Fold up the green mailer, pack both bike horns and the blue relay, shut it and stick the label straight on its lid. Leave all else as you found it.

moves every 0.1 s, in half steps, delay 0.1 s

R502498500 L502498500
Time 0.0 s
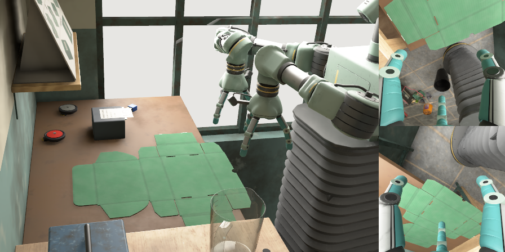C528 R543677609500600500533500406142t500418647i571541647m429541647e543635677 L556665538500600500467500594142t500582647i571459647m429459647e597613481

B503497504
B510490511
R500498500 L500498500 B516485517
B514486515
hold
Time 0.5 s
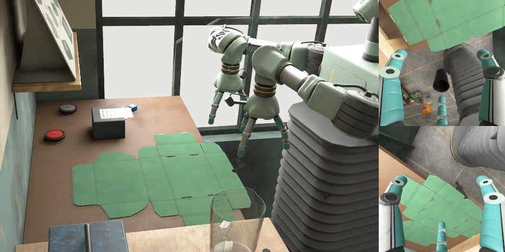C528 R536677607500600500536500407142t500418647i571541647m429541647e536635676 L552665537500600500464500593142t500582647i571459647m429459647e595613482

hold
hold
hold
hold
hold
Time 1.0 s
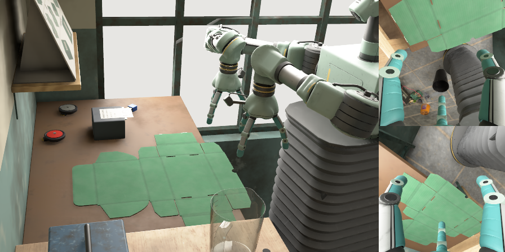C528 R537677607500600500537500407142t500418647i571541647m429541647e533635675 L553664537500600500463500593142t500582647i571459647m429459647e595613482

hold
hold
R506496499
hold
hold
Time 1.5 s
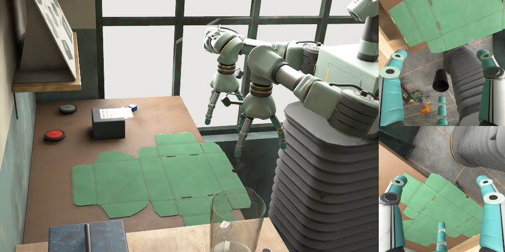C528 R535677608500600500537500407142t500418647i571541647m429541647e533635675 L552665538500600500463500593142t500582647i571459647m429459647e594613482

hold
hold
Le504484503
Le511460508
Le516440513
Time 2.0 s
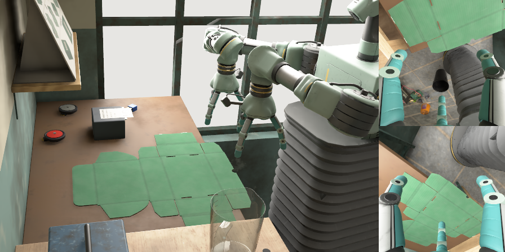C528 R535677608500600500537500407142t500418647i571541647m429541647e533635675 L551665537500600500463500593142t500582647i571459647m429459647e595612482

Le519432518
Le520430522
Le519430526
Le520430531
Le520432534
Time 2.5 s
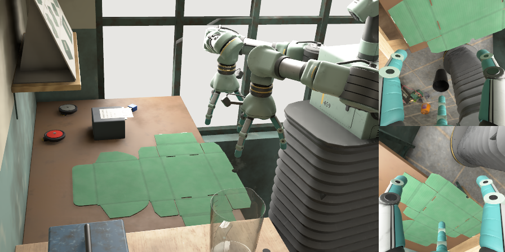C528 R535677608500600500537500407142t500418647i571541647m429541647e533635675 L551665538500600500463500593142t500582647i571459647m429459647e599599486

hold
hold
Le500488508
hold
hold
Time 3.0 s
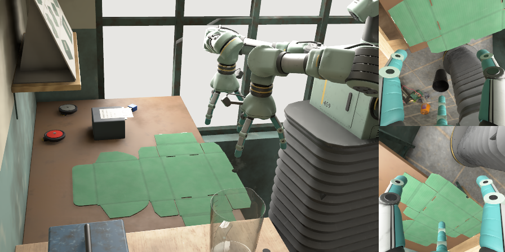C528 R535677608500600500537500407142t500418647i571541647m429541647e533635675 L551665537500600500463500593142t500582647i571459647m429459647e601590490

hold
hold
Re501490504
Re504470503
Re507452507
Re509444508
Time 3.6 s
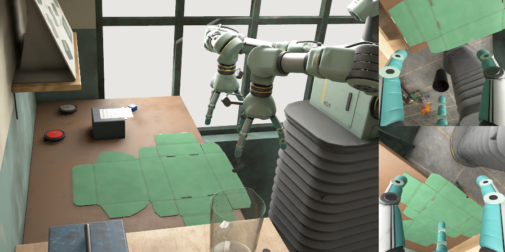C528 R535677608500600500537500407142t500418647i571541647m429541647e533634676 L551665537500600500463500593142t500582647i571459647m429459647e602589491

Re511438506
Re513434507
Re515430505
Re516430501
Re517432497
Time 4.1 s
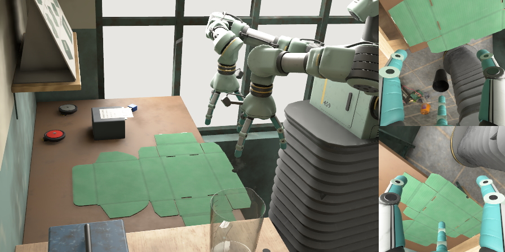C528 R535677608500600500537500407142t500418647i571541647m429541647e536621677 L551665537500600500463500593142t500582647i571459647m429459647e602589491

Re520428494
Re518436491
hold
hold
hold
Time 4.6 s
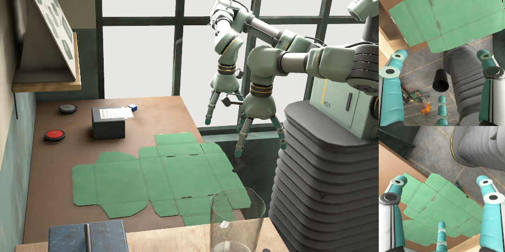C528 R535677608500600500537500407142t500418647i571541647m429541647e539608677 L551665537500600500463500593142t500582647i571459647m429459647e602589491

hold
hold
Rt500498498i499499499m489507493
Rt500513504i486492505m486508492
Rt500521507i485492505m487508492
Rt500521506i485492504m487507490
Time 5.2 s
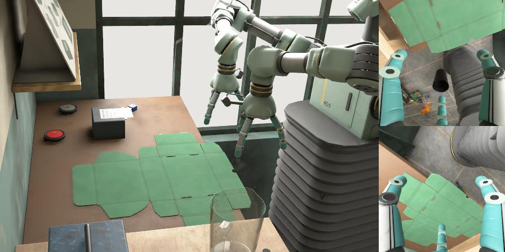C528 R535677608500600500537500407142t500420647i567539648m421546642e540607677 L551665537500600500463500593142t500582647i571459647m429459647e602589491

Rt500522504i485491503m490506491
Rt500522502i485491502m491505492
Rt500522501i485491501
Rt500522499i485491500
Rt500521497i485491499
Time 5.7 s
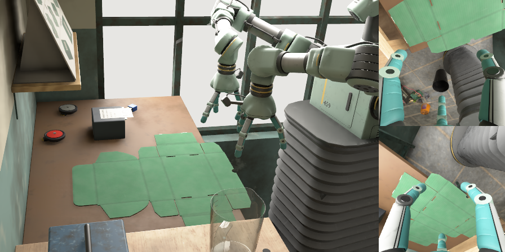C528 R535677608500600500537500407118t500458654i543525653m406555630e540607677 L551665537500600500463500593142t500582647i571459647m429459647e602589491

Rt500517497i486492498
Rt500512496i486492497
Rt500508497i486492496
Rt500507496i487493496
Ri489494497
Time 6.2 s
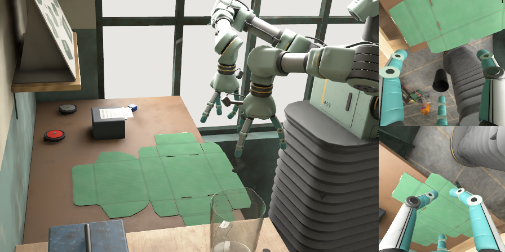C528 R535677608500600500537500407084t500484650i521512650m405555630e540607677 L551665537500600500463500593142t500582647i571459647m429459647e602589491

hold
hold
R504494499
hold
hold
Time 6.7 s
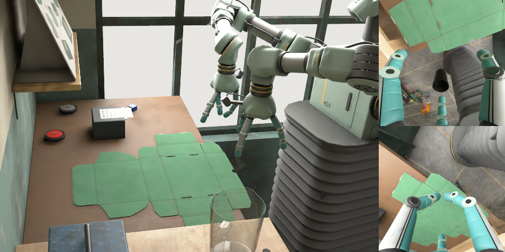C528 R535677608500600500537500407073t500488647i510506647m405555630e540607677 L551665537500600500463500593142t500582647i571459647m429459647e602589491

hold
hold
R465512501497486504500 L483508493504484503500t500492500i493504500m507504500
R428528502496472507500 L464518485505470505500t500488500i489506500m511506500
R397540504494462509500 L449526478509458506500t500489500i490506500m510506500
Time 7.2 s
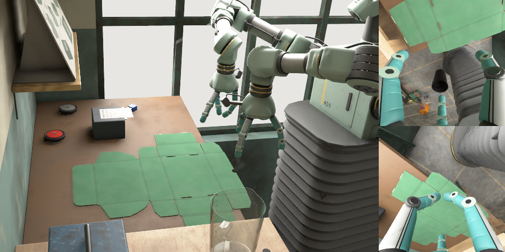C528 R533678607499600499540500408073t500488647i510506647m405555630e540607677 L550665537499600501460499592137t500577647i566462647m434462647e601589490

R385544504494458511500e489528496 L442528474509452508500t500492500i491505500m509505500
R381544505493456513500 L442528474509450508500t500494500i491505500m509505500
R383544505495454513500 L443528477509450508500t500495500i497502500m503502500
R385544506495454513500 L443528477509452508500t500494500i497502500m503502500
R385544504493456513500 L443528477509452508500t500502500i496502500m504502500
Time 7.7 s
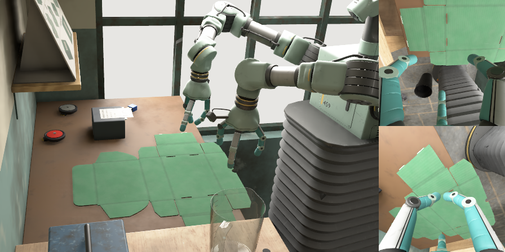C528 R509687608494600494565500424073t500488647i510506647m405555630e537613677 L538671532494600506432492573110t500564647i554469647m446469647e598596489

R389542505493458513500 L441530476511452508500t500494501i484509500m516509500
R395538504493460513500 L441530476511452508500t500497500i499501500m501501500
R402536503495462513500 L441530476508452510500t500492500i494504500m506504500
R405534504496464511500 L444528475508450510500t500500499i507496499m493496499
R407534504496466511500 L444528475508450510500
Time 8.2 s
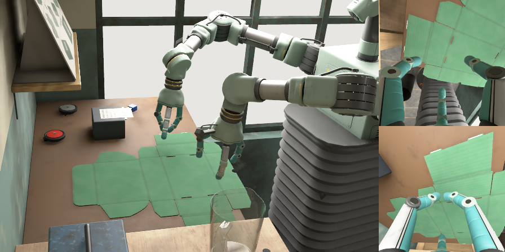C528 R487696609489599487584503446073t500488647i510506647m405555630e534621673 L525678528486599509413484546093t500557647i546474647m454474647e594603488

R412532503494468511500 L443528477511450508500
R438522502496476507500 L443530477509452508500
R467512502 L443530477509452508500
R490500500499494504500 L443530477509452508500
L443528477509452508500
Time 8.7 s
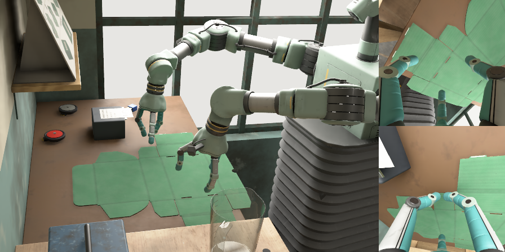C528 R473702609487598483592506462073t500488647i510506647m405555630e531628667 L513684523478597509403477512103t500560647i552470646m448470646e590610489

L443528477511452508500
L443528477508452510500
L443530479508450510500
L443528479508450510500
L443528477509450508500
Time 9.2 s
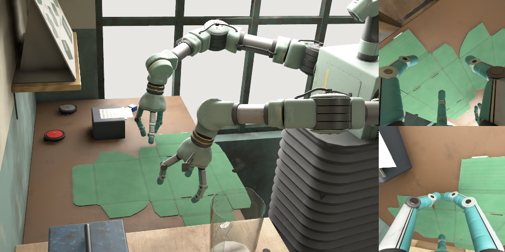C528 R473701609486597483592506462073t500488647i510506647m405555630e531628668 L500691518470595506407472477104t500560647i552470646m448470646e585618492

L443528479511452508500
L441528476511452508500
L445528479509454508500
L462520484505466507500
hold
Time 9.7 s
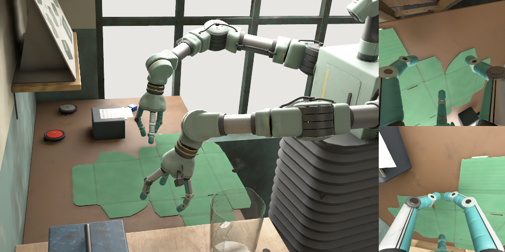C528 R473701609486597483592506462073t500488647i510506647m405555630e531628668 L488697514464593502421471446104t500560647i552470646m448470646e578626500

hold
R504496499 L502496498
hold
hold
R504516499 L504514501
R507534497 L505532503
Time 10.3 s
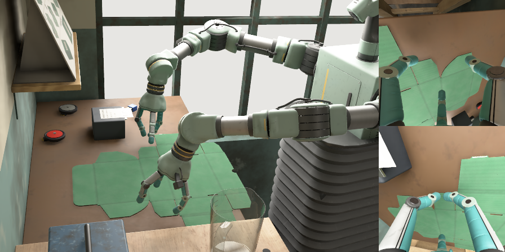C528 R473701609486597483592506462073t500488647i510506647m405555630e531628668 L486698513463593500425470442104t500560647i552470646m448470646e577628502

R509542496 L507540507
R511536494 L508536510
R518524491 L513524515
R527512489 L523512519502500500500
R542502494 L539504518502498500500
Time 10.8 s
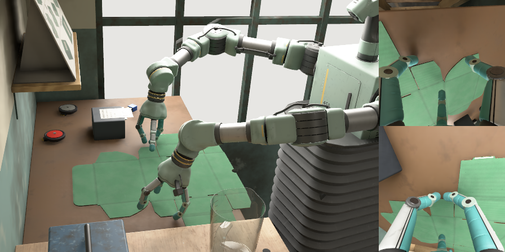C528 R474709608486597483592506462073t500488647i510506647m405555630e531631667 L487704515463593500424470442104t500560647i552470646m448470646e577632502

R557500499 L556500517502496498500
R566498505i502502501e510488531 L569500514504492499500i500498501e526468460
R570498508500498500500i504503501e512488533 L575500511504488499500i501497501
R571498510i505504501e512486531 L578500507507484497500
R567498509500498498500i505505502e514492533 L573500504509482498500i502495500
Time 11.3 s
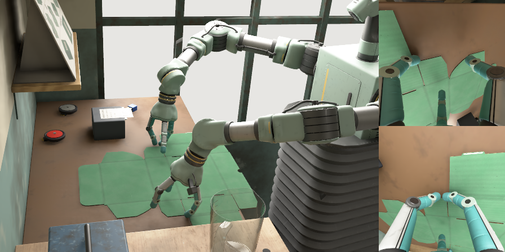C528 R484709608486597483592507462072t500488647i509505646m405555630e533630673 L496705518463593500426471439102t500559647i550473647m448470646e581626495

R550498506500498498500i504506502 L553502502507486497500i503495500
R526498503i503505503 L529500500i503494500
R499494506i502505503 L504496489i503494499
R481488513i499503502 L490488480502498500500i503494499
R477472514i499502502 L491464484502496498500i504495499
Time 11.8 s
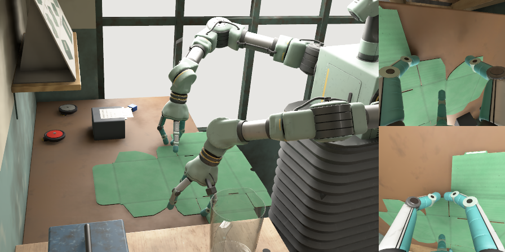C528 R492709610486597482593506463074t500488647i511507647m405555630e534628678 L506704518465594500431474432102t500559647i550471647m448470646e585622490

R479456512i499497500 L500440502503490496500i502500500
R483446513499500504500i499496499 L521444539504482491500i499503500
R482450521501498506500i499497498 L541464573505474483500
R473460533502498511500i500498499 L554486596504470478500
R467472542504498513500 L559496603505466476500
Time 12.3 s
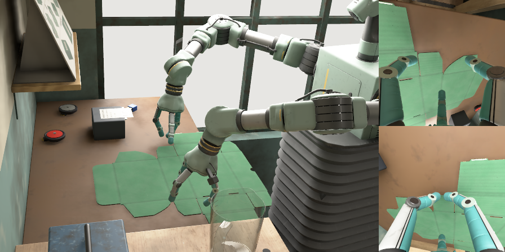C528 R488702613485597482593507463073t500488647i510506647m405555630e536625679 L507697521469595499436479426104t500559647i553469646m448470646e585617492

R464478548505498515500 L561500606505466476500
R466480548505496517500 L561500606507464475500
R466478548505496517500 L563500606507464475500
R466478548504496519500 L563500604507464475500
R464478548504496519500 L563500606507466477500
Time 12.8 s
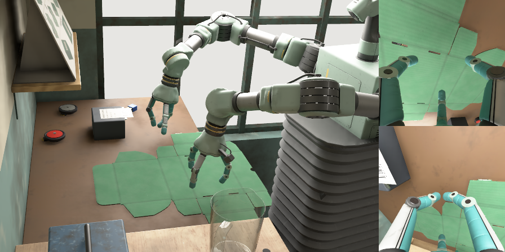C528 R480697622476596484592517466073t500488647i510505647m405555630e538624685 L519697543486599498454491412104t500559647i552469646m448470646e580613504

R466480546505496517500 L558502599507468477500
R477486534 L543502572505476483500
L525500540
hold
hold
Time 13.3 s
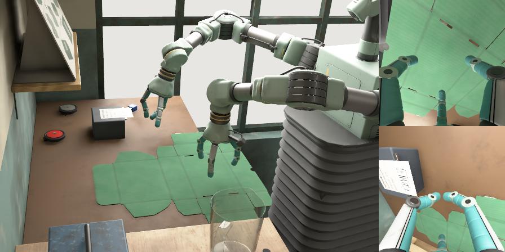C528 R474695631467593486591527468073t500488647i510505647m405555630e541624689 L529698560500600500472500404104t500559647i552469646m448470646e575613513

hold
hold
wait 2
L504494499
hold
hold
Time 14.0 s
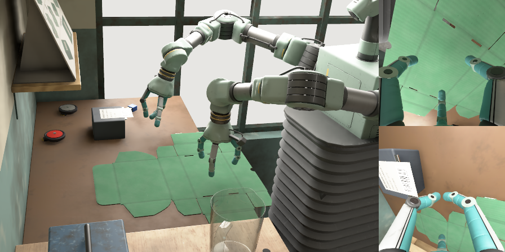C528 R473694631467593486591527468073t500488647i510505647m405555630e541623689 L529698561500600500472500404104t500559647i552469646m448470646e575613513

hold
L504498499
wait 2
R502494498500502502500 L503514496
R502494500 L503530496
L503544496500502500500
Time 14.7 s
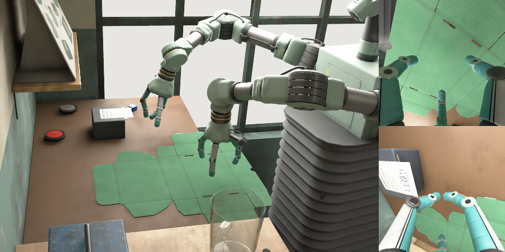C528 R473694631467593486591528468073t500488647i510505647m405555630e541623689 L529698561500600500472500404104t500559647i552469646m448470646e575613513

L502550498
L502550498
L502548498499502504500
L504530499495500517500
L511510498492500531500
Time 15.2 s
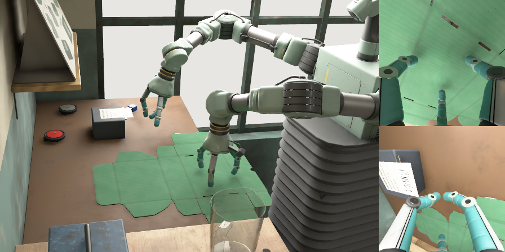C528 R473694631466593486590528468073t500488647i510505647m405555630e541623689 L529708560500600500471500404104t500559647i552469646m448470646e574620513

L515498499490500543500i499501501e511462496
L516496501488500549500m500500501
L516496501488500551500
L516498501488500551500e502482509
L516500501488500551500i499502502m500501501e495510503
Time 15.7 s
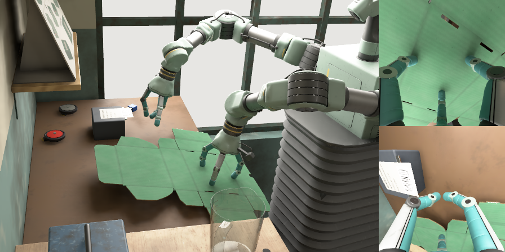C528 R474694631466593486590528468073t500488647i510505647m405555630e541624689 L530707561474596494473486405104t500560647i552469646m448470646e576613513

R501500494 L514500501488500549500e492528500
R494508478495490507500e495506493 L510502502493500537500e490530500
R486518458489478514500 L502504498495500524500m502500500e493520505
R480524445484468519500 L498504498m502499500
R478524437482464521500 Li500501501
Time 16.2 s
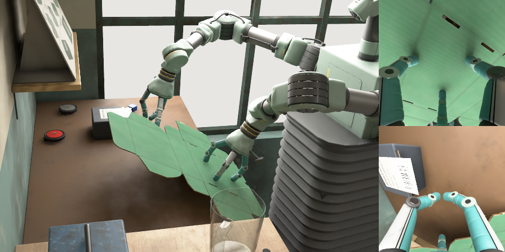C528 R473695628464592483591530471073t500488647i510505647m405555630e540624688 L533706561449585489478475406103t500560647i551470647m447471647e576614512

R476520436483462523500
R474514438485462526500 Li500501501
R473510440489462526500 Lm502498500
R473508440489462526500
R472504437487460524500
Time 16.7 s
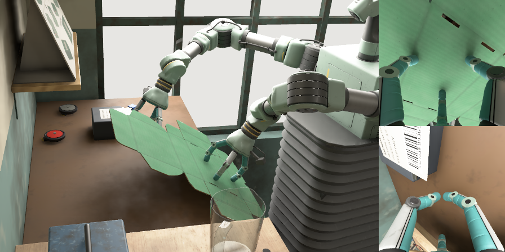C528 R467699615458583463590542491073t500488647i510505647m405555630e538632687 L533705561448585489478474406103t500560647i552471647m448471647e576614512

R468502437486460522500 Lm501498500
R460496435480462517500 Li499500500
R450492431477462512500
R447488428474462509500 Lm501497501
R449488429474462507500 L497506495498500500500
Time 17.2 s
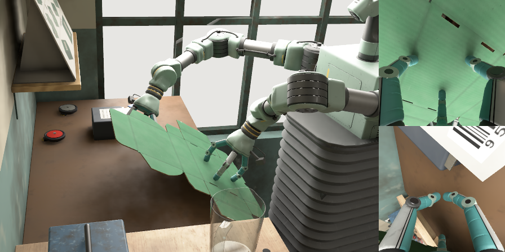C528 R459700602460572443584554510073t500488647i510505647m405555629e535641680 L532705561448585489478474406103t500560647i552470646m448471646e576614512

R470490447480472506500 L493510495500500488500
R492494470489482506500 L487514493503498472500
R506496489495490505500 L483518493508498461500i499501501
R513496496497494505500 L483522493509498455500m502498500
R515498499m501499500 L483524493509500453500
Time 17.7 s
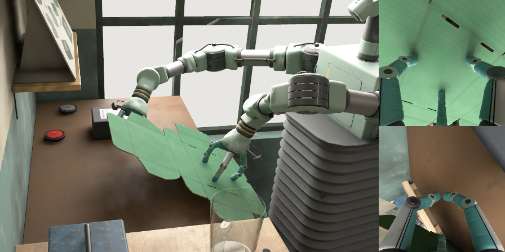C528 R454698592470563429579558518073t500488647i510505647m405555630e532650669 L532706561459591491475479405104t500560647i552470646m448469647e576615511

R515498499499496504500 L485528493510500451500
R516496499501496504500m500499500 L487534493510500449500i499501502
R518494500m497501498 L489538496510500451500m501500501
R526490503508498489500m494502496 L495536497507500465500t500501500m501500501
R536486505518502473500m494503495 Li498501501
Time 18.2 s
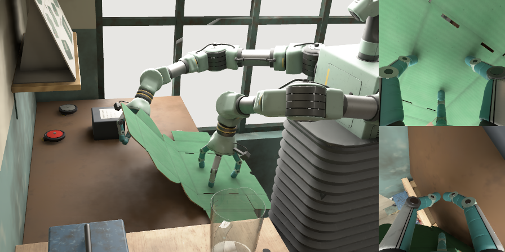C528 R456698592470562428577561520071t500488647i510505647m408554631e533650672 L529708560491600499472496404104t500559646i553470647m449469646e574621511

R546482507524502462500m494502494 Lm500501501
R551480508527504458500m497501497 L505526497500502500500
R554476507532504460500m495502495 L505522495508502510500i497500501
R554470505538504465500m496502495 L507518493518502520500t500500501
R555462499542504472500m496503495 L508514491528502526500
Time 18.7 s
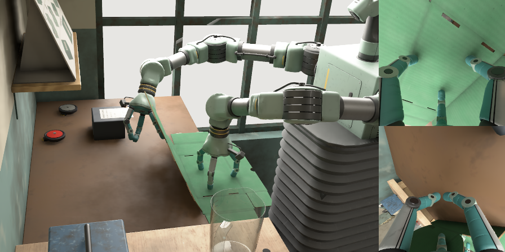C528 R465696594484577438588540526072t500488647i510505647m405554631e531640671 L529709560499600502471501404104t500560646i553471646m449470647e574623511

R554460494545504478500m499503497 L508514489535500531500i496500502
R540470496534504484500m502502500 L508514489539500532500m499500500
R521482498520502492500m502503500 L508514491538500534500
L508514491539500532500
Rm497504497 L507516493539500532500i496502502
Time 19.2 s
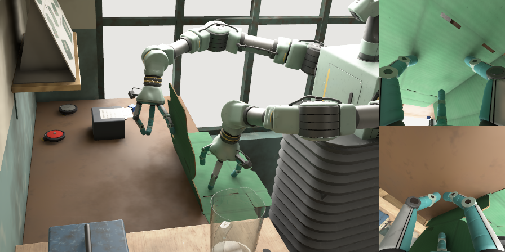C528 R474690594494591459593519530070t500488647i510505647m408554632e530628664 L530707559481596520470514406104t500559647i553469646m448470647e581626495

Rm495504495 L507516493540500532500
R505496497502498500500m494502495 L507516493540500532500t500502501i496503502
R525486489515500497500m496500497 L505516495540500532500t500503501
R547476481532502494500m496500497 L505516495540502532500i497504501e566592436
R571474479542502494500m496501496 L507516495541502531500e566594444
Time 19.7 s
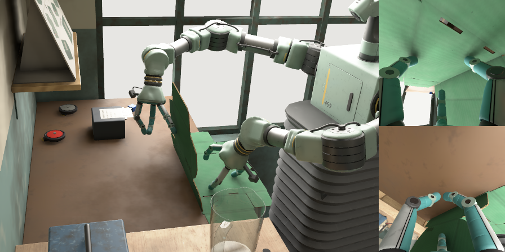C528 R475690594495593462594517531072t500488647i510505647m406554631e530626662 L531705558461583541465528411102t500558647i550468647m448470647e593636479

R589478485548504493500m497503496 L509516494539502528500t500504500i499505500e567590450
R602488492548504493500m499504497 L509518498531502518500t500506500i501504500e549572467
R604496498544502494500m502505499 L506518501i502504500
R577500503531502496500m504506500 Lt500508501
R536500505516500499500m504505500 Lt500508500i503503499
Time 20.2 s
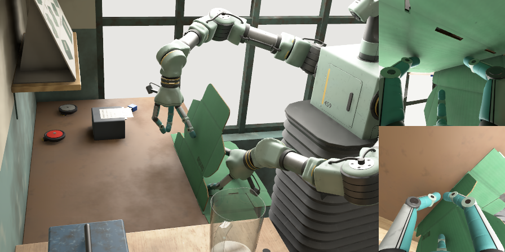C528 R492687591499600492595503531072t500488647i510505647m405554630e531613654 L531704556448564556458538417099t500556647i548470648m448470647e604649470

R479498504494498501500m503502500 Lt500509500i504502499
R434498503475496503500m500499500 Lt500510500i505502499
R407502506460496504500m497496500 Lt500510500
R400508511454496505500m492495497 Lt500511500i506501500
R407520518452496507500m491495496 Li506500500
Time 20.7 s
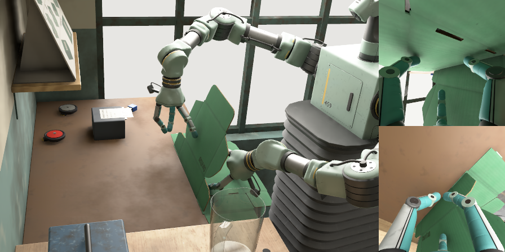C528 R489686592499599488595505532072t500488647i510505647m407556630e531615654 L531704556447563557458539418099t500557647i549472647m448470647e604650470

R416528522449494510500m493498495 Lt500512500
R428536523448494514500m499502498 Lt500512499i507499499
R435538518448496516500m503508498 Lt500513499
R440538513451496521500m500510495 Li508498499
R442534507454496528500 Lt500513499
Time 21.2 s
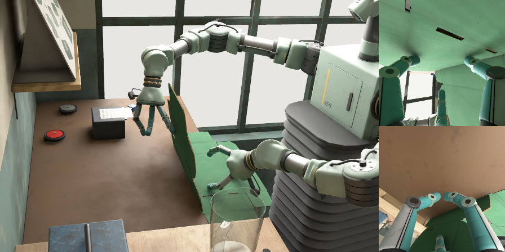C528 R473692594494589455593521531073t500488647i510505647m402552629e530630665 L531704557447563557458539418100t500558647i550472646m448470647e604649470

R443526499460496535500 Lt500513499i508498500
R446518493466496540500 Li508498500
R454512493472498537500m498503497 Lt500514499i508497500
R464510495479498533500m499504497
R478506498486500522500m500505498
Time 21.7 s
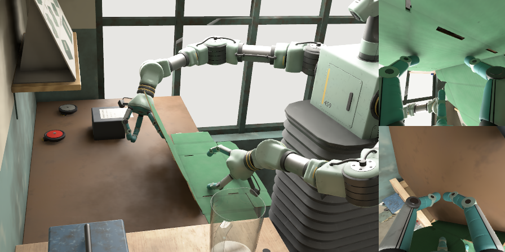C528 R461697593478571433584548524076t500488647i510505647m402559625e532645671 L531703557447563557458539418102t500558647i551471647m448470647e604649470

Rm501504499 Lt500514498i508498499
Rm502503500 Lt500515498
hold
hold
Rm501501500
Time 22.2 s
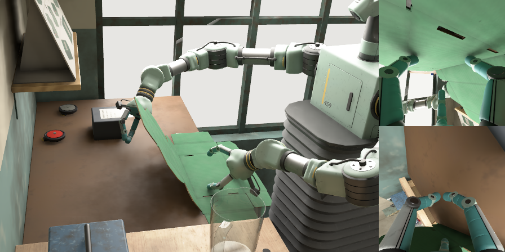C528 R458698593472565429579558521077t500488647i510505647m404565623e533649673 L531703557448563557458539418103t500559646i552470647m448470647e604649470

hold
R500500498
R500502498m500501499 Lt500515499
hold
R500500498m501502500
hold
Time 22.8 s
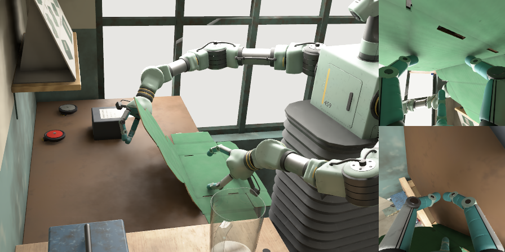C528 R458698592472565429579558521076t500488647i510505647m406565625e533649673 L531703557447563557458539418104t500559646i552470647m448470647e604649470

Rm501501500
hold
R500500500500500502500
R494502499496500509500
R487506502493500513500
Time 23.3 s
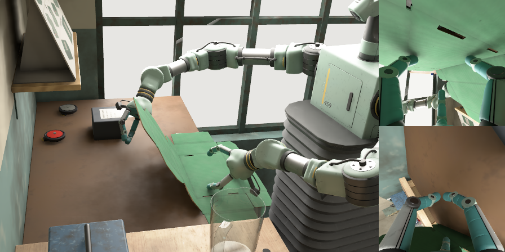C528 R458698592472564429579558521076t500488647i510505647m407567625e533649672 L531703557447563557458539418104t500560647i552470646m448470647e604649470

R493510517505506507500
R501514535517514497500e500466512
R510516551529522487500e501442516
R515514560534526482500
R522512565531532480500m500501500
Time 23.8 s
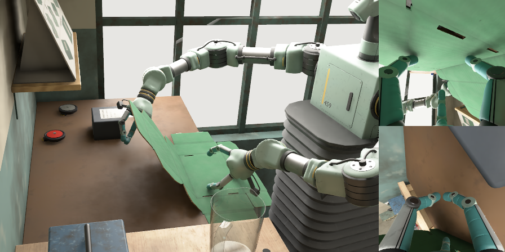C528 R457700596467568434579558520076t500488647i510505647m407567625e533646675 L531703557447563557458539418104t500560647i552470646m448470647e604649470

R528508565523538478500
R536504564516542479500 Lt500503500i498502500m503502500
R541502563512544480500 Lt500497500i493504500m506504500
R543498561510544480500m501501500 Lt500496500m506504500
R545496560508546479500 Li496503501m503502500
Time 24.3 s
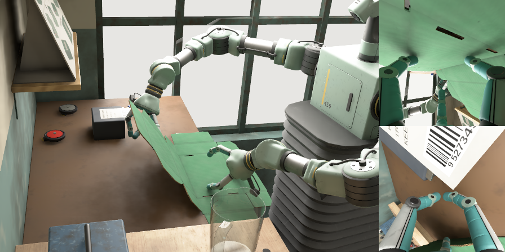C528 R463703610463582455590544507076t500488647i510505647m408568625e535635681 L531704557447563557458538418099t500557646i550470646m451471647e604650470

R549494561508546479500m501502499 L507516507t500501501i501501501m499500500
R551492563508546481500 Lt500503501i503499500m498499500
R553490563508546481500 Lm497498500
R553488561508544479500 Lt500504501i504498500
R560484559507538473500 Lm498499500
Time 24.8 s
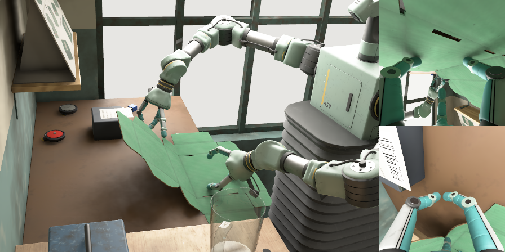C528 R472702623463589472593532479076t500488647i510505647m409570624e540628689 L531704556447563557458538418093t500555646i546472647m452472647e604650469

R566482558509528465500 Li504499500
R573478551506520458500 Lm499499500
R580474538507514454500 Lt500504500m499499500
R587472503509516457500
R595470464512520462500e486460467
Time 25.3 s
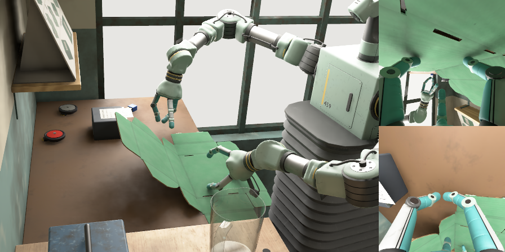C528 R486699635480597483591512461076t500488647i510505647m409570624e544624694 L531704556447563557458538418096t500555646i547472647m450471647e604650469

R599470432514522468500e476456446
R593470421513522474500 Lm499500500
R569480440512516482500
hold
hold
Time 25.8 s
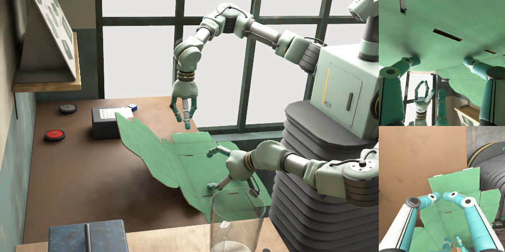C528 R504694624500600492586496449076t500488647i510505647m409570624e541617687 L531704556447563557458538418097t500555646i547471647m449471647e604650470

R505498497500502498500
hold
hold
Li504499500
Rt500493498i506504500m503489508
Rt500492499m508487513
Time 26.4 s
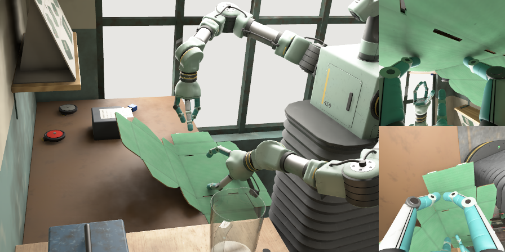C528 R506693623501600493585495447076t500488647i510506647m409569625e540616685 L531704556447563557458538418097t500556646i547471647m449471647e604650470

Rt500490500i506504499m508486512
Rt500486501i506504499m508485510
Rt500486501i507504500m510486509
Rt500485501i509505501m511488508
Rt500484500i510505501m513491507
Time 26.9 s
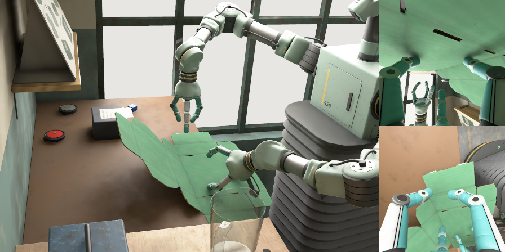C528 R506693623501600493585495447082t500468647i520512646m421546642e540616685 L531704556447563557458538418097t500556646i548471647m449471647e604650470

Rt500484500i510506501m513492506
Ri510506501m510494504
Ri510506500m508496502
Ri510506500m505497501
Ri509505499m505497500
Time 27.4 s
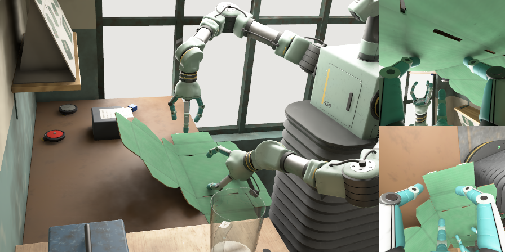C528 R506693623501600493585495447092t500450647i535520648m438536649e540616685 L531704556447563557458538418097t500556646i548471647m449471647e604650470

Ri507504499m505497500
Rm505497500
Rm505497500
Rm505497500
Rm505497499
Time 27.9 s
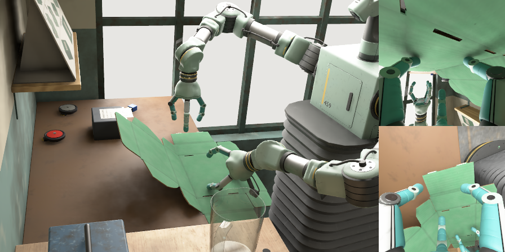C528 R506693623501600493585495447093t500450647i543525647m446531649e540616685 L531704556447563557458538418097t500556646i548471647m449471647e604650470

Rm504498499
R500496502m504498499
Rm504497499
Rm504497499
R502498500m504497498
Rm503499499
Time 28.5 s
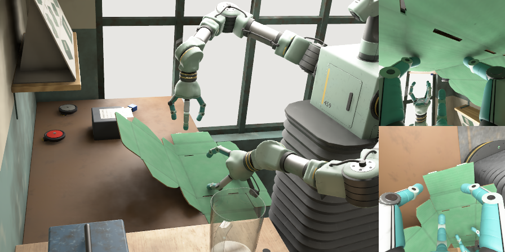C528 R506693623501600493585495447087t500450647i544525647m453527648e541616685 L531704556447563557458538418097t500556646i548471647m449471647e604650470

R503500496500502500500 L507512507
R507502477500514500500 L512486511499500496500
R513504454502530500500 L522460514491500494500
R519504436504542499500 L537454521479498494500
R522502429504546499500 L546458525466498497500t500501500m499499500e462436525
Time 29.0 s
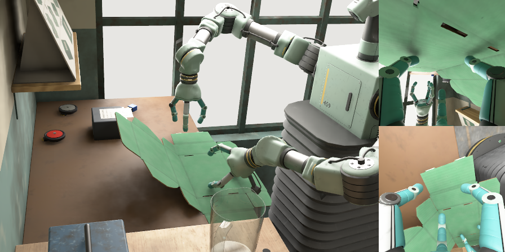C528 R507694619501600494579495439085t500450647i544525647m456526647e540616683 L532702558449566555459537417101t500559647i551470647m449471647e604648470

R524504427504548499500 L554474527458496498500e450434539
R523506427504548501500 L553484529454496497500e439426553
R521506427504550501500 L553488529454496497500e434426566
R521508427504550501500 L553490531453496499500e429424580
R521514425504550499500 L553492531453496499500e428424598
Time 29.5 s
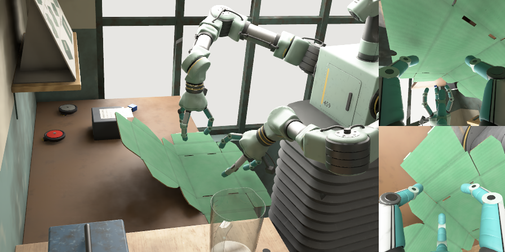C528 R511695604500600497555498416085t500450647i544525647m456526647e535615671 L543697563449580532461512409103t500559647i551470647m449470647e594635478

R522520421504548499500 L553492531451496499500e427422612
R523544417504544499500 L555494531451494499500e429424625
R520564418502538500500 L553504529454494497500e435438632
R514568440502526500500 L542530523464496499500e447472616
R509558467 L527556516474498499500
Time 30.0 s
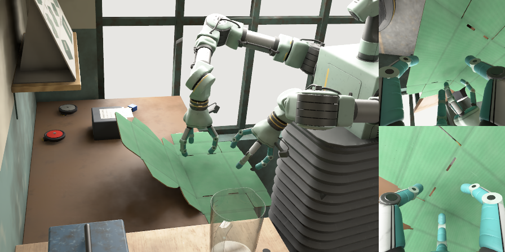C528 R515703588500600500526500403085t500450647i544525647m456526647e530619654 L553698568450586503464482408103t500559647i551470647m449470647e580619500

R505546487502504502500 L503568505
R503538496 L480562496
R504530501502500500500 L465530489500498498500
Ri499502502 L460494486505496497500
R504528503t500500499i498503502m499502501 L465462483510494492500
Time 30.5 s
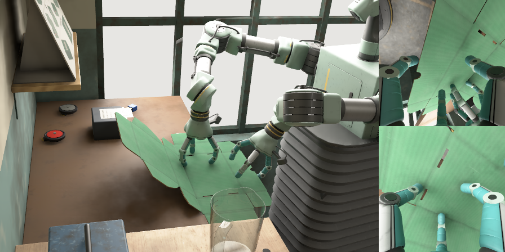C528 R515709585499600500522500403085t500449647i544524645m456524646e528624649 L552708569450587495465475410103t500559647i551470647m449470647e574624511

Ri496504503m499503502 L471444480515492487500e531472445
Ri494504503m500504502 L470438478519490477500
Rt500501500i492505503m501505502 L462442474522488470500
Ri493505502m502506502 L450450472521490463500i493505501
L438458472520492459500i492506501
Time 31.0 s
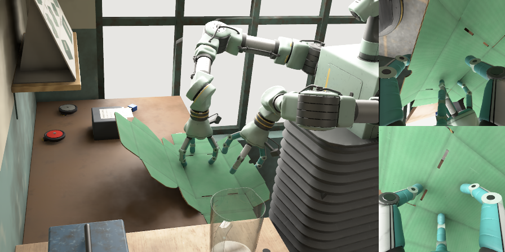C528 R515709585500600499522499402084t500450646i543525646m455524647e528625650 L546699565463593502469489406107t500559647i557466646m449470647e579620500

L428470472518496459500i491507500
L421482474516500460500
L418494474513502466500i491507500
L426504473508502471500i491508501
L465512483501502474500
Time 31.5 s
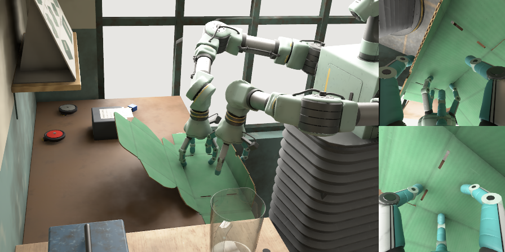C528 R515709585500600499522499402085t500450646i542526647m455525647e528625650 L532695560489599511470507405105t500559647i554467646m449470647e580622498

L509520494494502470500i491509501
L532536502489502471500i492509501
L530552504489502473500
L520560504489502486500
L512558500486502497500i495504500
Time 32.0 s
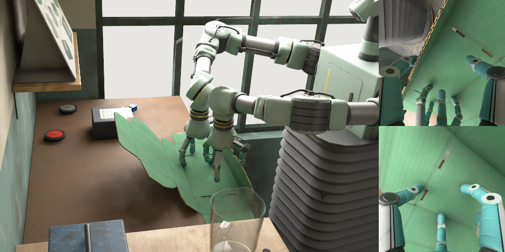C528 R515709585500600498522499402085t500450646i542526647m455525647e528625650 L534702559508599507471509405101t500559647i550473647m449470647e576625505

L510554500488500510500i495503500
L508550500491500515500i496502500
L506536501495500513500i498500500
L504528499i499499501
Lm499499500
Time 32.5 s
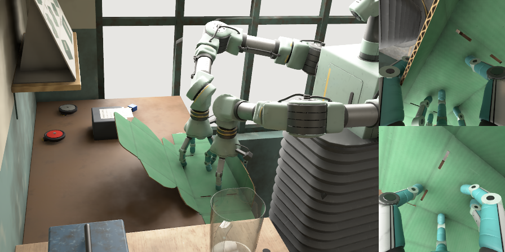C528 R515709585500600499522499402085t500450646i542526647m454525647e528625650 L535709560501600501471502404100t500560646i548474646m449471646e575629506

Li500499501
Li500499501
Li500499501
R504508503 Li499499500m499499501
R503470507504498501500 Lt500500501
R504444519502490500500 Li498499500m498499502
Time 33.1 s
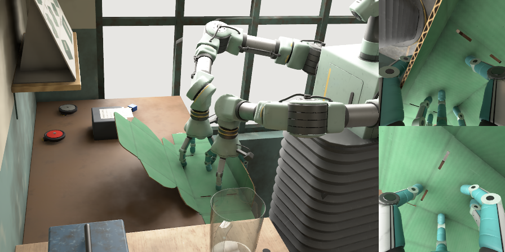C528 R515709586500600499522499402085t500450646i541527647m454526647e528625650 L535709560500600501471500404103t500560646i552471647m449470646e575629506

R505432536502476500500i506497498m502497498 Lm498499502
R508440555500464500500t500499501i507496499e517450556
R504458570498456500500i505497499m499497499
R498478583492454500500 Lt500502500m497500501
R492500594488456500500 Li499501500
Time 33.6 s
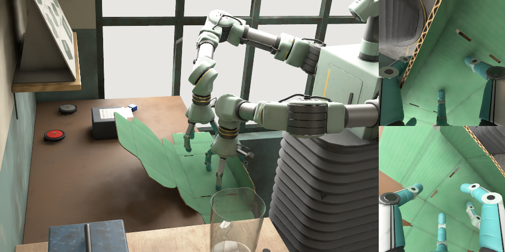C528 R516698595500600499541499409085t500449647i544525647m457525646e531617658 L535709560499600501471500404103t500559647i551469647m449470647e575628506

R488516602484460499500
R487524606482462498500
R509524598482472498500 Lm496499501
R549520581484490497500
R570514540487506495500
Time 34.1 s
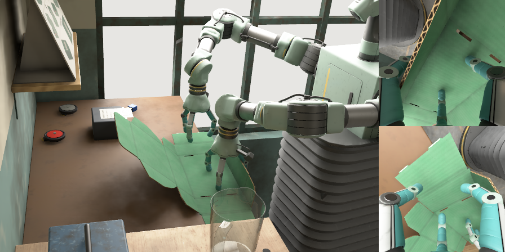C528 R515702615502599487563489423085t500449647i544525647m456526647e537621682 L535709560499600501471501404103t500560646i552470646m449470647e575628505

R562510488487516493500
R519508457493524495500 Lm495498501
R466508455499530494500i499503500e473502452 Lt500501501
R433504446504524499500i496510501
R427498426502506509500i496511502
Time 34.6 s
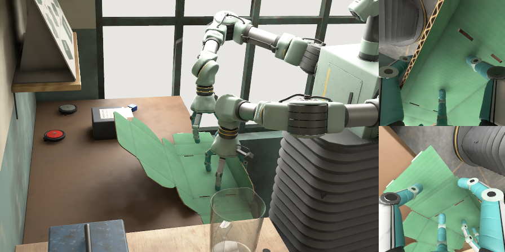C528 R520704614504598482552482417086t500449647i550512645m456526647e540625689 L535709560499600501471501404103t500562647i552470646m450472647e575629505

R444492401499488516500i499512502 Lt500498501i499500501m493495501
R468488392498478520500i497511501 Lt500498500m493495500
R498492396498486512500i495510500 Lt500498500m492496500
R526500411500504500500i493509499 Lm492495500
R546506434500520488500i493502498 Lt500498500i498501500
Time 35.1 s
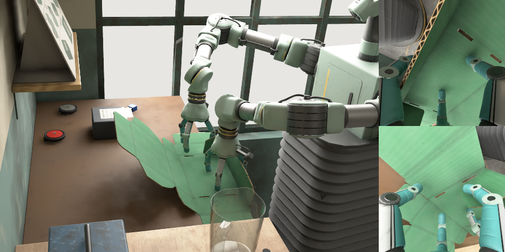C528 R512703595497598482559487420087t500449647i544531647m456526647e533623671 L535709559498600501471500404104t500561647i552469647m450471647e575628505

R558508454503526484500i496496498 Lm491495500
R552506474503522486500i501489498 Lt500497500i498502500
R535502487502514490500i504490499
R504486501i508492501 Lm490494500
R466456516i509495501
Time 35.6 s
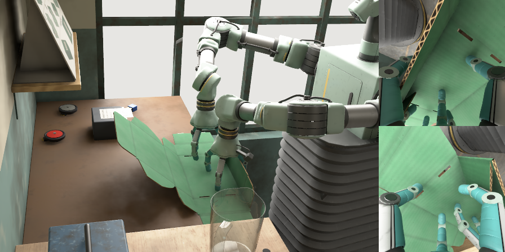C528 R521704587503599483547484413082t500449647i541521645m456526647e531624663 L535709559498600501470501404103t500561646i551470647m450471647e575628505

R449426531i507500502e514456523
R453402540i503508502 Lt500497501m490494500
R472410537i500513501 Lt500496501m489493500
R488438522i496508500 Lm489493499
Ri496501499
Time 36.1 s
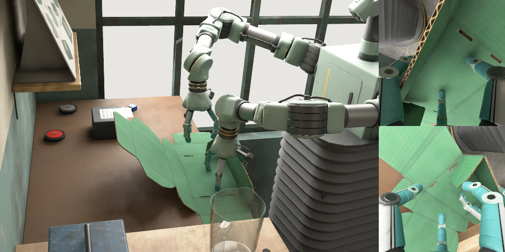C528 R514689593504598483546483413088t500449647i548527648m456526647e533617668 L535709559498600501471500404103t500561647i551470647m450471647e575628505

R500490502500500500500i497497499 Li500502500m488493499
hold
R500498500 Lt500496500
Lm492495500
Lt500495500i499500500m493496500
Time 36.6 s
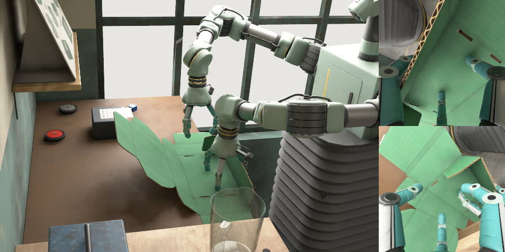C528 R514687594504598483546483413086t500449647i544526646m456526647e534615669 L535709559499600500471500404106t500561647i552471646m446469646e575628506

R501498504500498500500 Li499500501
R508494524493486503500 Lt500495501m494497500
R515492548489472506500
R520488565484460509500 Lm495498500
R522488574482456509500
R522486576482454509500 Li498502500m496498500
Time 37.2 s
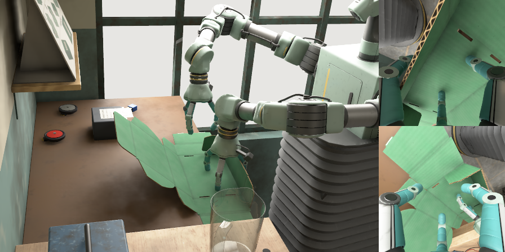C528 R515686600503598478557480420086t500449647i544526646m456526647e537616678 L535709559499600500471500404107t500561647i553470647m446468646e575628506

R518488573480454508500 Lt500494501m496498501
R506490562478456508500 Lm497499501
R490496549473460505500 Li498501500
R466504528469464500500 Lt500493500m498499501
R445510510464468495500
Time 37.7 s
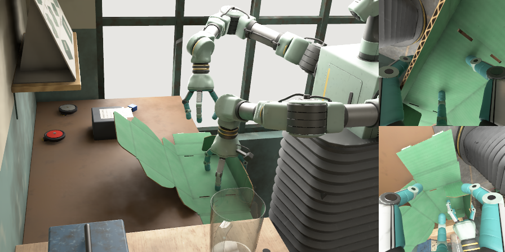C528 R518684613506594465579474445086t500449647i544526646m456526647e546621696 L535709559499600500471500404106t500561647i552471647m446469646e575628506

R429516496461470492500
R421520488459472492500 Lm499500501
R421532488456474493500 Li499500501
R424546491456476493500 Lm500501501
R433570497456476497500 Lt500493501
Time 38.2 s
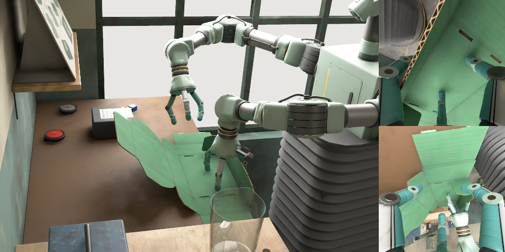C528 R505687613521581445587459472086t500449647i544526646m456526647e543631694 L535709559499600501471500404105t500560646i551470647m446468646e575628505

R444584497457478500500
R470566478469484502500 Lm501502501
R498530457
R539482457492496500500
R570450467496498497500 Lt500492501i498501500m502503501
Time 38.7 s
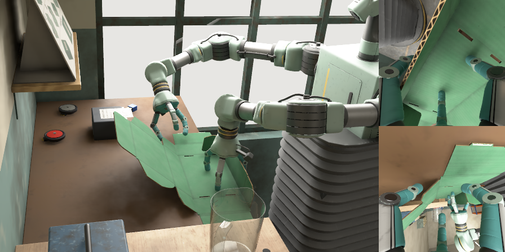C528 R496700610531564430588453495086t500449647i544526646m456526647e537644684 L535709559499600500471500404106t500561647i552470647m446469646e575628505

R580438469504498499500e521460541
R578442456512498500500t500501499e511452518 Lm503503501
R565456437517498505500t500503499 Lt500492500i499501500m503503501
R554470423519500508500t500504498 Lt500491500m504503501
R537488414518500510500t500505499 Lm504504501
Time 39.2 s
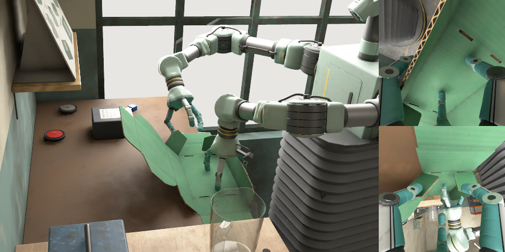C528 R509690601531567433588453494086t500449646i544526646m456526647e540637690 L535709559499600500471500404105t500561647i551471647m446469646e575628505

R522492419516502511500
R503470462t500502501 Lm505505502
R489444512507500507500t500499502 Li499500500
R486442560505496515500t500496503
R491460588507490528500t500494502 Lm506506502
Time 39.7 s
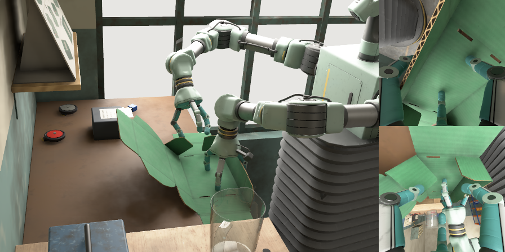C528 R513686590526575440591460489084t500452646i544526646m456526647e537631684 L535709559499600500471500404105t500560646i552470646m446468646e575628506

R497482599511486537500
R503496598512482541500t500500499 Lm506506502
R511508590510478541500t500502498
R519518577506474540500 Lm507506502
R530530567505472538500t500501499
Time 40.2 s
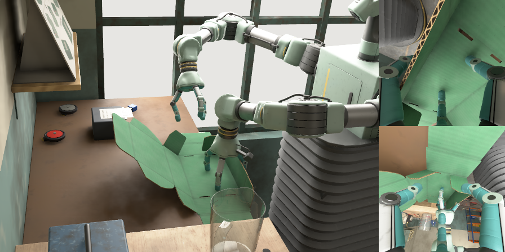C528 R512681609513583446598483496086t500448647i544526646m456526647e546627697 L535709559498600501471500404105t500560646i552470646m447469647e575628505

R535538558503468537500 Lm507507501
R540542555503468535500 Lt500492501m508507501
R542544553501466535500
R542554553502466533500 Li499500501
R541566551500466533500
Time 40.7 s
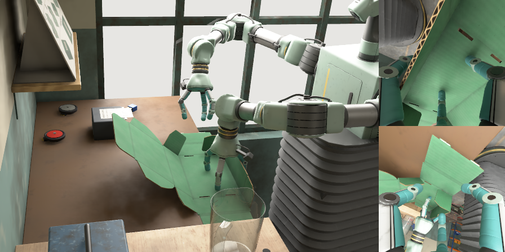C528 R518689622501586450598509518085t500449646i544526646m456526647e556631710 L535709560498600501471500404105t500560647i552470646m447469647e575628505

R532586543497472526500 Lm509507501
R523598529494478519500e528530522
R515578495e497518495
R514540462497492504500e474498478 Li497501500m509508501
R508478449 Lm510508501
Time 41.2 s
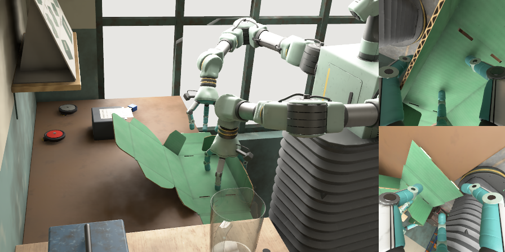C528 R524705630496585447590526535085t500449646i544526646m456526647e564637717 L535709560498600500471500404105t500560647i553470647m447469647e575628505

R503428454500502498500
R495396452503508495500
R490388445508514489500i499499500
R489394431509516485500 Lm511508501
R488402418509518484500i497497501 Lm511508501
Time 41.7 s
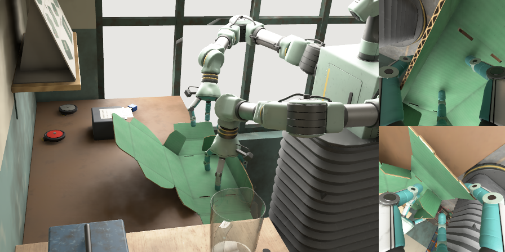C528 R524694620497586448591523533086t500449646i545526646m456526647e558632712 L535709560498600500471500404104t500560647i552471647m447470646e575628505

R490416406509520485500i496496501
R492428395507520487500i494496500
R493438389506518489500i494496500e437442396 Lm512509501
R494446397506516489500i494498499
R487472461504512493500i496499499 Li498500501
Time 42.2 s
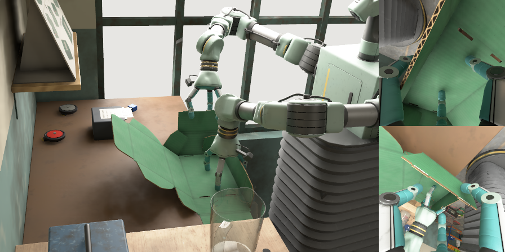C528 R522678602499589454597512522084t500449646i543524647m456526647e545621695 L535709560498600500471500404104t500560647i552471647m447469646e575628506

R483502533i498501498
R479526588i501503499 Lt500493500
R477536608i505504499 Li498500500
R474540603i507504500 Lm512509501
R471540596i507503501 Lm512509501
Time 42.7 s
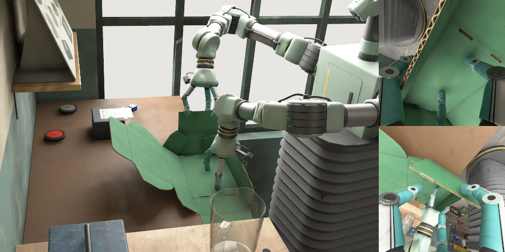C528 R518677606500589455598509517085t500449646i543526646m456526647e546621697 L535709560498600500471500404103t500559647i552470647m448470646e575628506

R464538599502500500500i502500501 Lt500494501i499500500
R454536607506502499500i498498501
R439536610517504495500i496497500e513504515
R428538606530506492500 Lm513509501
R420540596537508487500i498499500 Lm513508501
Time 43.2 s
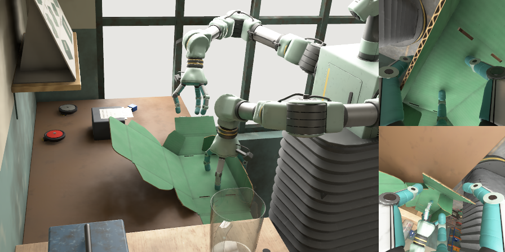C528 R510686627500590457598507516087t500449646i546527647m456526647e554627707 L535709560498600500471500404103t500559647i551470647m448471646e575628506

R416546585540510485500
R413560567536510483500
R415568548530508483500 Lt500495500
R439554529521504488500 Li499500500
R467530514
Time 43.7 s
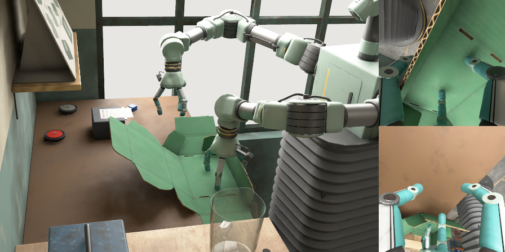C528 R493697645509597480599493510085t500449646i544526647m456526647e545625696 L535709560498600500471500404103t500559647i552470647m448470646e575628506

R489510504
hold
hold
Lt500496501
Rt500493500i489494500m488506499
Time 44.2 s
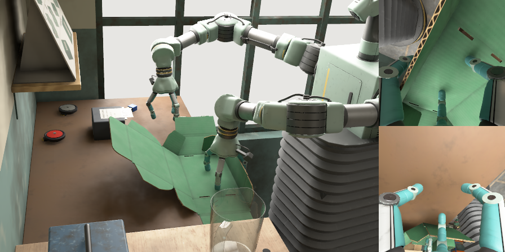C528 R489701647511598484599490509085t500449646i544526647m456526647e541627691 L535709560498600501471500404103t500559646i552470646m448470646e575628505

Li499500501
Ri489494500m490506500
Rt500498500i494496500m494504500
Rm495503500 Lm512507502
Rm495503500 Li498501500
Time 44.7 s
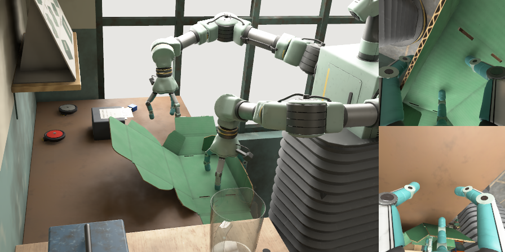C528 R489701647511598484599490509090t500443646i532518647m443533646e541627691 L535709560498600500471500404104t500559647i553470647m448471646e575628506

Rm496502500 Lt500496501
Rm496502500 Li498501500
Rm496502500 Lm512507501
Rm496502500 Li498500500
Rm496502500
Rm496502500 Lt500497500
Rm496503499
Rm496503499
R502498492498500500500m496503499 Li499500500m512506500
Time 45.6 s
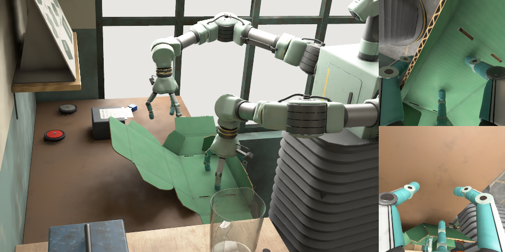C528 R489701647511598484599490509098t500442646i531518647m432539646e541627691 L535709560498600501471500404102t500559647i551470647m449471647e575628505

R506492469484502497500m496502499
R512488439471502492500m496502499
R514488427459502490500m496502499 Lt500498501i499500501m511506501
R514494427456502487500
R515500434454502487500m496502499 Li499500501
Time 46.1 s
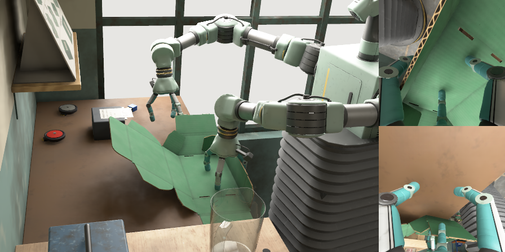C528 R490700639514595472599488510103t500442646i531518647m426543645e541629691 L535709560498600501471500404103t500559646i552470646m448470646e575628505

R515504436454502485500m498501499
R515506434452502484500
R517506426452502484500 Lm511505501
R518506410454502483500m499499499
R519506394457502481500 Lt500498501
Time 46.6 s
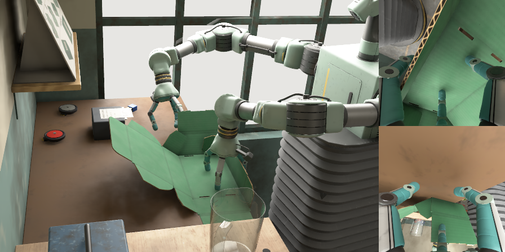C528 R493700625523579443597481514105t500442646i531518647m424544644e540638691 L535709560498600500471500404104t500560647i552470647m448471646e575628506

R521508382459502480500m498499499e475550450 Li498501500
R520508376461500480500m497499499 Lt500499500
R517506381469492480500
R515502391477486481500m497499500
R521496425479488494500m499499501 Li498500500m511504502
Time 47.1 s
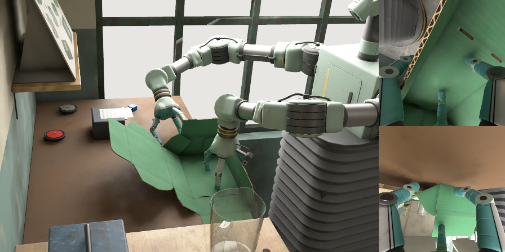C528 R497701602533556424594473521105t500442646i531518647m423544643e536648681 L535709560498600500471500404103t500560647i552471647m448471646e575628506

R527490458476498508500m501499502
R533490490478504516500m505498503
R536488501480504518500m508498503 Li498500500
R536490505482502519500t500501501m505502501 Lt500499501
R536494505484502519500t500504500m502504499
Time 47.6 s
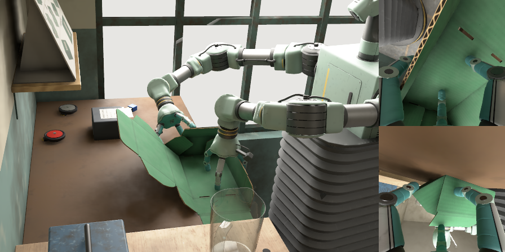C528 R502700593535545418594479528106t500441646i531518647m423543645e536653681 L535709560498600501471500404103t500560646i551470647m449471647e575628505

R536496503494504519500t500506500i499502500m501505498 Lt500499501i499499500
R539498500506506522500t500508499i498503500m501503498 Lm510504501
R539498498514508521500t500508499i498505500m501500499
R539498498516508522500
R531498498513506515500 Lm510503501
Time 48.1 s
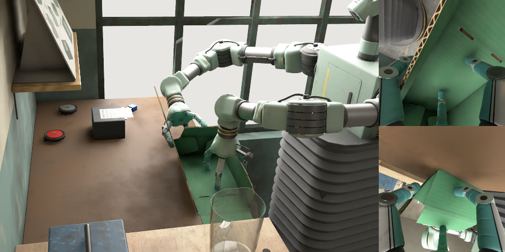C528 R508699594526546415596494526104t500445646i531517646m424547642e542652691 L534709560498600501471500404103t500560647i551470646m449471647e575628505

Li500500501
Rt500495501i500498501m503495504 Lt500500501m508504501
Rt500493501i500496501m503494504
Rt500494501i500495501m503493504 Lt500500501
Rt500499501m504495504 Lt500500499i497501500m507503501
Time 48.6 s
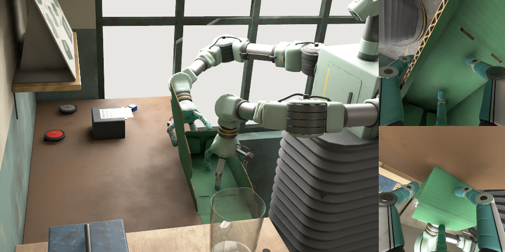C528 R511699594520552417597498523106t500440647i531517647m424543644e543649694 L535709560498600500471500404104t500560647i553470647m450470647e575628505

Rt500502500i499499501m504497503
Rt500504500i499502501m507498502
Rt500507499i498504500m506499501 Lm507503501
Rt500508499i498505499 Lt500499501m506503501
Rt500508499i497506499
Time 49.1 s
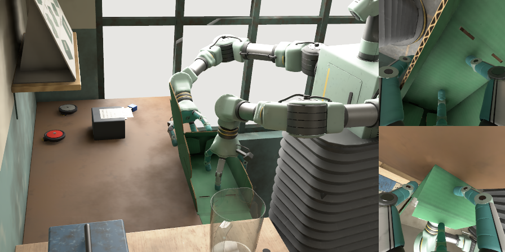C528 R512699595521552417597498523104t500440647i532517647m427541645e543649694 L535709560498600501471501404103t500560646i552470646m450471647e575629505

Rt500509498i497506498
Rt500509499m504497502 Lm505503501
Ri496502499
Lt500499501
hold
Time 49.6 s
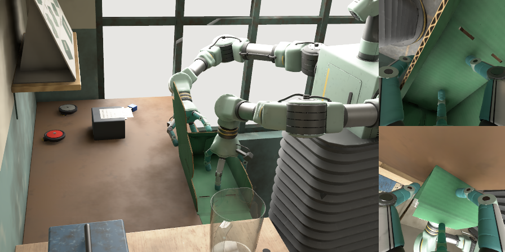C528 R511699594521552417597499523102t500445645i531522645m427542645e543649694 L535709560498600501471500404103t500560646i552470646m450470646e575628505

Li498500501m504503502
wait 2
Lm504502501
Lm503502501
R505502497502502500500
R505504495509504504500 Li498501500
R508506491519506508500
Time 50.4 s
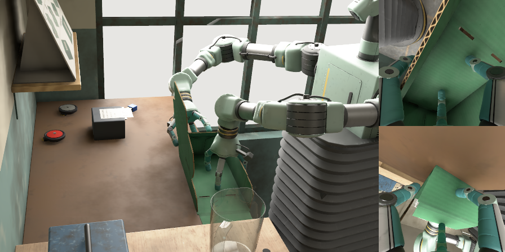C528 R511699594520553417597499523102t500445646i531522645m427542645e543649694 L535709560498600501471500404103t500560647i552470647m449470647e575628505

R508508489529508510500 Lm502502501
R511510488533510511500
R511510486533510511500
R511512486533512511500 Lt500499500
R510510490527518507500t500495502i503492503 Li499500500m501501501
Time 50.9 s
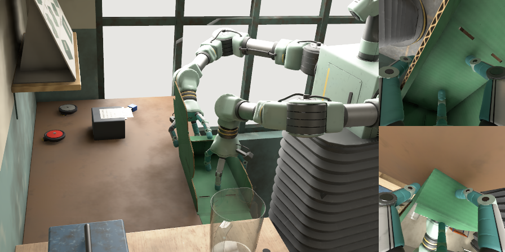C528 R512700593512568428598502518100t500445645i529522645m429541646e542642693 L535709560499600500471500404102t500560647i551470647m449471646e575628505

R509508494522526504500t500493502i501488502e493454486
R506504499518532503500t500494502i500487502
R502498502514534503500t500496501
R501498504514536503500t500502500i496500500
R501498504514536501500t500504499i497508499
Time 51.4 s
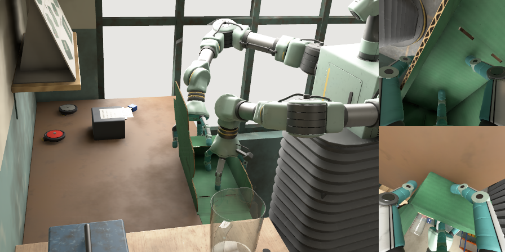C528 R513701593497577437600504500103t500437648i531508647m428541646e541633691 L535709560499600501470500404103t500560646i551470647m449470646e575628506

R507496504517536495500t500504499i500509499 Lm500501502
R516494503523536486500t500502499i501513498m503498501 Li500501500
R522494504527536479500i501513498m504498502
R524494505529536475500i502512498m504499501
R526494505529536475500i501506500m504498501e485456454 Lt500500501i499500500
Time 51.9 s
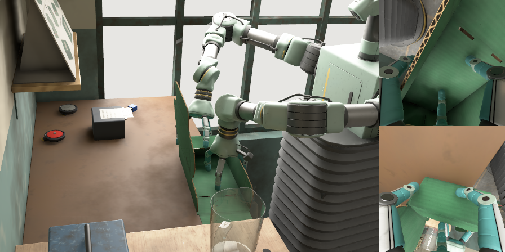C528 R515701595489586450597498476104t500442647i532523645m429541646e540626688 L535709560498600501471500404103t500560646i552470646m449470647e575628505

R526494505529534475500i499498501m504498501 Li500499500m499501501
R520496504522526482500i498490503m504498501
Ri500487502
Ri498487501
Ri498497499m504498501 Li500501500m498501500
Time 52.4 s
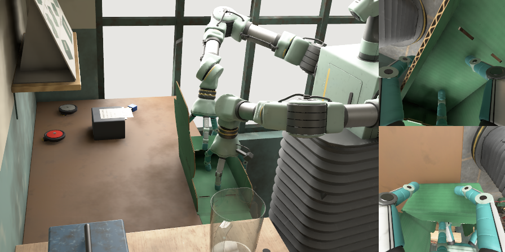C528 R519700596493593464590491458101t500442647i533515648m431541646e537619681 L535709560498600501470500404103t500560647i552470646m449470647e575628506

Ri498504499m505498501 Lm498500501
hold
Rt500517500i510509501 Lm498500501
Rt500517501i512508501m505499501
Rt500516501i511508500 Lt500501500i500500501m497500501
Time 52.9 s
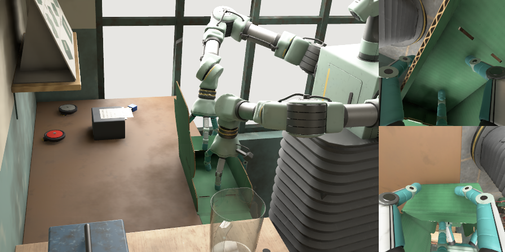C528 R519700596493593465590491458096t500451647i536520648m432541645e537619680 L535709560499600500470500404103t500560647i552470646m449470647e575628506

Rt500514500i510507499m505499501
Rt500515500
Rt500513499m505498501 Li499500500
hold
Rm505499501
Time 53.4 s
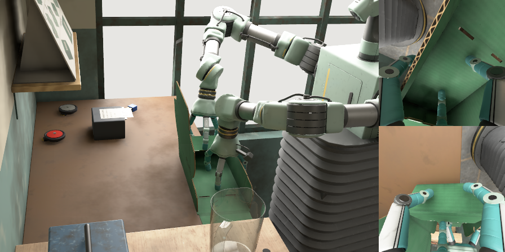C528 R519700596493593465590491458090t500474647i548528647m434541645e537619680 L535709560499600501470500404103t500560647i552470647m449471647e575628506

Ri501500500m505499501 Lm496499501
Li499501500
Rm505499501
hold
Rm505499501
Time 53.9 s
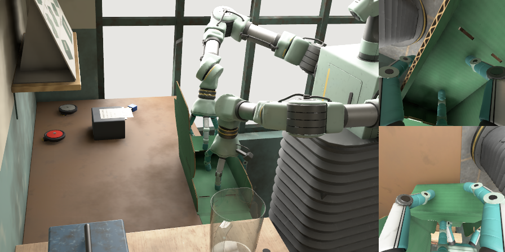C528 R519700596493593465590491458088t500476647i548528647m436541646e537619680 L535709560499600501470500404103t500560647i552470647m449471647e575628506

hold
R500500498502500498500m505498500 Lm495499501
R502498500509490494500
R502496502516476489500m505499500
R504494503523466484500
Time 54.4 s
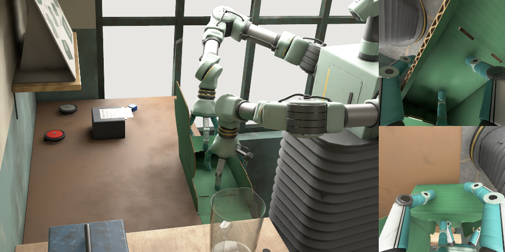C528 R519700596495594467591490460087t500476647i548528647m438540645e537618680 L535709560499600501470500405103t500560647i552470647m449471647e575628506

R504494503526460483500m505499501
R505494503528460483500 Li499500499
R505494503528460483500 Lm494498500
R505494505530462481500
R505492505530466481500 Li501500500
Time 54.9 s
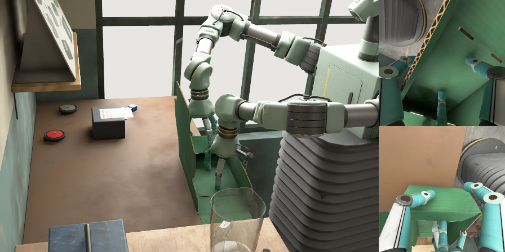C528 R520699598513598485597484482086t500476647i548528647m439540645e534615669 L535709560499600501470500405102t500560647i551470646m449470647e575628506

R507488504529488485500e488492436
R510486502526512491500e492496456
R512484502525532497500e496496471 Lt500501500i500499501
R511486504522542500500e498492477
R510484502522546502500 Li500500501m494498501
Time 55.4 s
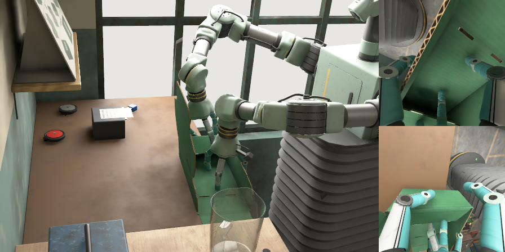C528 R522697599522597503595479478086t500476647i548528647m440541645e532613659 L535709560498600500470500405103t500560646i552470646m449470646e575628506

R508484502522548502500m503498500 Lt500501500
R508484502520548502500m503497500 Lm493498501
R508486502520548500500m503498500
R504492501511546494500m504498500
R496496497503546486500
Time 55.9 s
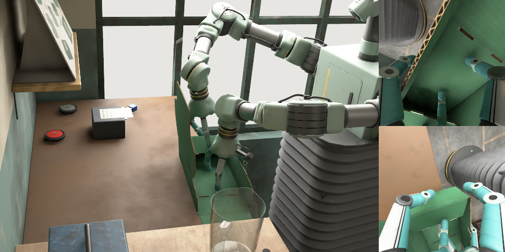C528 R524694600523597509583485446084t500476647i548528647m443541645e533610656 L535709560498600501470500405104t500560646i552469647m449470647e575628505

R491502496492544478500m503498500 Li499501499
R487506493487542475500m503498500 Lm493498500
R487508493484542477500m503498500
R487506491484542478500m503498500 Lt500501501
R492504488492544488500m503498500
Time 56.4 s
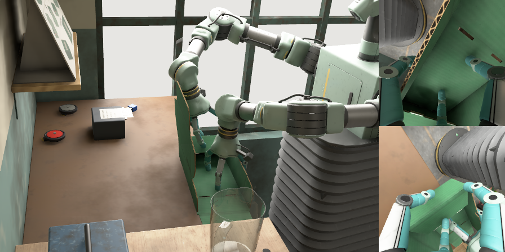C528 R522695599538592494559471425081t500476647i548528647m448541644e532615660 L535709560498600501470500405103t500560646i551470646m449470647e575628505

R497500483502546500500 Lm492498500
R502498480510546510500m502499500
R502498478513546517500m502499500
R502506478513542525500m502499500 Li501500500
R502516480513538529500m502498499 Li501500501
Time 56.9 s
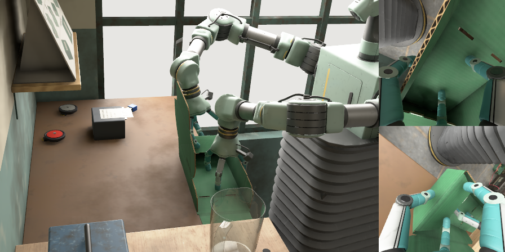C528 R521695595531594484534473410079t500476647i548528647m453541643e532617664 L535709560498600501470500405103t500560647i551470646m449470646e575628506

R502532488504534523500m502498499
R501544496493532513500
R502540502491524506500
R502528502i497497500 Li499500500
Ri495494500 Lm492497500
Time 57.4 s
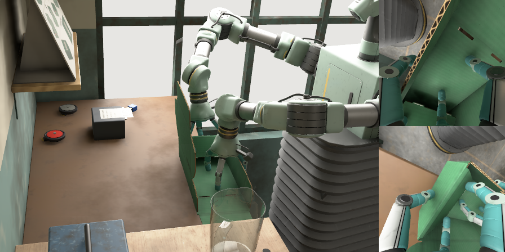C528 R521701593516596479516477404079t500475647i551531646m456540642e533617667 L535709560498600500470500405104t500560647i552470647m449470646e575628506

Ri493492500
R500502500500500500500i492491500
Ri491491501
Ri491492501 Lt500502500
Ri493494501 Lm491497500
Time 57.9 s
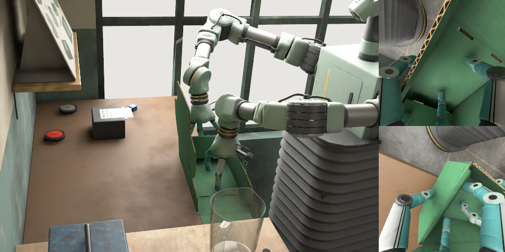C528 R521702593516596478515476404075t500475647i547526647m456540642e533618668 L535709560498600500470500405103t500560647i552470647m448470646e575628506

Ri496497500
Ri500499500 Li499501499
R498502500504500503500i501501499m505483504
R498504500507498505500m508481504
R498506498512498511500m509484503 Li501500500
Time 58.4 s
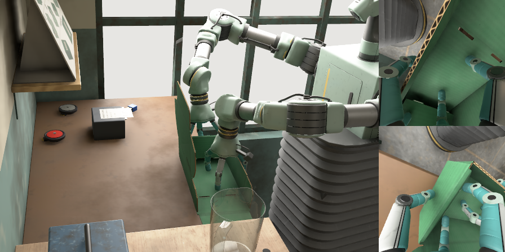C528 R521702593515597479515476404072t500475647i546527647m457532645e533618668 L535709560498600501470500405103t500560646i551471646m448470646e575628506

R498508498514498511500m509490501e497478465
R498508498516500511500m509492500e497480465
R500508498516500511500m509492500e495486462
R500508498516500511500m509492500e494494466
R500508498516498511500m510492500e494498466 Lt500502501
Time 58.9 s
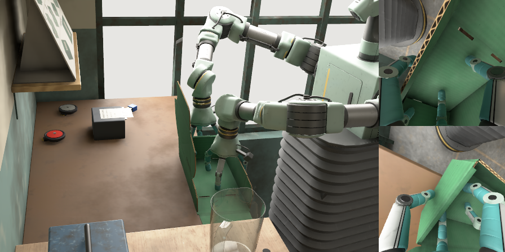C528 R520704593508599488517487402062t500476647i546526646m467521647e532615662 L535709560498600501470500405103t500560646i552471646m448470646e575628506

R498508498516498511500m510492499e494502468
R498508498516500511500t500501500i499499500m505495499e494504466
R498506498515500509500t500510497i486492499m510492496e495504473
Rt500518492i475486495m519487490
Rt500522489i469483491m526483485
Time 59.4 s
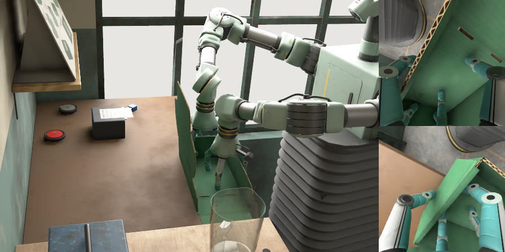C528 R520706593500600499518499402046t500479646i538522646m477516646e531614656 L535709560498600500470500405103t500559647i552471646m448470646e575628506

Ri479488493m522484487 Lm491496500
Rt500524489i486490495m518483489 Lt500502500
Rt500522490i494494498m510486493 Li500499501
Rt500519492i500497500m504490497
Rt500504500i498495501m498501501 Lt500502500
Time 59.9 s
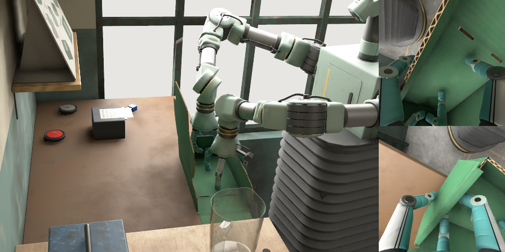C528 R520706594500600500518500402015t500484645i514511640m495511639e531615655 L535709560498600500470500405104t500560647i552470647m448471646e575628506

Rt500508501i497492501m498499503
Ri498490501m499498503
Rt500509501i498489501m499498503
Ri499488500m500499500
Rt500513497i499487500m501500499 Li498501500
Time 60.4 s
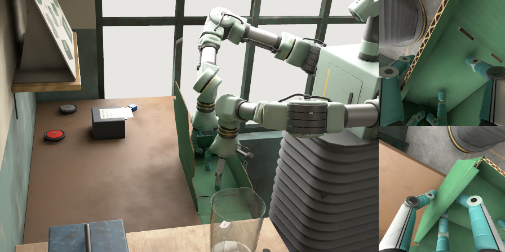C528 R520705594500600500518500402016t500481651i514509644m493510643e531614655 L535709560498600500470500405105t500560647i553469647m448470647e575628506

R500506498t500521492i499487500m501501499
hold
hold
Rt500515493i495495500 Lt500501500i499501500
Rt500518491i496494500 Lm493495501
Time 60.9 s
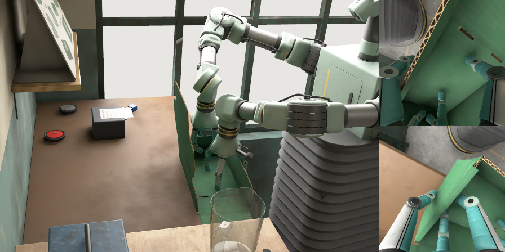C528 R520705594500600500518500402015t500482652i513509647m494510642e531614655 L535709560498600500470500405104t500560647i552470647m447470647e575628506

Rt500522490i497492500
Rt500523488i498488500m499500500
Rt500524487i498486498m499499499
Rm498498499 Lm493496500
Rt500511496i491490495m492497504
Rt500519491i481484487m502492499
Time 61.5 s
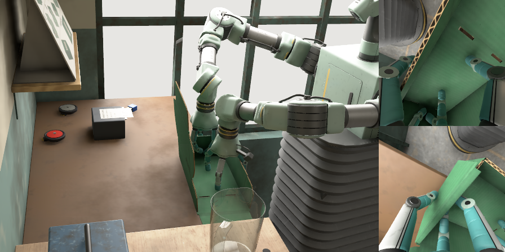C528 R520705594500600500518500402014t500484650i511511650m493511641e531614655 L535709560498600501470501405104t500560646i551470647m448470647e575629505

Rt500528485i472479478m514487491 Lm493496499
R501504494t500533481i472478476m521485485
Rt500533480i476480477m517487487
Rt500529483i477483479
Lt500500501
R502500492 Li500499500
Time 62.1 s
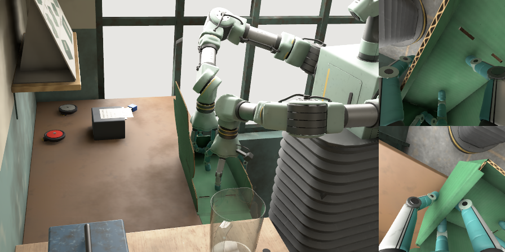C528 R520706594500600501518501402003t500486649i502505645m492505642e531614655 L535709560498600501470500404104t500560646i551471647m447470646e575629505

Lm494496500
hold
R501502494
R501504494
R501508494 Li500501500m495496500
R501512496
R501514496
hold
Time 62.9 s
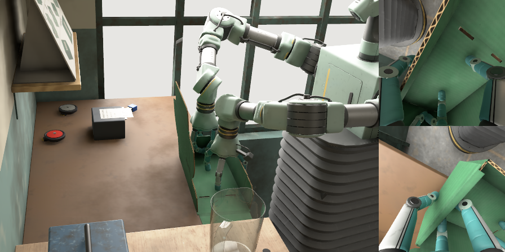C528 R520706594499600501518501402003t500486649i502505645m492505642e531615655 L535709560498600500470500404104t500560647i552470646m447470646e575628506

hold
R501508496 L507510497i499500500
R500502500 L506502501
R497502516 L502500519m496496500
R493502535498498500500e502512539 L500500539501498494500i499500501m497496501
R490502553498496500500e505520558 L499500557501496496500t500499500
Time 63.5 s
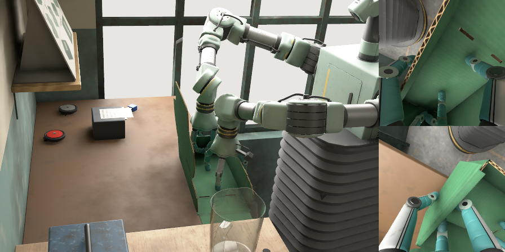C528 R520706595500600501519501402003t500487648i502506646m492506642e531615656 L535709560500600500471500404106t500561647i552470646m446469646e575628506

R489502565e508520565 L497500567m500498501
R491502567 L496500571498496498500t500498500m501499500
R491502567500498500500t500526484i477480478 L496500571m502500500
R489502565500496500500e513518558 L497502569498496498500i501500500m503500500
R489502565e514524562 L497502567m503500500
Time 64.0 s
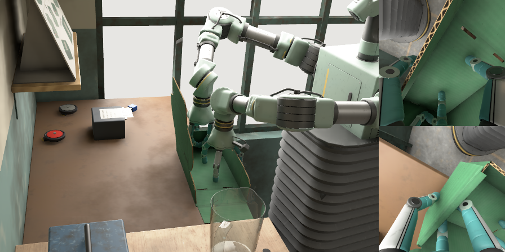C528 R517706606500600500521500402004t500488648i502507646m492507642e533616668 L533709572501600500473500404106t500560647i551470647m444468647e571629516

R489502565500496500500e516526562 L495502566500496498500m503500500
R490502563e517520556 L496502562m504500500
R493502547e513510537 L499500545i500500499m504501500
L503500525m505501500
hold
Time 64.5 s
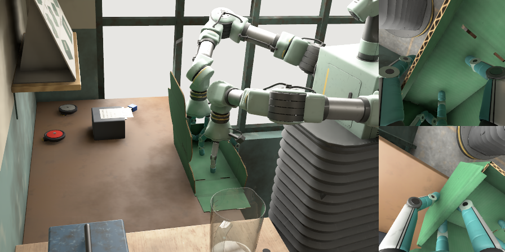C528 R515706618500600500523500403004t500488648i502507646m492507642e537620679 L532709584501600500475501403105t500560647i552471647m446469646e568630527

Lm505501500
Lt500500499m504502500
hold
R502504502t500514493i487489490m509493494 L504504501
R502506498t500499500i499500500m501500500 L502510500m503502501
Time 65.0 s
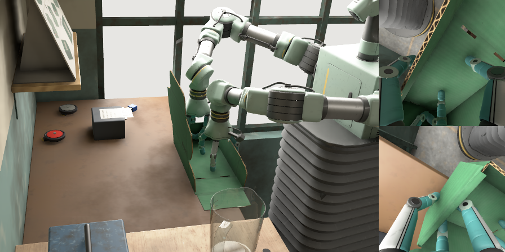C528 R514706619500600500523500403004t500488648i502507646m492508642e537619680 L532709586501600501475501403103t500559646i552471646m449470646e568631529

R505508497t500498500i501500500m499500500 L502514498
R505512495t500497500i502501500m498501500 L502520498m502501501
R505510493t500497499i503501499m497501500 L505522497
R506508491t500492499i511504500m492504502 L505522497t500500501
R504492493500502500500t500486498i517506500m484507503 Lm500501501
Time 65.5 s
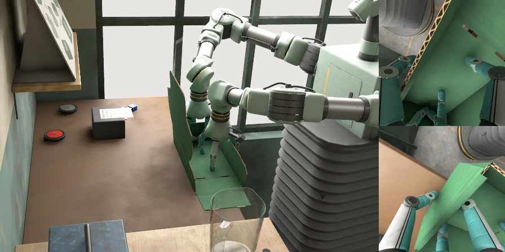C528 R515708618500600500523500403012t500483648i505509646m489509643e536620679 L532709586499600501476501403103t500560646i552471646m450470646e568631528

R501466496t500489499i515504501 Lm500501502
R496432499t500496499m492502502 Lm500500502
R496402501t500501500m499499501 Lt500499501m499500502
R494400509i502500500m502498501
R493420525
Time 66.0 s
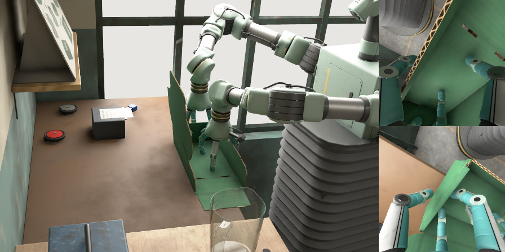C528 R515697618500600500522500403038t500473647i522514647m475514646e538616680 L532709586499600501476500403103t500560646i552471646m450470646e568631528

R492456531 Lt500500501m498500502
R493490523
R497514514
R499526504 Lm497500502
R499530504
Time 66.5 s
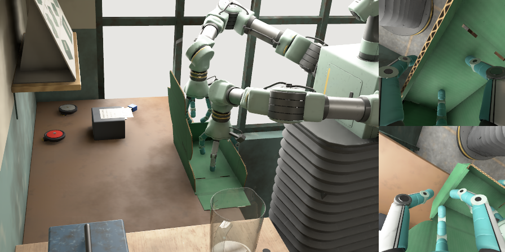C528 R514690622500600499522500403037t500473647i523514646m477513646e541612684 L532709586498600501475500403102t500560647i552471646m450470647e568631528

Ri500499501 Lm497500501
hold
Ri500500502 Lm496500500
Rm500501502
hold
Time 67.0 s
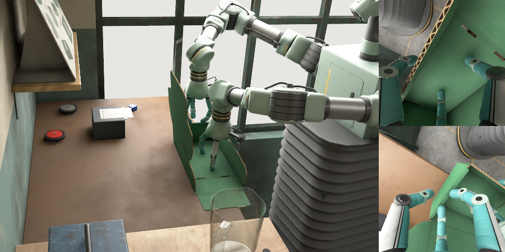C528 R514691622500600498522499403037t500473647i523513645m477513646e541613685 L532709586498600501475500403102t500559647i552471646m449470647e568631529

hold
Ri500500503m499502502 Lt500501500
R499512504t500491500i509505503m490507502 Lm496499500
R500488502t500483500i519511502m480513501 Lm495499500
R497476505504492501500t500477500i530517501m469519500e505478495
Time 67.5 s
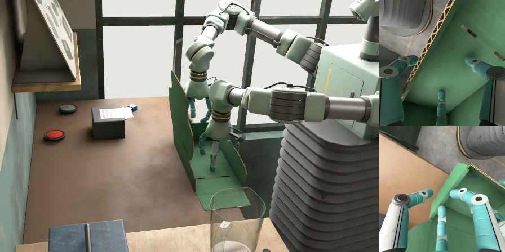C528 R514691622500600499522499403042t500468647i523515646m476514646e541613685 L532709586499600500475500403103t500559647i552471646m449470646e568631529

R494474511502476500500t500476500i539521498m462521497 Lm495499501
R488478520500462500500i519511498m482509498
R484488531500454500500i503502499m498500500e508508520 Lm494499501
R479494543500450498500i494497500m506496501e509516526
R473498556501450496500 Lm494499501
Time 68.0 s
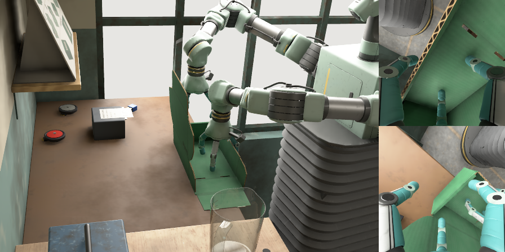C528 R512687626500600500541500409110t500441647i556532646m444532646e543611686 L532709586499600500475500403103t500560647i552471646m449471646e568631529

R467498563501450496500i497498500 Lm493499501
R464500570501450496500e514524533
R461500572499450496500 Lm493498501
R459502573499450494500m501500500
R456502569499450494500e505518515 Lm492498501
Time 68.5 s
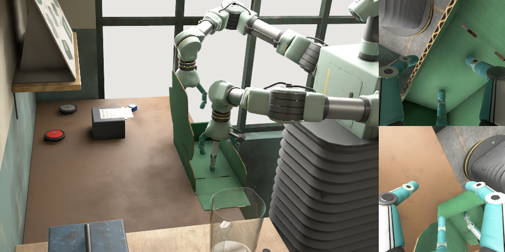C528 R505687640503600500570497429104t500440647i552530646m447530646e545615693 L532709586499600501475500403103t500560647i552471646m449471646e568631528

R453502560501450496500e499518506
R448502547499450496500
R443502532498450498500
R434504513496450497500
R429504498496450497500 Lm491497500
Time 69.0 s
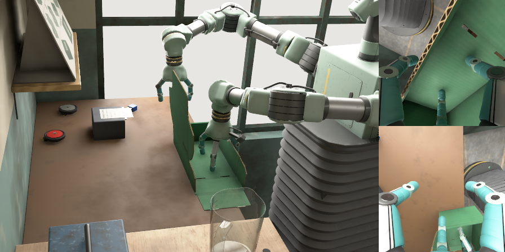C528 R494688650507600500590494457104t500440647i552530646m448530646e545618694 L532709586499600501475500403103t500560647i552471646m449471647e568631528

R423504485496450497500
R421504476494450499500
R434504454496452499500
R455500426500458500500 Lm490497500
R497500420500476500500
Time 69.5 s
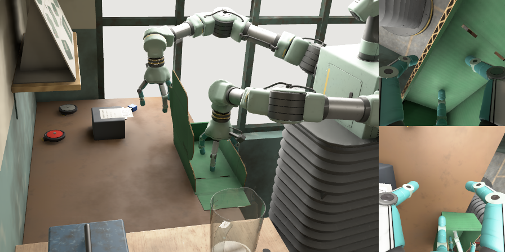C528 R480689646509600500599491490104t500440647i552530646m448530646e537619680 L532709586499600501475500403103t500560647i552471646m449471647e568631528

R545498446494502501500
R578500479489526502500
R588498499485540501500
R586500497485546501500 Lm489497500
R580500485485548501500
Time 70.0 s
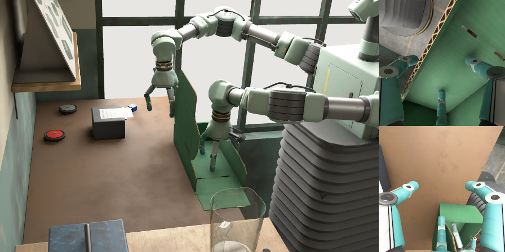C528 R489689638508600494598491483103t500440647i552530646m449528647e538619682 L532709586499600501475500403103t500560647i552471646m449471647e568631528

R575500472489548502500 Lt500501500
R569498459493548505500m498506499 L503524496
R561498449497548505500m496508499
R548496442500548508500m494510499
R534496440505548507500m492511499 Lm488495499
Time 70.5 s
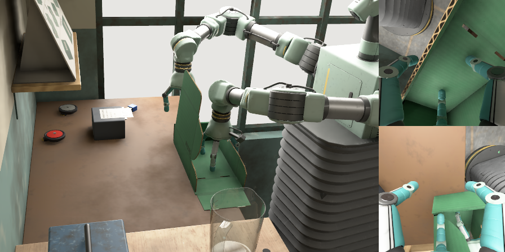C528 R503690632501599487587493451099t500440647i552530646m453524647e544621694 L532709586499600501475501403103t500560646i552471646m449471647e568631528

R521494437509546508500m491511499e478482459
R508496440511546506500e472478446
R497496444513546507500m493505498
R504496468511536504500m494502499 Lt500501501
R526494505506516501500
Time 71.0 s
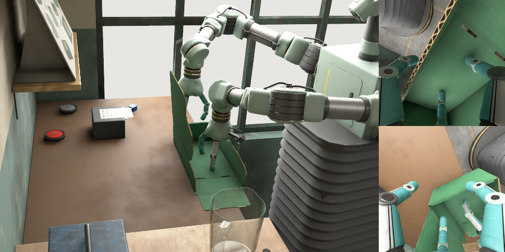C528 R506689621493600494567501425106t500440647i552530646m447535646e541619687 L532709586499600501475500403104t500560646i552471646m447470646e568631528

R552490535505500495500m497499499 L505508483m490496500
R572484549507494487500m498498499 L507486456503500496500m491497500
R578482519507494485500m500497500 L513472423507498497500
R574482466506494489500m501497500 L521468394514494501500m502501500
R568484415m501497501 L528472377520490504500m508503500
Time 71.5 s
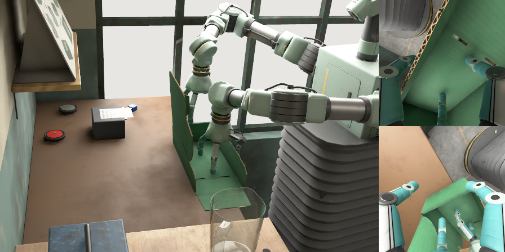C528 R516687626498600499565500424107t500440647i552530646m444533646e543617691 L532707579500600501475501403111t500560647i552471646m438466646e569630523

R563486388503494496500m503498501e459480410 L533482372524490505500t500500499m509503500
R554500390e458488404 L534488370524488503500t500499499
R545520405500496498500m503499500 L531490374522490502500
R532550431 L527492395518490502500
R516584460498498500500 L517494434
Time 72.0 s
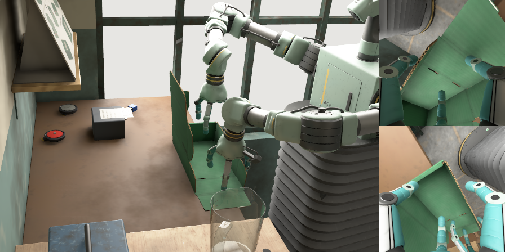C528 R527688606500600501568501426104t500440647i552530646m448530646e537614675 L538704553496599517482516403104t500559646i552471646m447469646e582630493

R502602482 L510496469
R493606496
R489594502498500498500 L502498500500500500500
R489578504500500498500
R491554502
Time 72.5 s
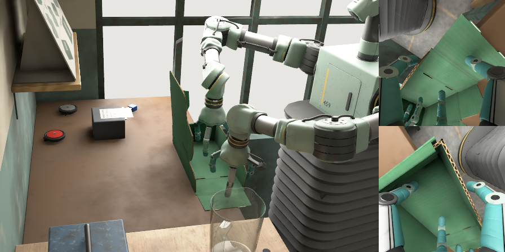C528 R527707602501600500568499427104t500440647i552530646m448530646e532625669 L539704548496598520484519403104t500559646i552471646m447470646e588631485

R496530501
hold
Rm500500501
R497524504501498494500t500501500m499500502
L498500500
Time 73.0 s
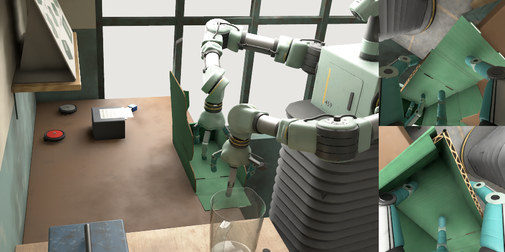C528 R526709602499600500567501426104t500440646i552530646m449530645e531628669 L540704548495598520484519403104t500559646i552471646m447470646e588631485

hold
Ri500500501
Rm497499503 L500498500
L498498500
Rt500501501i499499500
Rm496499502
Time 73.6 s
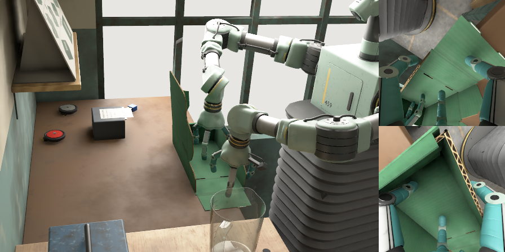C528 R526709602499600498568500427103t500440646i553531647m450530646e532628669 L539704548495598520484519403104t500559646i552471646m447470646e588631485

Rm495499501 L498500502
Rt500501501i499499500
Rm494499501
hold
Rt500501501m493499501 Lt500498500i495502500m504503500
L502498500t500492500m505503500
L500498500500496500500t500492500i495503500m505503500
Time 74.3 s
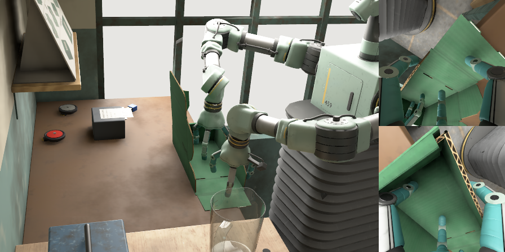C528 R526709602498600498568500427103t500440647i552530647m450530647e532628669 L539704548495598520484519403100t500558646i550471646m449471646e587631485

Rm492499501 L473500491496486497500t500498500i495503500m505503500
L442502486495480497500t500501500
L415500506491490502500t500501500i499500500
Rm491499501 L406496534492508511500t500498500
Rt500502501m491499500 L417492569493522517500t500499500i496502500m503502500
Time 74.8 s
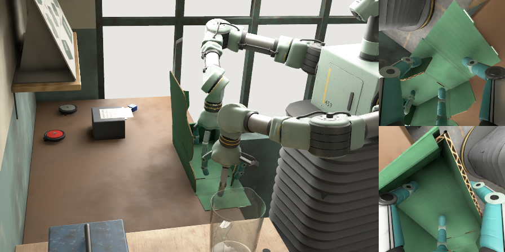C528 R526709602499600499568500427103t500440647i551530647m450530647e532628669 L531704547494598517491516402090t500554646i547473646m455474646e585631489

L437492590495522517500t500495500i490506500m509505500
Rm490499500 L469496594499506506500t500490500i484508499m513508499
L499504587504488493500t500499500i499499500m498498500
Ri500499500m490499500 L524508572505476485500t500503500i505495500
Rt500501500 L536508556505476485500i509493501
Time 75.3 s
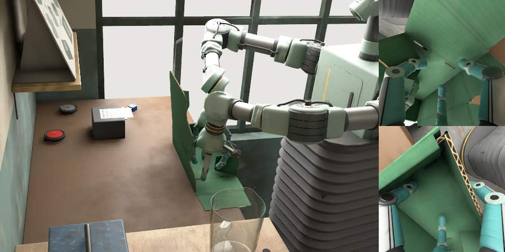C528 R526709602498600499568500427103t500440647i551530647m450530647e531628669 L522704564491598516485514402075t500548646i539479646m461478646e575632504

Rm489499500 L532504535502482488500i506495500
L516498513i504496500
L489472484
Ri500501500 L469442461
L468412447
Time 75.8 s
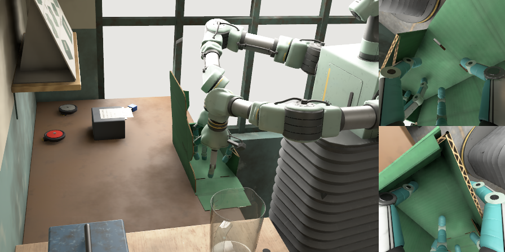C528 R526709602499600499569500427103t500440646i552529647m449530646e531628669 L525702568496599516495516401087t500551646i546473647m457474646e574632508

Rm488499501 L485400442i501500500
L510424427498508502500i499501500
Rm488499500 L532460409496516501500i498502500
L546492393492522500500
L547510387492524500500
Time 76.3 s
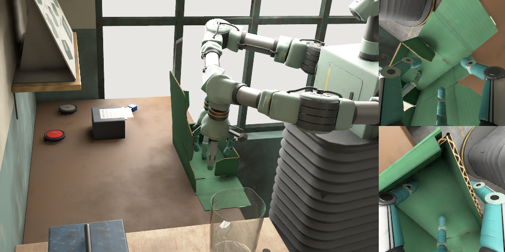C528 R526709602499600498569500427103t500440646i552530647m449530647e532628669 L525688554496599515490515402087t500551646i545473647m456474646e579622500

Rt500501501i500499500m488499500 L531534392494518501500i499501500
L514558399496512499500
L498576406
L483584413
L453570428
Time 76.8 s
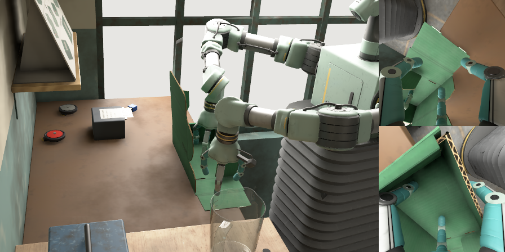C528 R526709602499600499569500427103t500440647i552530647m448530647e532628669 L530697533497599512480512403086t500551646i544474647m456474646e587625487

L428552449
L429530498
Rm488500500 L455514544
L510506565
Ri500501499m487500499 L557500564
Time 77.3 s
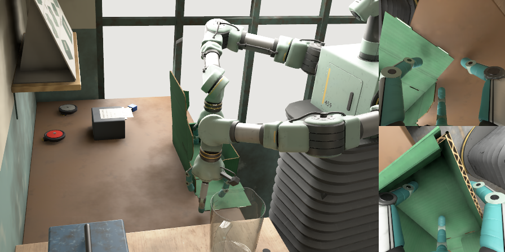C528 R526709602499600499569500427103t500440647i552529647m448530647e532628669 L519706529498599512480512403086t500551646i544474647m456474646e583633491

L579498565e519484475
Rm488500499 L577498572e511482488
Ri500500501 L554500590e488492518
Ri500500501m489500500 L523500600m500499501
Rm490500500 L483500598
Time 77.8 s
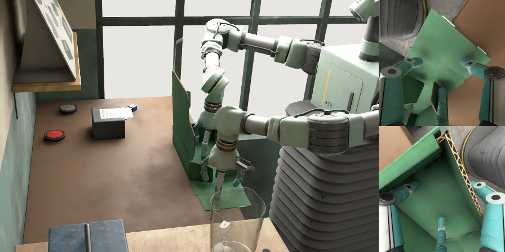C528 R526709602498600499569500427105t500440647i552530646m446530646e532628669 L532706544497599512480511403086t500551646i544474647m456475646e584630490

L451500582498502502500
Rm491500500 L430500557492510511500m500498500
L426500532488518520500
Ri499499500m492500500 L444498513488516520500
R500524502 L471496504
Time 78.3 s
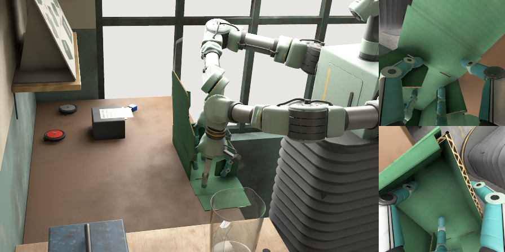C528 R526709602498600499569501427105t500440647i552530647m446530646e531628669 L522706557492599508474506404085t500551646i545475647m457474647e576631504

Rm493500500 L507484497500500500500
L532470492506492491500m497500499
Rm494500501 L549458487511488486500
L556450485511486484500
Rm495500501 L552428476509490487500m498500500
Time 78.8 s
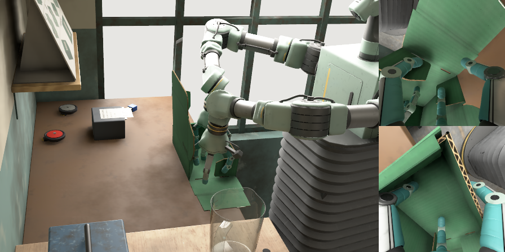C528 R526709602498600499568501427105t500441647i552530647m446530646e531628669 L525702556493599509476507403086t500551646i544475647m456474646e576628503

L541408469
L525422474m500501500
Rm496500501 L513454484
hold
hold
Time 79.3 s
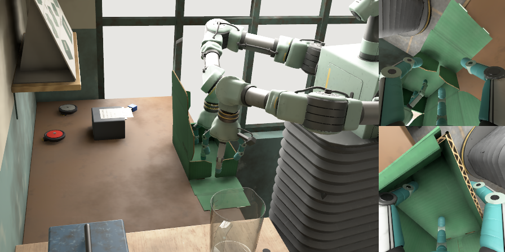C528 R526709602498600499568500427105t500440647i552530647m446530646e531628669 L531688552497599512480511403086t500551646i544475647m455475646e582620496

Rm497499501
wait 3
Rm498499501 L498500500
hold
hold
Rm499499501
hold
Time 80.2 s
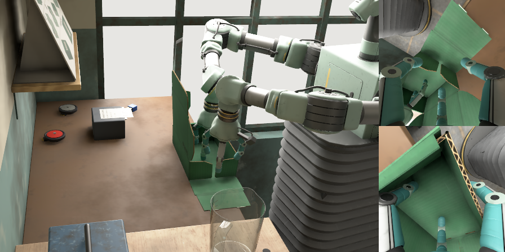C528 R526709602498600499568500427104t500440647i552530647m447530646e531628669 L531688552497599512480511403086t500551646i544475647m455475646e582619496

L500500500
hold
Rm500499501 L518504489502496500500
Rt500501500 L549510471508492502500
Rt500500501 L569516452515484505500
Rt500499500 L568518444525476509500
Rm501498501 L558520444531470510500
L549520447535468511500
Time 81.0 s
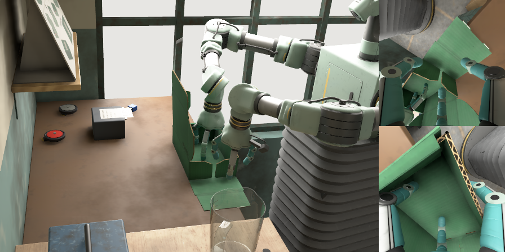C528 R526709602498600499568500426104t500440647i552530647m447531646e531628669 L540690546493598518486517402086t500551646i544474647m455475646e590623484

Rt500500501m501498502 L543526447537466511500
L541536445537466511500
Rm502498502 L534558450533468509500
L522588460528474503500e574582455
Rt500501501 L509590487518482500500
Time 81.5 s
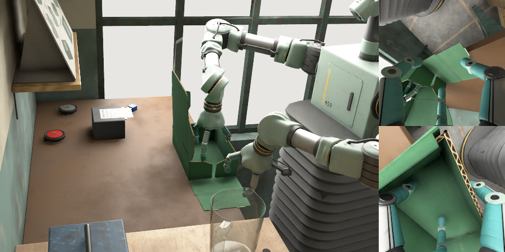C528 R526709602499600499568500426105t500440647i552530647m447530646e531628669 L549697536479590538506540409086t500551646i544474647m455475646e610637465

L495564524
Rm502499502 L487510544
Rm503499502 L483452546
L479410543498498498500
L475392546497498493500
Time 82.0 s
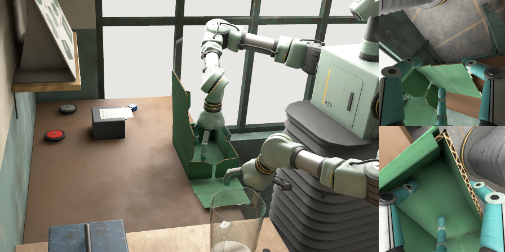C528 R526709602498600499567500426104t500440647i552530647m447530647e531628669 L548706538476587544513548413087t500552646i544474647m455475646e612645464

L466392559496498489500
Rt500502500 L460398570494498487500t500498500
L455410581493498486500
L451424592491500486500t500498500e411432590
Rm502499501 L449436602490500488500e410438603
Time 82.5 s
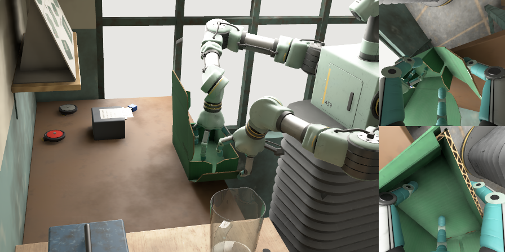C528 R526709602498600498568500426104t500440646i552530647m448530647e532628669 L542685550481589541518544412087t500552646i544474647m455475646e599632473

Ri500500501 L447444606492502490500t500497500e415442612
L460462568493502493500e446462577
Rt500502501 L480490496
Ri499500500 L499514433495500497500
Rm503498501 L508532400489500494500
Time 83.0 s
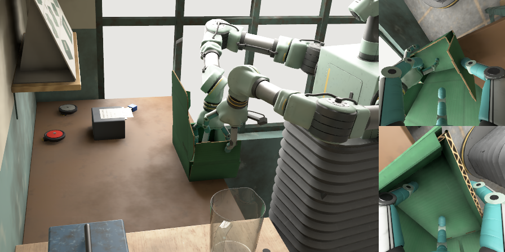C528 R526709602498600498568500427104t500441646i553530647m448531647e531628669 L533676565488593536520537410086t500551646i544474647m455475646e585622490

L509538394482500490500
Ri499499500 L504542399472500486500
L504536395472500488500t500500501
Rm503498502 L510528388477500491500t500501500
L515520374483500495500
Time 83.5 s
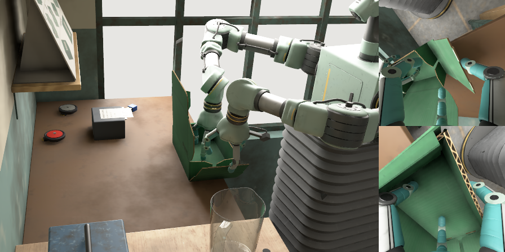C528 R526709602498600499568500426104t500440647i552530647m448530646e531628669 L535683544494597524522524406085t500550647i544474647m455475646e590621484

L518518369487500495500
Ri499499500 L517530381496500499500
Ri499499499 L514556409508500502500
L504564458520500504500
Rm503497501 L493548517529500506500
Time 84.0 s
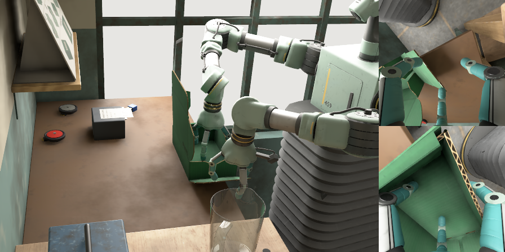C528 R526709602498600499568500426103t500440647i551529647m448530647e531628669 L538689520496598518523518404086t500551646i544474647m455475646e600623474

Ri501500500 L484514562531500508500
Ri501501500 L479480584525500507500
L478456591517500505500
L478440591
L478442591
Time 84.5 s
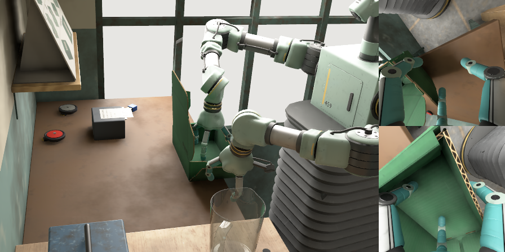C528 R526709602498600499568500426104t500440647i552530646m448530646e531628669 L535692529492593535522536409086t500551646i544475647m455475646e600631473

Ri500500501 L478450591504500501500
L478464589504500501500
Rm503497502 L479474588506500501500
L481486588
L481498588
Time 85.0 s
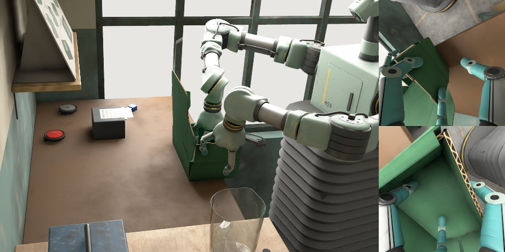C528 R526709602498600499568500426104t500440647i552530647m448530646e531628669 L531683547491592538521539410086t500551646i544475647m455475646e591627482

L479512584500500500500i500499500
Rt500503501 L481528578494500499500
Rm504497502 L484544570490500498500i500497500
L486560558485500495500m501498501
L490572541486500497500
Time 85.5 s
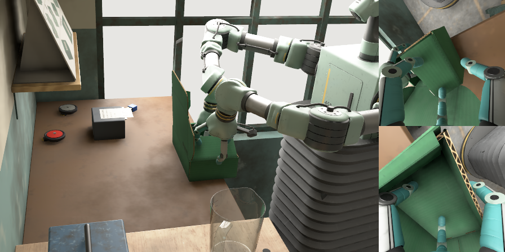C528 R526709602498600499568500426104t500440647i552530647m448530647e531628669 L527686563491593537521538410085t500551646i544476646m456476646e582628493

L494582519i500498501m500498501e480532531
Re496508489 L499574506498500500500i501500500
Rt500502500 Li500501500
L500522498
Ri499500499
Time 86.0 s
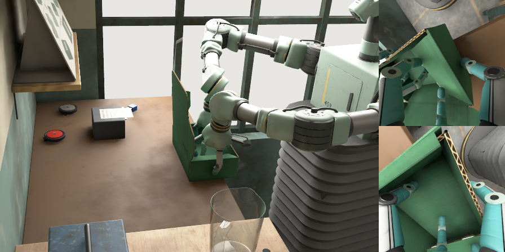C528 R526709602498600499568500426104t500440647i552530647m448530647e531627669 L526699568493595532521533408087t500551646i544473647m456473647e578634499

Li500502500
Lm500501499
hold
Lt500496500i497503500m503503500
Ri501499501m504496501 L500502498496500499500t500488500i490507500m510507500
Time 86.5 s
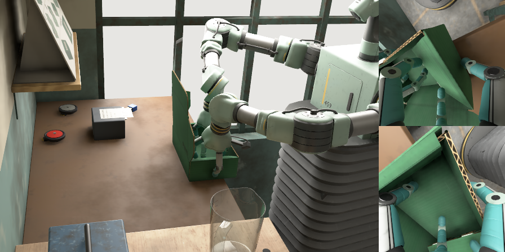C528 R526709602498600498568500427103t500440646i551530646m448530647e532627669 L526700568493594532522533408086t500550646i544474647m456473646e578634499

L501504496490500498500t500488500
Rt500502501 L503506495488500498500t500500501i490507500m510507500
L503506496486500497500t500503500i490507500m510507500
L503508495486500497500i490507500m510507500
Ri499500500 L502508492486500497500i489507500m510507500
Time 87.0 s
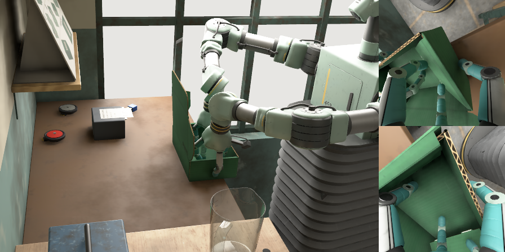C528 R526709602498600499568500427104t500440646i552530647m448530646e531627669 L526701567494596526522527406065t500546647i533480647m468480647e577633501

L502506492486500497500i489507500m511507500
L502506492486500497500t500493499i494505497m506505497
L502506492486500497500t500481496i484510492m516510492
Rm505496502 L502506492489500496500t500473493i476515485m524515485
L504506493489500496500t500477493i476515486m524515486
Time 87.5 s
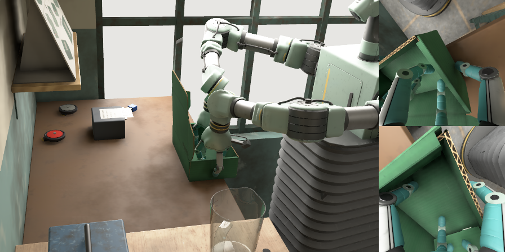C528 R526709602498600499568500427104t500440646i552530647m448530646e531627669 L527703566496598517523518404032t500533645i516489643m484489643e576630504

L503506495488500498500t500482494i484511491m516511491
Ri499500500 L503506496486500497500t500483494i489509494m511509494
L503510495486500497500t500483494i488510494m512510494
L504512493487500495500t500482493i488510493m512510493
Rt500502501 L504514491487500495500
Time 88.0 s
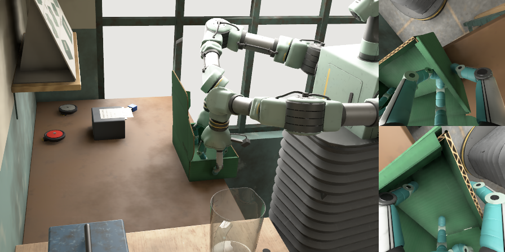C528 R526709602498600499568500427104t500440647i551530647m448530647e531627669 L527703565497600509522509403014t500527645i506493640m495493640e574628508

L504516489485498495500t500484494i489511493m511511493
Rm505495501 L505518487485498495500t500486495i491510495m509510495
Lt500488496i493510496m507510496
Rt500502501 Lt500491497i495509497m505509497
Lt500493497i497509497m503509497
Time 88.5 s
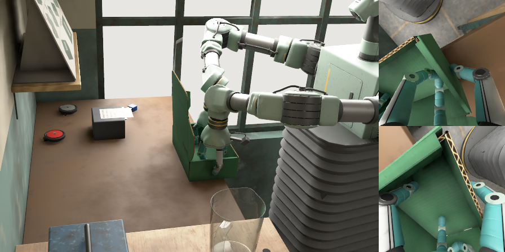C528 R526709602498600499568500427104t500441647i551530647m448531646e531627668 L527704564499600501523501403016t500525645i506490642m495490642e573626513

Ri500499500m506495502 Lt500495498i499508498m501508498
Lt500497499i500507500m500507500
Rt500501501m506494502 Lt500498499i501507500m499507500
Lt500493503i500501500m501500500
Li499501499m501501499
Li499502498m502503498
Lt500495500i498507497m502507497
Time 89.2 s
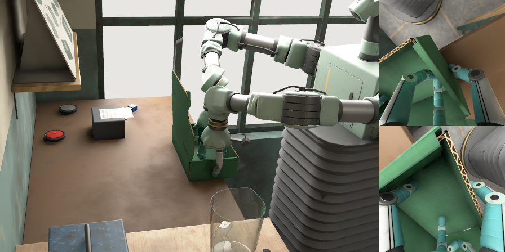C528 R526709602498600499568500427104t500440647i552529647m448530647e531627668 L528705563500600500523501403020t500522648i507485642m494485642e573626513

Lt500495500i497511497m503511496
Rm506494501 Li496514496m504514496
Li496514496m505515495
Rt500501500
Ri500501500m507494501 L504508493
hold
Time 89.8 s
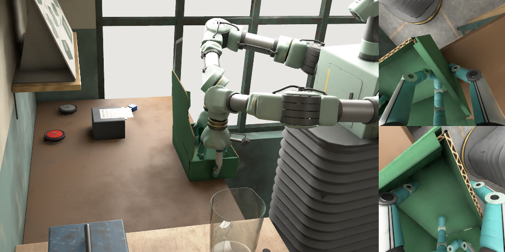C528 R526709602498600499568501427104t500440647i552529647m448530646e531627668 L527705564500600500523500403018t500523650i507487642m494487642e573626513

hold
Lt500490496i507505505m493505505
hold
Li506505504m494506504
Li502508502m498508502
Lt500492497i501509501m499509501
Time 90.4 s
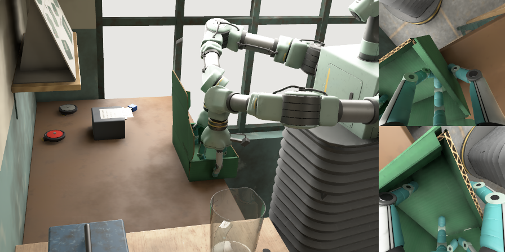C528 R526709602498600499568500427104t500440646i552530647m448530646e531627668 L528705563500600501523501403021t500522650i509485646m491485646e573626513

Li500509501m500510501
Ri500499501 Li499510500m501510500
Li498511499m502511499
Ri500499500m508494502 Li497511499m503512499
Lt500492497i496512499m504512499
hold
Lt500487495i495513495m506513495
Lt500479490i484519486m516519486
Lt500471485i475524477m525524477
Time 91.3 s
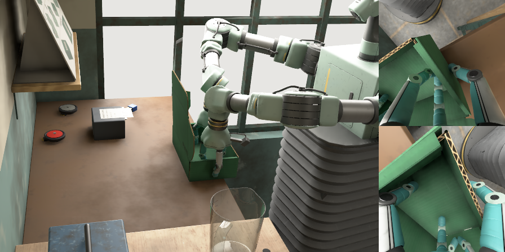C528 R526709602498600499568500427104t500440646i552530647m448530647e531627669 L527705564500600501523501403020t500523650i507486649m493486649e573626513

Lt500469483i473525475m527526475
Ri499500500m508493501 Li475523477
Rt500502501 Lt500475486i476516480m524516479
L502502502
hold
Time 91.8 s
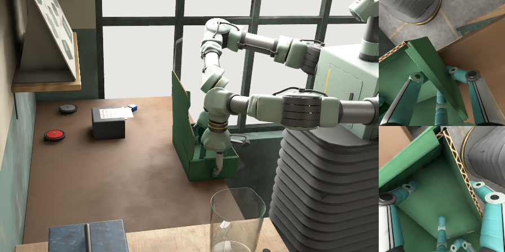C528 R526709602498600499568500426104t500439646i552530647m448529646e531627669 L528706562500600500523500403003t500515647i505496645m495496645e573627512

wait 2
Rt500503501m507494502 L502506500
L502510500
L502514498
hold
Lt500477487
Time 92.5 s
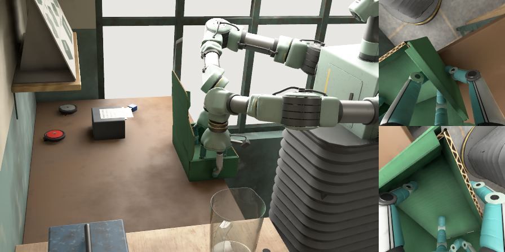C528 R526709602498600499568500427104t500440647i552530647m448530647e531627669 L528706562500600500523500403003t500515647i505496645m495496645e573627512

Rt500503501
hold
Ri500501500m508495502 L502514500
hold
Lt500491499i495504498m505505497
Rm508495501 Lt500492501i502500502m498500502
Lm498500501
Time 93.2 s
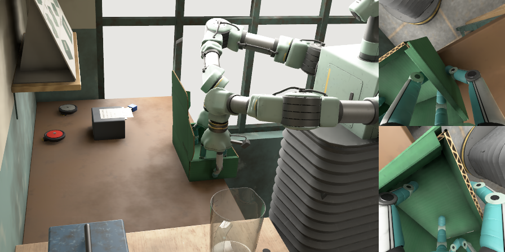C528 R526709602498600499568500427104t500440647i552531647m448530647e531627669 L528706562500600500523500403004t500516648i506495646m494495646e573627512

Ri500499500 Lt500490499m499502500
Rt500503500m507494501 Lt500486496i500504499m500505499
Lt500481491i500507498m500507498
Lt500478487i500509497m500509497
Li500512497m500512497
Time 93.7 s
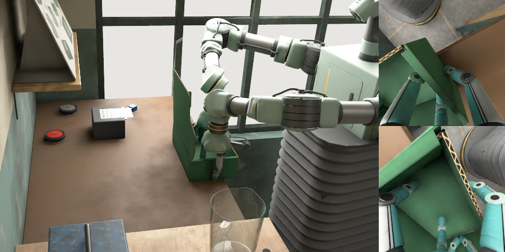C528 R526709602498600499568500426104t500440646i552530647m448530646e531627669 L528707562500600499524499403006t500513650i507493647m493493647e573628512

Lt500478487i499513496m501513496
Lt500476486i498514496m503514496
Rt500504501
hold
hold
L499500504t500493497i499503499m501503499
L499498504t500485493i489508493m511509493
L499496504t500476487i480514485m520514485
L499494504t500470482i474518478m526518478
L499492506
Rm506494502 L499490506i476517479
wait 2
L499486506513500505500
Rt500504501 L499482504523500507500
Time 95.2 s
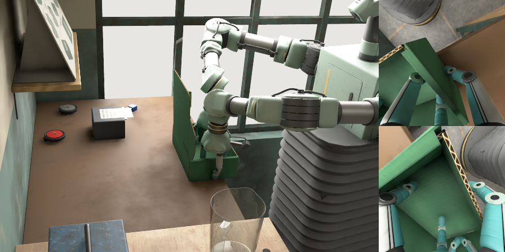C528 R526709602498600499568500426104t500440646i552530647m448530646e532627669 L528707562501600499524499403003t500514649i505494646m495494646e573627512

L499478504533500509500
L499474504535502509500
L499476506527502507500
Li477518480m524518479
Rt500505501 L498488508498500502500i475517478m525518478
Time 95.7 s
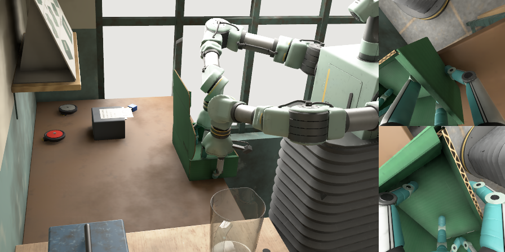C528 R525709602498600498568499427103t500440647i552530647m449530646e532627669 L528706562497599516523516404004t500514649i505494646m495494646e577631502

L498498508482500497500
Rm504495502 L498504508473500495500
L498508508471500494500
L499504506478500496500
L499504504
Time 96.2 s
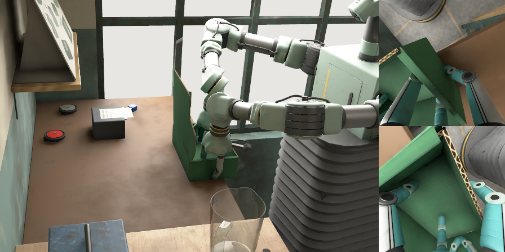C528 R525709602498600498568500427103t500440647i552530647m449530647e532627669 L528707562499600506523506403003t500513649i505494646m495494646e574629508

Rm503495501 Lm525517478
Rt500504500 L500504502498502500500i476517479
Ri499500500
hold
R505518507 L500502502
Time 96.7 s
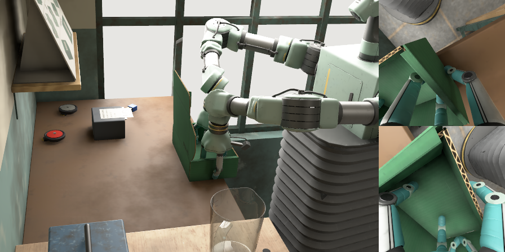C528 R525709602498600499568500427103t500440647i552530647m449530646e531627669 L528707562500600500523500403003t500513649i505494646m495494646e573628512

R505506507m503496502
R494500501504496493500 L495502497502496500500
R473500491504490493500 L486502489502488500500
R453502479505482495500m503496501 L477502481502480500500
R440502472505476497500 L472502474500476500500t500471482
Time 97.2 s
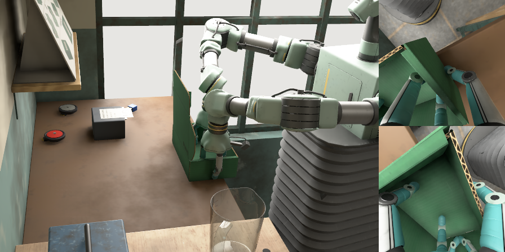C528 R524709602500600499570499429101t500443647i552530646m450529647e531627668 L527707562500600500525500403003t500513649i505494646m495494646e573628512

R437504467504474499500t500500501m500497500 L473502472500474500500
R437504467502474498500t500498500 L473502470500474500500
R435504467502474498500t500497499m499498500 L473502472500474500500
R435504467502474498500t500496499 L472502474500472500500
R435504467502474500500m498498500 L472502476500472500500
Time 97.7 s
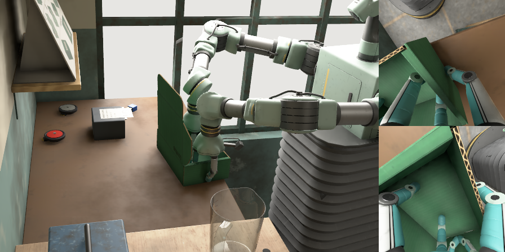C528 R512709596501600499581499442100t500443647i552530646m450528647e529627660 L522707557500600500541500409003t500513649i505494646m495494646e573629512

R435502467504474501500m498499500 L470502476500474500500
R436502465504474501500 L470502476500474502500
R436502465504476501500m498499500 L470502476500474502500
R447502471502480500500m497499500 L476502479500478502500
R467502481
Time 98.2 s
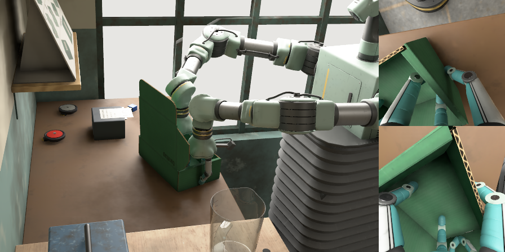C528 R499709589501600500591499458103t500440646i552530646m450529647e528628649 L515707553500600500557499418003t500513649i505494646m495494646e572631514

R485502491502494500500i500499501m497499501 L493502493502492500500
hold
hold
Ri499499500
Lt500478488i481513485m519514485
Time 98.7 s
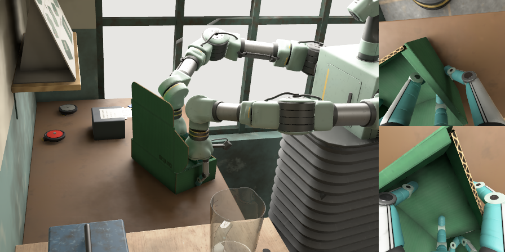C528 R494709587501600500593499463103t500440646i552530647m448529647e528629645 L513707551500600500563500422003t500513649i505494646m495494646e571631515

R500508498m498500500 L500502498t500492497i493505496m507505496
R500514500 L498504500500502500500t500501500i501500500m499500500
R500520500 L498504502t500502500i501499500m498499500
R500524500 L495506503500504500500t500503499i502499499m497499499
R502524500 L495506505t500503499i503498499m497498499
R502524500t500500501 L495500505t500509498i510495500m490496500
Ri499499500 L496476501t500513497i514494501m486494501
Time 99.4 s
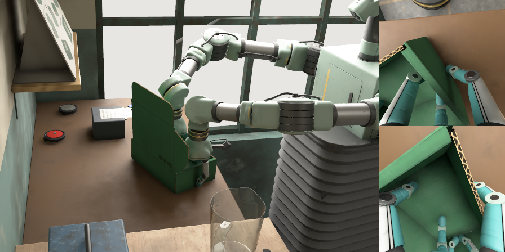C528 R494709587500600499593499462104t500440646i552530647m449530646e528630645 L513708552500600500561500421011t500518649i508492646m492492646e571632516

L496448497t500509497
Rm497499501 L497414493t500502499
L500398492i503499500m496499500
L510410482t500498501m498500500
Rm496498501 L518436473
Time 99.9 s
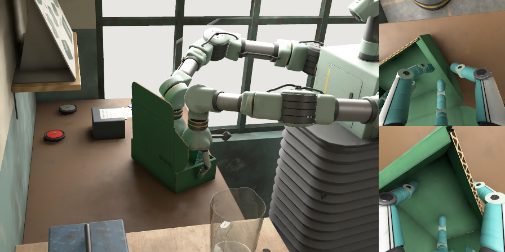C528 R494709587500600499593500462103t500441647i552530647m449531646e528630645 L512697551500600500561500421037t500528646i522486647m478486647e572626516

Rt500499501 L519474475500502500500t500499500
L512504482
L506524491
Rm496498501 L503530495
L501528496
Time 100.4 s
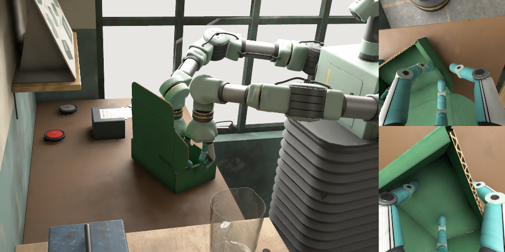C528 R494709587499600499593500462103t500441647i552530647m449530646e528630645 L515690548500600500560500420037t500527647i523486646m477487646e574621512

Rt500499500i498499500m496498501
hold
Rt500498500m496498501 Li501500502m500500502
Ri499500500
hold
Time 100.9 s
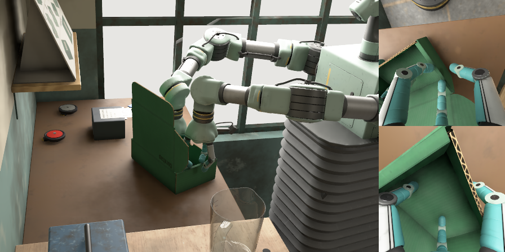C528 R494709587499600499593500463103t500440647i551529646m449530646e528630645 L515691548499600501560501420037t500527647i523487645m477487645e574621511

Rm495498501 Li500500503m499499502
hold
Rt500508500m507495501 L501512496t500509500i510494503m489494502
Rt500504500i494496500m506496500 L499490496t500518500i520488502m480488501
Rt500506500i491495500m509494500 L500476492498508498500t500524500i531482500m469482500
Rm508494501 L503476486498524500500t500524500i539478497m462479497
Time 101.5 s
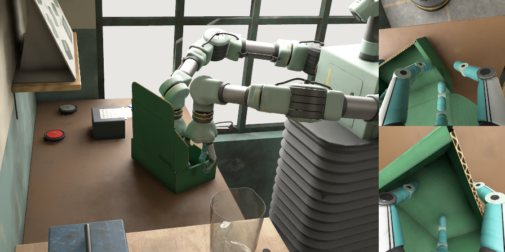C528 R494709586500600499593500462101t500441646i551529646m450531646e528630645 L514690547500600501560501420061t500540647i532481648m466481647e574621511

L509480475500536500500i520489497m482490498
L515488464500544500500i503498499m498499499
L520494453500548498500i494504501m506503501
L525498444502550498500m505503501
L529500434503550496500
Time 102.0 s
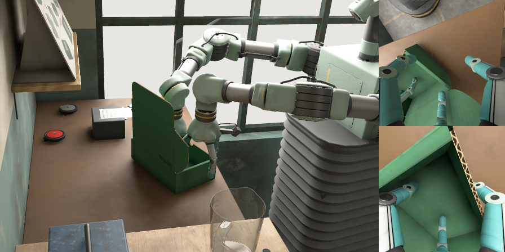C528 R494709586499600499593500462101t500441646i550529646m450531646e528630645 L517687541500600500537500407107t500559647i554469646m446469646e576618507

L531500427505550497500
L530500422505550497500
L530502420505550497500m501500500
L526502421505550497500
L519502422505548497500
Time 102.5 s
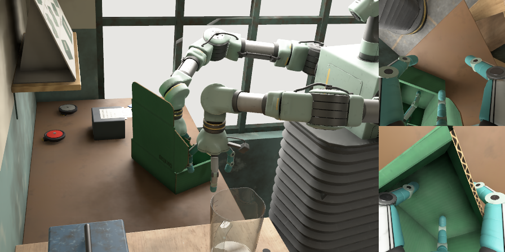C528 R494709586499600499593500462101t500441646i550529646m450531646e528630645 L523688527503600503503503400104t500560647i552470647m448470647e583617496

L505502425504548499500
L487504430502548500500
L464504436502550502500
L445504440501550504500
L429504466499546506500
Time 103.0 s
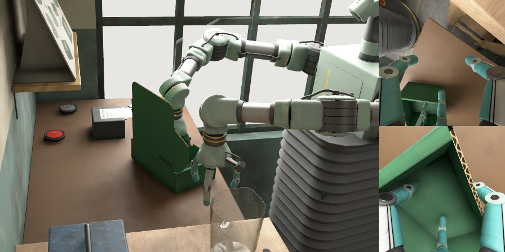C528 R494709586500600499593500462101t500441646i550529646m450531646e528630645 L521688512504600504469505405104t500560647i552470647m448470646e586618490

L418502504497538504500
L436502544499522504500
L478504569505502507500
L519506577512486511500
L541504581516470513500
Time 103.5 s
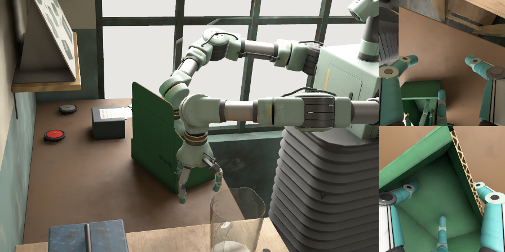C528 R494709586499600499593500462101t500442646i550529646m450531646e528630645 L510689516502600505453505412104t500560647i552470647m448470647e578622502

L540504587514460513500
L527502591508456510500
L511500590503454507500m498494500
L494496582500452502500m495492499
L479494573494452499500m494490499
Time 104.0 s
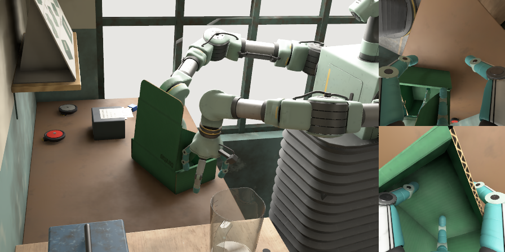C528 R494709586500600499593500462101t500441646i551528646m450530646e528630646 L516690532492599509479508402099t500560647i552470647m452477647e583621494

L470494561490452498500m493489499
L462496550486452497500m492490499
Rt500507501i490495501m509494501 L458496537484452497500m493493498
Rt500508501i489494501m510493501 L466496526485458495500m494496498
Rt500509501i488493501m511492501 L504494519491476496500
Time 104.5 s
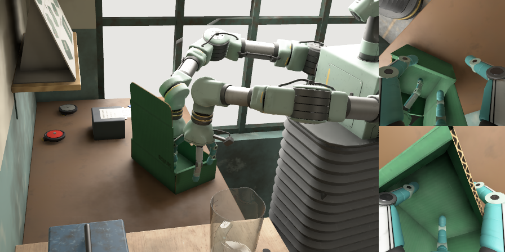C528 R494709586499600499593500463101t500442646i550529646m450530646e528630645 L510689543492600499513501401105t500560647i552470647m448465646e576620508

R503518505 L546494515499496496500m496500499
R505496507505502497500 L578490519506506491500m497501500
R508466512502504498500i487493500m512492501 L589486522509506485500m498503500
R506426511t500508500i487492499m512493500 L590482510507496487500m499504500
R505388507t500509499i486492498m512493499 L589478491504486493500m502504501
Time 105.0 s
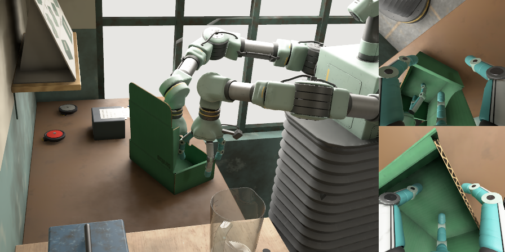C528 R494708587500600500592500462081t500449647i541524647m459524647e528629646 L519688547498600499517500401107t500560647i552470647m444467646e577617507

R507366504t500514498i485492497m514492497 L589472475501480496500m504503501
R507372505t500499500i505503501m495503501 L582476467500478498500
R505412507i511507501 L556484476
Ri511506501m490506501 L529492487
Ri504502500
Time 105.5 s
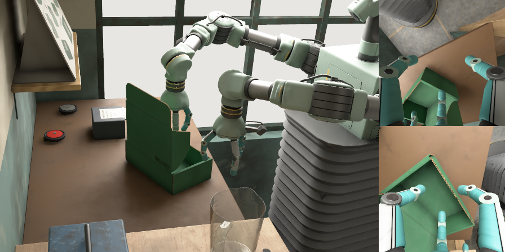C528 R495686589500600500592500461076t500453647i540523647m461523647e530615649 L535684543500600500529500404104t500560647i552470647m448470647e585612496

R500496502500498500500
hold
hold
L504498499
R497498514
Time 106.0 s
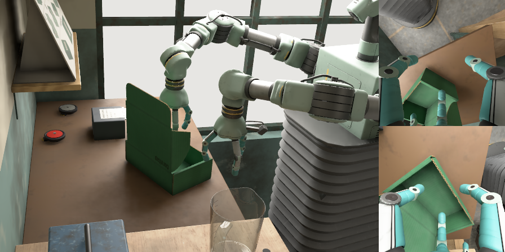C528 R494685589500600500592500462080t500452647i541524646m458524646e531614649 L535684543500600500529500404104t500560647i552470647m448470647e585611495

R482498549501496504500 L502498500
R466500587503492507500 L502498500
R458498612502488509500
R455500624502486509500
R455500626504486509500
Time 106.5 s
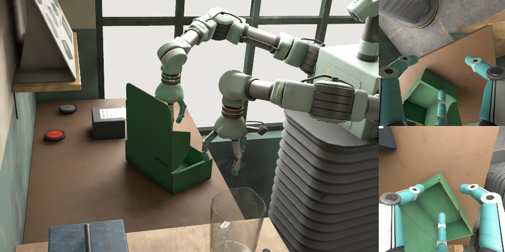C528 R488685602496600501594504466080t500452647i541524646m458524646e531614657 L535684543500600500529500404104t500560647i552470647m448470647e585611495

R455502624504488509500
R454504621504488509500
R452508621504488509500
R452514621504486509500
R450516621504486509500
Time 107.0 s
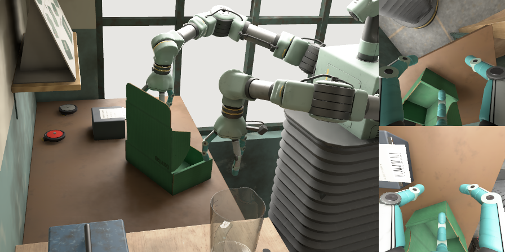C528 R478687627490600502596510475080t500452647i542524646m458524646e535616673 L535684543500600500529500404104t500560647i552470647m448470647e585611495

R450518621504486509500
R450520619504488509500
R451522615504488509500
R452524607504488509500
R454526599504488509500
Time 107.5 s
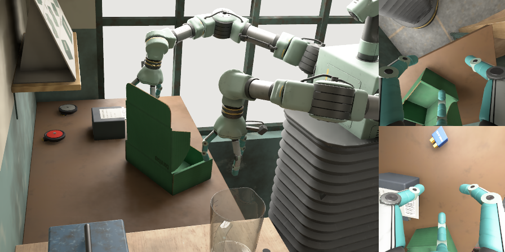C528 R467691651485599503598516485080t500452647i542524646m458524646e538621683 L535684543500600500529500404104t500560647i552470647m448470647e585611495

R454528591504488509500
R454530587505488507500
R455530585505488507500
R455532583505488507500
R461528574503490507500
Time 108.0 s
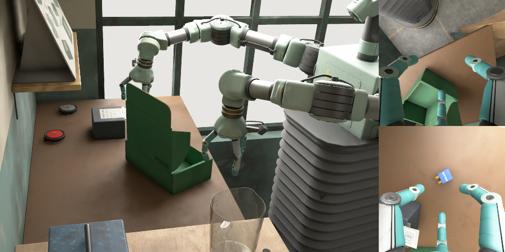C528 R457698670480598504598520494080t500452647i542524646m458524646e538627684 L535684543500600500529500404104t500560647i552470647m448470647e585611495

R474516548
R489506524501496504500
hold
hold
hold
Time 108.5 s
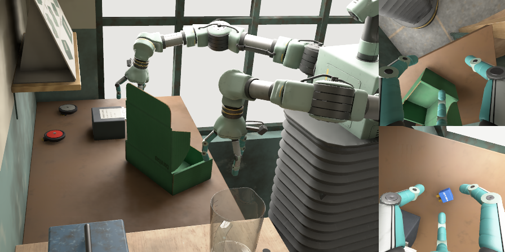C528 R452701678477597504597523498080t500452647i542524646m458524646e536633682 L535684543500600500529500404104t500560647i552470647m448470647e585611495

hold
hold
R506496499
R507494497
hold
R507494497
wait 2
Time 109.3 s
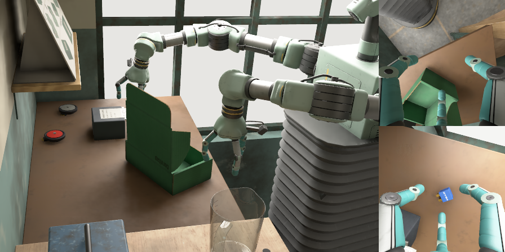C528 R452701678477597504597523498080t500452647i542524646m458524646e536632683 L535684543500600500529500404104t500560647i552470647m448470647e585611495

hold
R508514500498508498500t500505500i496498500m504498500
R513530498496516497500
R513542498t500505500i496498500m504498500
R508538500t500505500i496497500m504497500
R506526499498504500500t500505500i496497500m504497500
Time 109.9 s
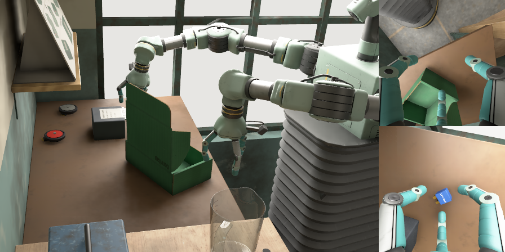C528 R453706678478598504597522491071t500457647i538522647m462522647e536634682 L535684543500600500529500404104t500560647i552470647m448470647e585611495

Rt500505500i496498500m504497500
Rt500505500i496498500m504498500
Rt500505500i496498500m504498500
Rt500505500i496498500m504498500
Rt500505500i496498500m504498500
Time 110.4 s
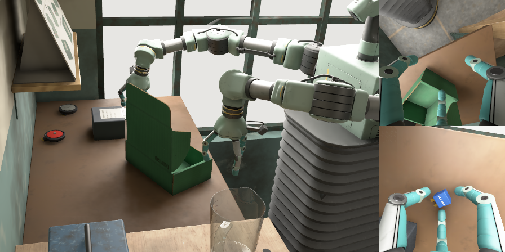C528 R454708678479598504597522490057t500466647i532518647m467519646e536636682 L535684543500600500529500404104t500560647i552470647m448470647e585611495

Rt500505500i496498500m504498500
Rt500505500i496497500m504498500
Rt500505500i496497500m504498500
Rt500505500i496497500m504498500
Rt500505500i496498500m504499500
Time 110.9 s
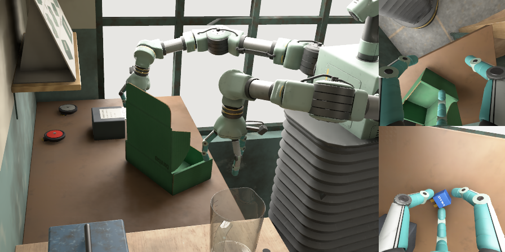C528 R454709678479598504597522490043t500474647i526515647m472516646e536636682 L535684543500600500529500404104t500560647i552470647m448470647e585611495

Rt500505500i496498500m504499501
Rt500505500i496498500m503499501
Rt500505500i496498500m504498500
Rt500505500i496498500m505498500
Rt500500499i495498500m501500500
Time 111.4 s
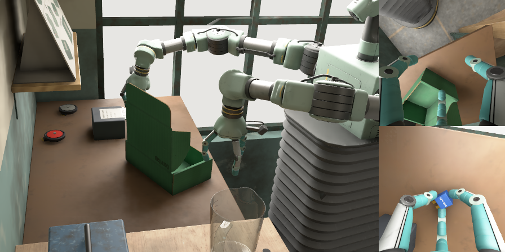C528 R454709678479598504597522490031t500481647i521512647m476514647e536636682 L535684543500600500529500404104t500560647i552470647m448470647e585611495

Rt500508496i490494495m511494496
Rt500517491i480489488m521488489
Rt500523488i474485483m529483483
hold
R508484491t500520489i474487484
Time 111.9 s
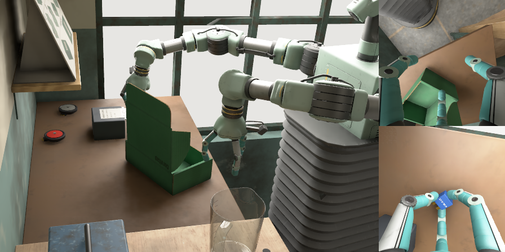C528 R454709678479598504597522490026t500484645i518509646m477513646e536637682 L535684543500600500529500404104t500560647i552470647m448470647e585611495

R514464480500502500500t500517491i477489486m525485486
R525446458498504498500t500512494i481493490m519489490
R539436428499506496500
R550434404497508495500i481494490e504444499
R555438388497508495500i480494490
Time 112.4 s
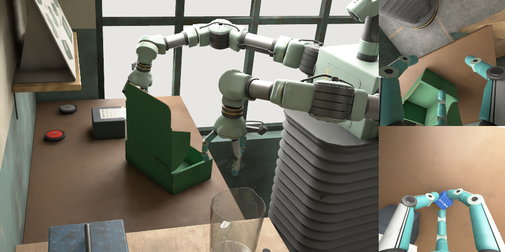C528 R457701670480598504597520488025t500485645i519509645m477513646e537631684 L535684543500600500529500404104t500560647i552470647m448470647e585611495

R558442383495508493500
R559448379495508493500
R555452376495508493500i479493489m521488489
R551458376495508495500t500513494i478493489m522488489
R548464371495508495500t500514493i478493488
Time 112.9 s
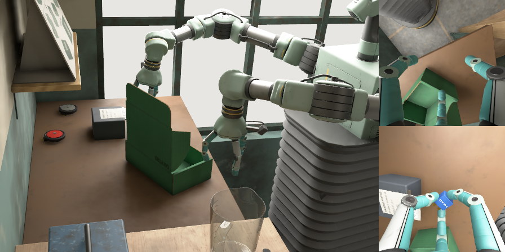C528 R468691647484599502597516481025t500485645i518509645m477512646e538621682 L535684543500600500529500404104t500560647i552470647m448470647e585611495

R546468370495508493500i477492488m523488488
R546472368495508493500i477492487
R546478368495508493500t500514492i476492487m524487487
R547482367495508495500
R547488367497508495500
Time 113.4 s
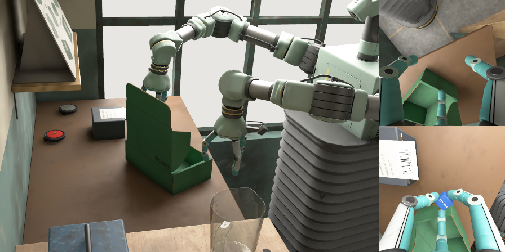C528 R477686620488599500596511475025t500485645i518509645m477512646e534617671 L535684543500600500529500404104t500560647i552470647m448470647e585611495

R545490366497508495500
R543494366495508495500
R539498365495506495500
R535500364495506495500
R531502363495506495500t500514493i475493487m524488487
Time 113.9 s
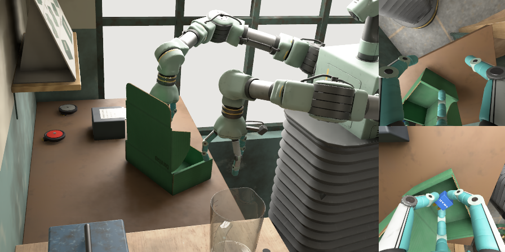C528 R485685593491600497595507470025t500485645i518509645m477512646e531616654 L535684543500600500529500404104t500560647i552470647m448470647e585611495

R529504363495506495500
R523504384497506495500
R517502426
hold
hold
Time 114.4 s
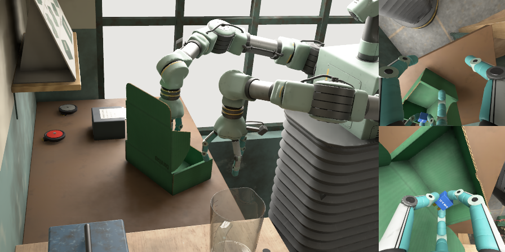C528 R489686570495600496594504466025t500486645i518510645m477513646e530618633 L535684542500600500529500404104t500560647i552470647m448470647e585611495

hold
hold
hold
Rt500513494i475493487m525488487
R502498502
hold
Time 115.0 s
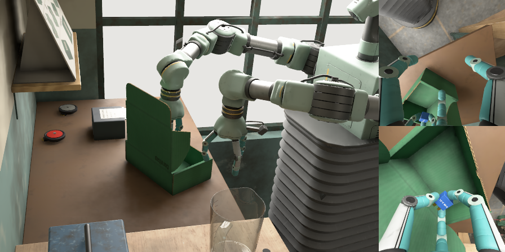C528 R489686570495600496594503466025t500486645i518510645m477513646e530618632 L535684542500600500529500404104t500560647i552470647m448470647e585611495

hold
hold
hold
R494522499502500502500
R487548495505500505500
R483572495507500505500
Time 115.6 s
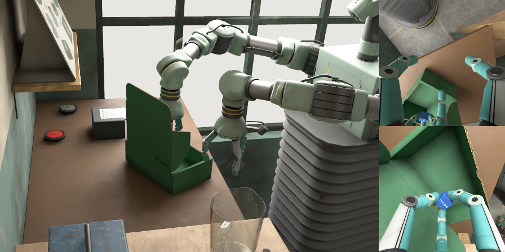C528 R489687570494600496594504466025t500486645i518510645m477513646e530619632 L535684543500600500529500404104t500560647i552470647m448470647e585611495

R485578493507500507500t499512494m526489487
R491576494505500505500
R497570495505500505500
R500556498
R502542500
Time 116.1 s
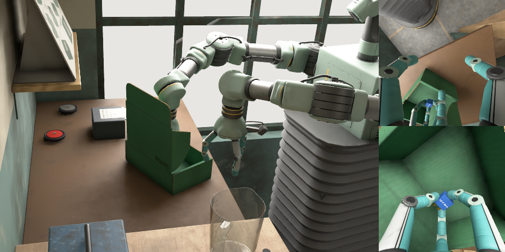C528 R485702568491600500594508467025t500486645i518510646m477513646e529628626 L535684542500600500529500404104t500560647i552470647m448470647e585611495

R502524500
hold
hold
hold
Rt499511494i474494486m526489486
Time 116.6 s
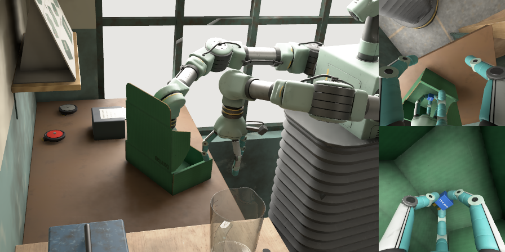C528 R485708568490600501594509466025t500486645i518510646m477513646e529632625 L535684542500600500529500404104t500560647i552470647m448470647e585611495

hold
Rt500506497i487496494m514494494
Rt500500501i500499500m501500500
Rt500498500i501501500m499501500
Rt500498500i502501500m498501500
Rt500497500i502502500m497501500
Rt500489500i506504500m494504500
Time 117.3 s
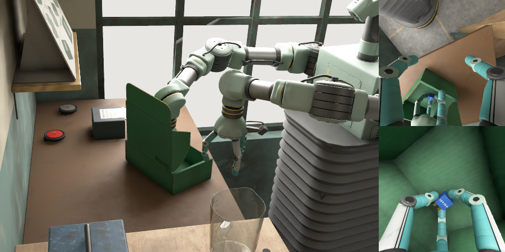C528 R485708568490600501594509467031t500483646i520511646m474515646e529632625 L535684542500600500529500404104t500560647i552470647m448470647e585611495

Rt500483500i511507500m489507500
Rt500485500i509505500m492505500
Rm498501500
Rt500497501m503498500
hold
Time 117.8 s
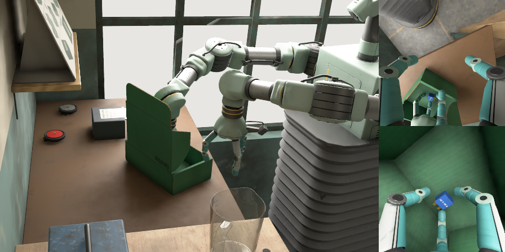C528 R485708568490600501594509466057t500465646i531517646m466520647e529632625 L535684542500600500529500404104t500560647i552470647m448470647e585611495

hold
R502488502
R502470502498500500500
R502452502496500497500
R504440501495500497500
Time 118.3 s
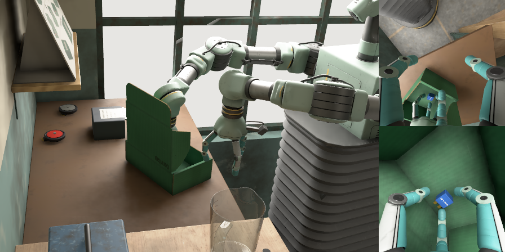C528 R485706568490600500594509466056t500464647i531518646m468518647e529631626 L535684542500600500529500404104t500560647i552470647m448470647e585611495

R505426503495500495500
R509406508493500495500
R514406531495502493500
R524424564497502493500
R532452596502504492500e501456588
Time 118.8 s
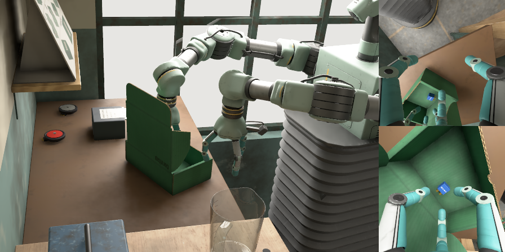C528 R486690571494600497594505466056t500464647i531518646m468518647e530622630 L535684542500600500529500404104t500560647i552470647m448470647e585611495

R537472613504504493500
R535482621505504493500
R529484622505506493500
R505486617505508495500
R472490611503510496500
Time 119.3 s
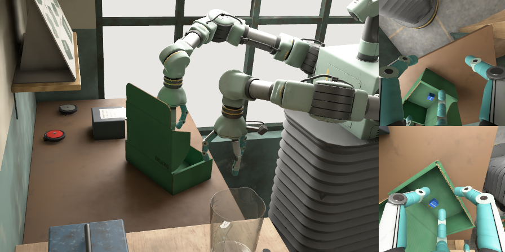C528 R492685594498600499593501463056t500464647i531518646m468518647e531614651 L535684543500600500529500404104t500560647i552470647m448470647e585611495

R441494601503514496500
R421494592500516498500
R408496582500516498500
R400496574500514500500
R416496555502512502500
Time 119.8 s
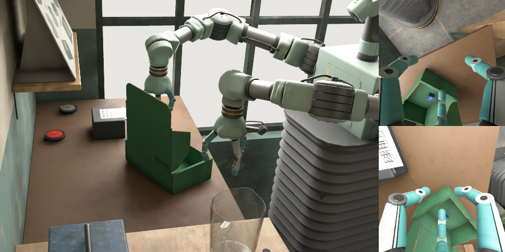C528 R479684613500600499589499454056t500464647i531518646m468518647e532615660 L535684543500600500529500404104t500560647i552470647m448470647e585611495

R446496534
hold
hold
hold
R502496498500500500500
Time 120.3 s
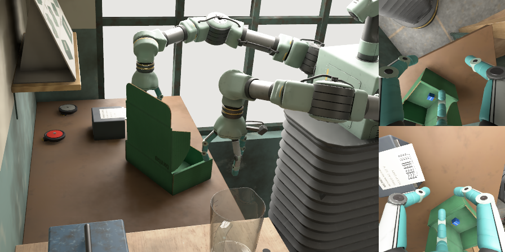C528 R469684619500600500587500450056t500464647i531518646m468518647e530618656 L535684543500600500529500404104t500560647i552470647m448470647e585611495

hold
hold
R504496499
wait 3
R506496499
hold
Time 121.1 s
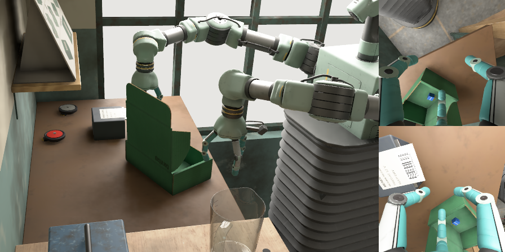C528 R469684619500600500587500450056t500464647i531518646m468518647e530618655 L535684543500600500529500404104t500560647i552470647m448470647e585611495

hold
R504496499
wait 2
R504496499
hold
R506496499 L505498497 B501498501
R508496500
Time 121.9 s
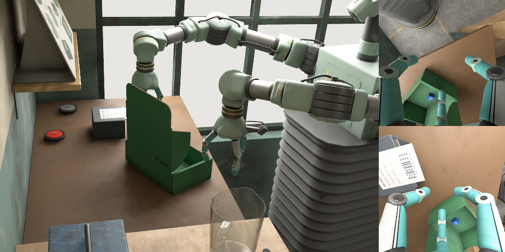C528 R469684619500600500587500450056t500464647i531518646m468518647e530618656 L535684543500600500529500404104t500560647i552470647m448470647e585611495

R510498500 L507498497 B501497502
R512498500500502500500 L509498498500502500500 B501496502
R515496499 L509496496 B502495503
R514496501 L509496496 B502495503
R515498497500502500500 L509498494500502500500 B502494504
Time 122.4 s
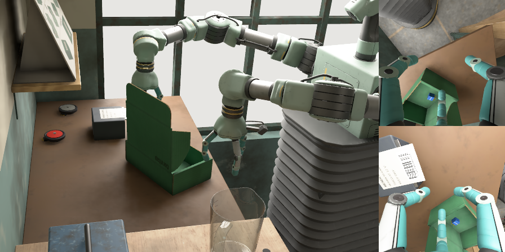C528 R469683619500600500587500450056t500464647i531518646m468518647e529618658 L535684543500600500529500404104t500560647i552470647m448470647e585611495

R517498497 L511498494 B503493504
R521496498500502500500 L511498494 B503493504
R520498500500502500500 L512498492500502500500 B503492505
R523496499 L514498491 B503491505
R523496499500504500500 L516496491500504500500 B504491506
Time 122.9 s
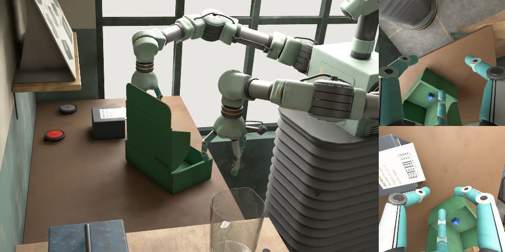C528 R469684619500600500587500451056t500464647i531518646m468518647e526617661 L535684543500600500530500405104t500560647i552470647m448470647e585611496

R525496499 L516498491 B504490506
R525496498500504500500 L517498490500504500500 B504489506
R527498498500504500500 L516498492500504500500 B504489507
R529498499500504500500 L518496492 B505489507
R530498497500504500500 L519498488500504500500 B505488507
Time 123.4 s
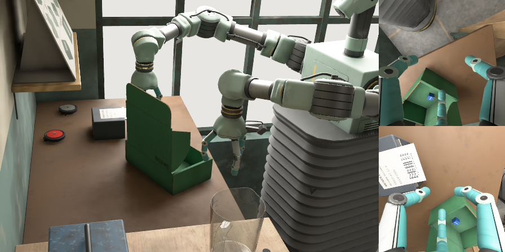C528 R469684619500600500587500451056t500464647i531518646m468518647e521616667 L534684543500600500530500405104t500560647i552470647m448470647e586611496

R530496497500504500500 L519498488500504500500 B505487507
R532496498500504500500 L519498488500504500500 B505487508
R533496498500504500500 L521498489500504500500 B505487508
R534496499500504500500 L522498487500504500500 B505486509
R534496497500504500500 L522498487500504500500 B506485509
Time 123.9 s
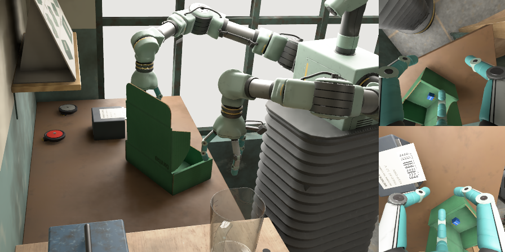C528 R469683619500600500587500451056t500464647i531518646m468518647e515615672 L534684543500600500530500405104t500560647i552470647m448470647e586610497

R534498497500504500500 L522498488500504500500 B506485509
R534498497500504500500 L520498487500506500500 B506485509
R536498498500506500500 L523498486 B506485509
R539496497 L525496487500506500500 B506485509
R539496497500506500500 L525496487 B506484510
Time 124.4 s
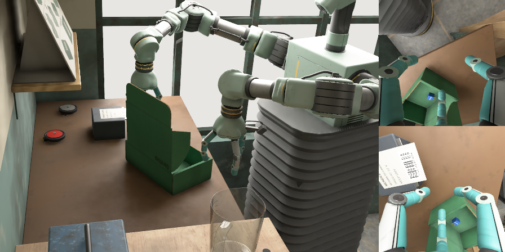C528 R468684619500600500587500451056t500464647i531518646m468518647e507614677 L534684543500600500530500405104t500560647i552470647m448470647e587610498

R539496498 L523498486500504500500 B506484510
R538496500500506500500 L523498487500506500500 B507484510
R539498498 L524498485 B507484509
R537498498500506500500 L524498485500506500500 B506483510
R539498499 L524498485500506500500 B506483510
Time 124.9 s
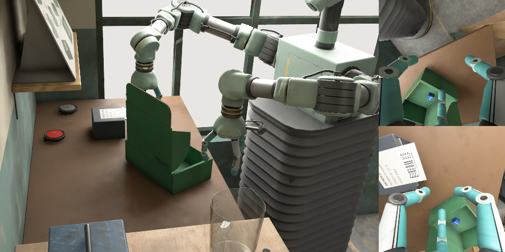C528 R468683619499600500587500451056t500464647i531518646m468518647e499613682 L534684543500600500530500405104t500560647i552470647m448470647e588610500

R540496500500506500500 L526496488 B507484510
R539496498 L524498488500504500500 B507484509
R538498495501506498500 L523498485500506500500 B506484510
R537498497 L523498485 B506484510
R539496498500506500500 L525496486500506500500 B506484510
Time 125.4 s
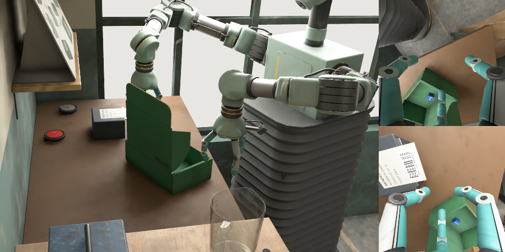C528 R469684619500600500587500451056t500464647i531518646m468518647e490613685 L534684543500600500530500405104t500560647i552470647m448470647e590610502

R538496498 L525498486 B506484509
R536498497500506500500 L525498487500506500500 B506484509
R535498500 L523498488 B506485509
R536498498500506500500 L523498488500506500500 B506485509
R536496498 L523498488 B506485509
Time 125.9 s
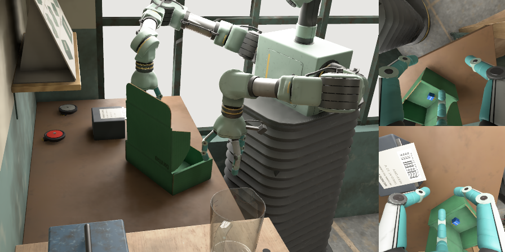C528 R469684619500600500587500451056t500464647i531518646m468518647e481613687 L535684543500600500530500405104t500560647i552470647m448470647e591610504

R536496498500504500500 L523498488500504500500 B506485509
R533496500500504500500e501494494 L523498488500504500500 B506486509
R533498500500504500500e501494494 L521498488500504500500 B506487508
R532498497500504500500 L521498488500504500500 B505487508
R532498498500504500500 L519498489500504500500 B505487508
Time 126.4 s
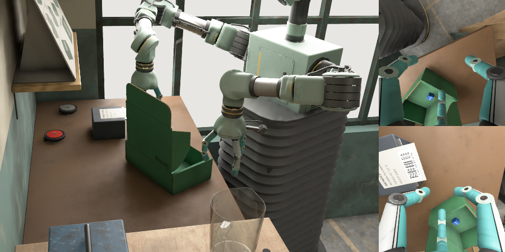C528 R469683619499600500587501451056t500464647i531518646m468518647e472612688 L535684543500600500530500405104t500560647i552470647m448470647e593610507

R530496499500504500500 L520498492500504500500 B505488508
R527498500500504500500 L518498491500504500500 B505488507
R527498500500504500500 L518498491500504500500 B504489506
R527498500 L516498490500504500500 B504489506
R527498500500504500500 L517496493 B504490506
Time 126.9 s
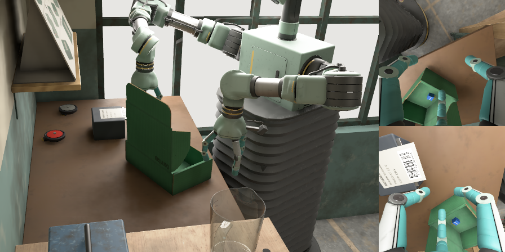C528 R469684619499600500587501451056t500464647i531518646m468518647e465612688 L535684543500600500530500405104t500560647i552470647m448470647e595610509

R523498499 L515498492500504500500 B504490506
R522498498 L514498494 B503491505
R521496500500502500500 L513498493 B503492505
R521496500 L513496493500502500500 B503493505
R519496499500502500500 L513498493 B503493504
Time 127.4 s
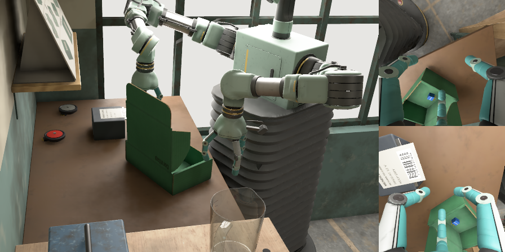C528 R469683619499600500587501451056t500464647i531518646m468518647e459612687 L535684543500600500530500405104t500560647i552470647m448470647e596610511

R516498500500502500500 L512498495500502500500 B502494504
R513498501 L508498498 B502495503
R513498501500502500500 L508498498499502502500 B502495503
R512498500 L508498498 B502496502
R509498500500502500500 L506498497500502500500 B501497502
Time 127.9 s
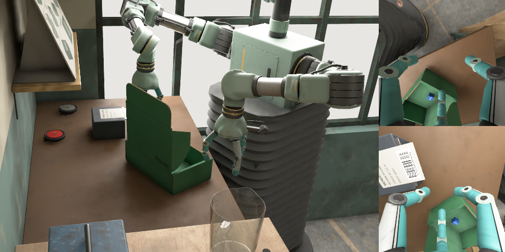C528 R469683618499600500587501451056t500464647i531518646m468518647e456612686 L535684543500600500530500405104t500560647i552470647m448470647e597610512

R508498502 B501498502
B501498501
L504498500
R502498501
hold
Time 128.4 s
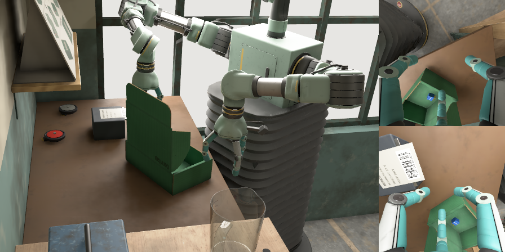C528 R469684619499600500587501451056t500464647i531518646m468518647e454612686 L535684542500600500530500405104t500560647i552470647m448470647e597610513

hold
hold
hold
R469496531505508507500t500497500i503502501m498501500
R437494559508518514500t500488500i510506501m490506500
R410490582513526519500t500480500i517510500m483510500
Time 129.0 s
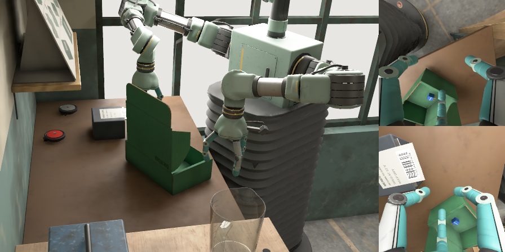C528 R469683619499600501587501450057t500464647i532518646m468518647e454612687 L535684542500600500530500405104t500560647i552470647m448470647e597610513

R400490591514528520500t500480500i517510500m483510500
R399490594516528521500
R397492593517528523500
R398496592518530524500e511490538
R397502589519530527500e507500529
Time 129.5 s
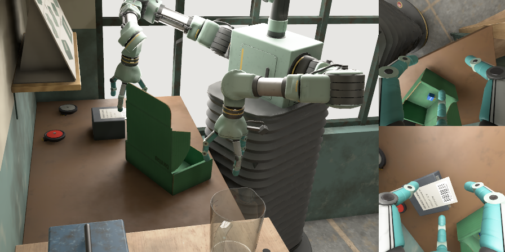C528 R448682637487598511575517436102t500440647i551529647m449529647e456610699 L535684543500600500530500405104t500560647i552470647m448470647e597610513

R396508586519530531500e501512519
R395516583521532532500
R395522581521532532500
R393530575517534530500
R390542564508532523500
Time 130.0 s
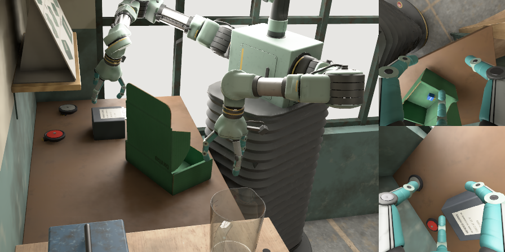C528 R426684655472592528554539426103t500440647i551529647m449530647e457612705 L535684543500600500530500405104t500560647i552470647m448470647e597610513

R389552554497532514500
R389558545486530504500
R395556539477528496500
R412544530470524488500
R433528522463518479500
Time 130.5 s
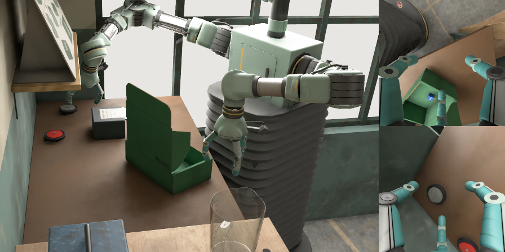C528 R404695666472590533533541415103t500440647i551529647m449530647e455621705 L535684543500600500530500405104t500560647i552470647m448470647e597610513

R449514513459512475500
R461506508460508473500
R475502504471506482500
hold
hold
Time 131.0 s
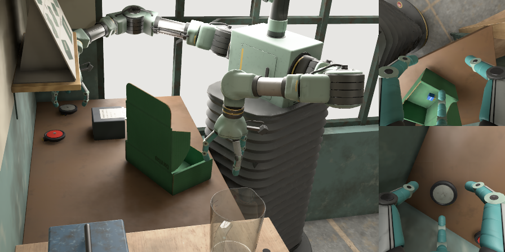C528 R393700669491599512528514405103t500440647i551529647m449530647e453628705 L535684543500600500530500405104t500560647i552470647m448470647e597610513

hold
hold
hold
R500516500489506496500t500507500i496498500m504498500
R497536498482512492500
R496548500482512492500m504498500
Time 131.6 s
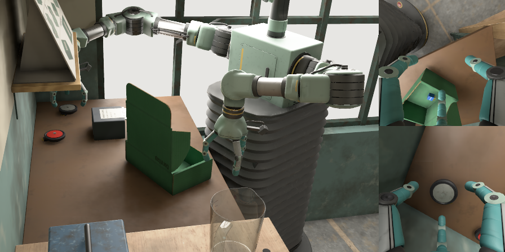C528 R392700668492599508527510404101t500442647i551529647m450529647e453629705 L535684543500600500530500405104t500560647i552470647m448470647e597610513

R498546499487508495500i496498500m504497500
R502530501i496498500m504497500
Ri496498500m504497500
R504502500t500502500i496498500m504498500
Rt500503500i496497500m504498500
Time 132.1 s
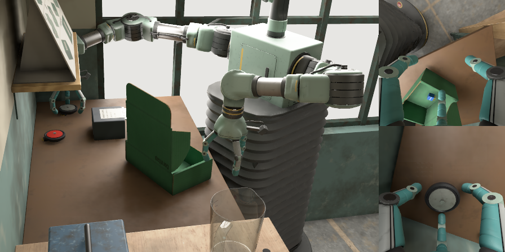C528 R391709668497600500522500403088t500447647i545526647m456525647e453635705 L535684543500600500530500405104t500560647i552470647m448470647e597610513

Rt500504500i496497500m504498500
Rt500504500i496497500m504498500
Rt500505500i496498500m504498500
Rt500505500i495498500m504498500
Rt500505500i495498500m504497500
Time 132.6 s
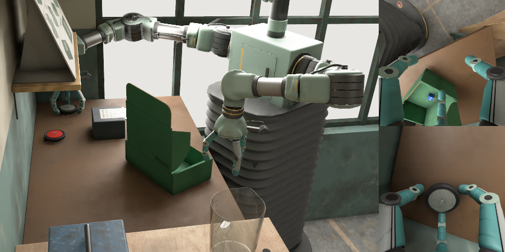C528 R392709668496600499522500403075t500452647i539522647m461522647e453635705 L535684543500600500530500405104t500560647i552470647m448470647e597610513

Rt500505500i499500500m504497500
Rt500506500m500500499
Rt500505499i493496499m506497499
Rt500513496i481489494m518490495
Rt500521494i471483489m529483490
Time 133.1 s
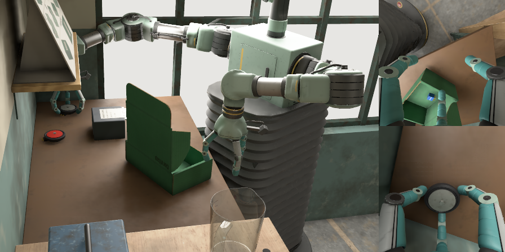C528 R392709668496600500522500403068t500458647i537522647m463521646e453635705 L535684543500600500530500405104t500560647i552470647m448470647e597610513

Rt500523492i470482487m531482487
Rt500523493m530483488
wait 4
R503494499
hold
hold
R507476499505500503500
R514460496513498505500
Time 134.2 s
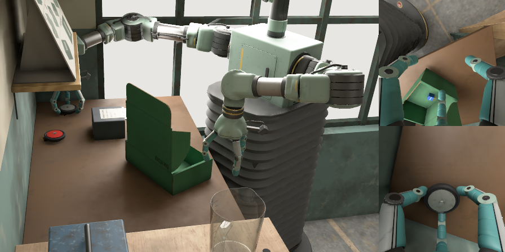C528 R392709668496600500522500403064t500460646i535520646m465520646e453635704 L535684543500600500530500405104t500560647i552470647m448470647e597610513

R524456495525494512500i470483488m531484487
R533460491535490515500
R540468490542488519500
R544468488544488520500
R559462485542484519500
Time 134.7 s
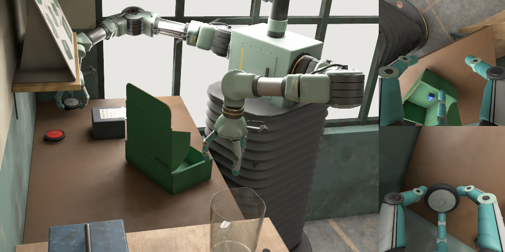C528 R396702667487597519526522406064t500460646i535520646m465520646e453629704 L535684543500600500530500405104t500560647i552470647m448470647e598610513

R573450481539478517500
R591436478533474511500
R604428474525470505500
R612430464513468498500
R613438454501468489500
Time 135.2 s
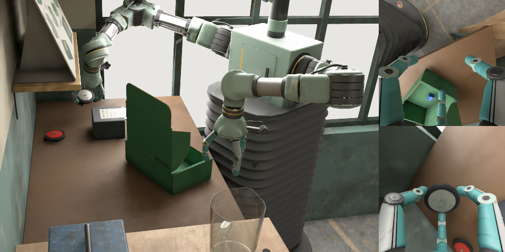C528 R412691663473589537538546419064t500460646i535520646m465520646e455619703 L535684543500600500530500405104t500560647i552470647m448470647e597610513

R612452439490470481500
R609462428481472473500
R607470420478472469500
R607476416476474470500
R606484413476476473500
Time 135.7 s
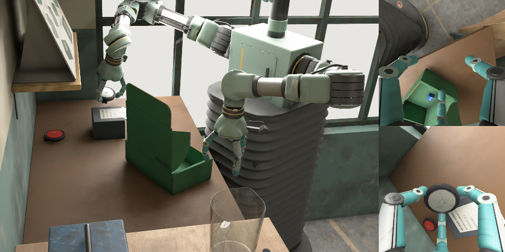C528 R434683650479595525559532426064t500460646i535520646m465520646e456613704 L535684543500600500530500405104t500560647i552470647m448470647e597610513

R607490411478480478500
R607496411479484481500i470484488
R607498411479486484500
R606500410479488484500
R607500409480488486500
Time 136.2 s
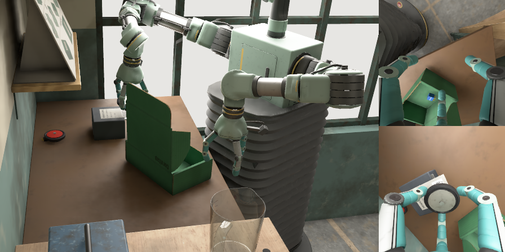C528 R455682631490599508572513432064t500460646i534521646m465520646e455615697 L535684542500600500530500405104t500560647i552470647m448470647e597610513

R605500408482490487500
R603500407485492489500
R602500404490494494500e500504390
R601502403e507496378
R598502399496500500500e516498366
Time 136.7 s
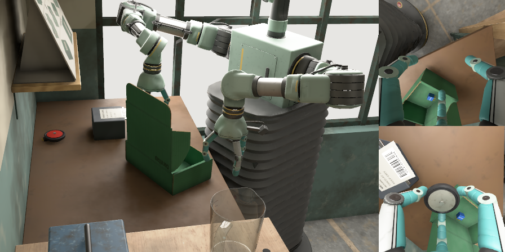C528 R476683612496600498576502435064t500460646i534521646m465520646e453617681 L535684542500600500530500405104t500560647i552470647m448470647e597610513

R593504396497504501500
R581504389497508501500m531485487
R570506384497512501500
R562506379496516500500
R558506377496518500500
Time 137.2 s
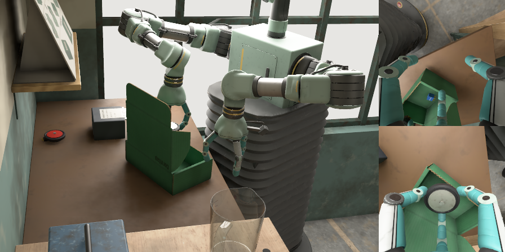C528 R492684589495600497573502432064t500460646i535521646m465520646e458617653 L535684542500600500530500405104t500560647i552470647m448470647e597610513

R558506377496520500500
R554506384497518501500
R540504417497514501500
R523500455
hold
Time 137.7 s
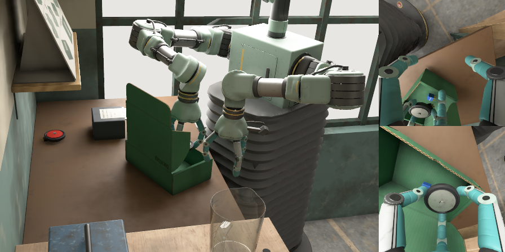C528 R503686567494600497565501424064t500460646i535521646m465520646e469620630 L536684542500600500530500405104t500560647i552470647m448470647e597610513

hold
hold
hold
hold
R501498503
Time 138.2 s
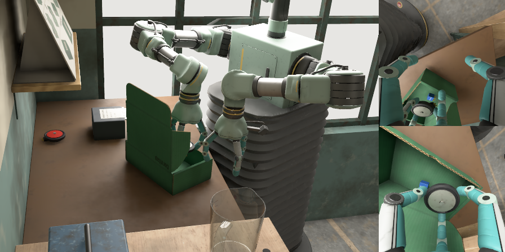C528 R503686566494600496564500423064t500460646i535521646m465520646e470620628 L535684542500600500530500405104t500560647i552470647m448470647e597610513

R500500504t500522494i469485488
R497500505
hold
hold
hold
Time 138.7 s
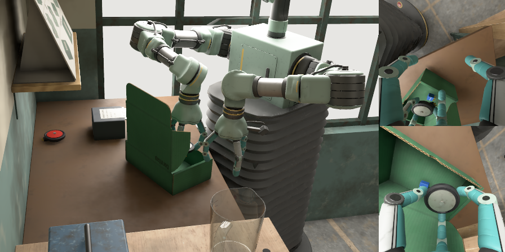C528 R503687566494600496564500423064t500460646i534521646m465520646e470620628 L535684542500600500530500405104t500560647i552470647m448470647e597610513

R496522495
R492546486501500498500
R492568482502500497500
R495576481502500497500
R499574486502500497500m532486488
R501568489
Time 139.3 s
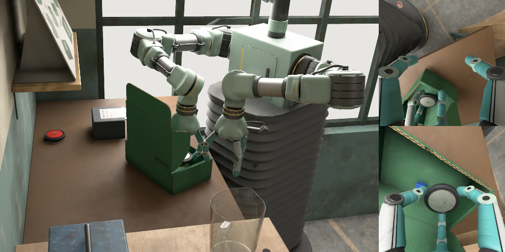C528 R501696563496600497564500423064t500460646i534521646m465520646e470627626 L535684542500600500530500405104t500560647i552470647m448470647e597610513

R500554496
R503540499
R501524503500500500500
hold
hold
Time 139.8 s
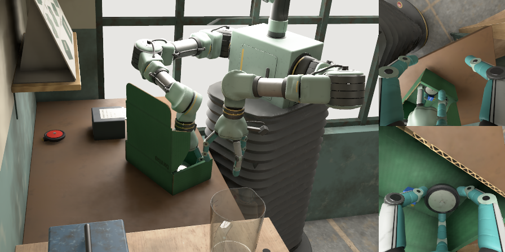C528 R502707561497600498564500423064t500460646i534521646m465521646e471635624 L535684542500600500530500405104t500560647i552470647m448470647e597610513

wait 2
Rt500511498i484492496m517492496
Rt500499500i499500500m501500500
Rt500499500i501501500m499501500
Rt500498500i502501500m498501500
Rt500497500i502501500m498501500
Rt500492500i506503500m494503500
Rt500485500i513507500m487507500
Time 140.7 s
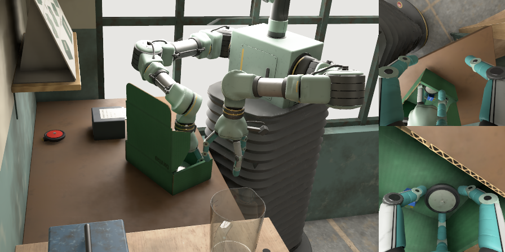C528 R502708561497600498564500423071t500457646i537523647m462522647e471635624 L535684542500600500530500405104t500560647i552470647m448470647e597610513

Rt500486500i513507500m487507500
Rt500491500
hold
Ri502500500
hold
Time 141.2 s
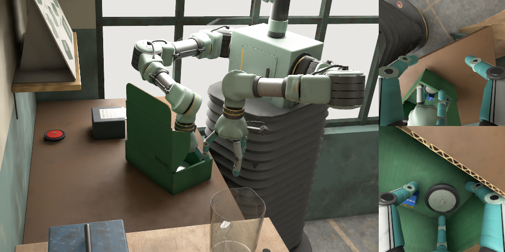C528 R502708561497600498564500423103t500441647i552530647m449530647e471635624 L535684542500600500530500405104t500560647i552470647m448470647e597610513

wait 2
R498488503
R497470505
R495452509499500502500
R494440510498500503500
R494426515496500503500
R493404521496500503500
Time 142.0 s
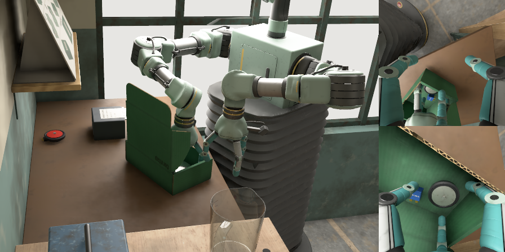C528 R501702562496600497564501423103t500441647i552530647m448530647e470631625 L535684542500600500530500405104t500560647i552470647m448470647e597610513

R484404544498496503500
R476426576499490502500
R468454606502486501500
R462476621503484499500
R460484627503482499500
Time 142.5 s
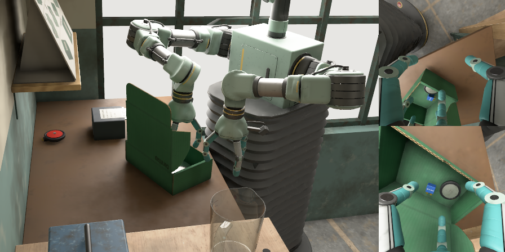C528 R497687572494600496567500426103t500441647i552530647m448530647e465620635 L536684542500600500530500405104t500560647i552470647m448470647e597610513

R459486629503482499500
R454488626503484499500e459486622
R442488619502484501500e466488625
R429492609502486501500e472490631
R417494602502488501500
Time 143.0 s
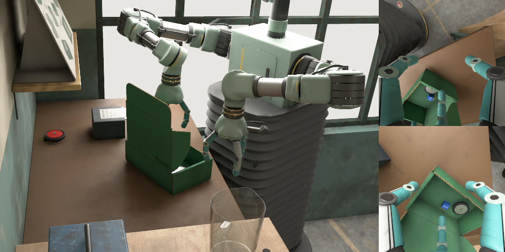C528 R488684597495600496576501435103t500441647i552530647m448530647e455617660 L535684542500600500530500405104t500560647i552470647m448470647e598610513

R406494589501490503500
R397494573499492506500
R389496543499494511500
R384496506500498516500
R383496475500500521500
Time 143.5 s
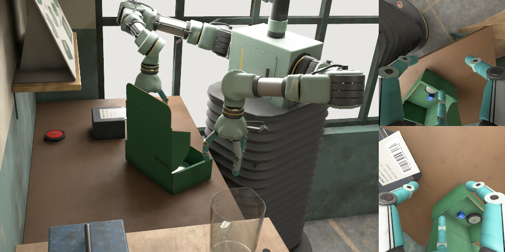C528 R468684614493600495580503440103t500441647i552530647m448530647e453617684 L535684543500600500530500405104t500560647i552470647m448470647e598610513

R381496458499502522500
R382500452499504522500
R381502454498506524500
R379508457496508523500
R379512462496510523500e500512456
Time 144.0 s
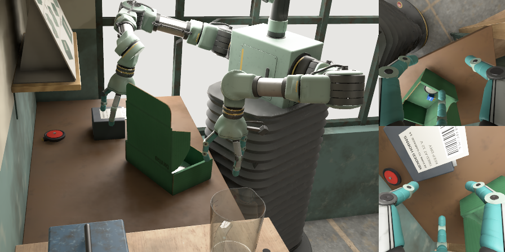C528 R444684606479598495578513439103t500441647i552530647m448530647e453617680 L535684542500600500530500405104t500560647i552470647m448470647e597610513

R377518465494510522500
R378520468493512524500
R380530481493512521500
R385544497493512517500
R392556517491512511500
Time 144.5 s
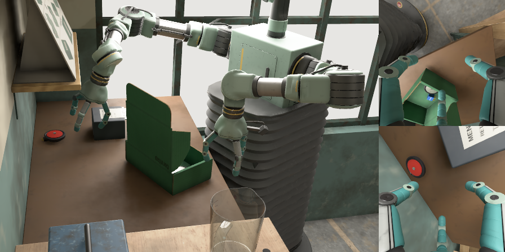C528 R418688599465593494571522433103t500441647i552530647m448530647e452621672 L535684542500600500530500405104t500560647i552470647m448470647e597610513

R396564533493510508500
R410560546495510497500
R425550556496508482500
R442534562497506469500
R458520561500504459500
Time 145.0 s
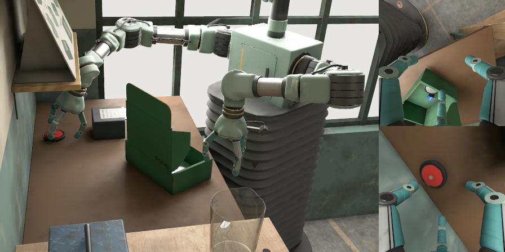C528 R397700605463593493566521427103t500441647i552530647m448530647e451632671 L535684542500600500530500405104t500560647i552470647m448470647e597610513

R474508550498502462500
hold
hold
hold
R503496502501500498500
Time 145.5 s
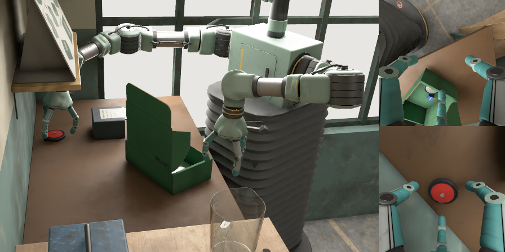C528 R392703614484598493567506426103t500441647i552530647m448530647e451635668 L535684542500600500530500405104t500560647i552470647m448470647e597610513

hold
hold
hold
R503502504502484501500t500505500i497498500m503498500
R501506503504468500500t500506500i496498500m504498500
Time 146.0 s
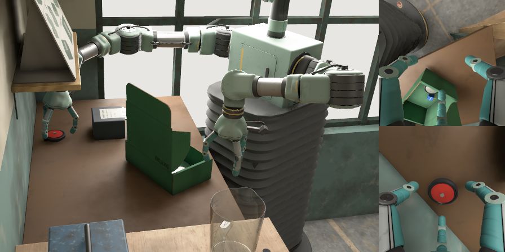C528 R392703614485599493567505426103t500441647i552530647m448530647e451635667 L535684542500600500530500405104t500560647i552470647m448470647e597610513

R500510504507456499500i496498500m504498500
R501512503509454500500i496498500m504497500
R501520503506460501500i496498500m504497500
R501526503506468501500t500501500i496498500m504497500
R503522504t500502500i496498500m504498500
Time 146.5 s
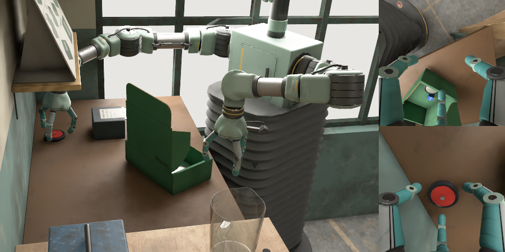C528 R391705614486599494584508446091t500446647i546527647m454526647e452637665 L535684542500600500530500405104t500560647i552470647m448470647e597610513

R503512502502490501500t500503500i496498500m504498500
R503504502500496500500t500505500i496497500m504498500
Rt500505500i496497500m504498500
Rt500505500i496497500m504498500
Rt500505500i496497500m504497500
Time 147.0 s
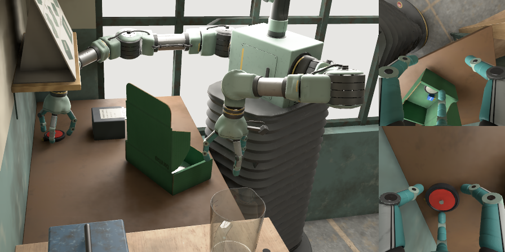C528 R392708614487599494588509454080t500452647i542525646m460523647e452639664 L535684542500600500530500405104t500560647i552470647m448470647e597610513

Rt500505500i496497501m504497500
Rt500505500i496497501m504497500
Rt500505500i500500501m500501500
Rt500501500i499499500m501500500
Rt500509498i488492498m512493497
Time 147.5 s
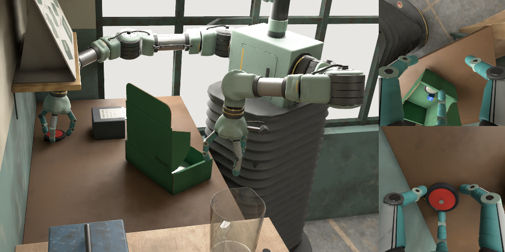C528 R392708614488599494589508454071t500458647i541524646m463521647e452639664 L535684542500600500530500405104t500560647i552470647m448470647e597610513

Rt500517495i477486494m524486492
Rt500523493i471483491m529482488
Rt500522493
Ri473485491m527484489
hold
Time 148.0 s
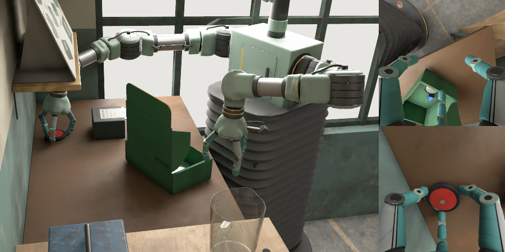C528 R392708614488599494589508454064t500461646i537521646m467519646e452639664 L535684542500600500530500405104t500560647i552470647m448470647e597610513

R506488497500502504500m527484489
R515472486502504508500
R533460461504508518500
R556458433508512527500
R578456418506514533500
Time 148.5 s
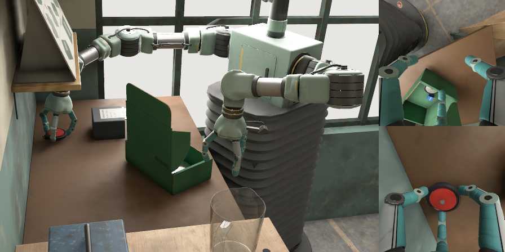C528 R394705611482598496587514452064t500461646i537521646m467519646e452636665 L535684542500600500530500405104t500560647i552470647m448470647e597610513

R593448421504512534500
R600434437497512530500
R605424456492510523500
R609426481490508510500
R614436509492506493500
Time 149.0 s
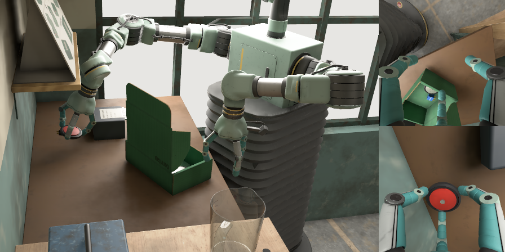C528 R412694597462592499578532445064t500462646i537522646m467520646e453626665 L535684542500600500530500405104t500560647i552470647m448470647e598610513

R618450532496504479500i474484491m526483489e501460542
R620458545497502469500e501466551
R620466552499500465500
R621472554499498465500
R623480555502494469500
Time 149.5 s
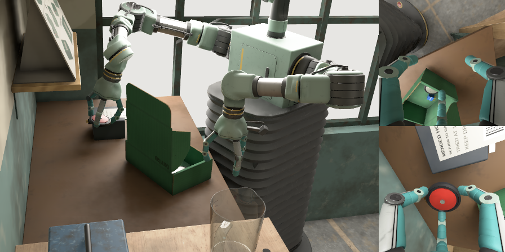C528 R436685603475597496580518443064t500461646i537521646m467519646e453617674 L535684542500600500530500405104t500560647i552470647m448470647e597610513

R624486556503490474500
R625492555504486477500
R626496553505484480500
R625496534504482481500
R624498504503480486500
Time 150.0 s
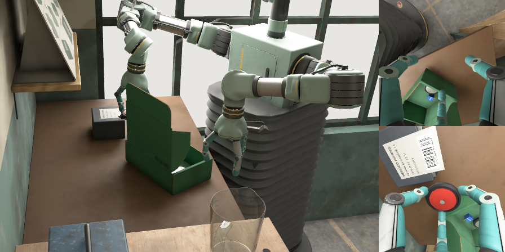C528 R461683614491600496586506450064t500461646i537521646m466519646e453616684 L535684542500600500530500405104t500560647i552470647m448470647e597610513

R618500466502478492500
R611502434502478497500
R597502414500474500500
R578506406500468500500e521494377
R554508409499460502500
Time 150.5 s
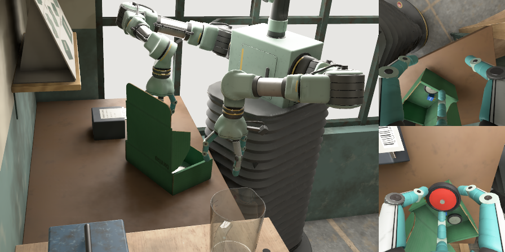C528 R483684604496600497593503464064t500461646i537521646m466519646e454616671 L535684542500600500530500405104t500560647i552470647m448470647e597610513

R529510416501454503500
R511510424500452504500
R500510427500450504500
R497508441498458503500
R498504462499474502500
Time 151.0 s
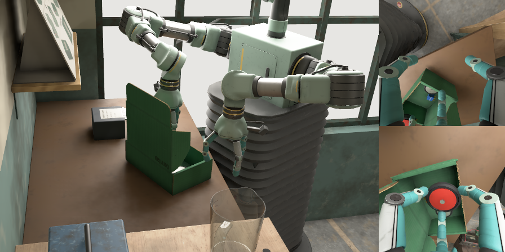C528 R488686587495600496600505495064t500461646i537521646m466519646e458615652 L535684542500600500530500405104t500560647i552470647m448470647e597610513

hold
Ri475483491m526482489
hold
hold
R489522503
R478546502501500498500
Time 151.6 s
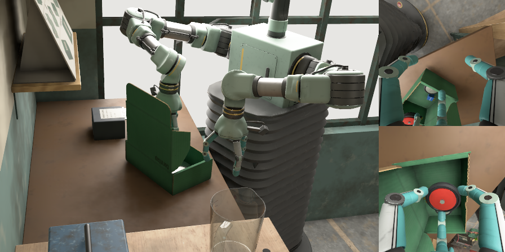C528 R487687584494600495600506503064t500461646i537521646m466519646e460615648 L535684542500600500530500405104t500560647i552470647m448470647e597610513

R473568503502500497500
R475574504502500497500
R483574506504500498500
R487566507
R493554505501500498500
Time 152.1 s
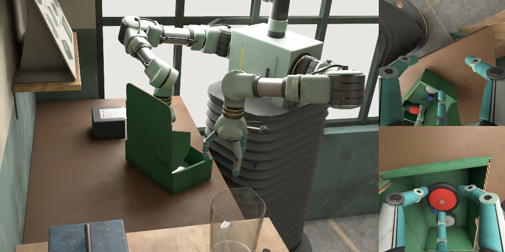C528 R483700584496600497600504503064t500461646i537521646m466519646e458624648 L535684542500600500530500405104t500560647i552470647m448470647e597610513

R497540505
R500524504
R501510503
hold
hold
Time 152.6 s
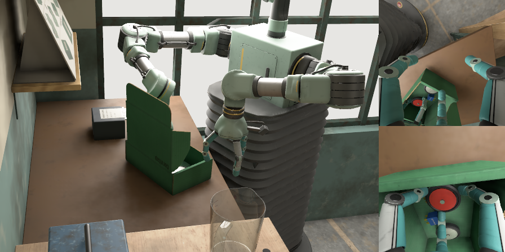C528 R482707584497600497600503503064t500461646i537521646m467519646e457629648 L535684542500600500530500405104t500560647i552470647m448470647e597610513

hold
R501504503t500511497i487491497m513491496 L484498496504492514500t500493500i493504500m507504500
Rt500499500i499500500m500500501 L470496492506484526500t500490500i489506500m511506500
Rt500499500i501501500m499501500 L459496488509478537500t500491500i489506500m510506500
R502500501t500498500i502501500m498501500 L454494488509476542500t500494500i489506500m511506500
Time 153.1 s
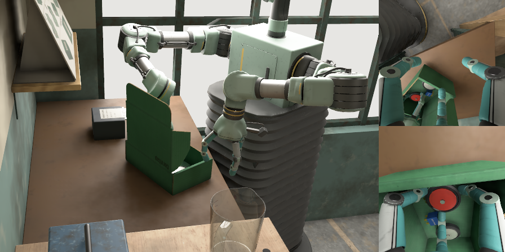C528 R482708584497600497600503503067t500460646i538522646m465520646e457629648 L532684542492600502534505406087t500552647i545474647m455475647e599612512

R503480499t500497500i502501500m497501500 L453496490509474544500t500496500i490506500m511506500
R506458497499500502500t500491500i506503500m492504500 L453496490509474544500t500494500i490506500m511506500
R507444495t500484500i515509500m486509500 L453498490510474543500t500489500i491505500m509505500
R510434494498500503500t500479500i520512500m480512500 L457498492511476541500t500488500i496502500m505503500
R515414490497500505500t500474500i522513500m478513500 L469496494508482530500t500495500m501501500
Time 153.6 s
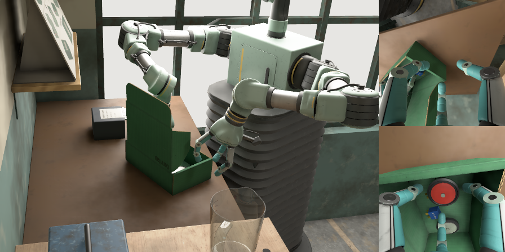C528 R483702583496600497600504503093t500446646i549528647m454526647e458627648 L522684539463593504546523414057t500540647i530483647m470483647e607621509

R524394490496498507500t500476501i520512500m478513500 L483496497504490518500t500494498i490506497m510505497
R532380500489494515500i517510497 Lt500496500i498501500m501501500
R538380514483490522500i509506498 Lt500494499i495503499m506503499
R541382525479488529500t500496499i504503499 Lt500499501i503498501m497498501
R541386530477486533500i498499501
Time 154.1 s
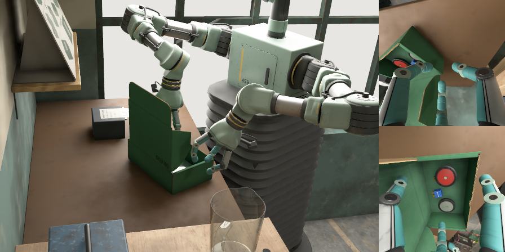C528 R488681583487599490599513506142t500418647i575544645m429541647e461613648 L518683538453588504549530418043t500531646i525486646m476486646e611625508

R536388525479482534500t500500499i496497501e535402524
R530390517482478536500t500501500
R516398500488472534500i499499500
R503408483493466533500 L501498503
R490422469498462531500
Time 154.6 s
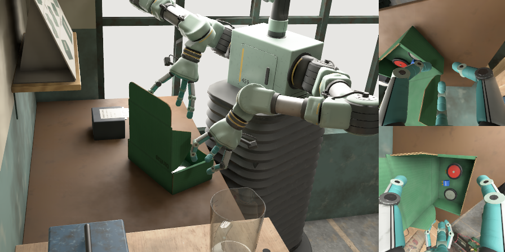C528 R493659585467591474591538517142t500418647i571541646m429541647e468593653 L518683538453588504549530418048t500532647i528484646m473484646e611625508

R480430459503462531500
R471438449504460530500
R465444439507460529500
R455462424508464523500
R444482411510472515500
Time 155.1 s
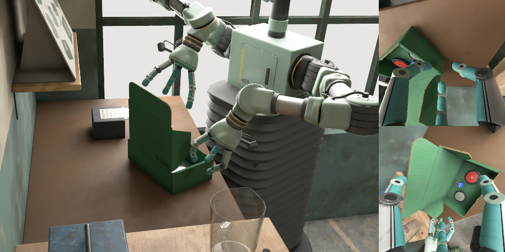C528 R488646574457584465573554541142t500418647i571541646m429541647e474584653 L518683538453588504549530418048t500532647i528484646m473484646e610625508

R436506402510480506500
R435528404512486500500
R449562423510490494500
R465584448509494492500
R482572471507498492500
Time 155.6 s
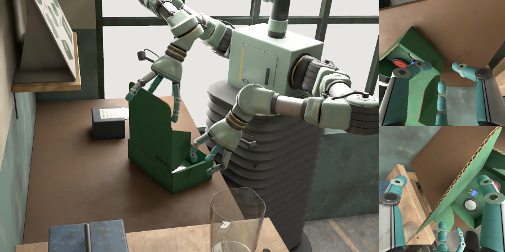C528 R476651556460586467566552555142t500418647i571541646m429541647e476589642 L518684538453588504549530418048t500532647i528484646m473484646e610625508

R492542489
hold
hold
Ri499500500
hold
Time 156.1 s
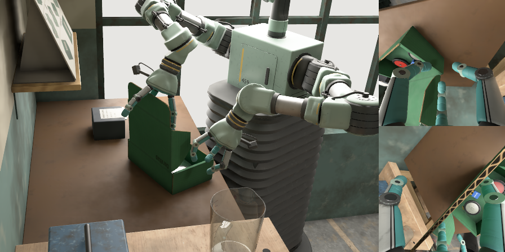C528 R475658553462587469567549556142t500418647i571541646m429541647e474596637 L518683538453588504549530418048t500532647i528484646m473484646e610625508

hold
hold
L500496504
L501496507
hold
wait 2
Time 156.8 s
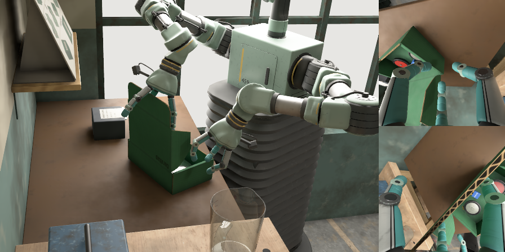C528 R475658553462587469567549556142t500418647i571541646m429541647e474596637 L518683538453588504549530418048t500532647i528484646m473484646e610625508

hold
R501512507499504502500 L481504517502500504500
R499526511495508504500 L464512528505500507500
R493534508492508509500 L458522534507498508500
R491530504488504514500 L467528530e463518500
R498520503483502522500 L481534521
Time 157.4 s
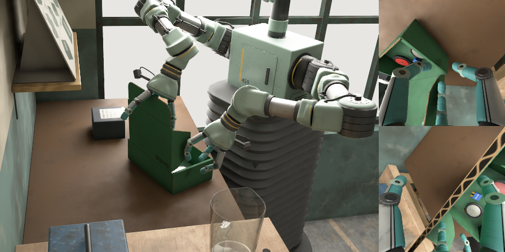C528 R474662554459585468567552553142t500418647i571541646m429541647e473597637 L513686542450586506548534419048t500532647i528484646m473484646e606627508

R507512508476502530500 L493534512501500503500
R516514516474502534500 L499524506
R522522522474502534500m501497501
R524534523476502530500i499497501e524496470
R522548522480504528500i499497502m502496501 Li504501502
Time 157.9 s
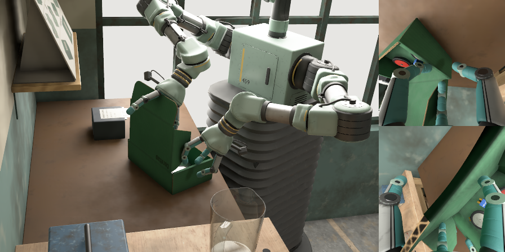C528 R477663556443570457556571542142t500418647i572542646m428543646e475596636 L512690544448585507547535419046t500532647i525483645m473484646e604630508

R515562518483504527500i499499501
R509566512483504527500m501500500 Li505502503
R502564508481504526500i500501500m499501500e536530436 Li506502503
R498560503482504524500e558514430 Li507502503
R495542502e555502444 Li508502503
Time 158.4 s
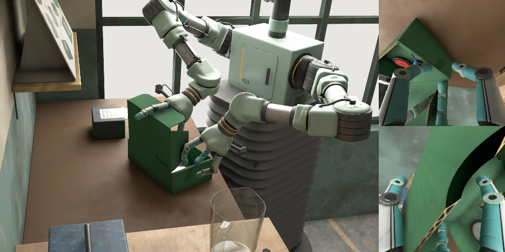C528 R479674558431553450543585531142t500418647i571541647m429540647e480598627 L512690544449585508547536419046t500532647i525483645m473484646e604630508

R495524502
Rt500507503 Li509501503
Rt500509505
R498514503502500501500t500511505 Li510500503
Rt500514506m501500500
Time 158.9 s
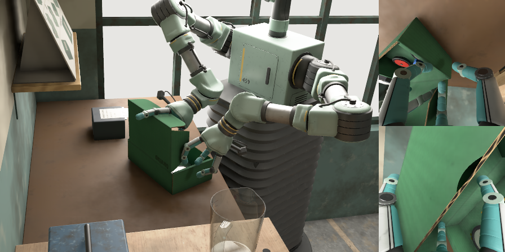C528 R478676558428546449538589526142t500409643i571541647m428541647e487597621 L512690544448585507547536419046t500532647i525485646m473484646e604630508

R498514503t500516507 Li511500503
Rt500516507 Li512499503
R500500504507500492500t500509504i493496500m508496500 Lm499499500
R505478507515496481500t500506503i489494500m510494500 Li513499503
R510454510523494472500m509494499
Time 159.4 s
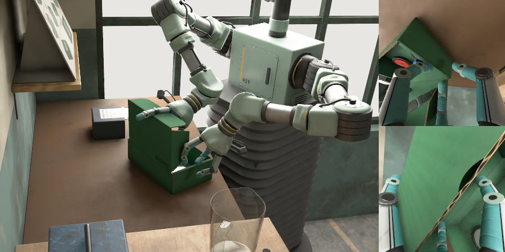C528 R479676558429548449539588528142t500413644i566538648m434538647e487597621 L512690544448585507547536419046t500532647i525485646m472484646e604630508

R513436510527494465500i492495499m509495499 Li513499503
R515430511528494463500i491495499m510494499 Li513499503
R515434511529496461500i491494500m511494500 Li513498503
R518432513529496461500i490494500m511494501
R524426518529496461500i491495500m506497500 Li514498503m500500501
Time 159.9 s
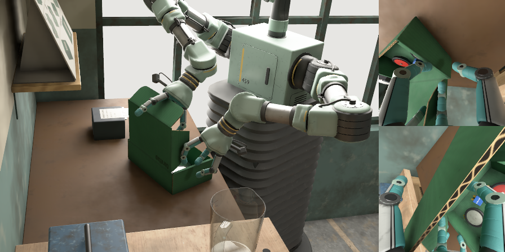C528 R481666560445572459557569545117t500418647i552530647m450529646e480589635 L512690544448585507547536419047t500532647i526485646m472484646e604630508

R530418524529496461500i496498500m505497500
R537414528532496460500t500502500m501499500
R533414530531494462500t500513502i487493499m513492499 Li514497504m501500500
R520416530532490463500t500506499i498499500m501500500 Li515497504
R496422532530484467500t500510499m498501500
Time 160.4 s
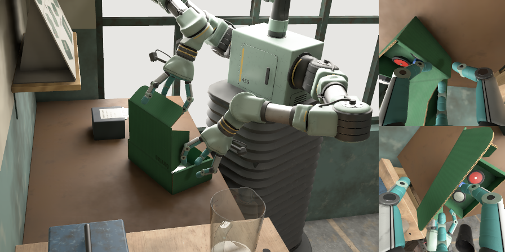C528 R488650565467591475570541558094t500426648i540523646m461523646e480583643 L512690543448585507547536419048t500532647i527485646m472484647e604630508

R468430532531476469500t500514498 Li515497503
R446444531527472472500t500518499
R430456530526468474500t500508500i497498500m503499500 Li516497503
R419478525525468473500t500511500i485491498m515492498
R413504520525466473500t500503500i501500500m499501500 Li516496503m500500499
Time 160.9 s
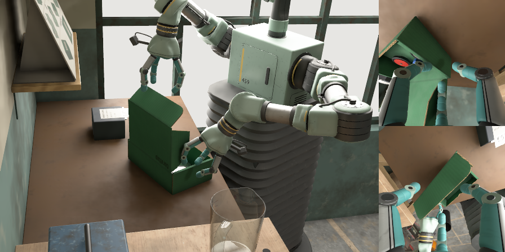C528 R480638571490599492565513575086t500444647i542524647m458524646e479581646 L512690543448585507547536419047t500532647i527485647m472484647e604630508

R406524516523466472500t500501500i504502500m496502500
R405536513523466472500t500501500i508505501m492504501
R420532512518472476500
R451522509 Li516496503
R478508506 Li517496503
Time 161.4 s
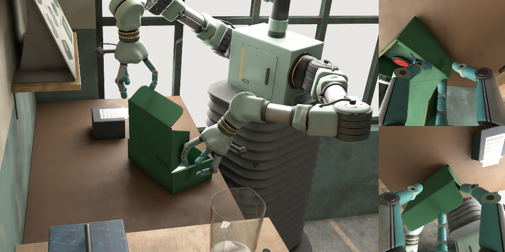C528 R463643574510599507547489587085t500449647i543525647m457525647e477590638 L511690543448585507547536419048t500532647i527484647m473484646e604630508

hold
hold
Li517496503
R502502505501500498500
R513520514505498491500 L501510507
R527540525511496481500 L500510509i517495503
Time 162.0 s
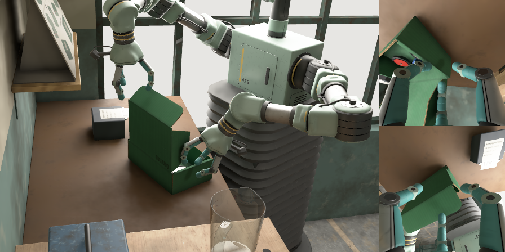C528 R462644574511599509545487588085t500449647i543525647m456525647e478592636 L511690543448585507547536419048t500532647i527484647m473484646e604630508

R541554537514494471500
R550558542513492464500
R553556544506494460500
R553556544499498458500m500501500 Lm499500501
R544552541487506463500 Li518494503
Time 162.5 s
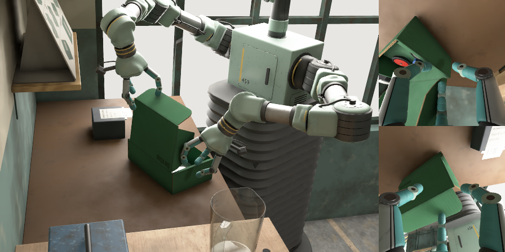C528 R470653580529594517538473588085t500449647i543525647m456525647e472597639 L511690543448585507547536420047t500532647i527485646m473484646e604630508

R533550535476512466500
R524548530467518470500
R522548526464520470500
R523552524464520478500 Li518493503m501500500
R524556523467516486500e461566590
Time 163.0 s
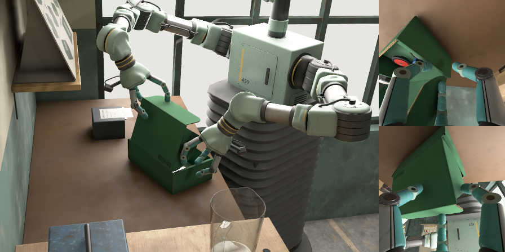C528 R477664586551586500538478590086t500449647i544525647m455526647e458610656 L511690544448585507547536419048t500532647i527485646m472484647e604630508

R527558522470510504500
R525558521473504519500i500500499 L502510505500500500500i519492503m500499499
R522556517473502531500m502498500 L502514504509500508500i519491503
R515554513474500534500m503497500 L504516500522498515500
R511552509476500535500m504496500 L507520499529496521500
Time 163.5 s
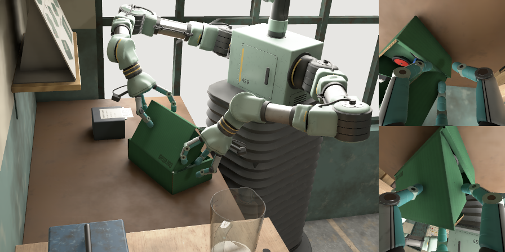C528 R482675590549585479544498590088t500449647i544526646m453528646e453619673 L511690544447585508547537420047t500532647i527486646m473484646e605630508

R507548504479500534500m504495500 L505520498531496522500i519490504m500500501
R503536502484500523500m505494500 L504518500522498517500
Rm505493500 L501514503513498510500
Ri500499501m505492501 Li520492504
Rm505492501
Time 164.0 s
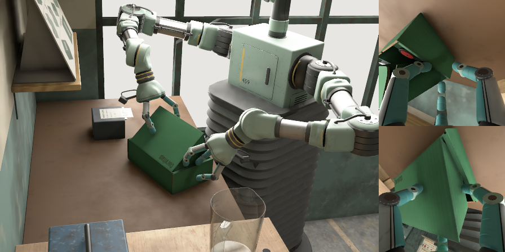C528 R484683591533589467542518589088t500449647i544526646m455529646e452620679 L512691543437575521542556429048t500532647i527483646m472484647e615639507

R496502500501502503500m504491501
Rm504492500
Ri499499500m504492500 Li519494504
hold
hold
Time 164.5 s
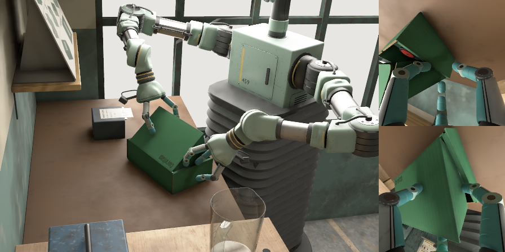C528 R484684591531589466542519589087t500449646i545526647m456526647e452620679 L512691543436574522542557430049t500532647i528482647m473484647e616639507

Ri498499500 Li519495503
Rm503493500
R496502500505500507500
R496502500514498520500 Li518496503
R496504500522498531500i499500500
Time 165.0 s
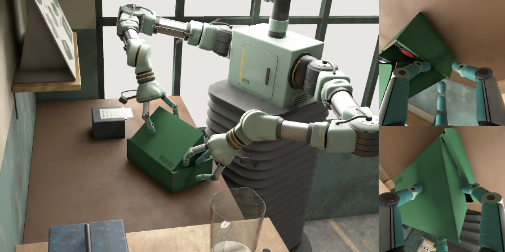C528 R483684591531589467542519589086t500448646i544525647m456525647e452620679 L512691543436574522542557430049t500532647i528483647m473484647e616639507

R497506501525498537500i500501500m503494500
R499508502525500542500
R502508504524502543500t500502501i501500500
R507508504521504544500e541434420 Li517498502
R509510505517506547500
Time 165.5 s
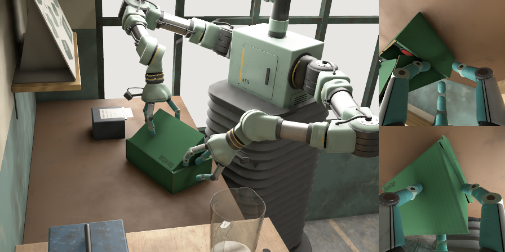C528 R483685591509598480536515592086t500448647i544526647m456524647e456609667 L512691543436574522542557430050t500532647i529482647m473484647e616639507

R512514507512506544500m502495499 Li516499502
R515518513505506540500t500503500
R520518518503504523500m502496500 Li516500502
R522514522506502501500m502496500
R519512522513500482500t500506500 L502498505497500498500i515501502
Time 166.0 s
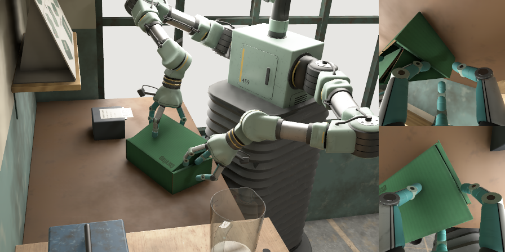C528 R485688592482597486535519592087t500446647i544525647m456524647e463599655 L512691543436574522542558430050t500532647i529482647m473484647e615639507

R514514520520498472500t500508499m503496499 L503478502495502497500
R508518514523498472500t500509499 L504464497490508494500i514501502
R505520507522500473500m500502500 L501460489483518493500i510501501
R504518505519500479500m498504501 L501462482477526492500i496501500
R503512504 L500466479475530488500i488501498e471454502
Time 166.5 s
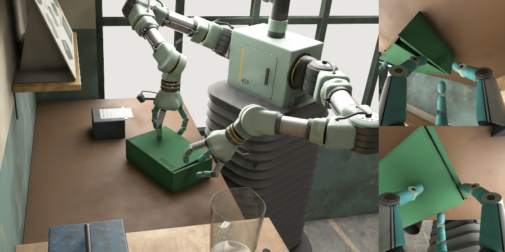C528 R489691596496600497536504593082t500451646i544525647m458521646e461604655 L512688542439576522541553426057t500532647i543483649m473484647e615636507

R503494502506506494500 L500470479475532488500i487501498e469454503
R504470500501514498500t500501501i499501500m499501500 L499470481475532488500i491500498
R506442497499524502500t500500501 L498472483475534488500
R508422493498528503500t500497501 L500472484473534487500
R507428495498526503500t500497500 L501476487478528490500
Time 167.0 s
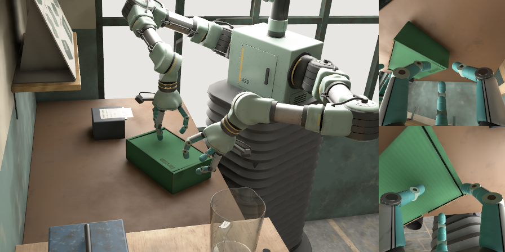C528 R489688595502600501542499591083t500453647i544526647m456525647e462603655 L513682537450584520526536411049t500532647i529484647m473484647e610628508

R505452498t500497500
L501492498493508496500
hold
hold
hold
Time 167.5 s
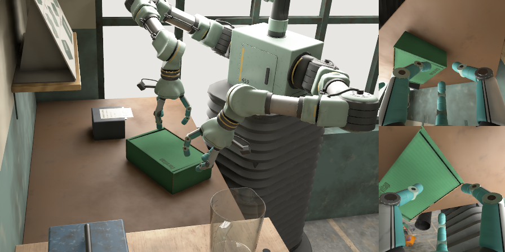C528 R490679594500600500552500585086t500449647i544526647m456525647e464598656 L513680535457588517516526405049t500532647i528483647m473484647e607623509

B499500499
B492499489
B479497473
B465496456
B456496445
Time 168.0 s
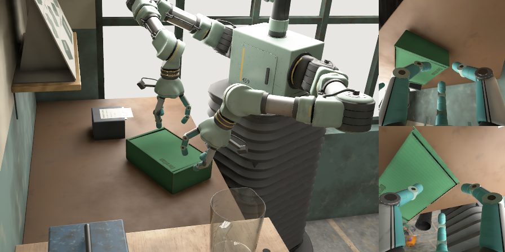C528 R490680599500600501555499583086t500449647i544526647m456525647e467598663 L511681540458589519512527404049t500532647i528483647m473484647e604623511

B454496441
B458496446
B468497458
B482499476
hold
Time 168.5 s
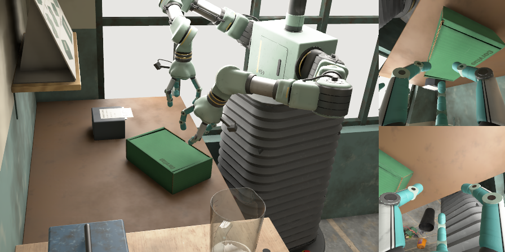C528 R501678636500600499570501571086t500449647i544526647m456525647e488598701 L510679573461589526493525403049t500532647i528483647m473484647e594623524

hold
hold
hold
hold
hold
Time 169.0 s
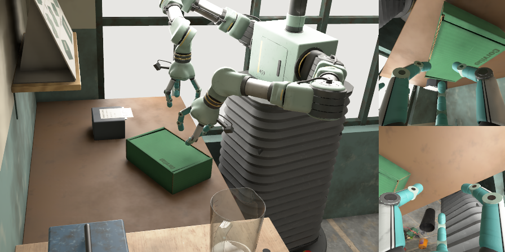C528 R500680636500600500571500570086t500449647i544526647m456525647e490598702 L508680573462589527492526404049t500532647i528483647m473484647e593623525

hold
L498500499
R500500500
hold
hold
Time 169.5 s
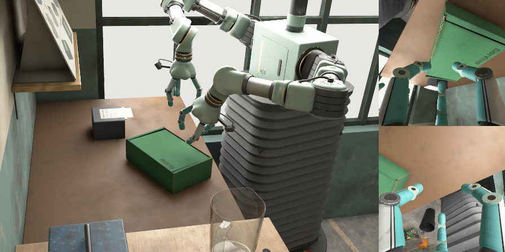C528 R501679636500600500571500570086t500449647i544526647m456525647e490598703 L508680574462589527492526404049t500532647i528483647m473484647e593623525

R484506504492508512500t500504500i496498500m504498500 L494496486494514498500t500496500i497502500m503502500
R465516505487516525500t500512500i490494500m510494500 L486496467488526497500t500496499i496502499m504503499
R449522505480524534500t500512500i490494500m510494500 L478496452485536496500t500491497i489506496m511507496
R445526505479526538500t500512500i490494500m511494500 L476496450483540495500t500498499i498501499m502502499
R443526505477526539500t500513500i490494500m511494500 L475496447483542495500t500495499i495503499m506503498
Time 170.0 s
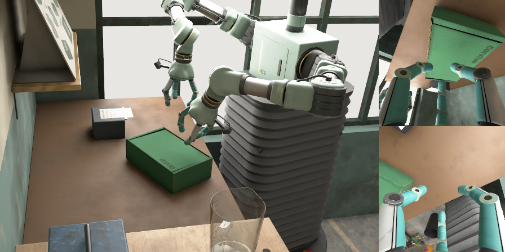C528 R496681636489599495575511565067t500459647i537521647m463521647e490598704 L507680569466590527482522404037t500527646i523486645m478487646e591622526

R445526505477526539500t500513500i490494500m511494500 L477494448482542497500t500503502i503498503m496497502
R445526504477526539500t500506500i490494500m507496500 L477494448482542497500i503499502
R445526504479526540500t500505500i496497500m505497500 L477496448483542495500
R445528504479526540500t500502500m501499500 L475496447481542495500t500501500
R445528504479526540500t500506498i496498498m506497498 L476496446481542495500
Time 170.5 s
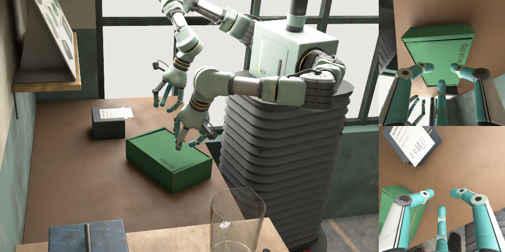C528 R484687637461591485579541546038t500474647i523513647m476513647e489600705 L502679558477594524455512411039t500528647i524486647m477486646e585620529

R443528503477526539500t500501500i498499500m502499500 L478496446480540497500
R445526504477526539500 L477496448482540497500
R448524502479524538500i500500501e492536454 L478496450482538497500
R452524499480522536500t500499500e508508427 L479496455485536496500
R461518500484518529500e524480413 L485496465487530496500
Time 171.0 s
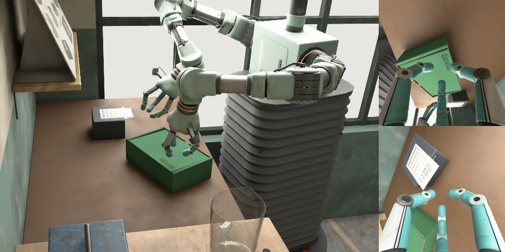C528 R471693637436574482570567524033t500476647i521512647m479512647e487607699 L497679547486597518432503427039t500528647i524486647m476486647e576617533

R477510502e525474430 L491496479
R491500504495506509500e514484462
R499498504e503496488
Re499502498
hold
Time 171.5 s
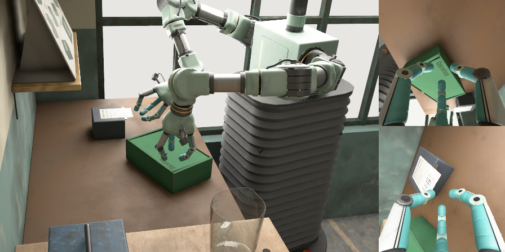C528 R466695637425564483563577514033t500476647i521512647m479512647e490603688 L495679542489598514423501436039t500528647i524486647m476486647e572616536

hold
hold
R482498499t500506500i495497500m505497500
R464498494
R448498492t500506500i495497500m505497500
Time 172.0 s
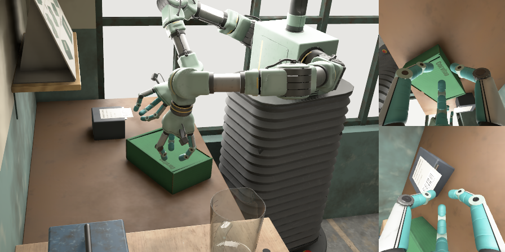C528 R464695637425564483563577514027t500479647i519511647m481511647e490604688 L495679542489598514423500436039t500528647i524486647m476486647e572616536

R446496491t500506500i495497500m505497500e491512516
R460494495t500505500i495497500m505497500e494506513
R478492498t500499500i495497500m506497500
R489494501t500498500i495497500m506497500
R496492501i495497500m506497500
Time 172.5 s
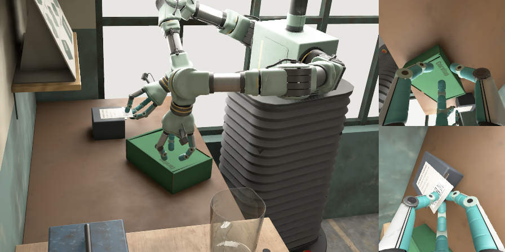C528 R456695635425564483563577514012t500484647i512507647m489507647e489605691 L495679542489598514423500436039t500528647i524486647m476486647e572616536

R498490501i495497499m506497499
Ri494497499m505497499
R501492502t500503499i497498498m504498498
Rt500510496i489494493m512493492
Rt500505500i496499500m503499499
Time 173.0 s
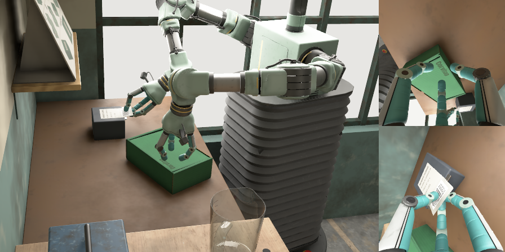C528 R455693635425564483563577514003t500485646i507503646m494503647e489604692 L495679542489598514423500436039t500528647i524486647m476486647e572616536

Rt500502499i496499498m505498497
Rt500503498i493497496m508497496
Rt500505497i491496495m510495495
Rt500505498
hold
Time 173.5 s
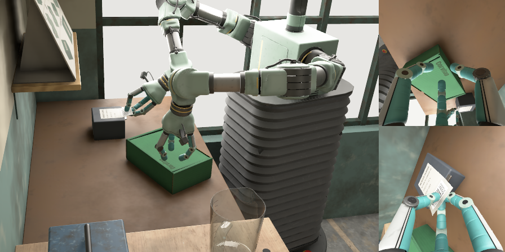C528 R455693635425564483563577514001t500487646i506502646m495502647e489604692 L495679542489598514423500436039t500528647i524486647m476486647e572616536

hold
hold
R499478502
R499454502 L502498501
R502424501e519450522
R506404502t500505498i491497495m510496494e527436528
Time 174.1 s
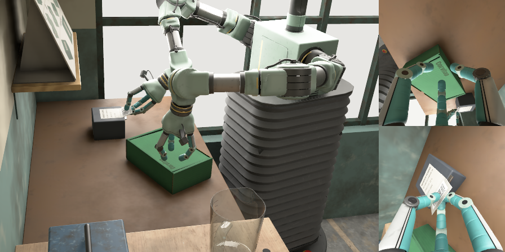C528 R455691635425564483563577514000t500488646i506502647m495501647e489602693 L495679542489598514423501436039t500528647i524486647m476486647e572616536

R508390502t500506497i489496494m511495493e533428532
R511392497500498500500m512495493e535432530
R525412470500492500500t500507497i487495493m513494492e532448505
R541442441500484500500t500508497i486494492m514494492e526468474
R555468413500478500500t500508496i485494491m515493490
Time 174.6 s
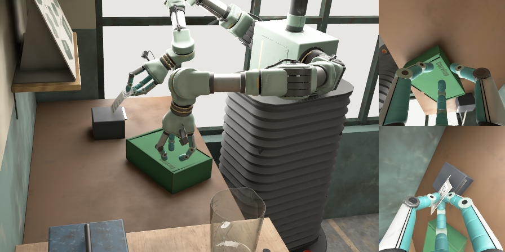C528 R457671634425564482562577515000t500489645i506501646m495501647e496588699 L495679542489598514423500436039t500528647i524486647m476486647e572616536

R563482399500476500500t500509495i484493490m516492489 L501498502
R567490392500474500500t500510494i483492489m518492488
R569492392500474500500t500511494i482492488e517506424
R568494394500474500500i481491487m519491487e519508424
R568496396500474500500t500512494i480491487m520490486e520510427
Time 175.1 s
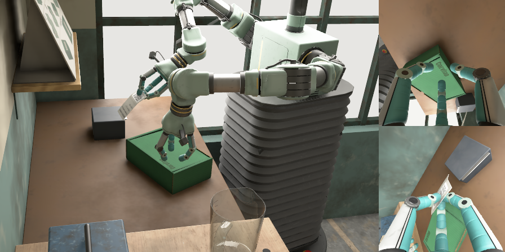C528 R469667613429564470559577525000t500489645i506501646m495501647e500587686 L495679542489598514423501436039t500528647i524486647m476486647e572616536

R565498400500474500500t500513493i479490486m521490485e519516433
R561500405498476499500t500514493i479490485m522489484e518520436
R555504412498476499500t500514492i478489484m523489483e516522440
R552506415498478499500t500515492i477489483m524488482
R551508419500478500500t500516491i476488482m525488481
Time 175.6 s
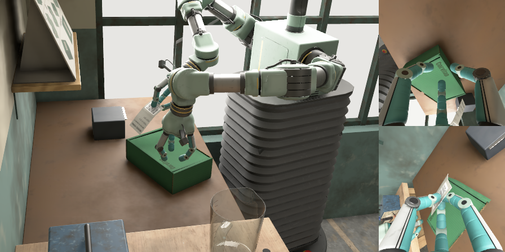C528 R482667592436564459554576535000t500490645i506501646m495501647e505588672 L495679541489598514423501436039t500528647i524486647m476486647e572616536

R547508426500480500500t500516490i475488480m526487479
R535504447t500517490i474487480
Rt500518489i473487478m527486477
R508498492i473486477m528486476
R504498501
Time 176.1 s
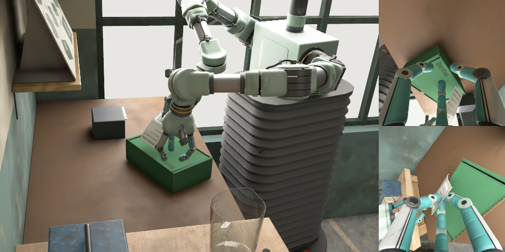C528 R490669579441565452550576541000t500490645i505501646m495501646e507592664 L495679541489598514423501436039t500528647i524486647m476486647e572616536

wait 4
L503496503
hold
L503496503
hold
hold
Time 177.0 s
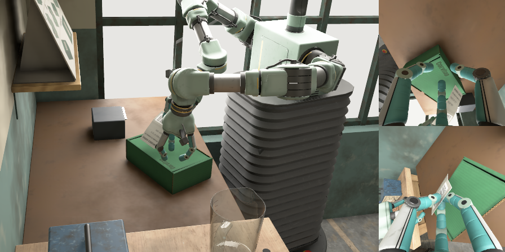C528 R490669578441565451550576541000t500490645i505501646m495501646e507592663 L495679542489598514423500436039t500528647i524486647m476486647e572616536

R501518504
R504536507
R513550514
R521550520e494526484
R529548524e497524482
R530550527e499526481
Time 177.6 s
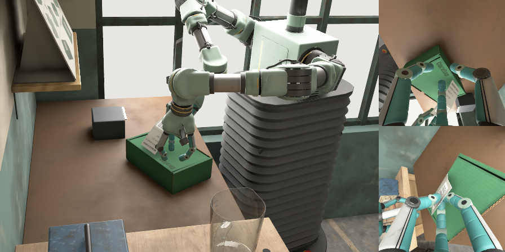C528 R491676580441565451550576541000t500490645i505501646m495501646e506596662 L495679541489598514423501436039t500528647i524486647m476486647e572616536

R527552524e498532479
R520554518 L498498508498500499500
R513538512 L477500537495500496500
L456504571491500493500
R502506507 L439508599488502490500
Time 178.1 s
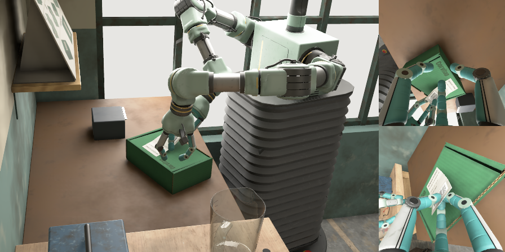C528 R496687583441564451550576541000t500490645i505501646m495501646e506601658 L494679543490599513423500436039t500528647i524486647m476486647e571616537

L432508610486502490500
R501498504 L437514609484500489500
L445522601486500490500
L465536582488500492500
L484546560491500493500
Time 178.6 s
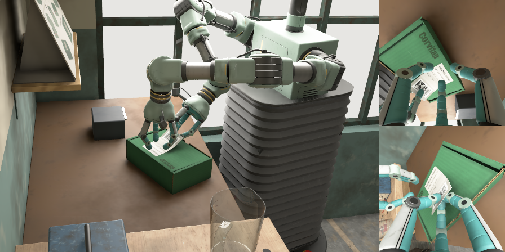C528 R496688584441565451550576541000t500490645i505501646m495501646e506602657 L482682562497600504423500436039t500528647i524486647m476486647e554615552

L497550534
L502544517
L502530509
L503510505
L501488502
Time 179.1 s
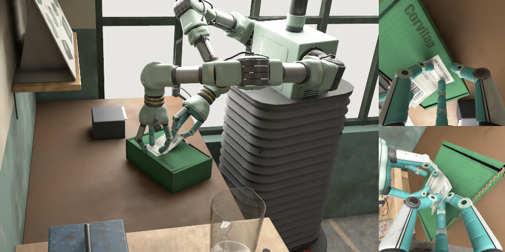C528 R496688584441564451550576541000t500490645i505501646m495501646e506602657 L479691570500600500423500436039t500528647i524487646m477486646e548620557

L505470505i500499501
R499498502 L519468515i500498501m498499501
R499496502 L532476527i500499500m499500500
R500496500 L536500529
R498496499 L527516522
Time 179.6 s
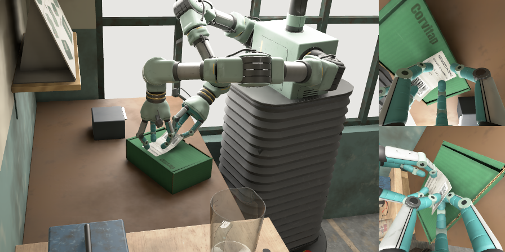C528 R496688584441565451550576541000t500490645i505501646m495501646e506602657 L481688571500600500423500436040t500528647i524486647m476486647e550617556

L515526512
L506530508
Rt500519488 L505524505
L503520503i500500501
R501492502498500501500 Li499500501m500499501
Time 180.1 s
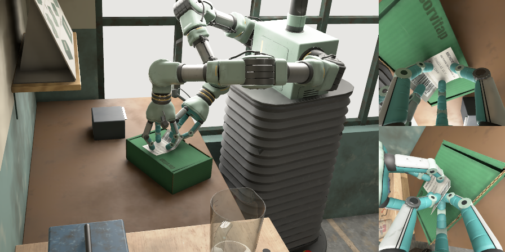C528 R496688583441565452550576542000t500490645i505502646m496502647e506603657 L484690574500600500423500436040t500528647i525486646m476487646e551618554

hold
Li499499502m500498502
Rm528484476
hold
hold
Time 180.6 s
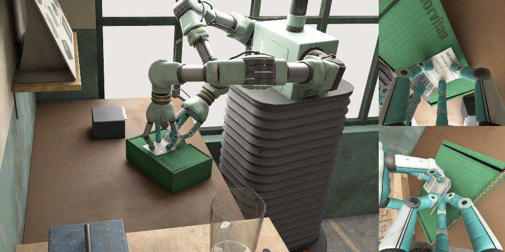C528 R496689583441565451550576541000t500490645i505502646m496502647e505603657 L484690574500600501423500436040t500528647i525486646m476487646e551618554

R501490502t500509495i485492490m515491490 Lm499498502
Rt500499500i499500500m501500500
Rt500499500i501500500m499500500 Lm499497501
Rt500498500i502500499m498500499
Rt500497500i502499499m497499499
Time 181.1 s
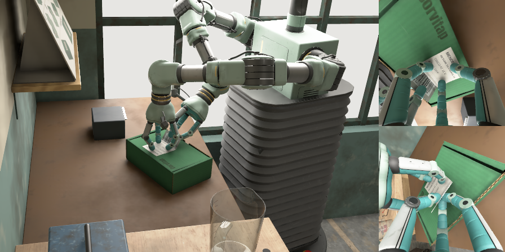C528 R495688583441564451550577541003t500489645i507505648m494505648e506602658 L484691574500600501423500436040t500527646i525486647m476486647e551618554

Rt500491500i508503498m490503498 Li499500501
Rt500483501i517508499m481509499
Rt500487501i519509498m480509498 Lt500501501
Rt500494501i515507499m480508499
Ri504502500m481505500
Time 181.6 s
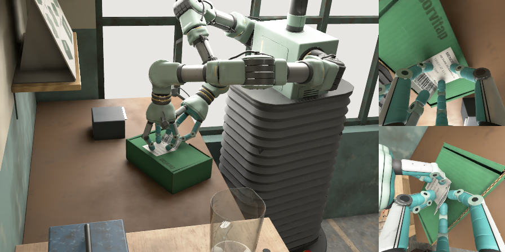C528 R495687584440564452550577540031t500473646i522512646m486513645e506602658 L484691574499600500423499436040t500527646i524486647m476486647e551618554

Ri498500501m483504501 Lt500502501m498500501
Ri496499501m493500502 Lt500503501
Rm505497502 Lm497500500
R499500504m508496502 Li499500500
Rm507497501 Lm497500500
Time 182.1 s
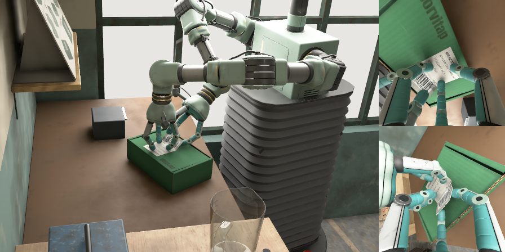C528 R496687583441564451549577541044t500473647i524514646m469516646e506602657 L485691574499600500423499436039t500527646i524486647m476485647e551618554

R503498505 Lt500503501
R505496505 Lm499501500
R506496508
R508496508 Lt500504501m500501500
R511498511 L502514501501500498500t500504502
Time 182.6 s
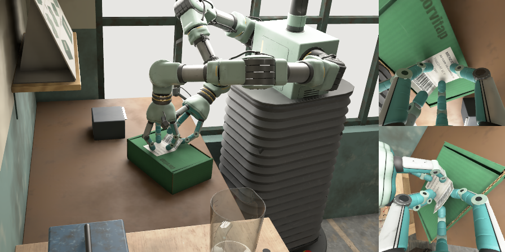C528 R497687584441564451550577541039t500473647i524514646m476513647e506602658 L485691574499600500423499436040t500527646i524486647m474486647e551618554

R513498512
R515500512 Lm501501500
R517498515502500499500 Lt500505502
R520496518505500495500
R523494521507500491500 Lm501500500
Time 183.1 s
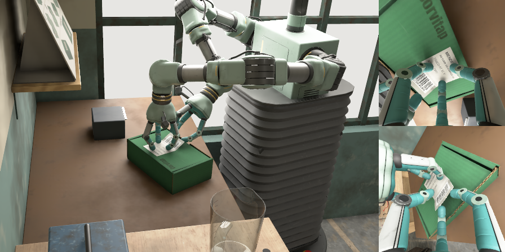C528 R499687586441564451550577541039t500473647i524514646m476513647e506601658 L485691574499600499423499436040t500527646i524486647m475486647e551618554

R523494521510500488500e499484512 Lt500506502
R520494518507500489500
R513494512 Li498501500
R507498506503500497500
Lt500507502
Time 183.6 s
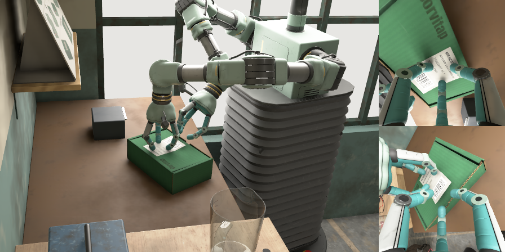C528 R503686590445570454554572544039t500473647i524514646m476513647e506598659 L485691574499600499423499436039t500527646i524486647m476486647e551618554

hold
R499498502
Lt500507503
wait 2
R498500501
hold
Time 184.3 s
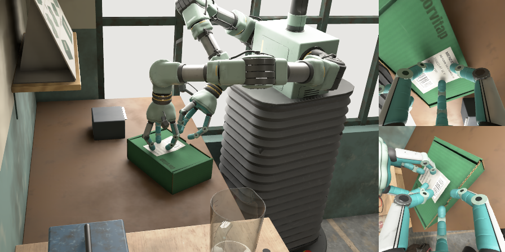C528 R504686590445571455554571545039t500473647i524514646m476513647e506598660 L485691574499600499423499436038t500527646i523486647m476486647e551618554

Li500500499
Lt500508502
R499498502 Li501500500
Lt500509503
R499496504501500498500t500496500i503502500m497502500 Lt500509503
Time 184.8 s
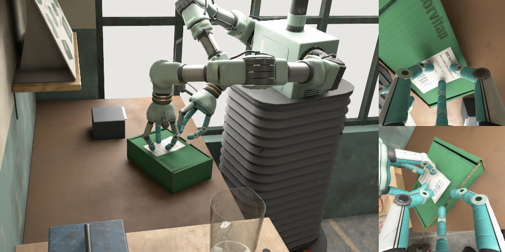C528 R503687590445571455554571545039t500473647i524514646m476513647e506598660 L485691574499600499423498436038t500527646i523487646m476486646e551618554

R501492513510502488500t500488500i511506500m490507500
R502486521518502478500t500480500i517510500m483510500
R503480528525504470500t500476500i522512500m478513500 Lt500509503i501499500
R501476534526504466500t500480500i519511500m481511500 L504510501
R491472541523506463500t500488499m488507499 L506488502501502496500
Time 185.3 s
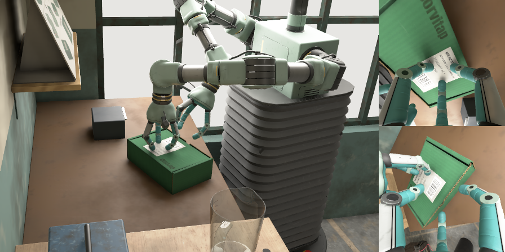C528 R504685593453581463563559551085t500448647i543525647m457525647e505596664 L485691574499600499423498436039t500527646i524486646m476486646e551618554

R477470552519508460500 L511468505501504496500t500509503
R464466565516512459500 L528466520501504498500t500508502
R455464573512514458500 L548476538t500498499
R449462579510518457500 L558496545t500493498
R441464579509520459500 L555512542t500493498
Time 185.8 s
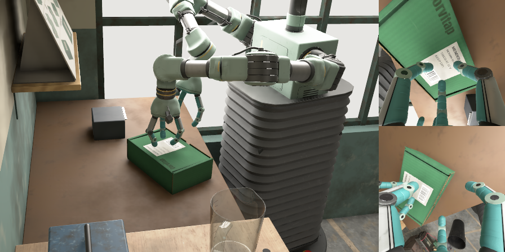C528 R498680605476594477579533551103t500440646i552530647m449530646e497594679 L489687577500600499422499438044t500534648i525486646m476486647e553615552

R425468575510522463500 L536526529
R410474571510526470500 L519536515
R399478566509528475500 L507530506
R401482560508528479500 L504510501
R428488542506520487500 L506474502
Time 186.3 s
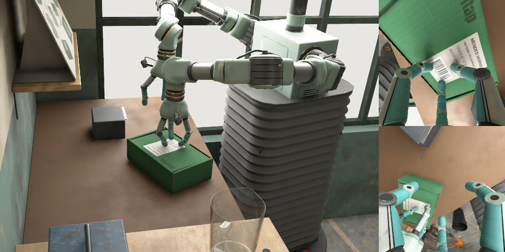C528 R482674620495599485592510538103t500440646i552530647m448530646e491598696 L494691582499600499422499438040t500528646i525486646m476486646e556616550

R460494524504512493500 L509440496
L535428472502494501500
L569438446503486505500e576462448
Re503498490 L596460423502478507500
R504496499 L605470413504476509500
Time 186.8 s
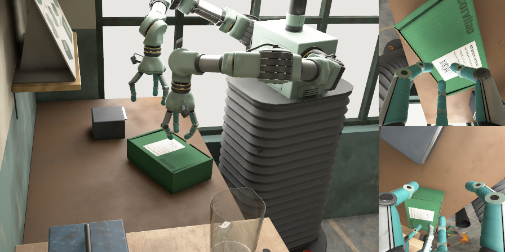C528 R474673624499599487595505531103t500440646i552530647m448530646e490600699 L501682577498600500424499435040t500528647i525486646m476486647e561610546

L605472411504476509500
L605474413502476507500
L607474413502476507500
L606474415502474507500
L607472413502476507500
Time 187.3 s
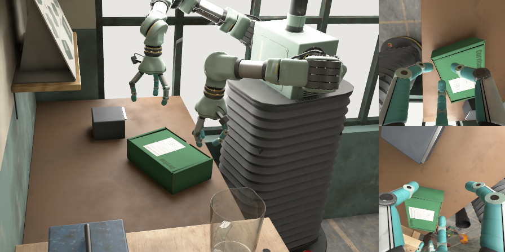C528 R474673624499599488595505531103t500440646i552530647m448530646e490599699 L522677558492600501437496422040t500528647i525486646m476486647e588608531

L601474418502476507500
L574482442
hold
L515494492500496500500
hold
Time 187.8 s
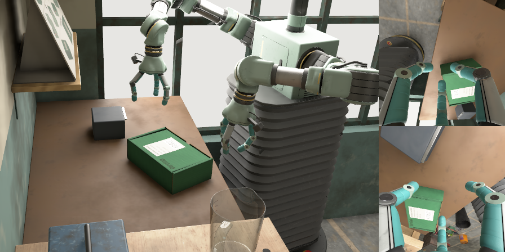C528 R475673624499599488595505531103t500440646i552530647m448530646e490599699 L537673545487599502447495415040t500528647i525486646m476486647e611612524

hold
hold
hold
hold
R504496501
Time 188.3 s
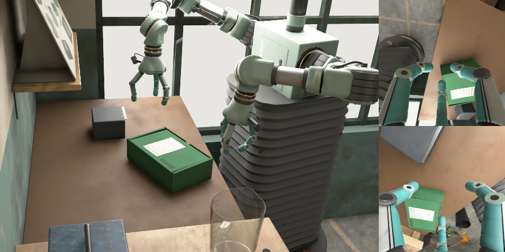C528 R475673624499599488595505531103t500440646i552530647m448530646e490599699 L537673545488599502448495415040t500528647i525486646m476486647e612612524

hold
hold
hold
R503498503
hold
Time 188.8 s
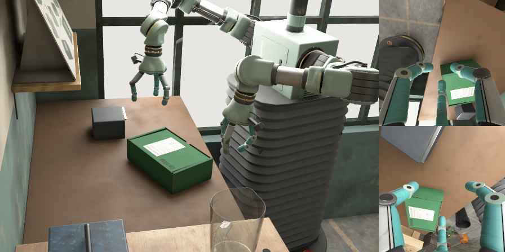C528 R475673623499599488595505531103t500440646i552530647m448530646e490599698 L537673545488599501448495415040t500528647i525486646m476486647e612612524

hold
hold
hold
hold
hold
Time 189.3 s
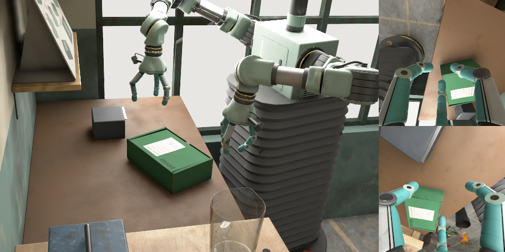C528 R475673623499599488595505531103t500440646i552530647m448530646e490599698 L537673545488599501448495415040t500528647i525486646m476486647e612612524

done
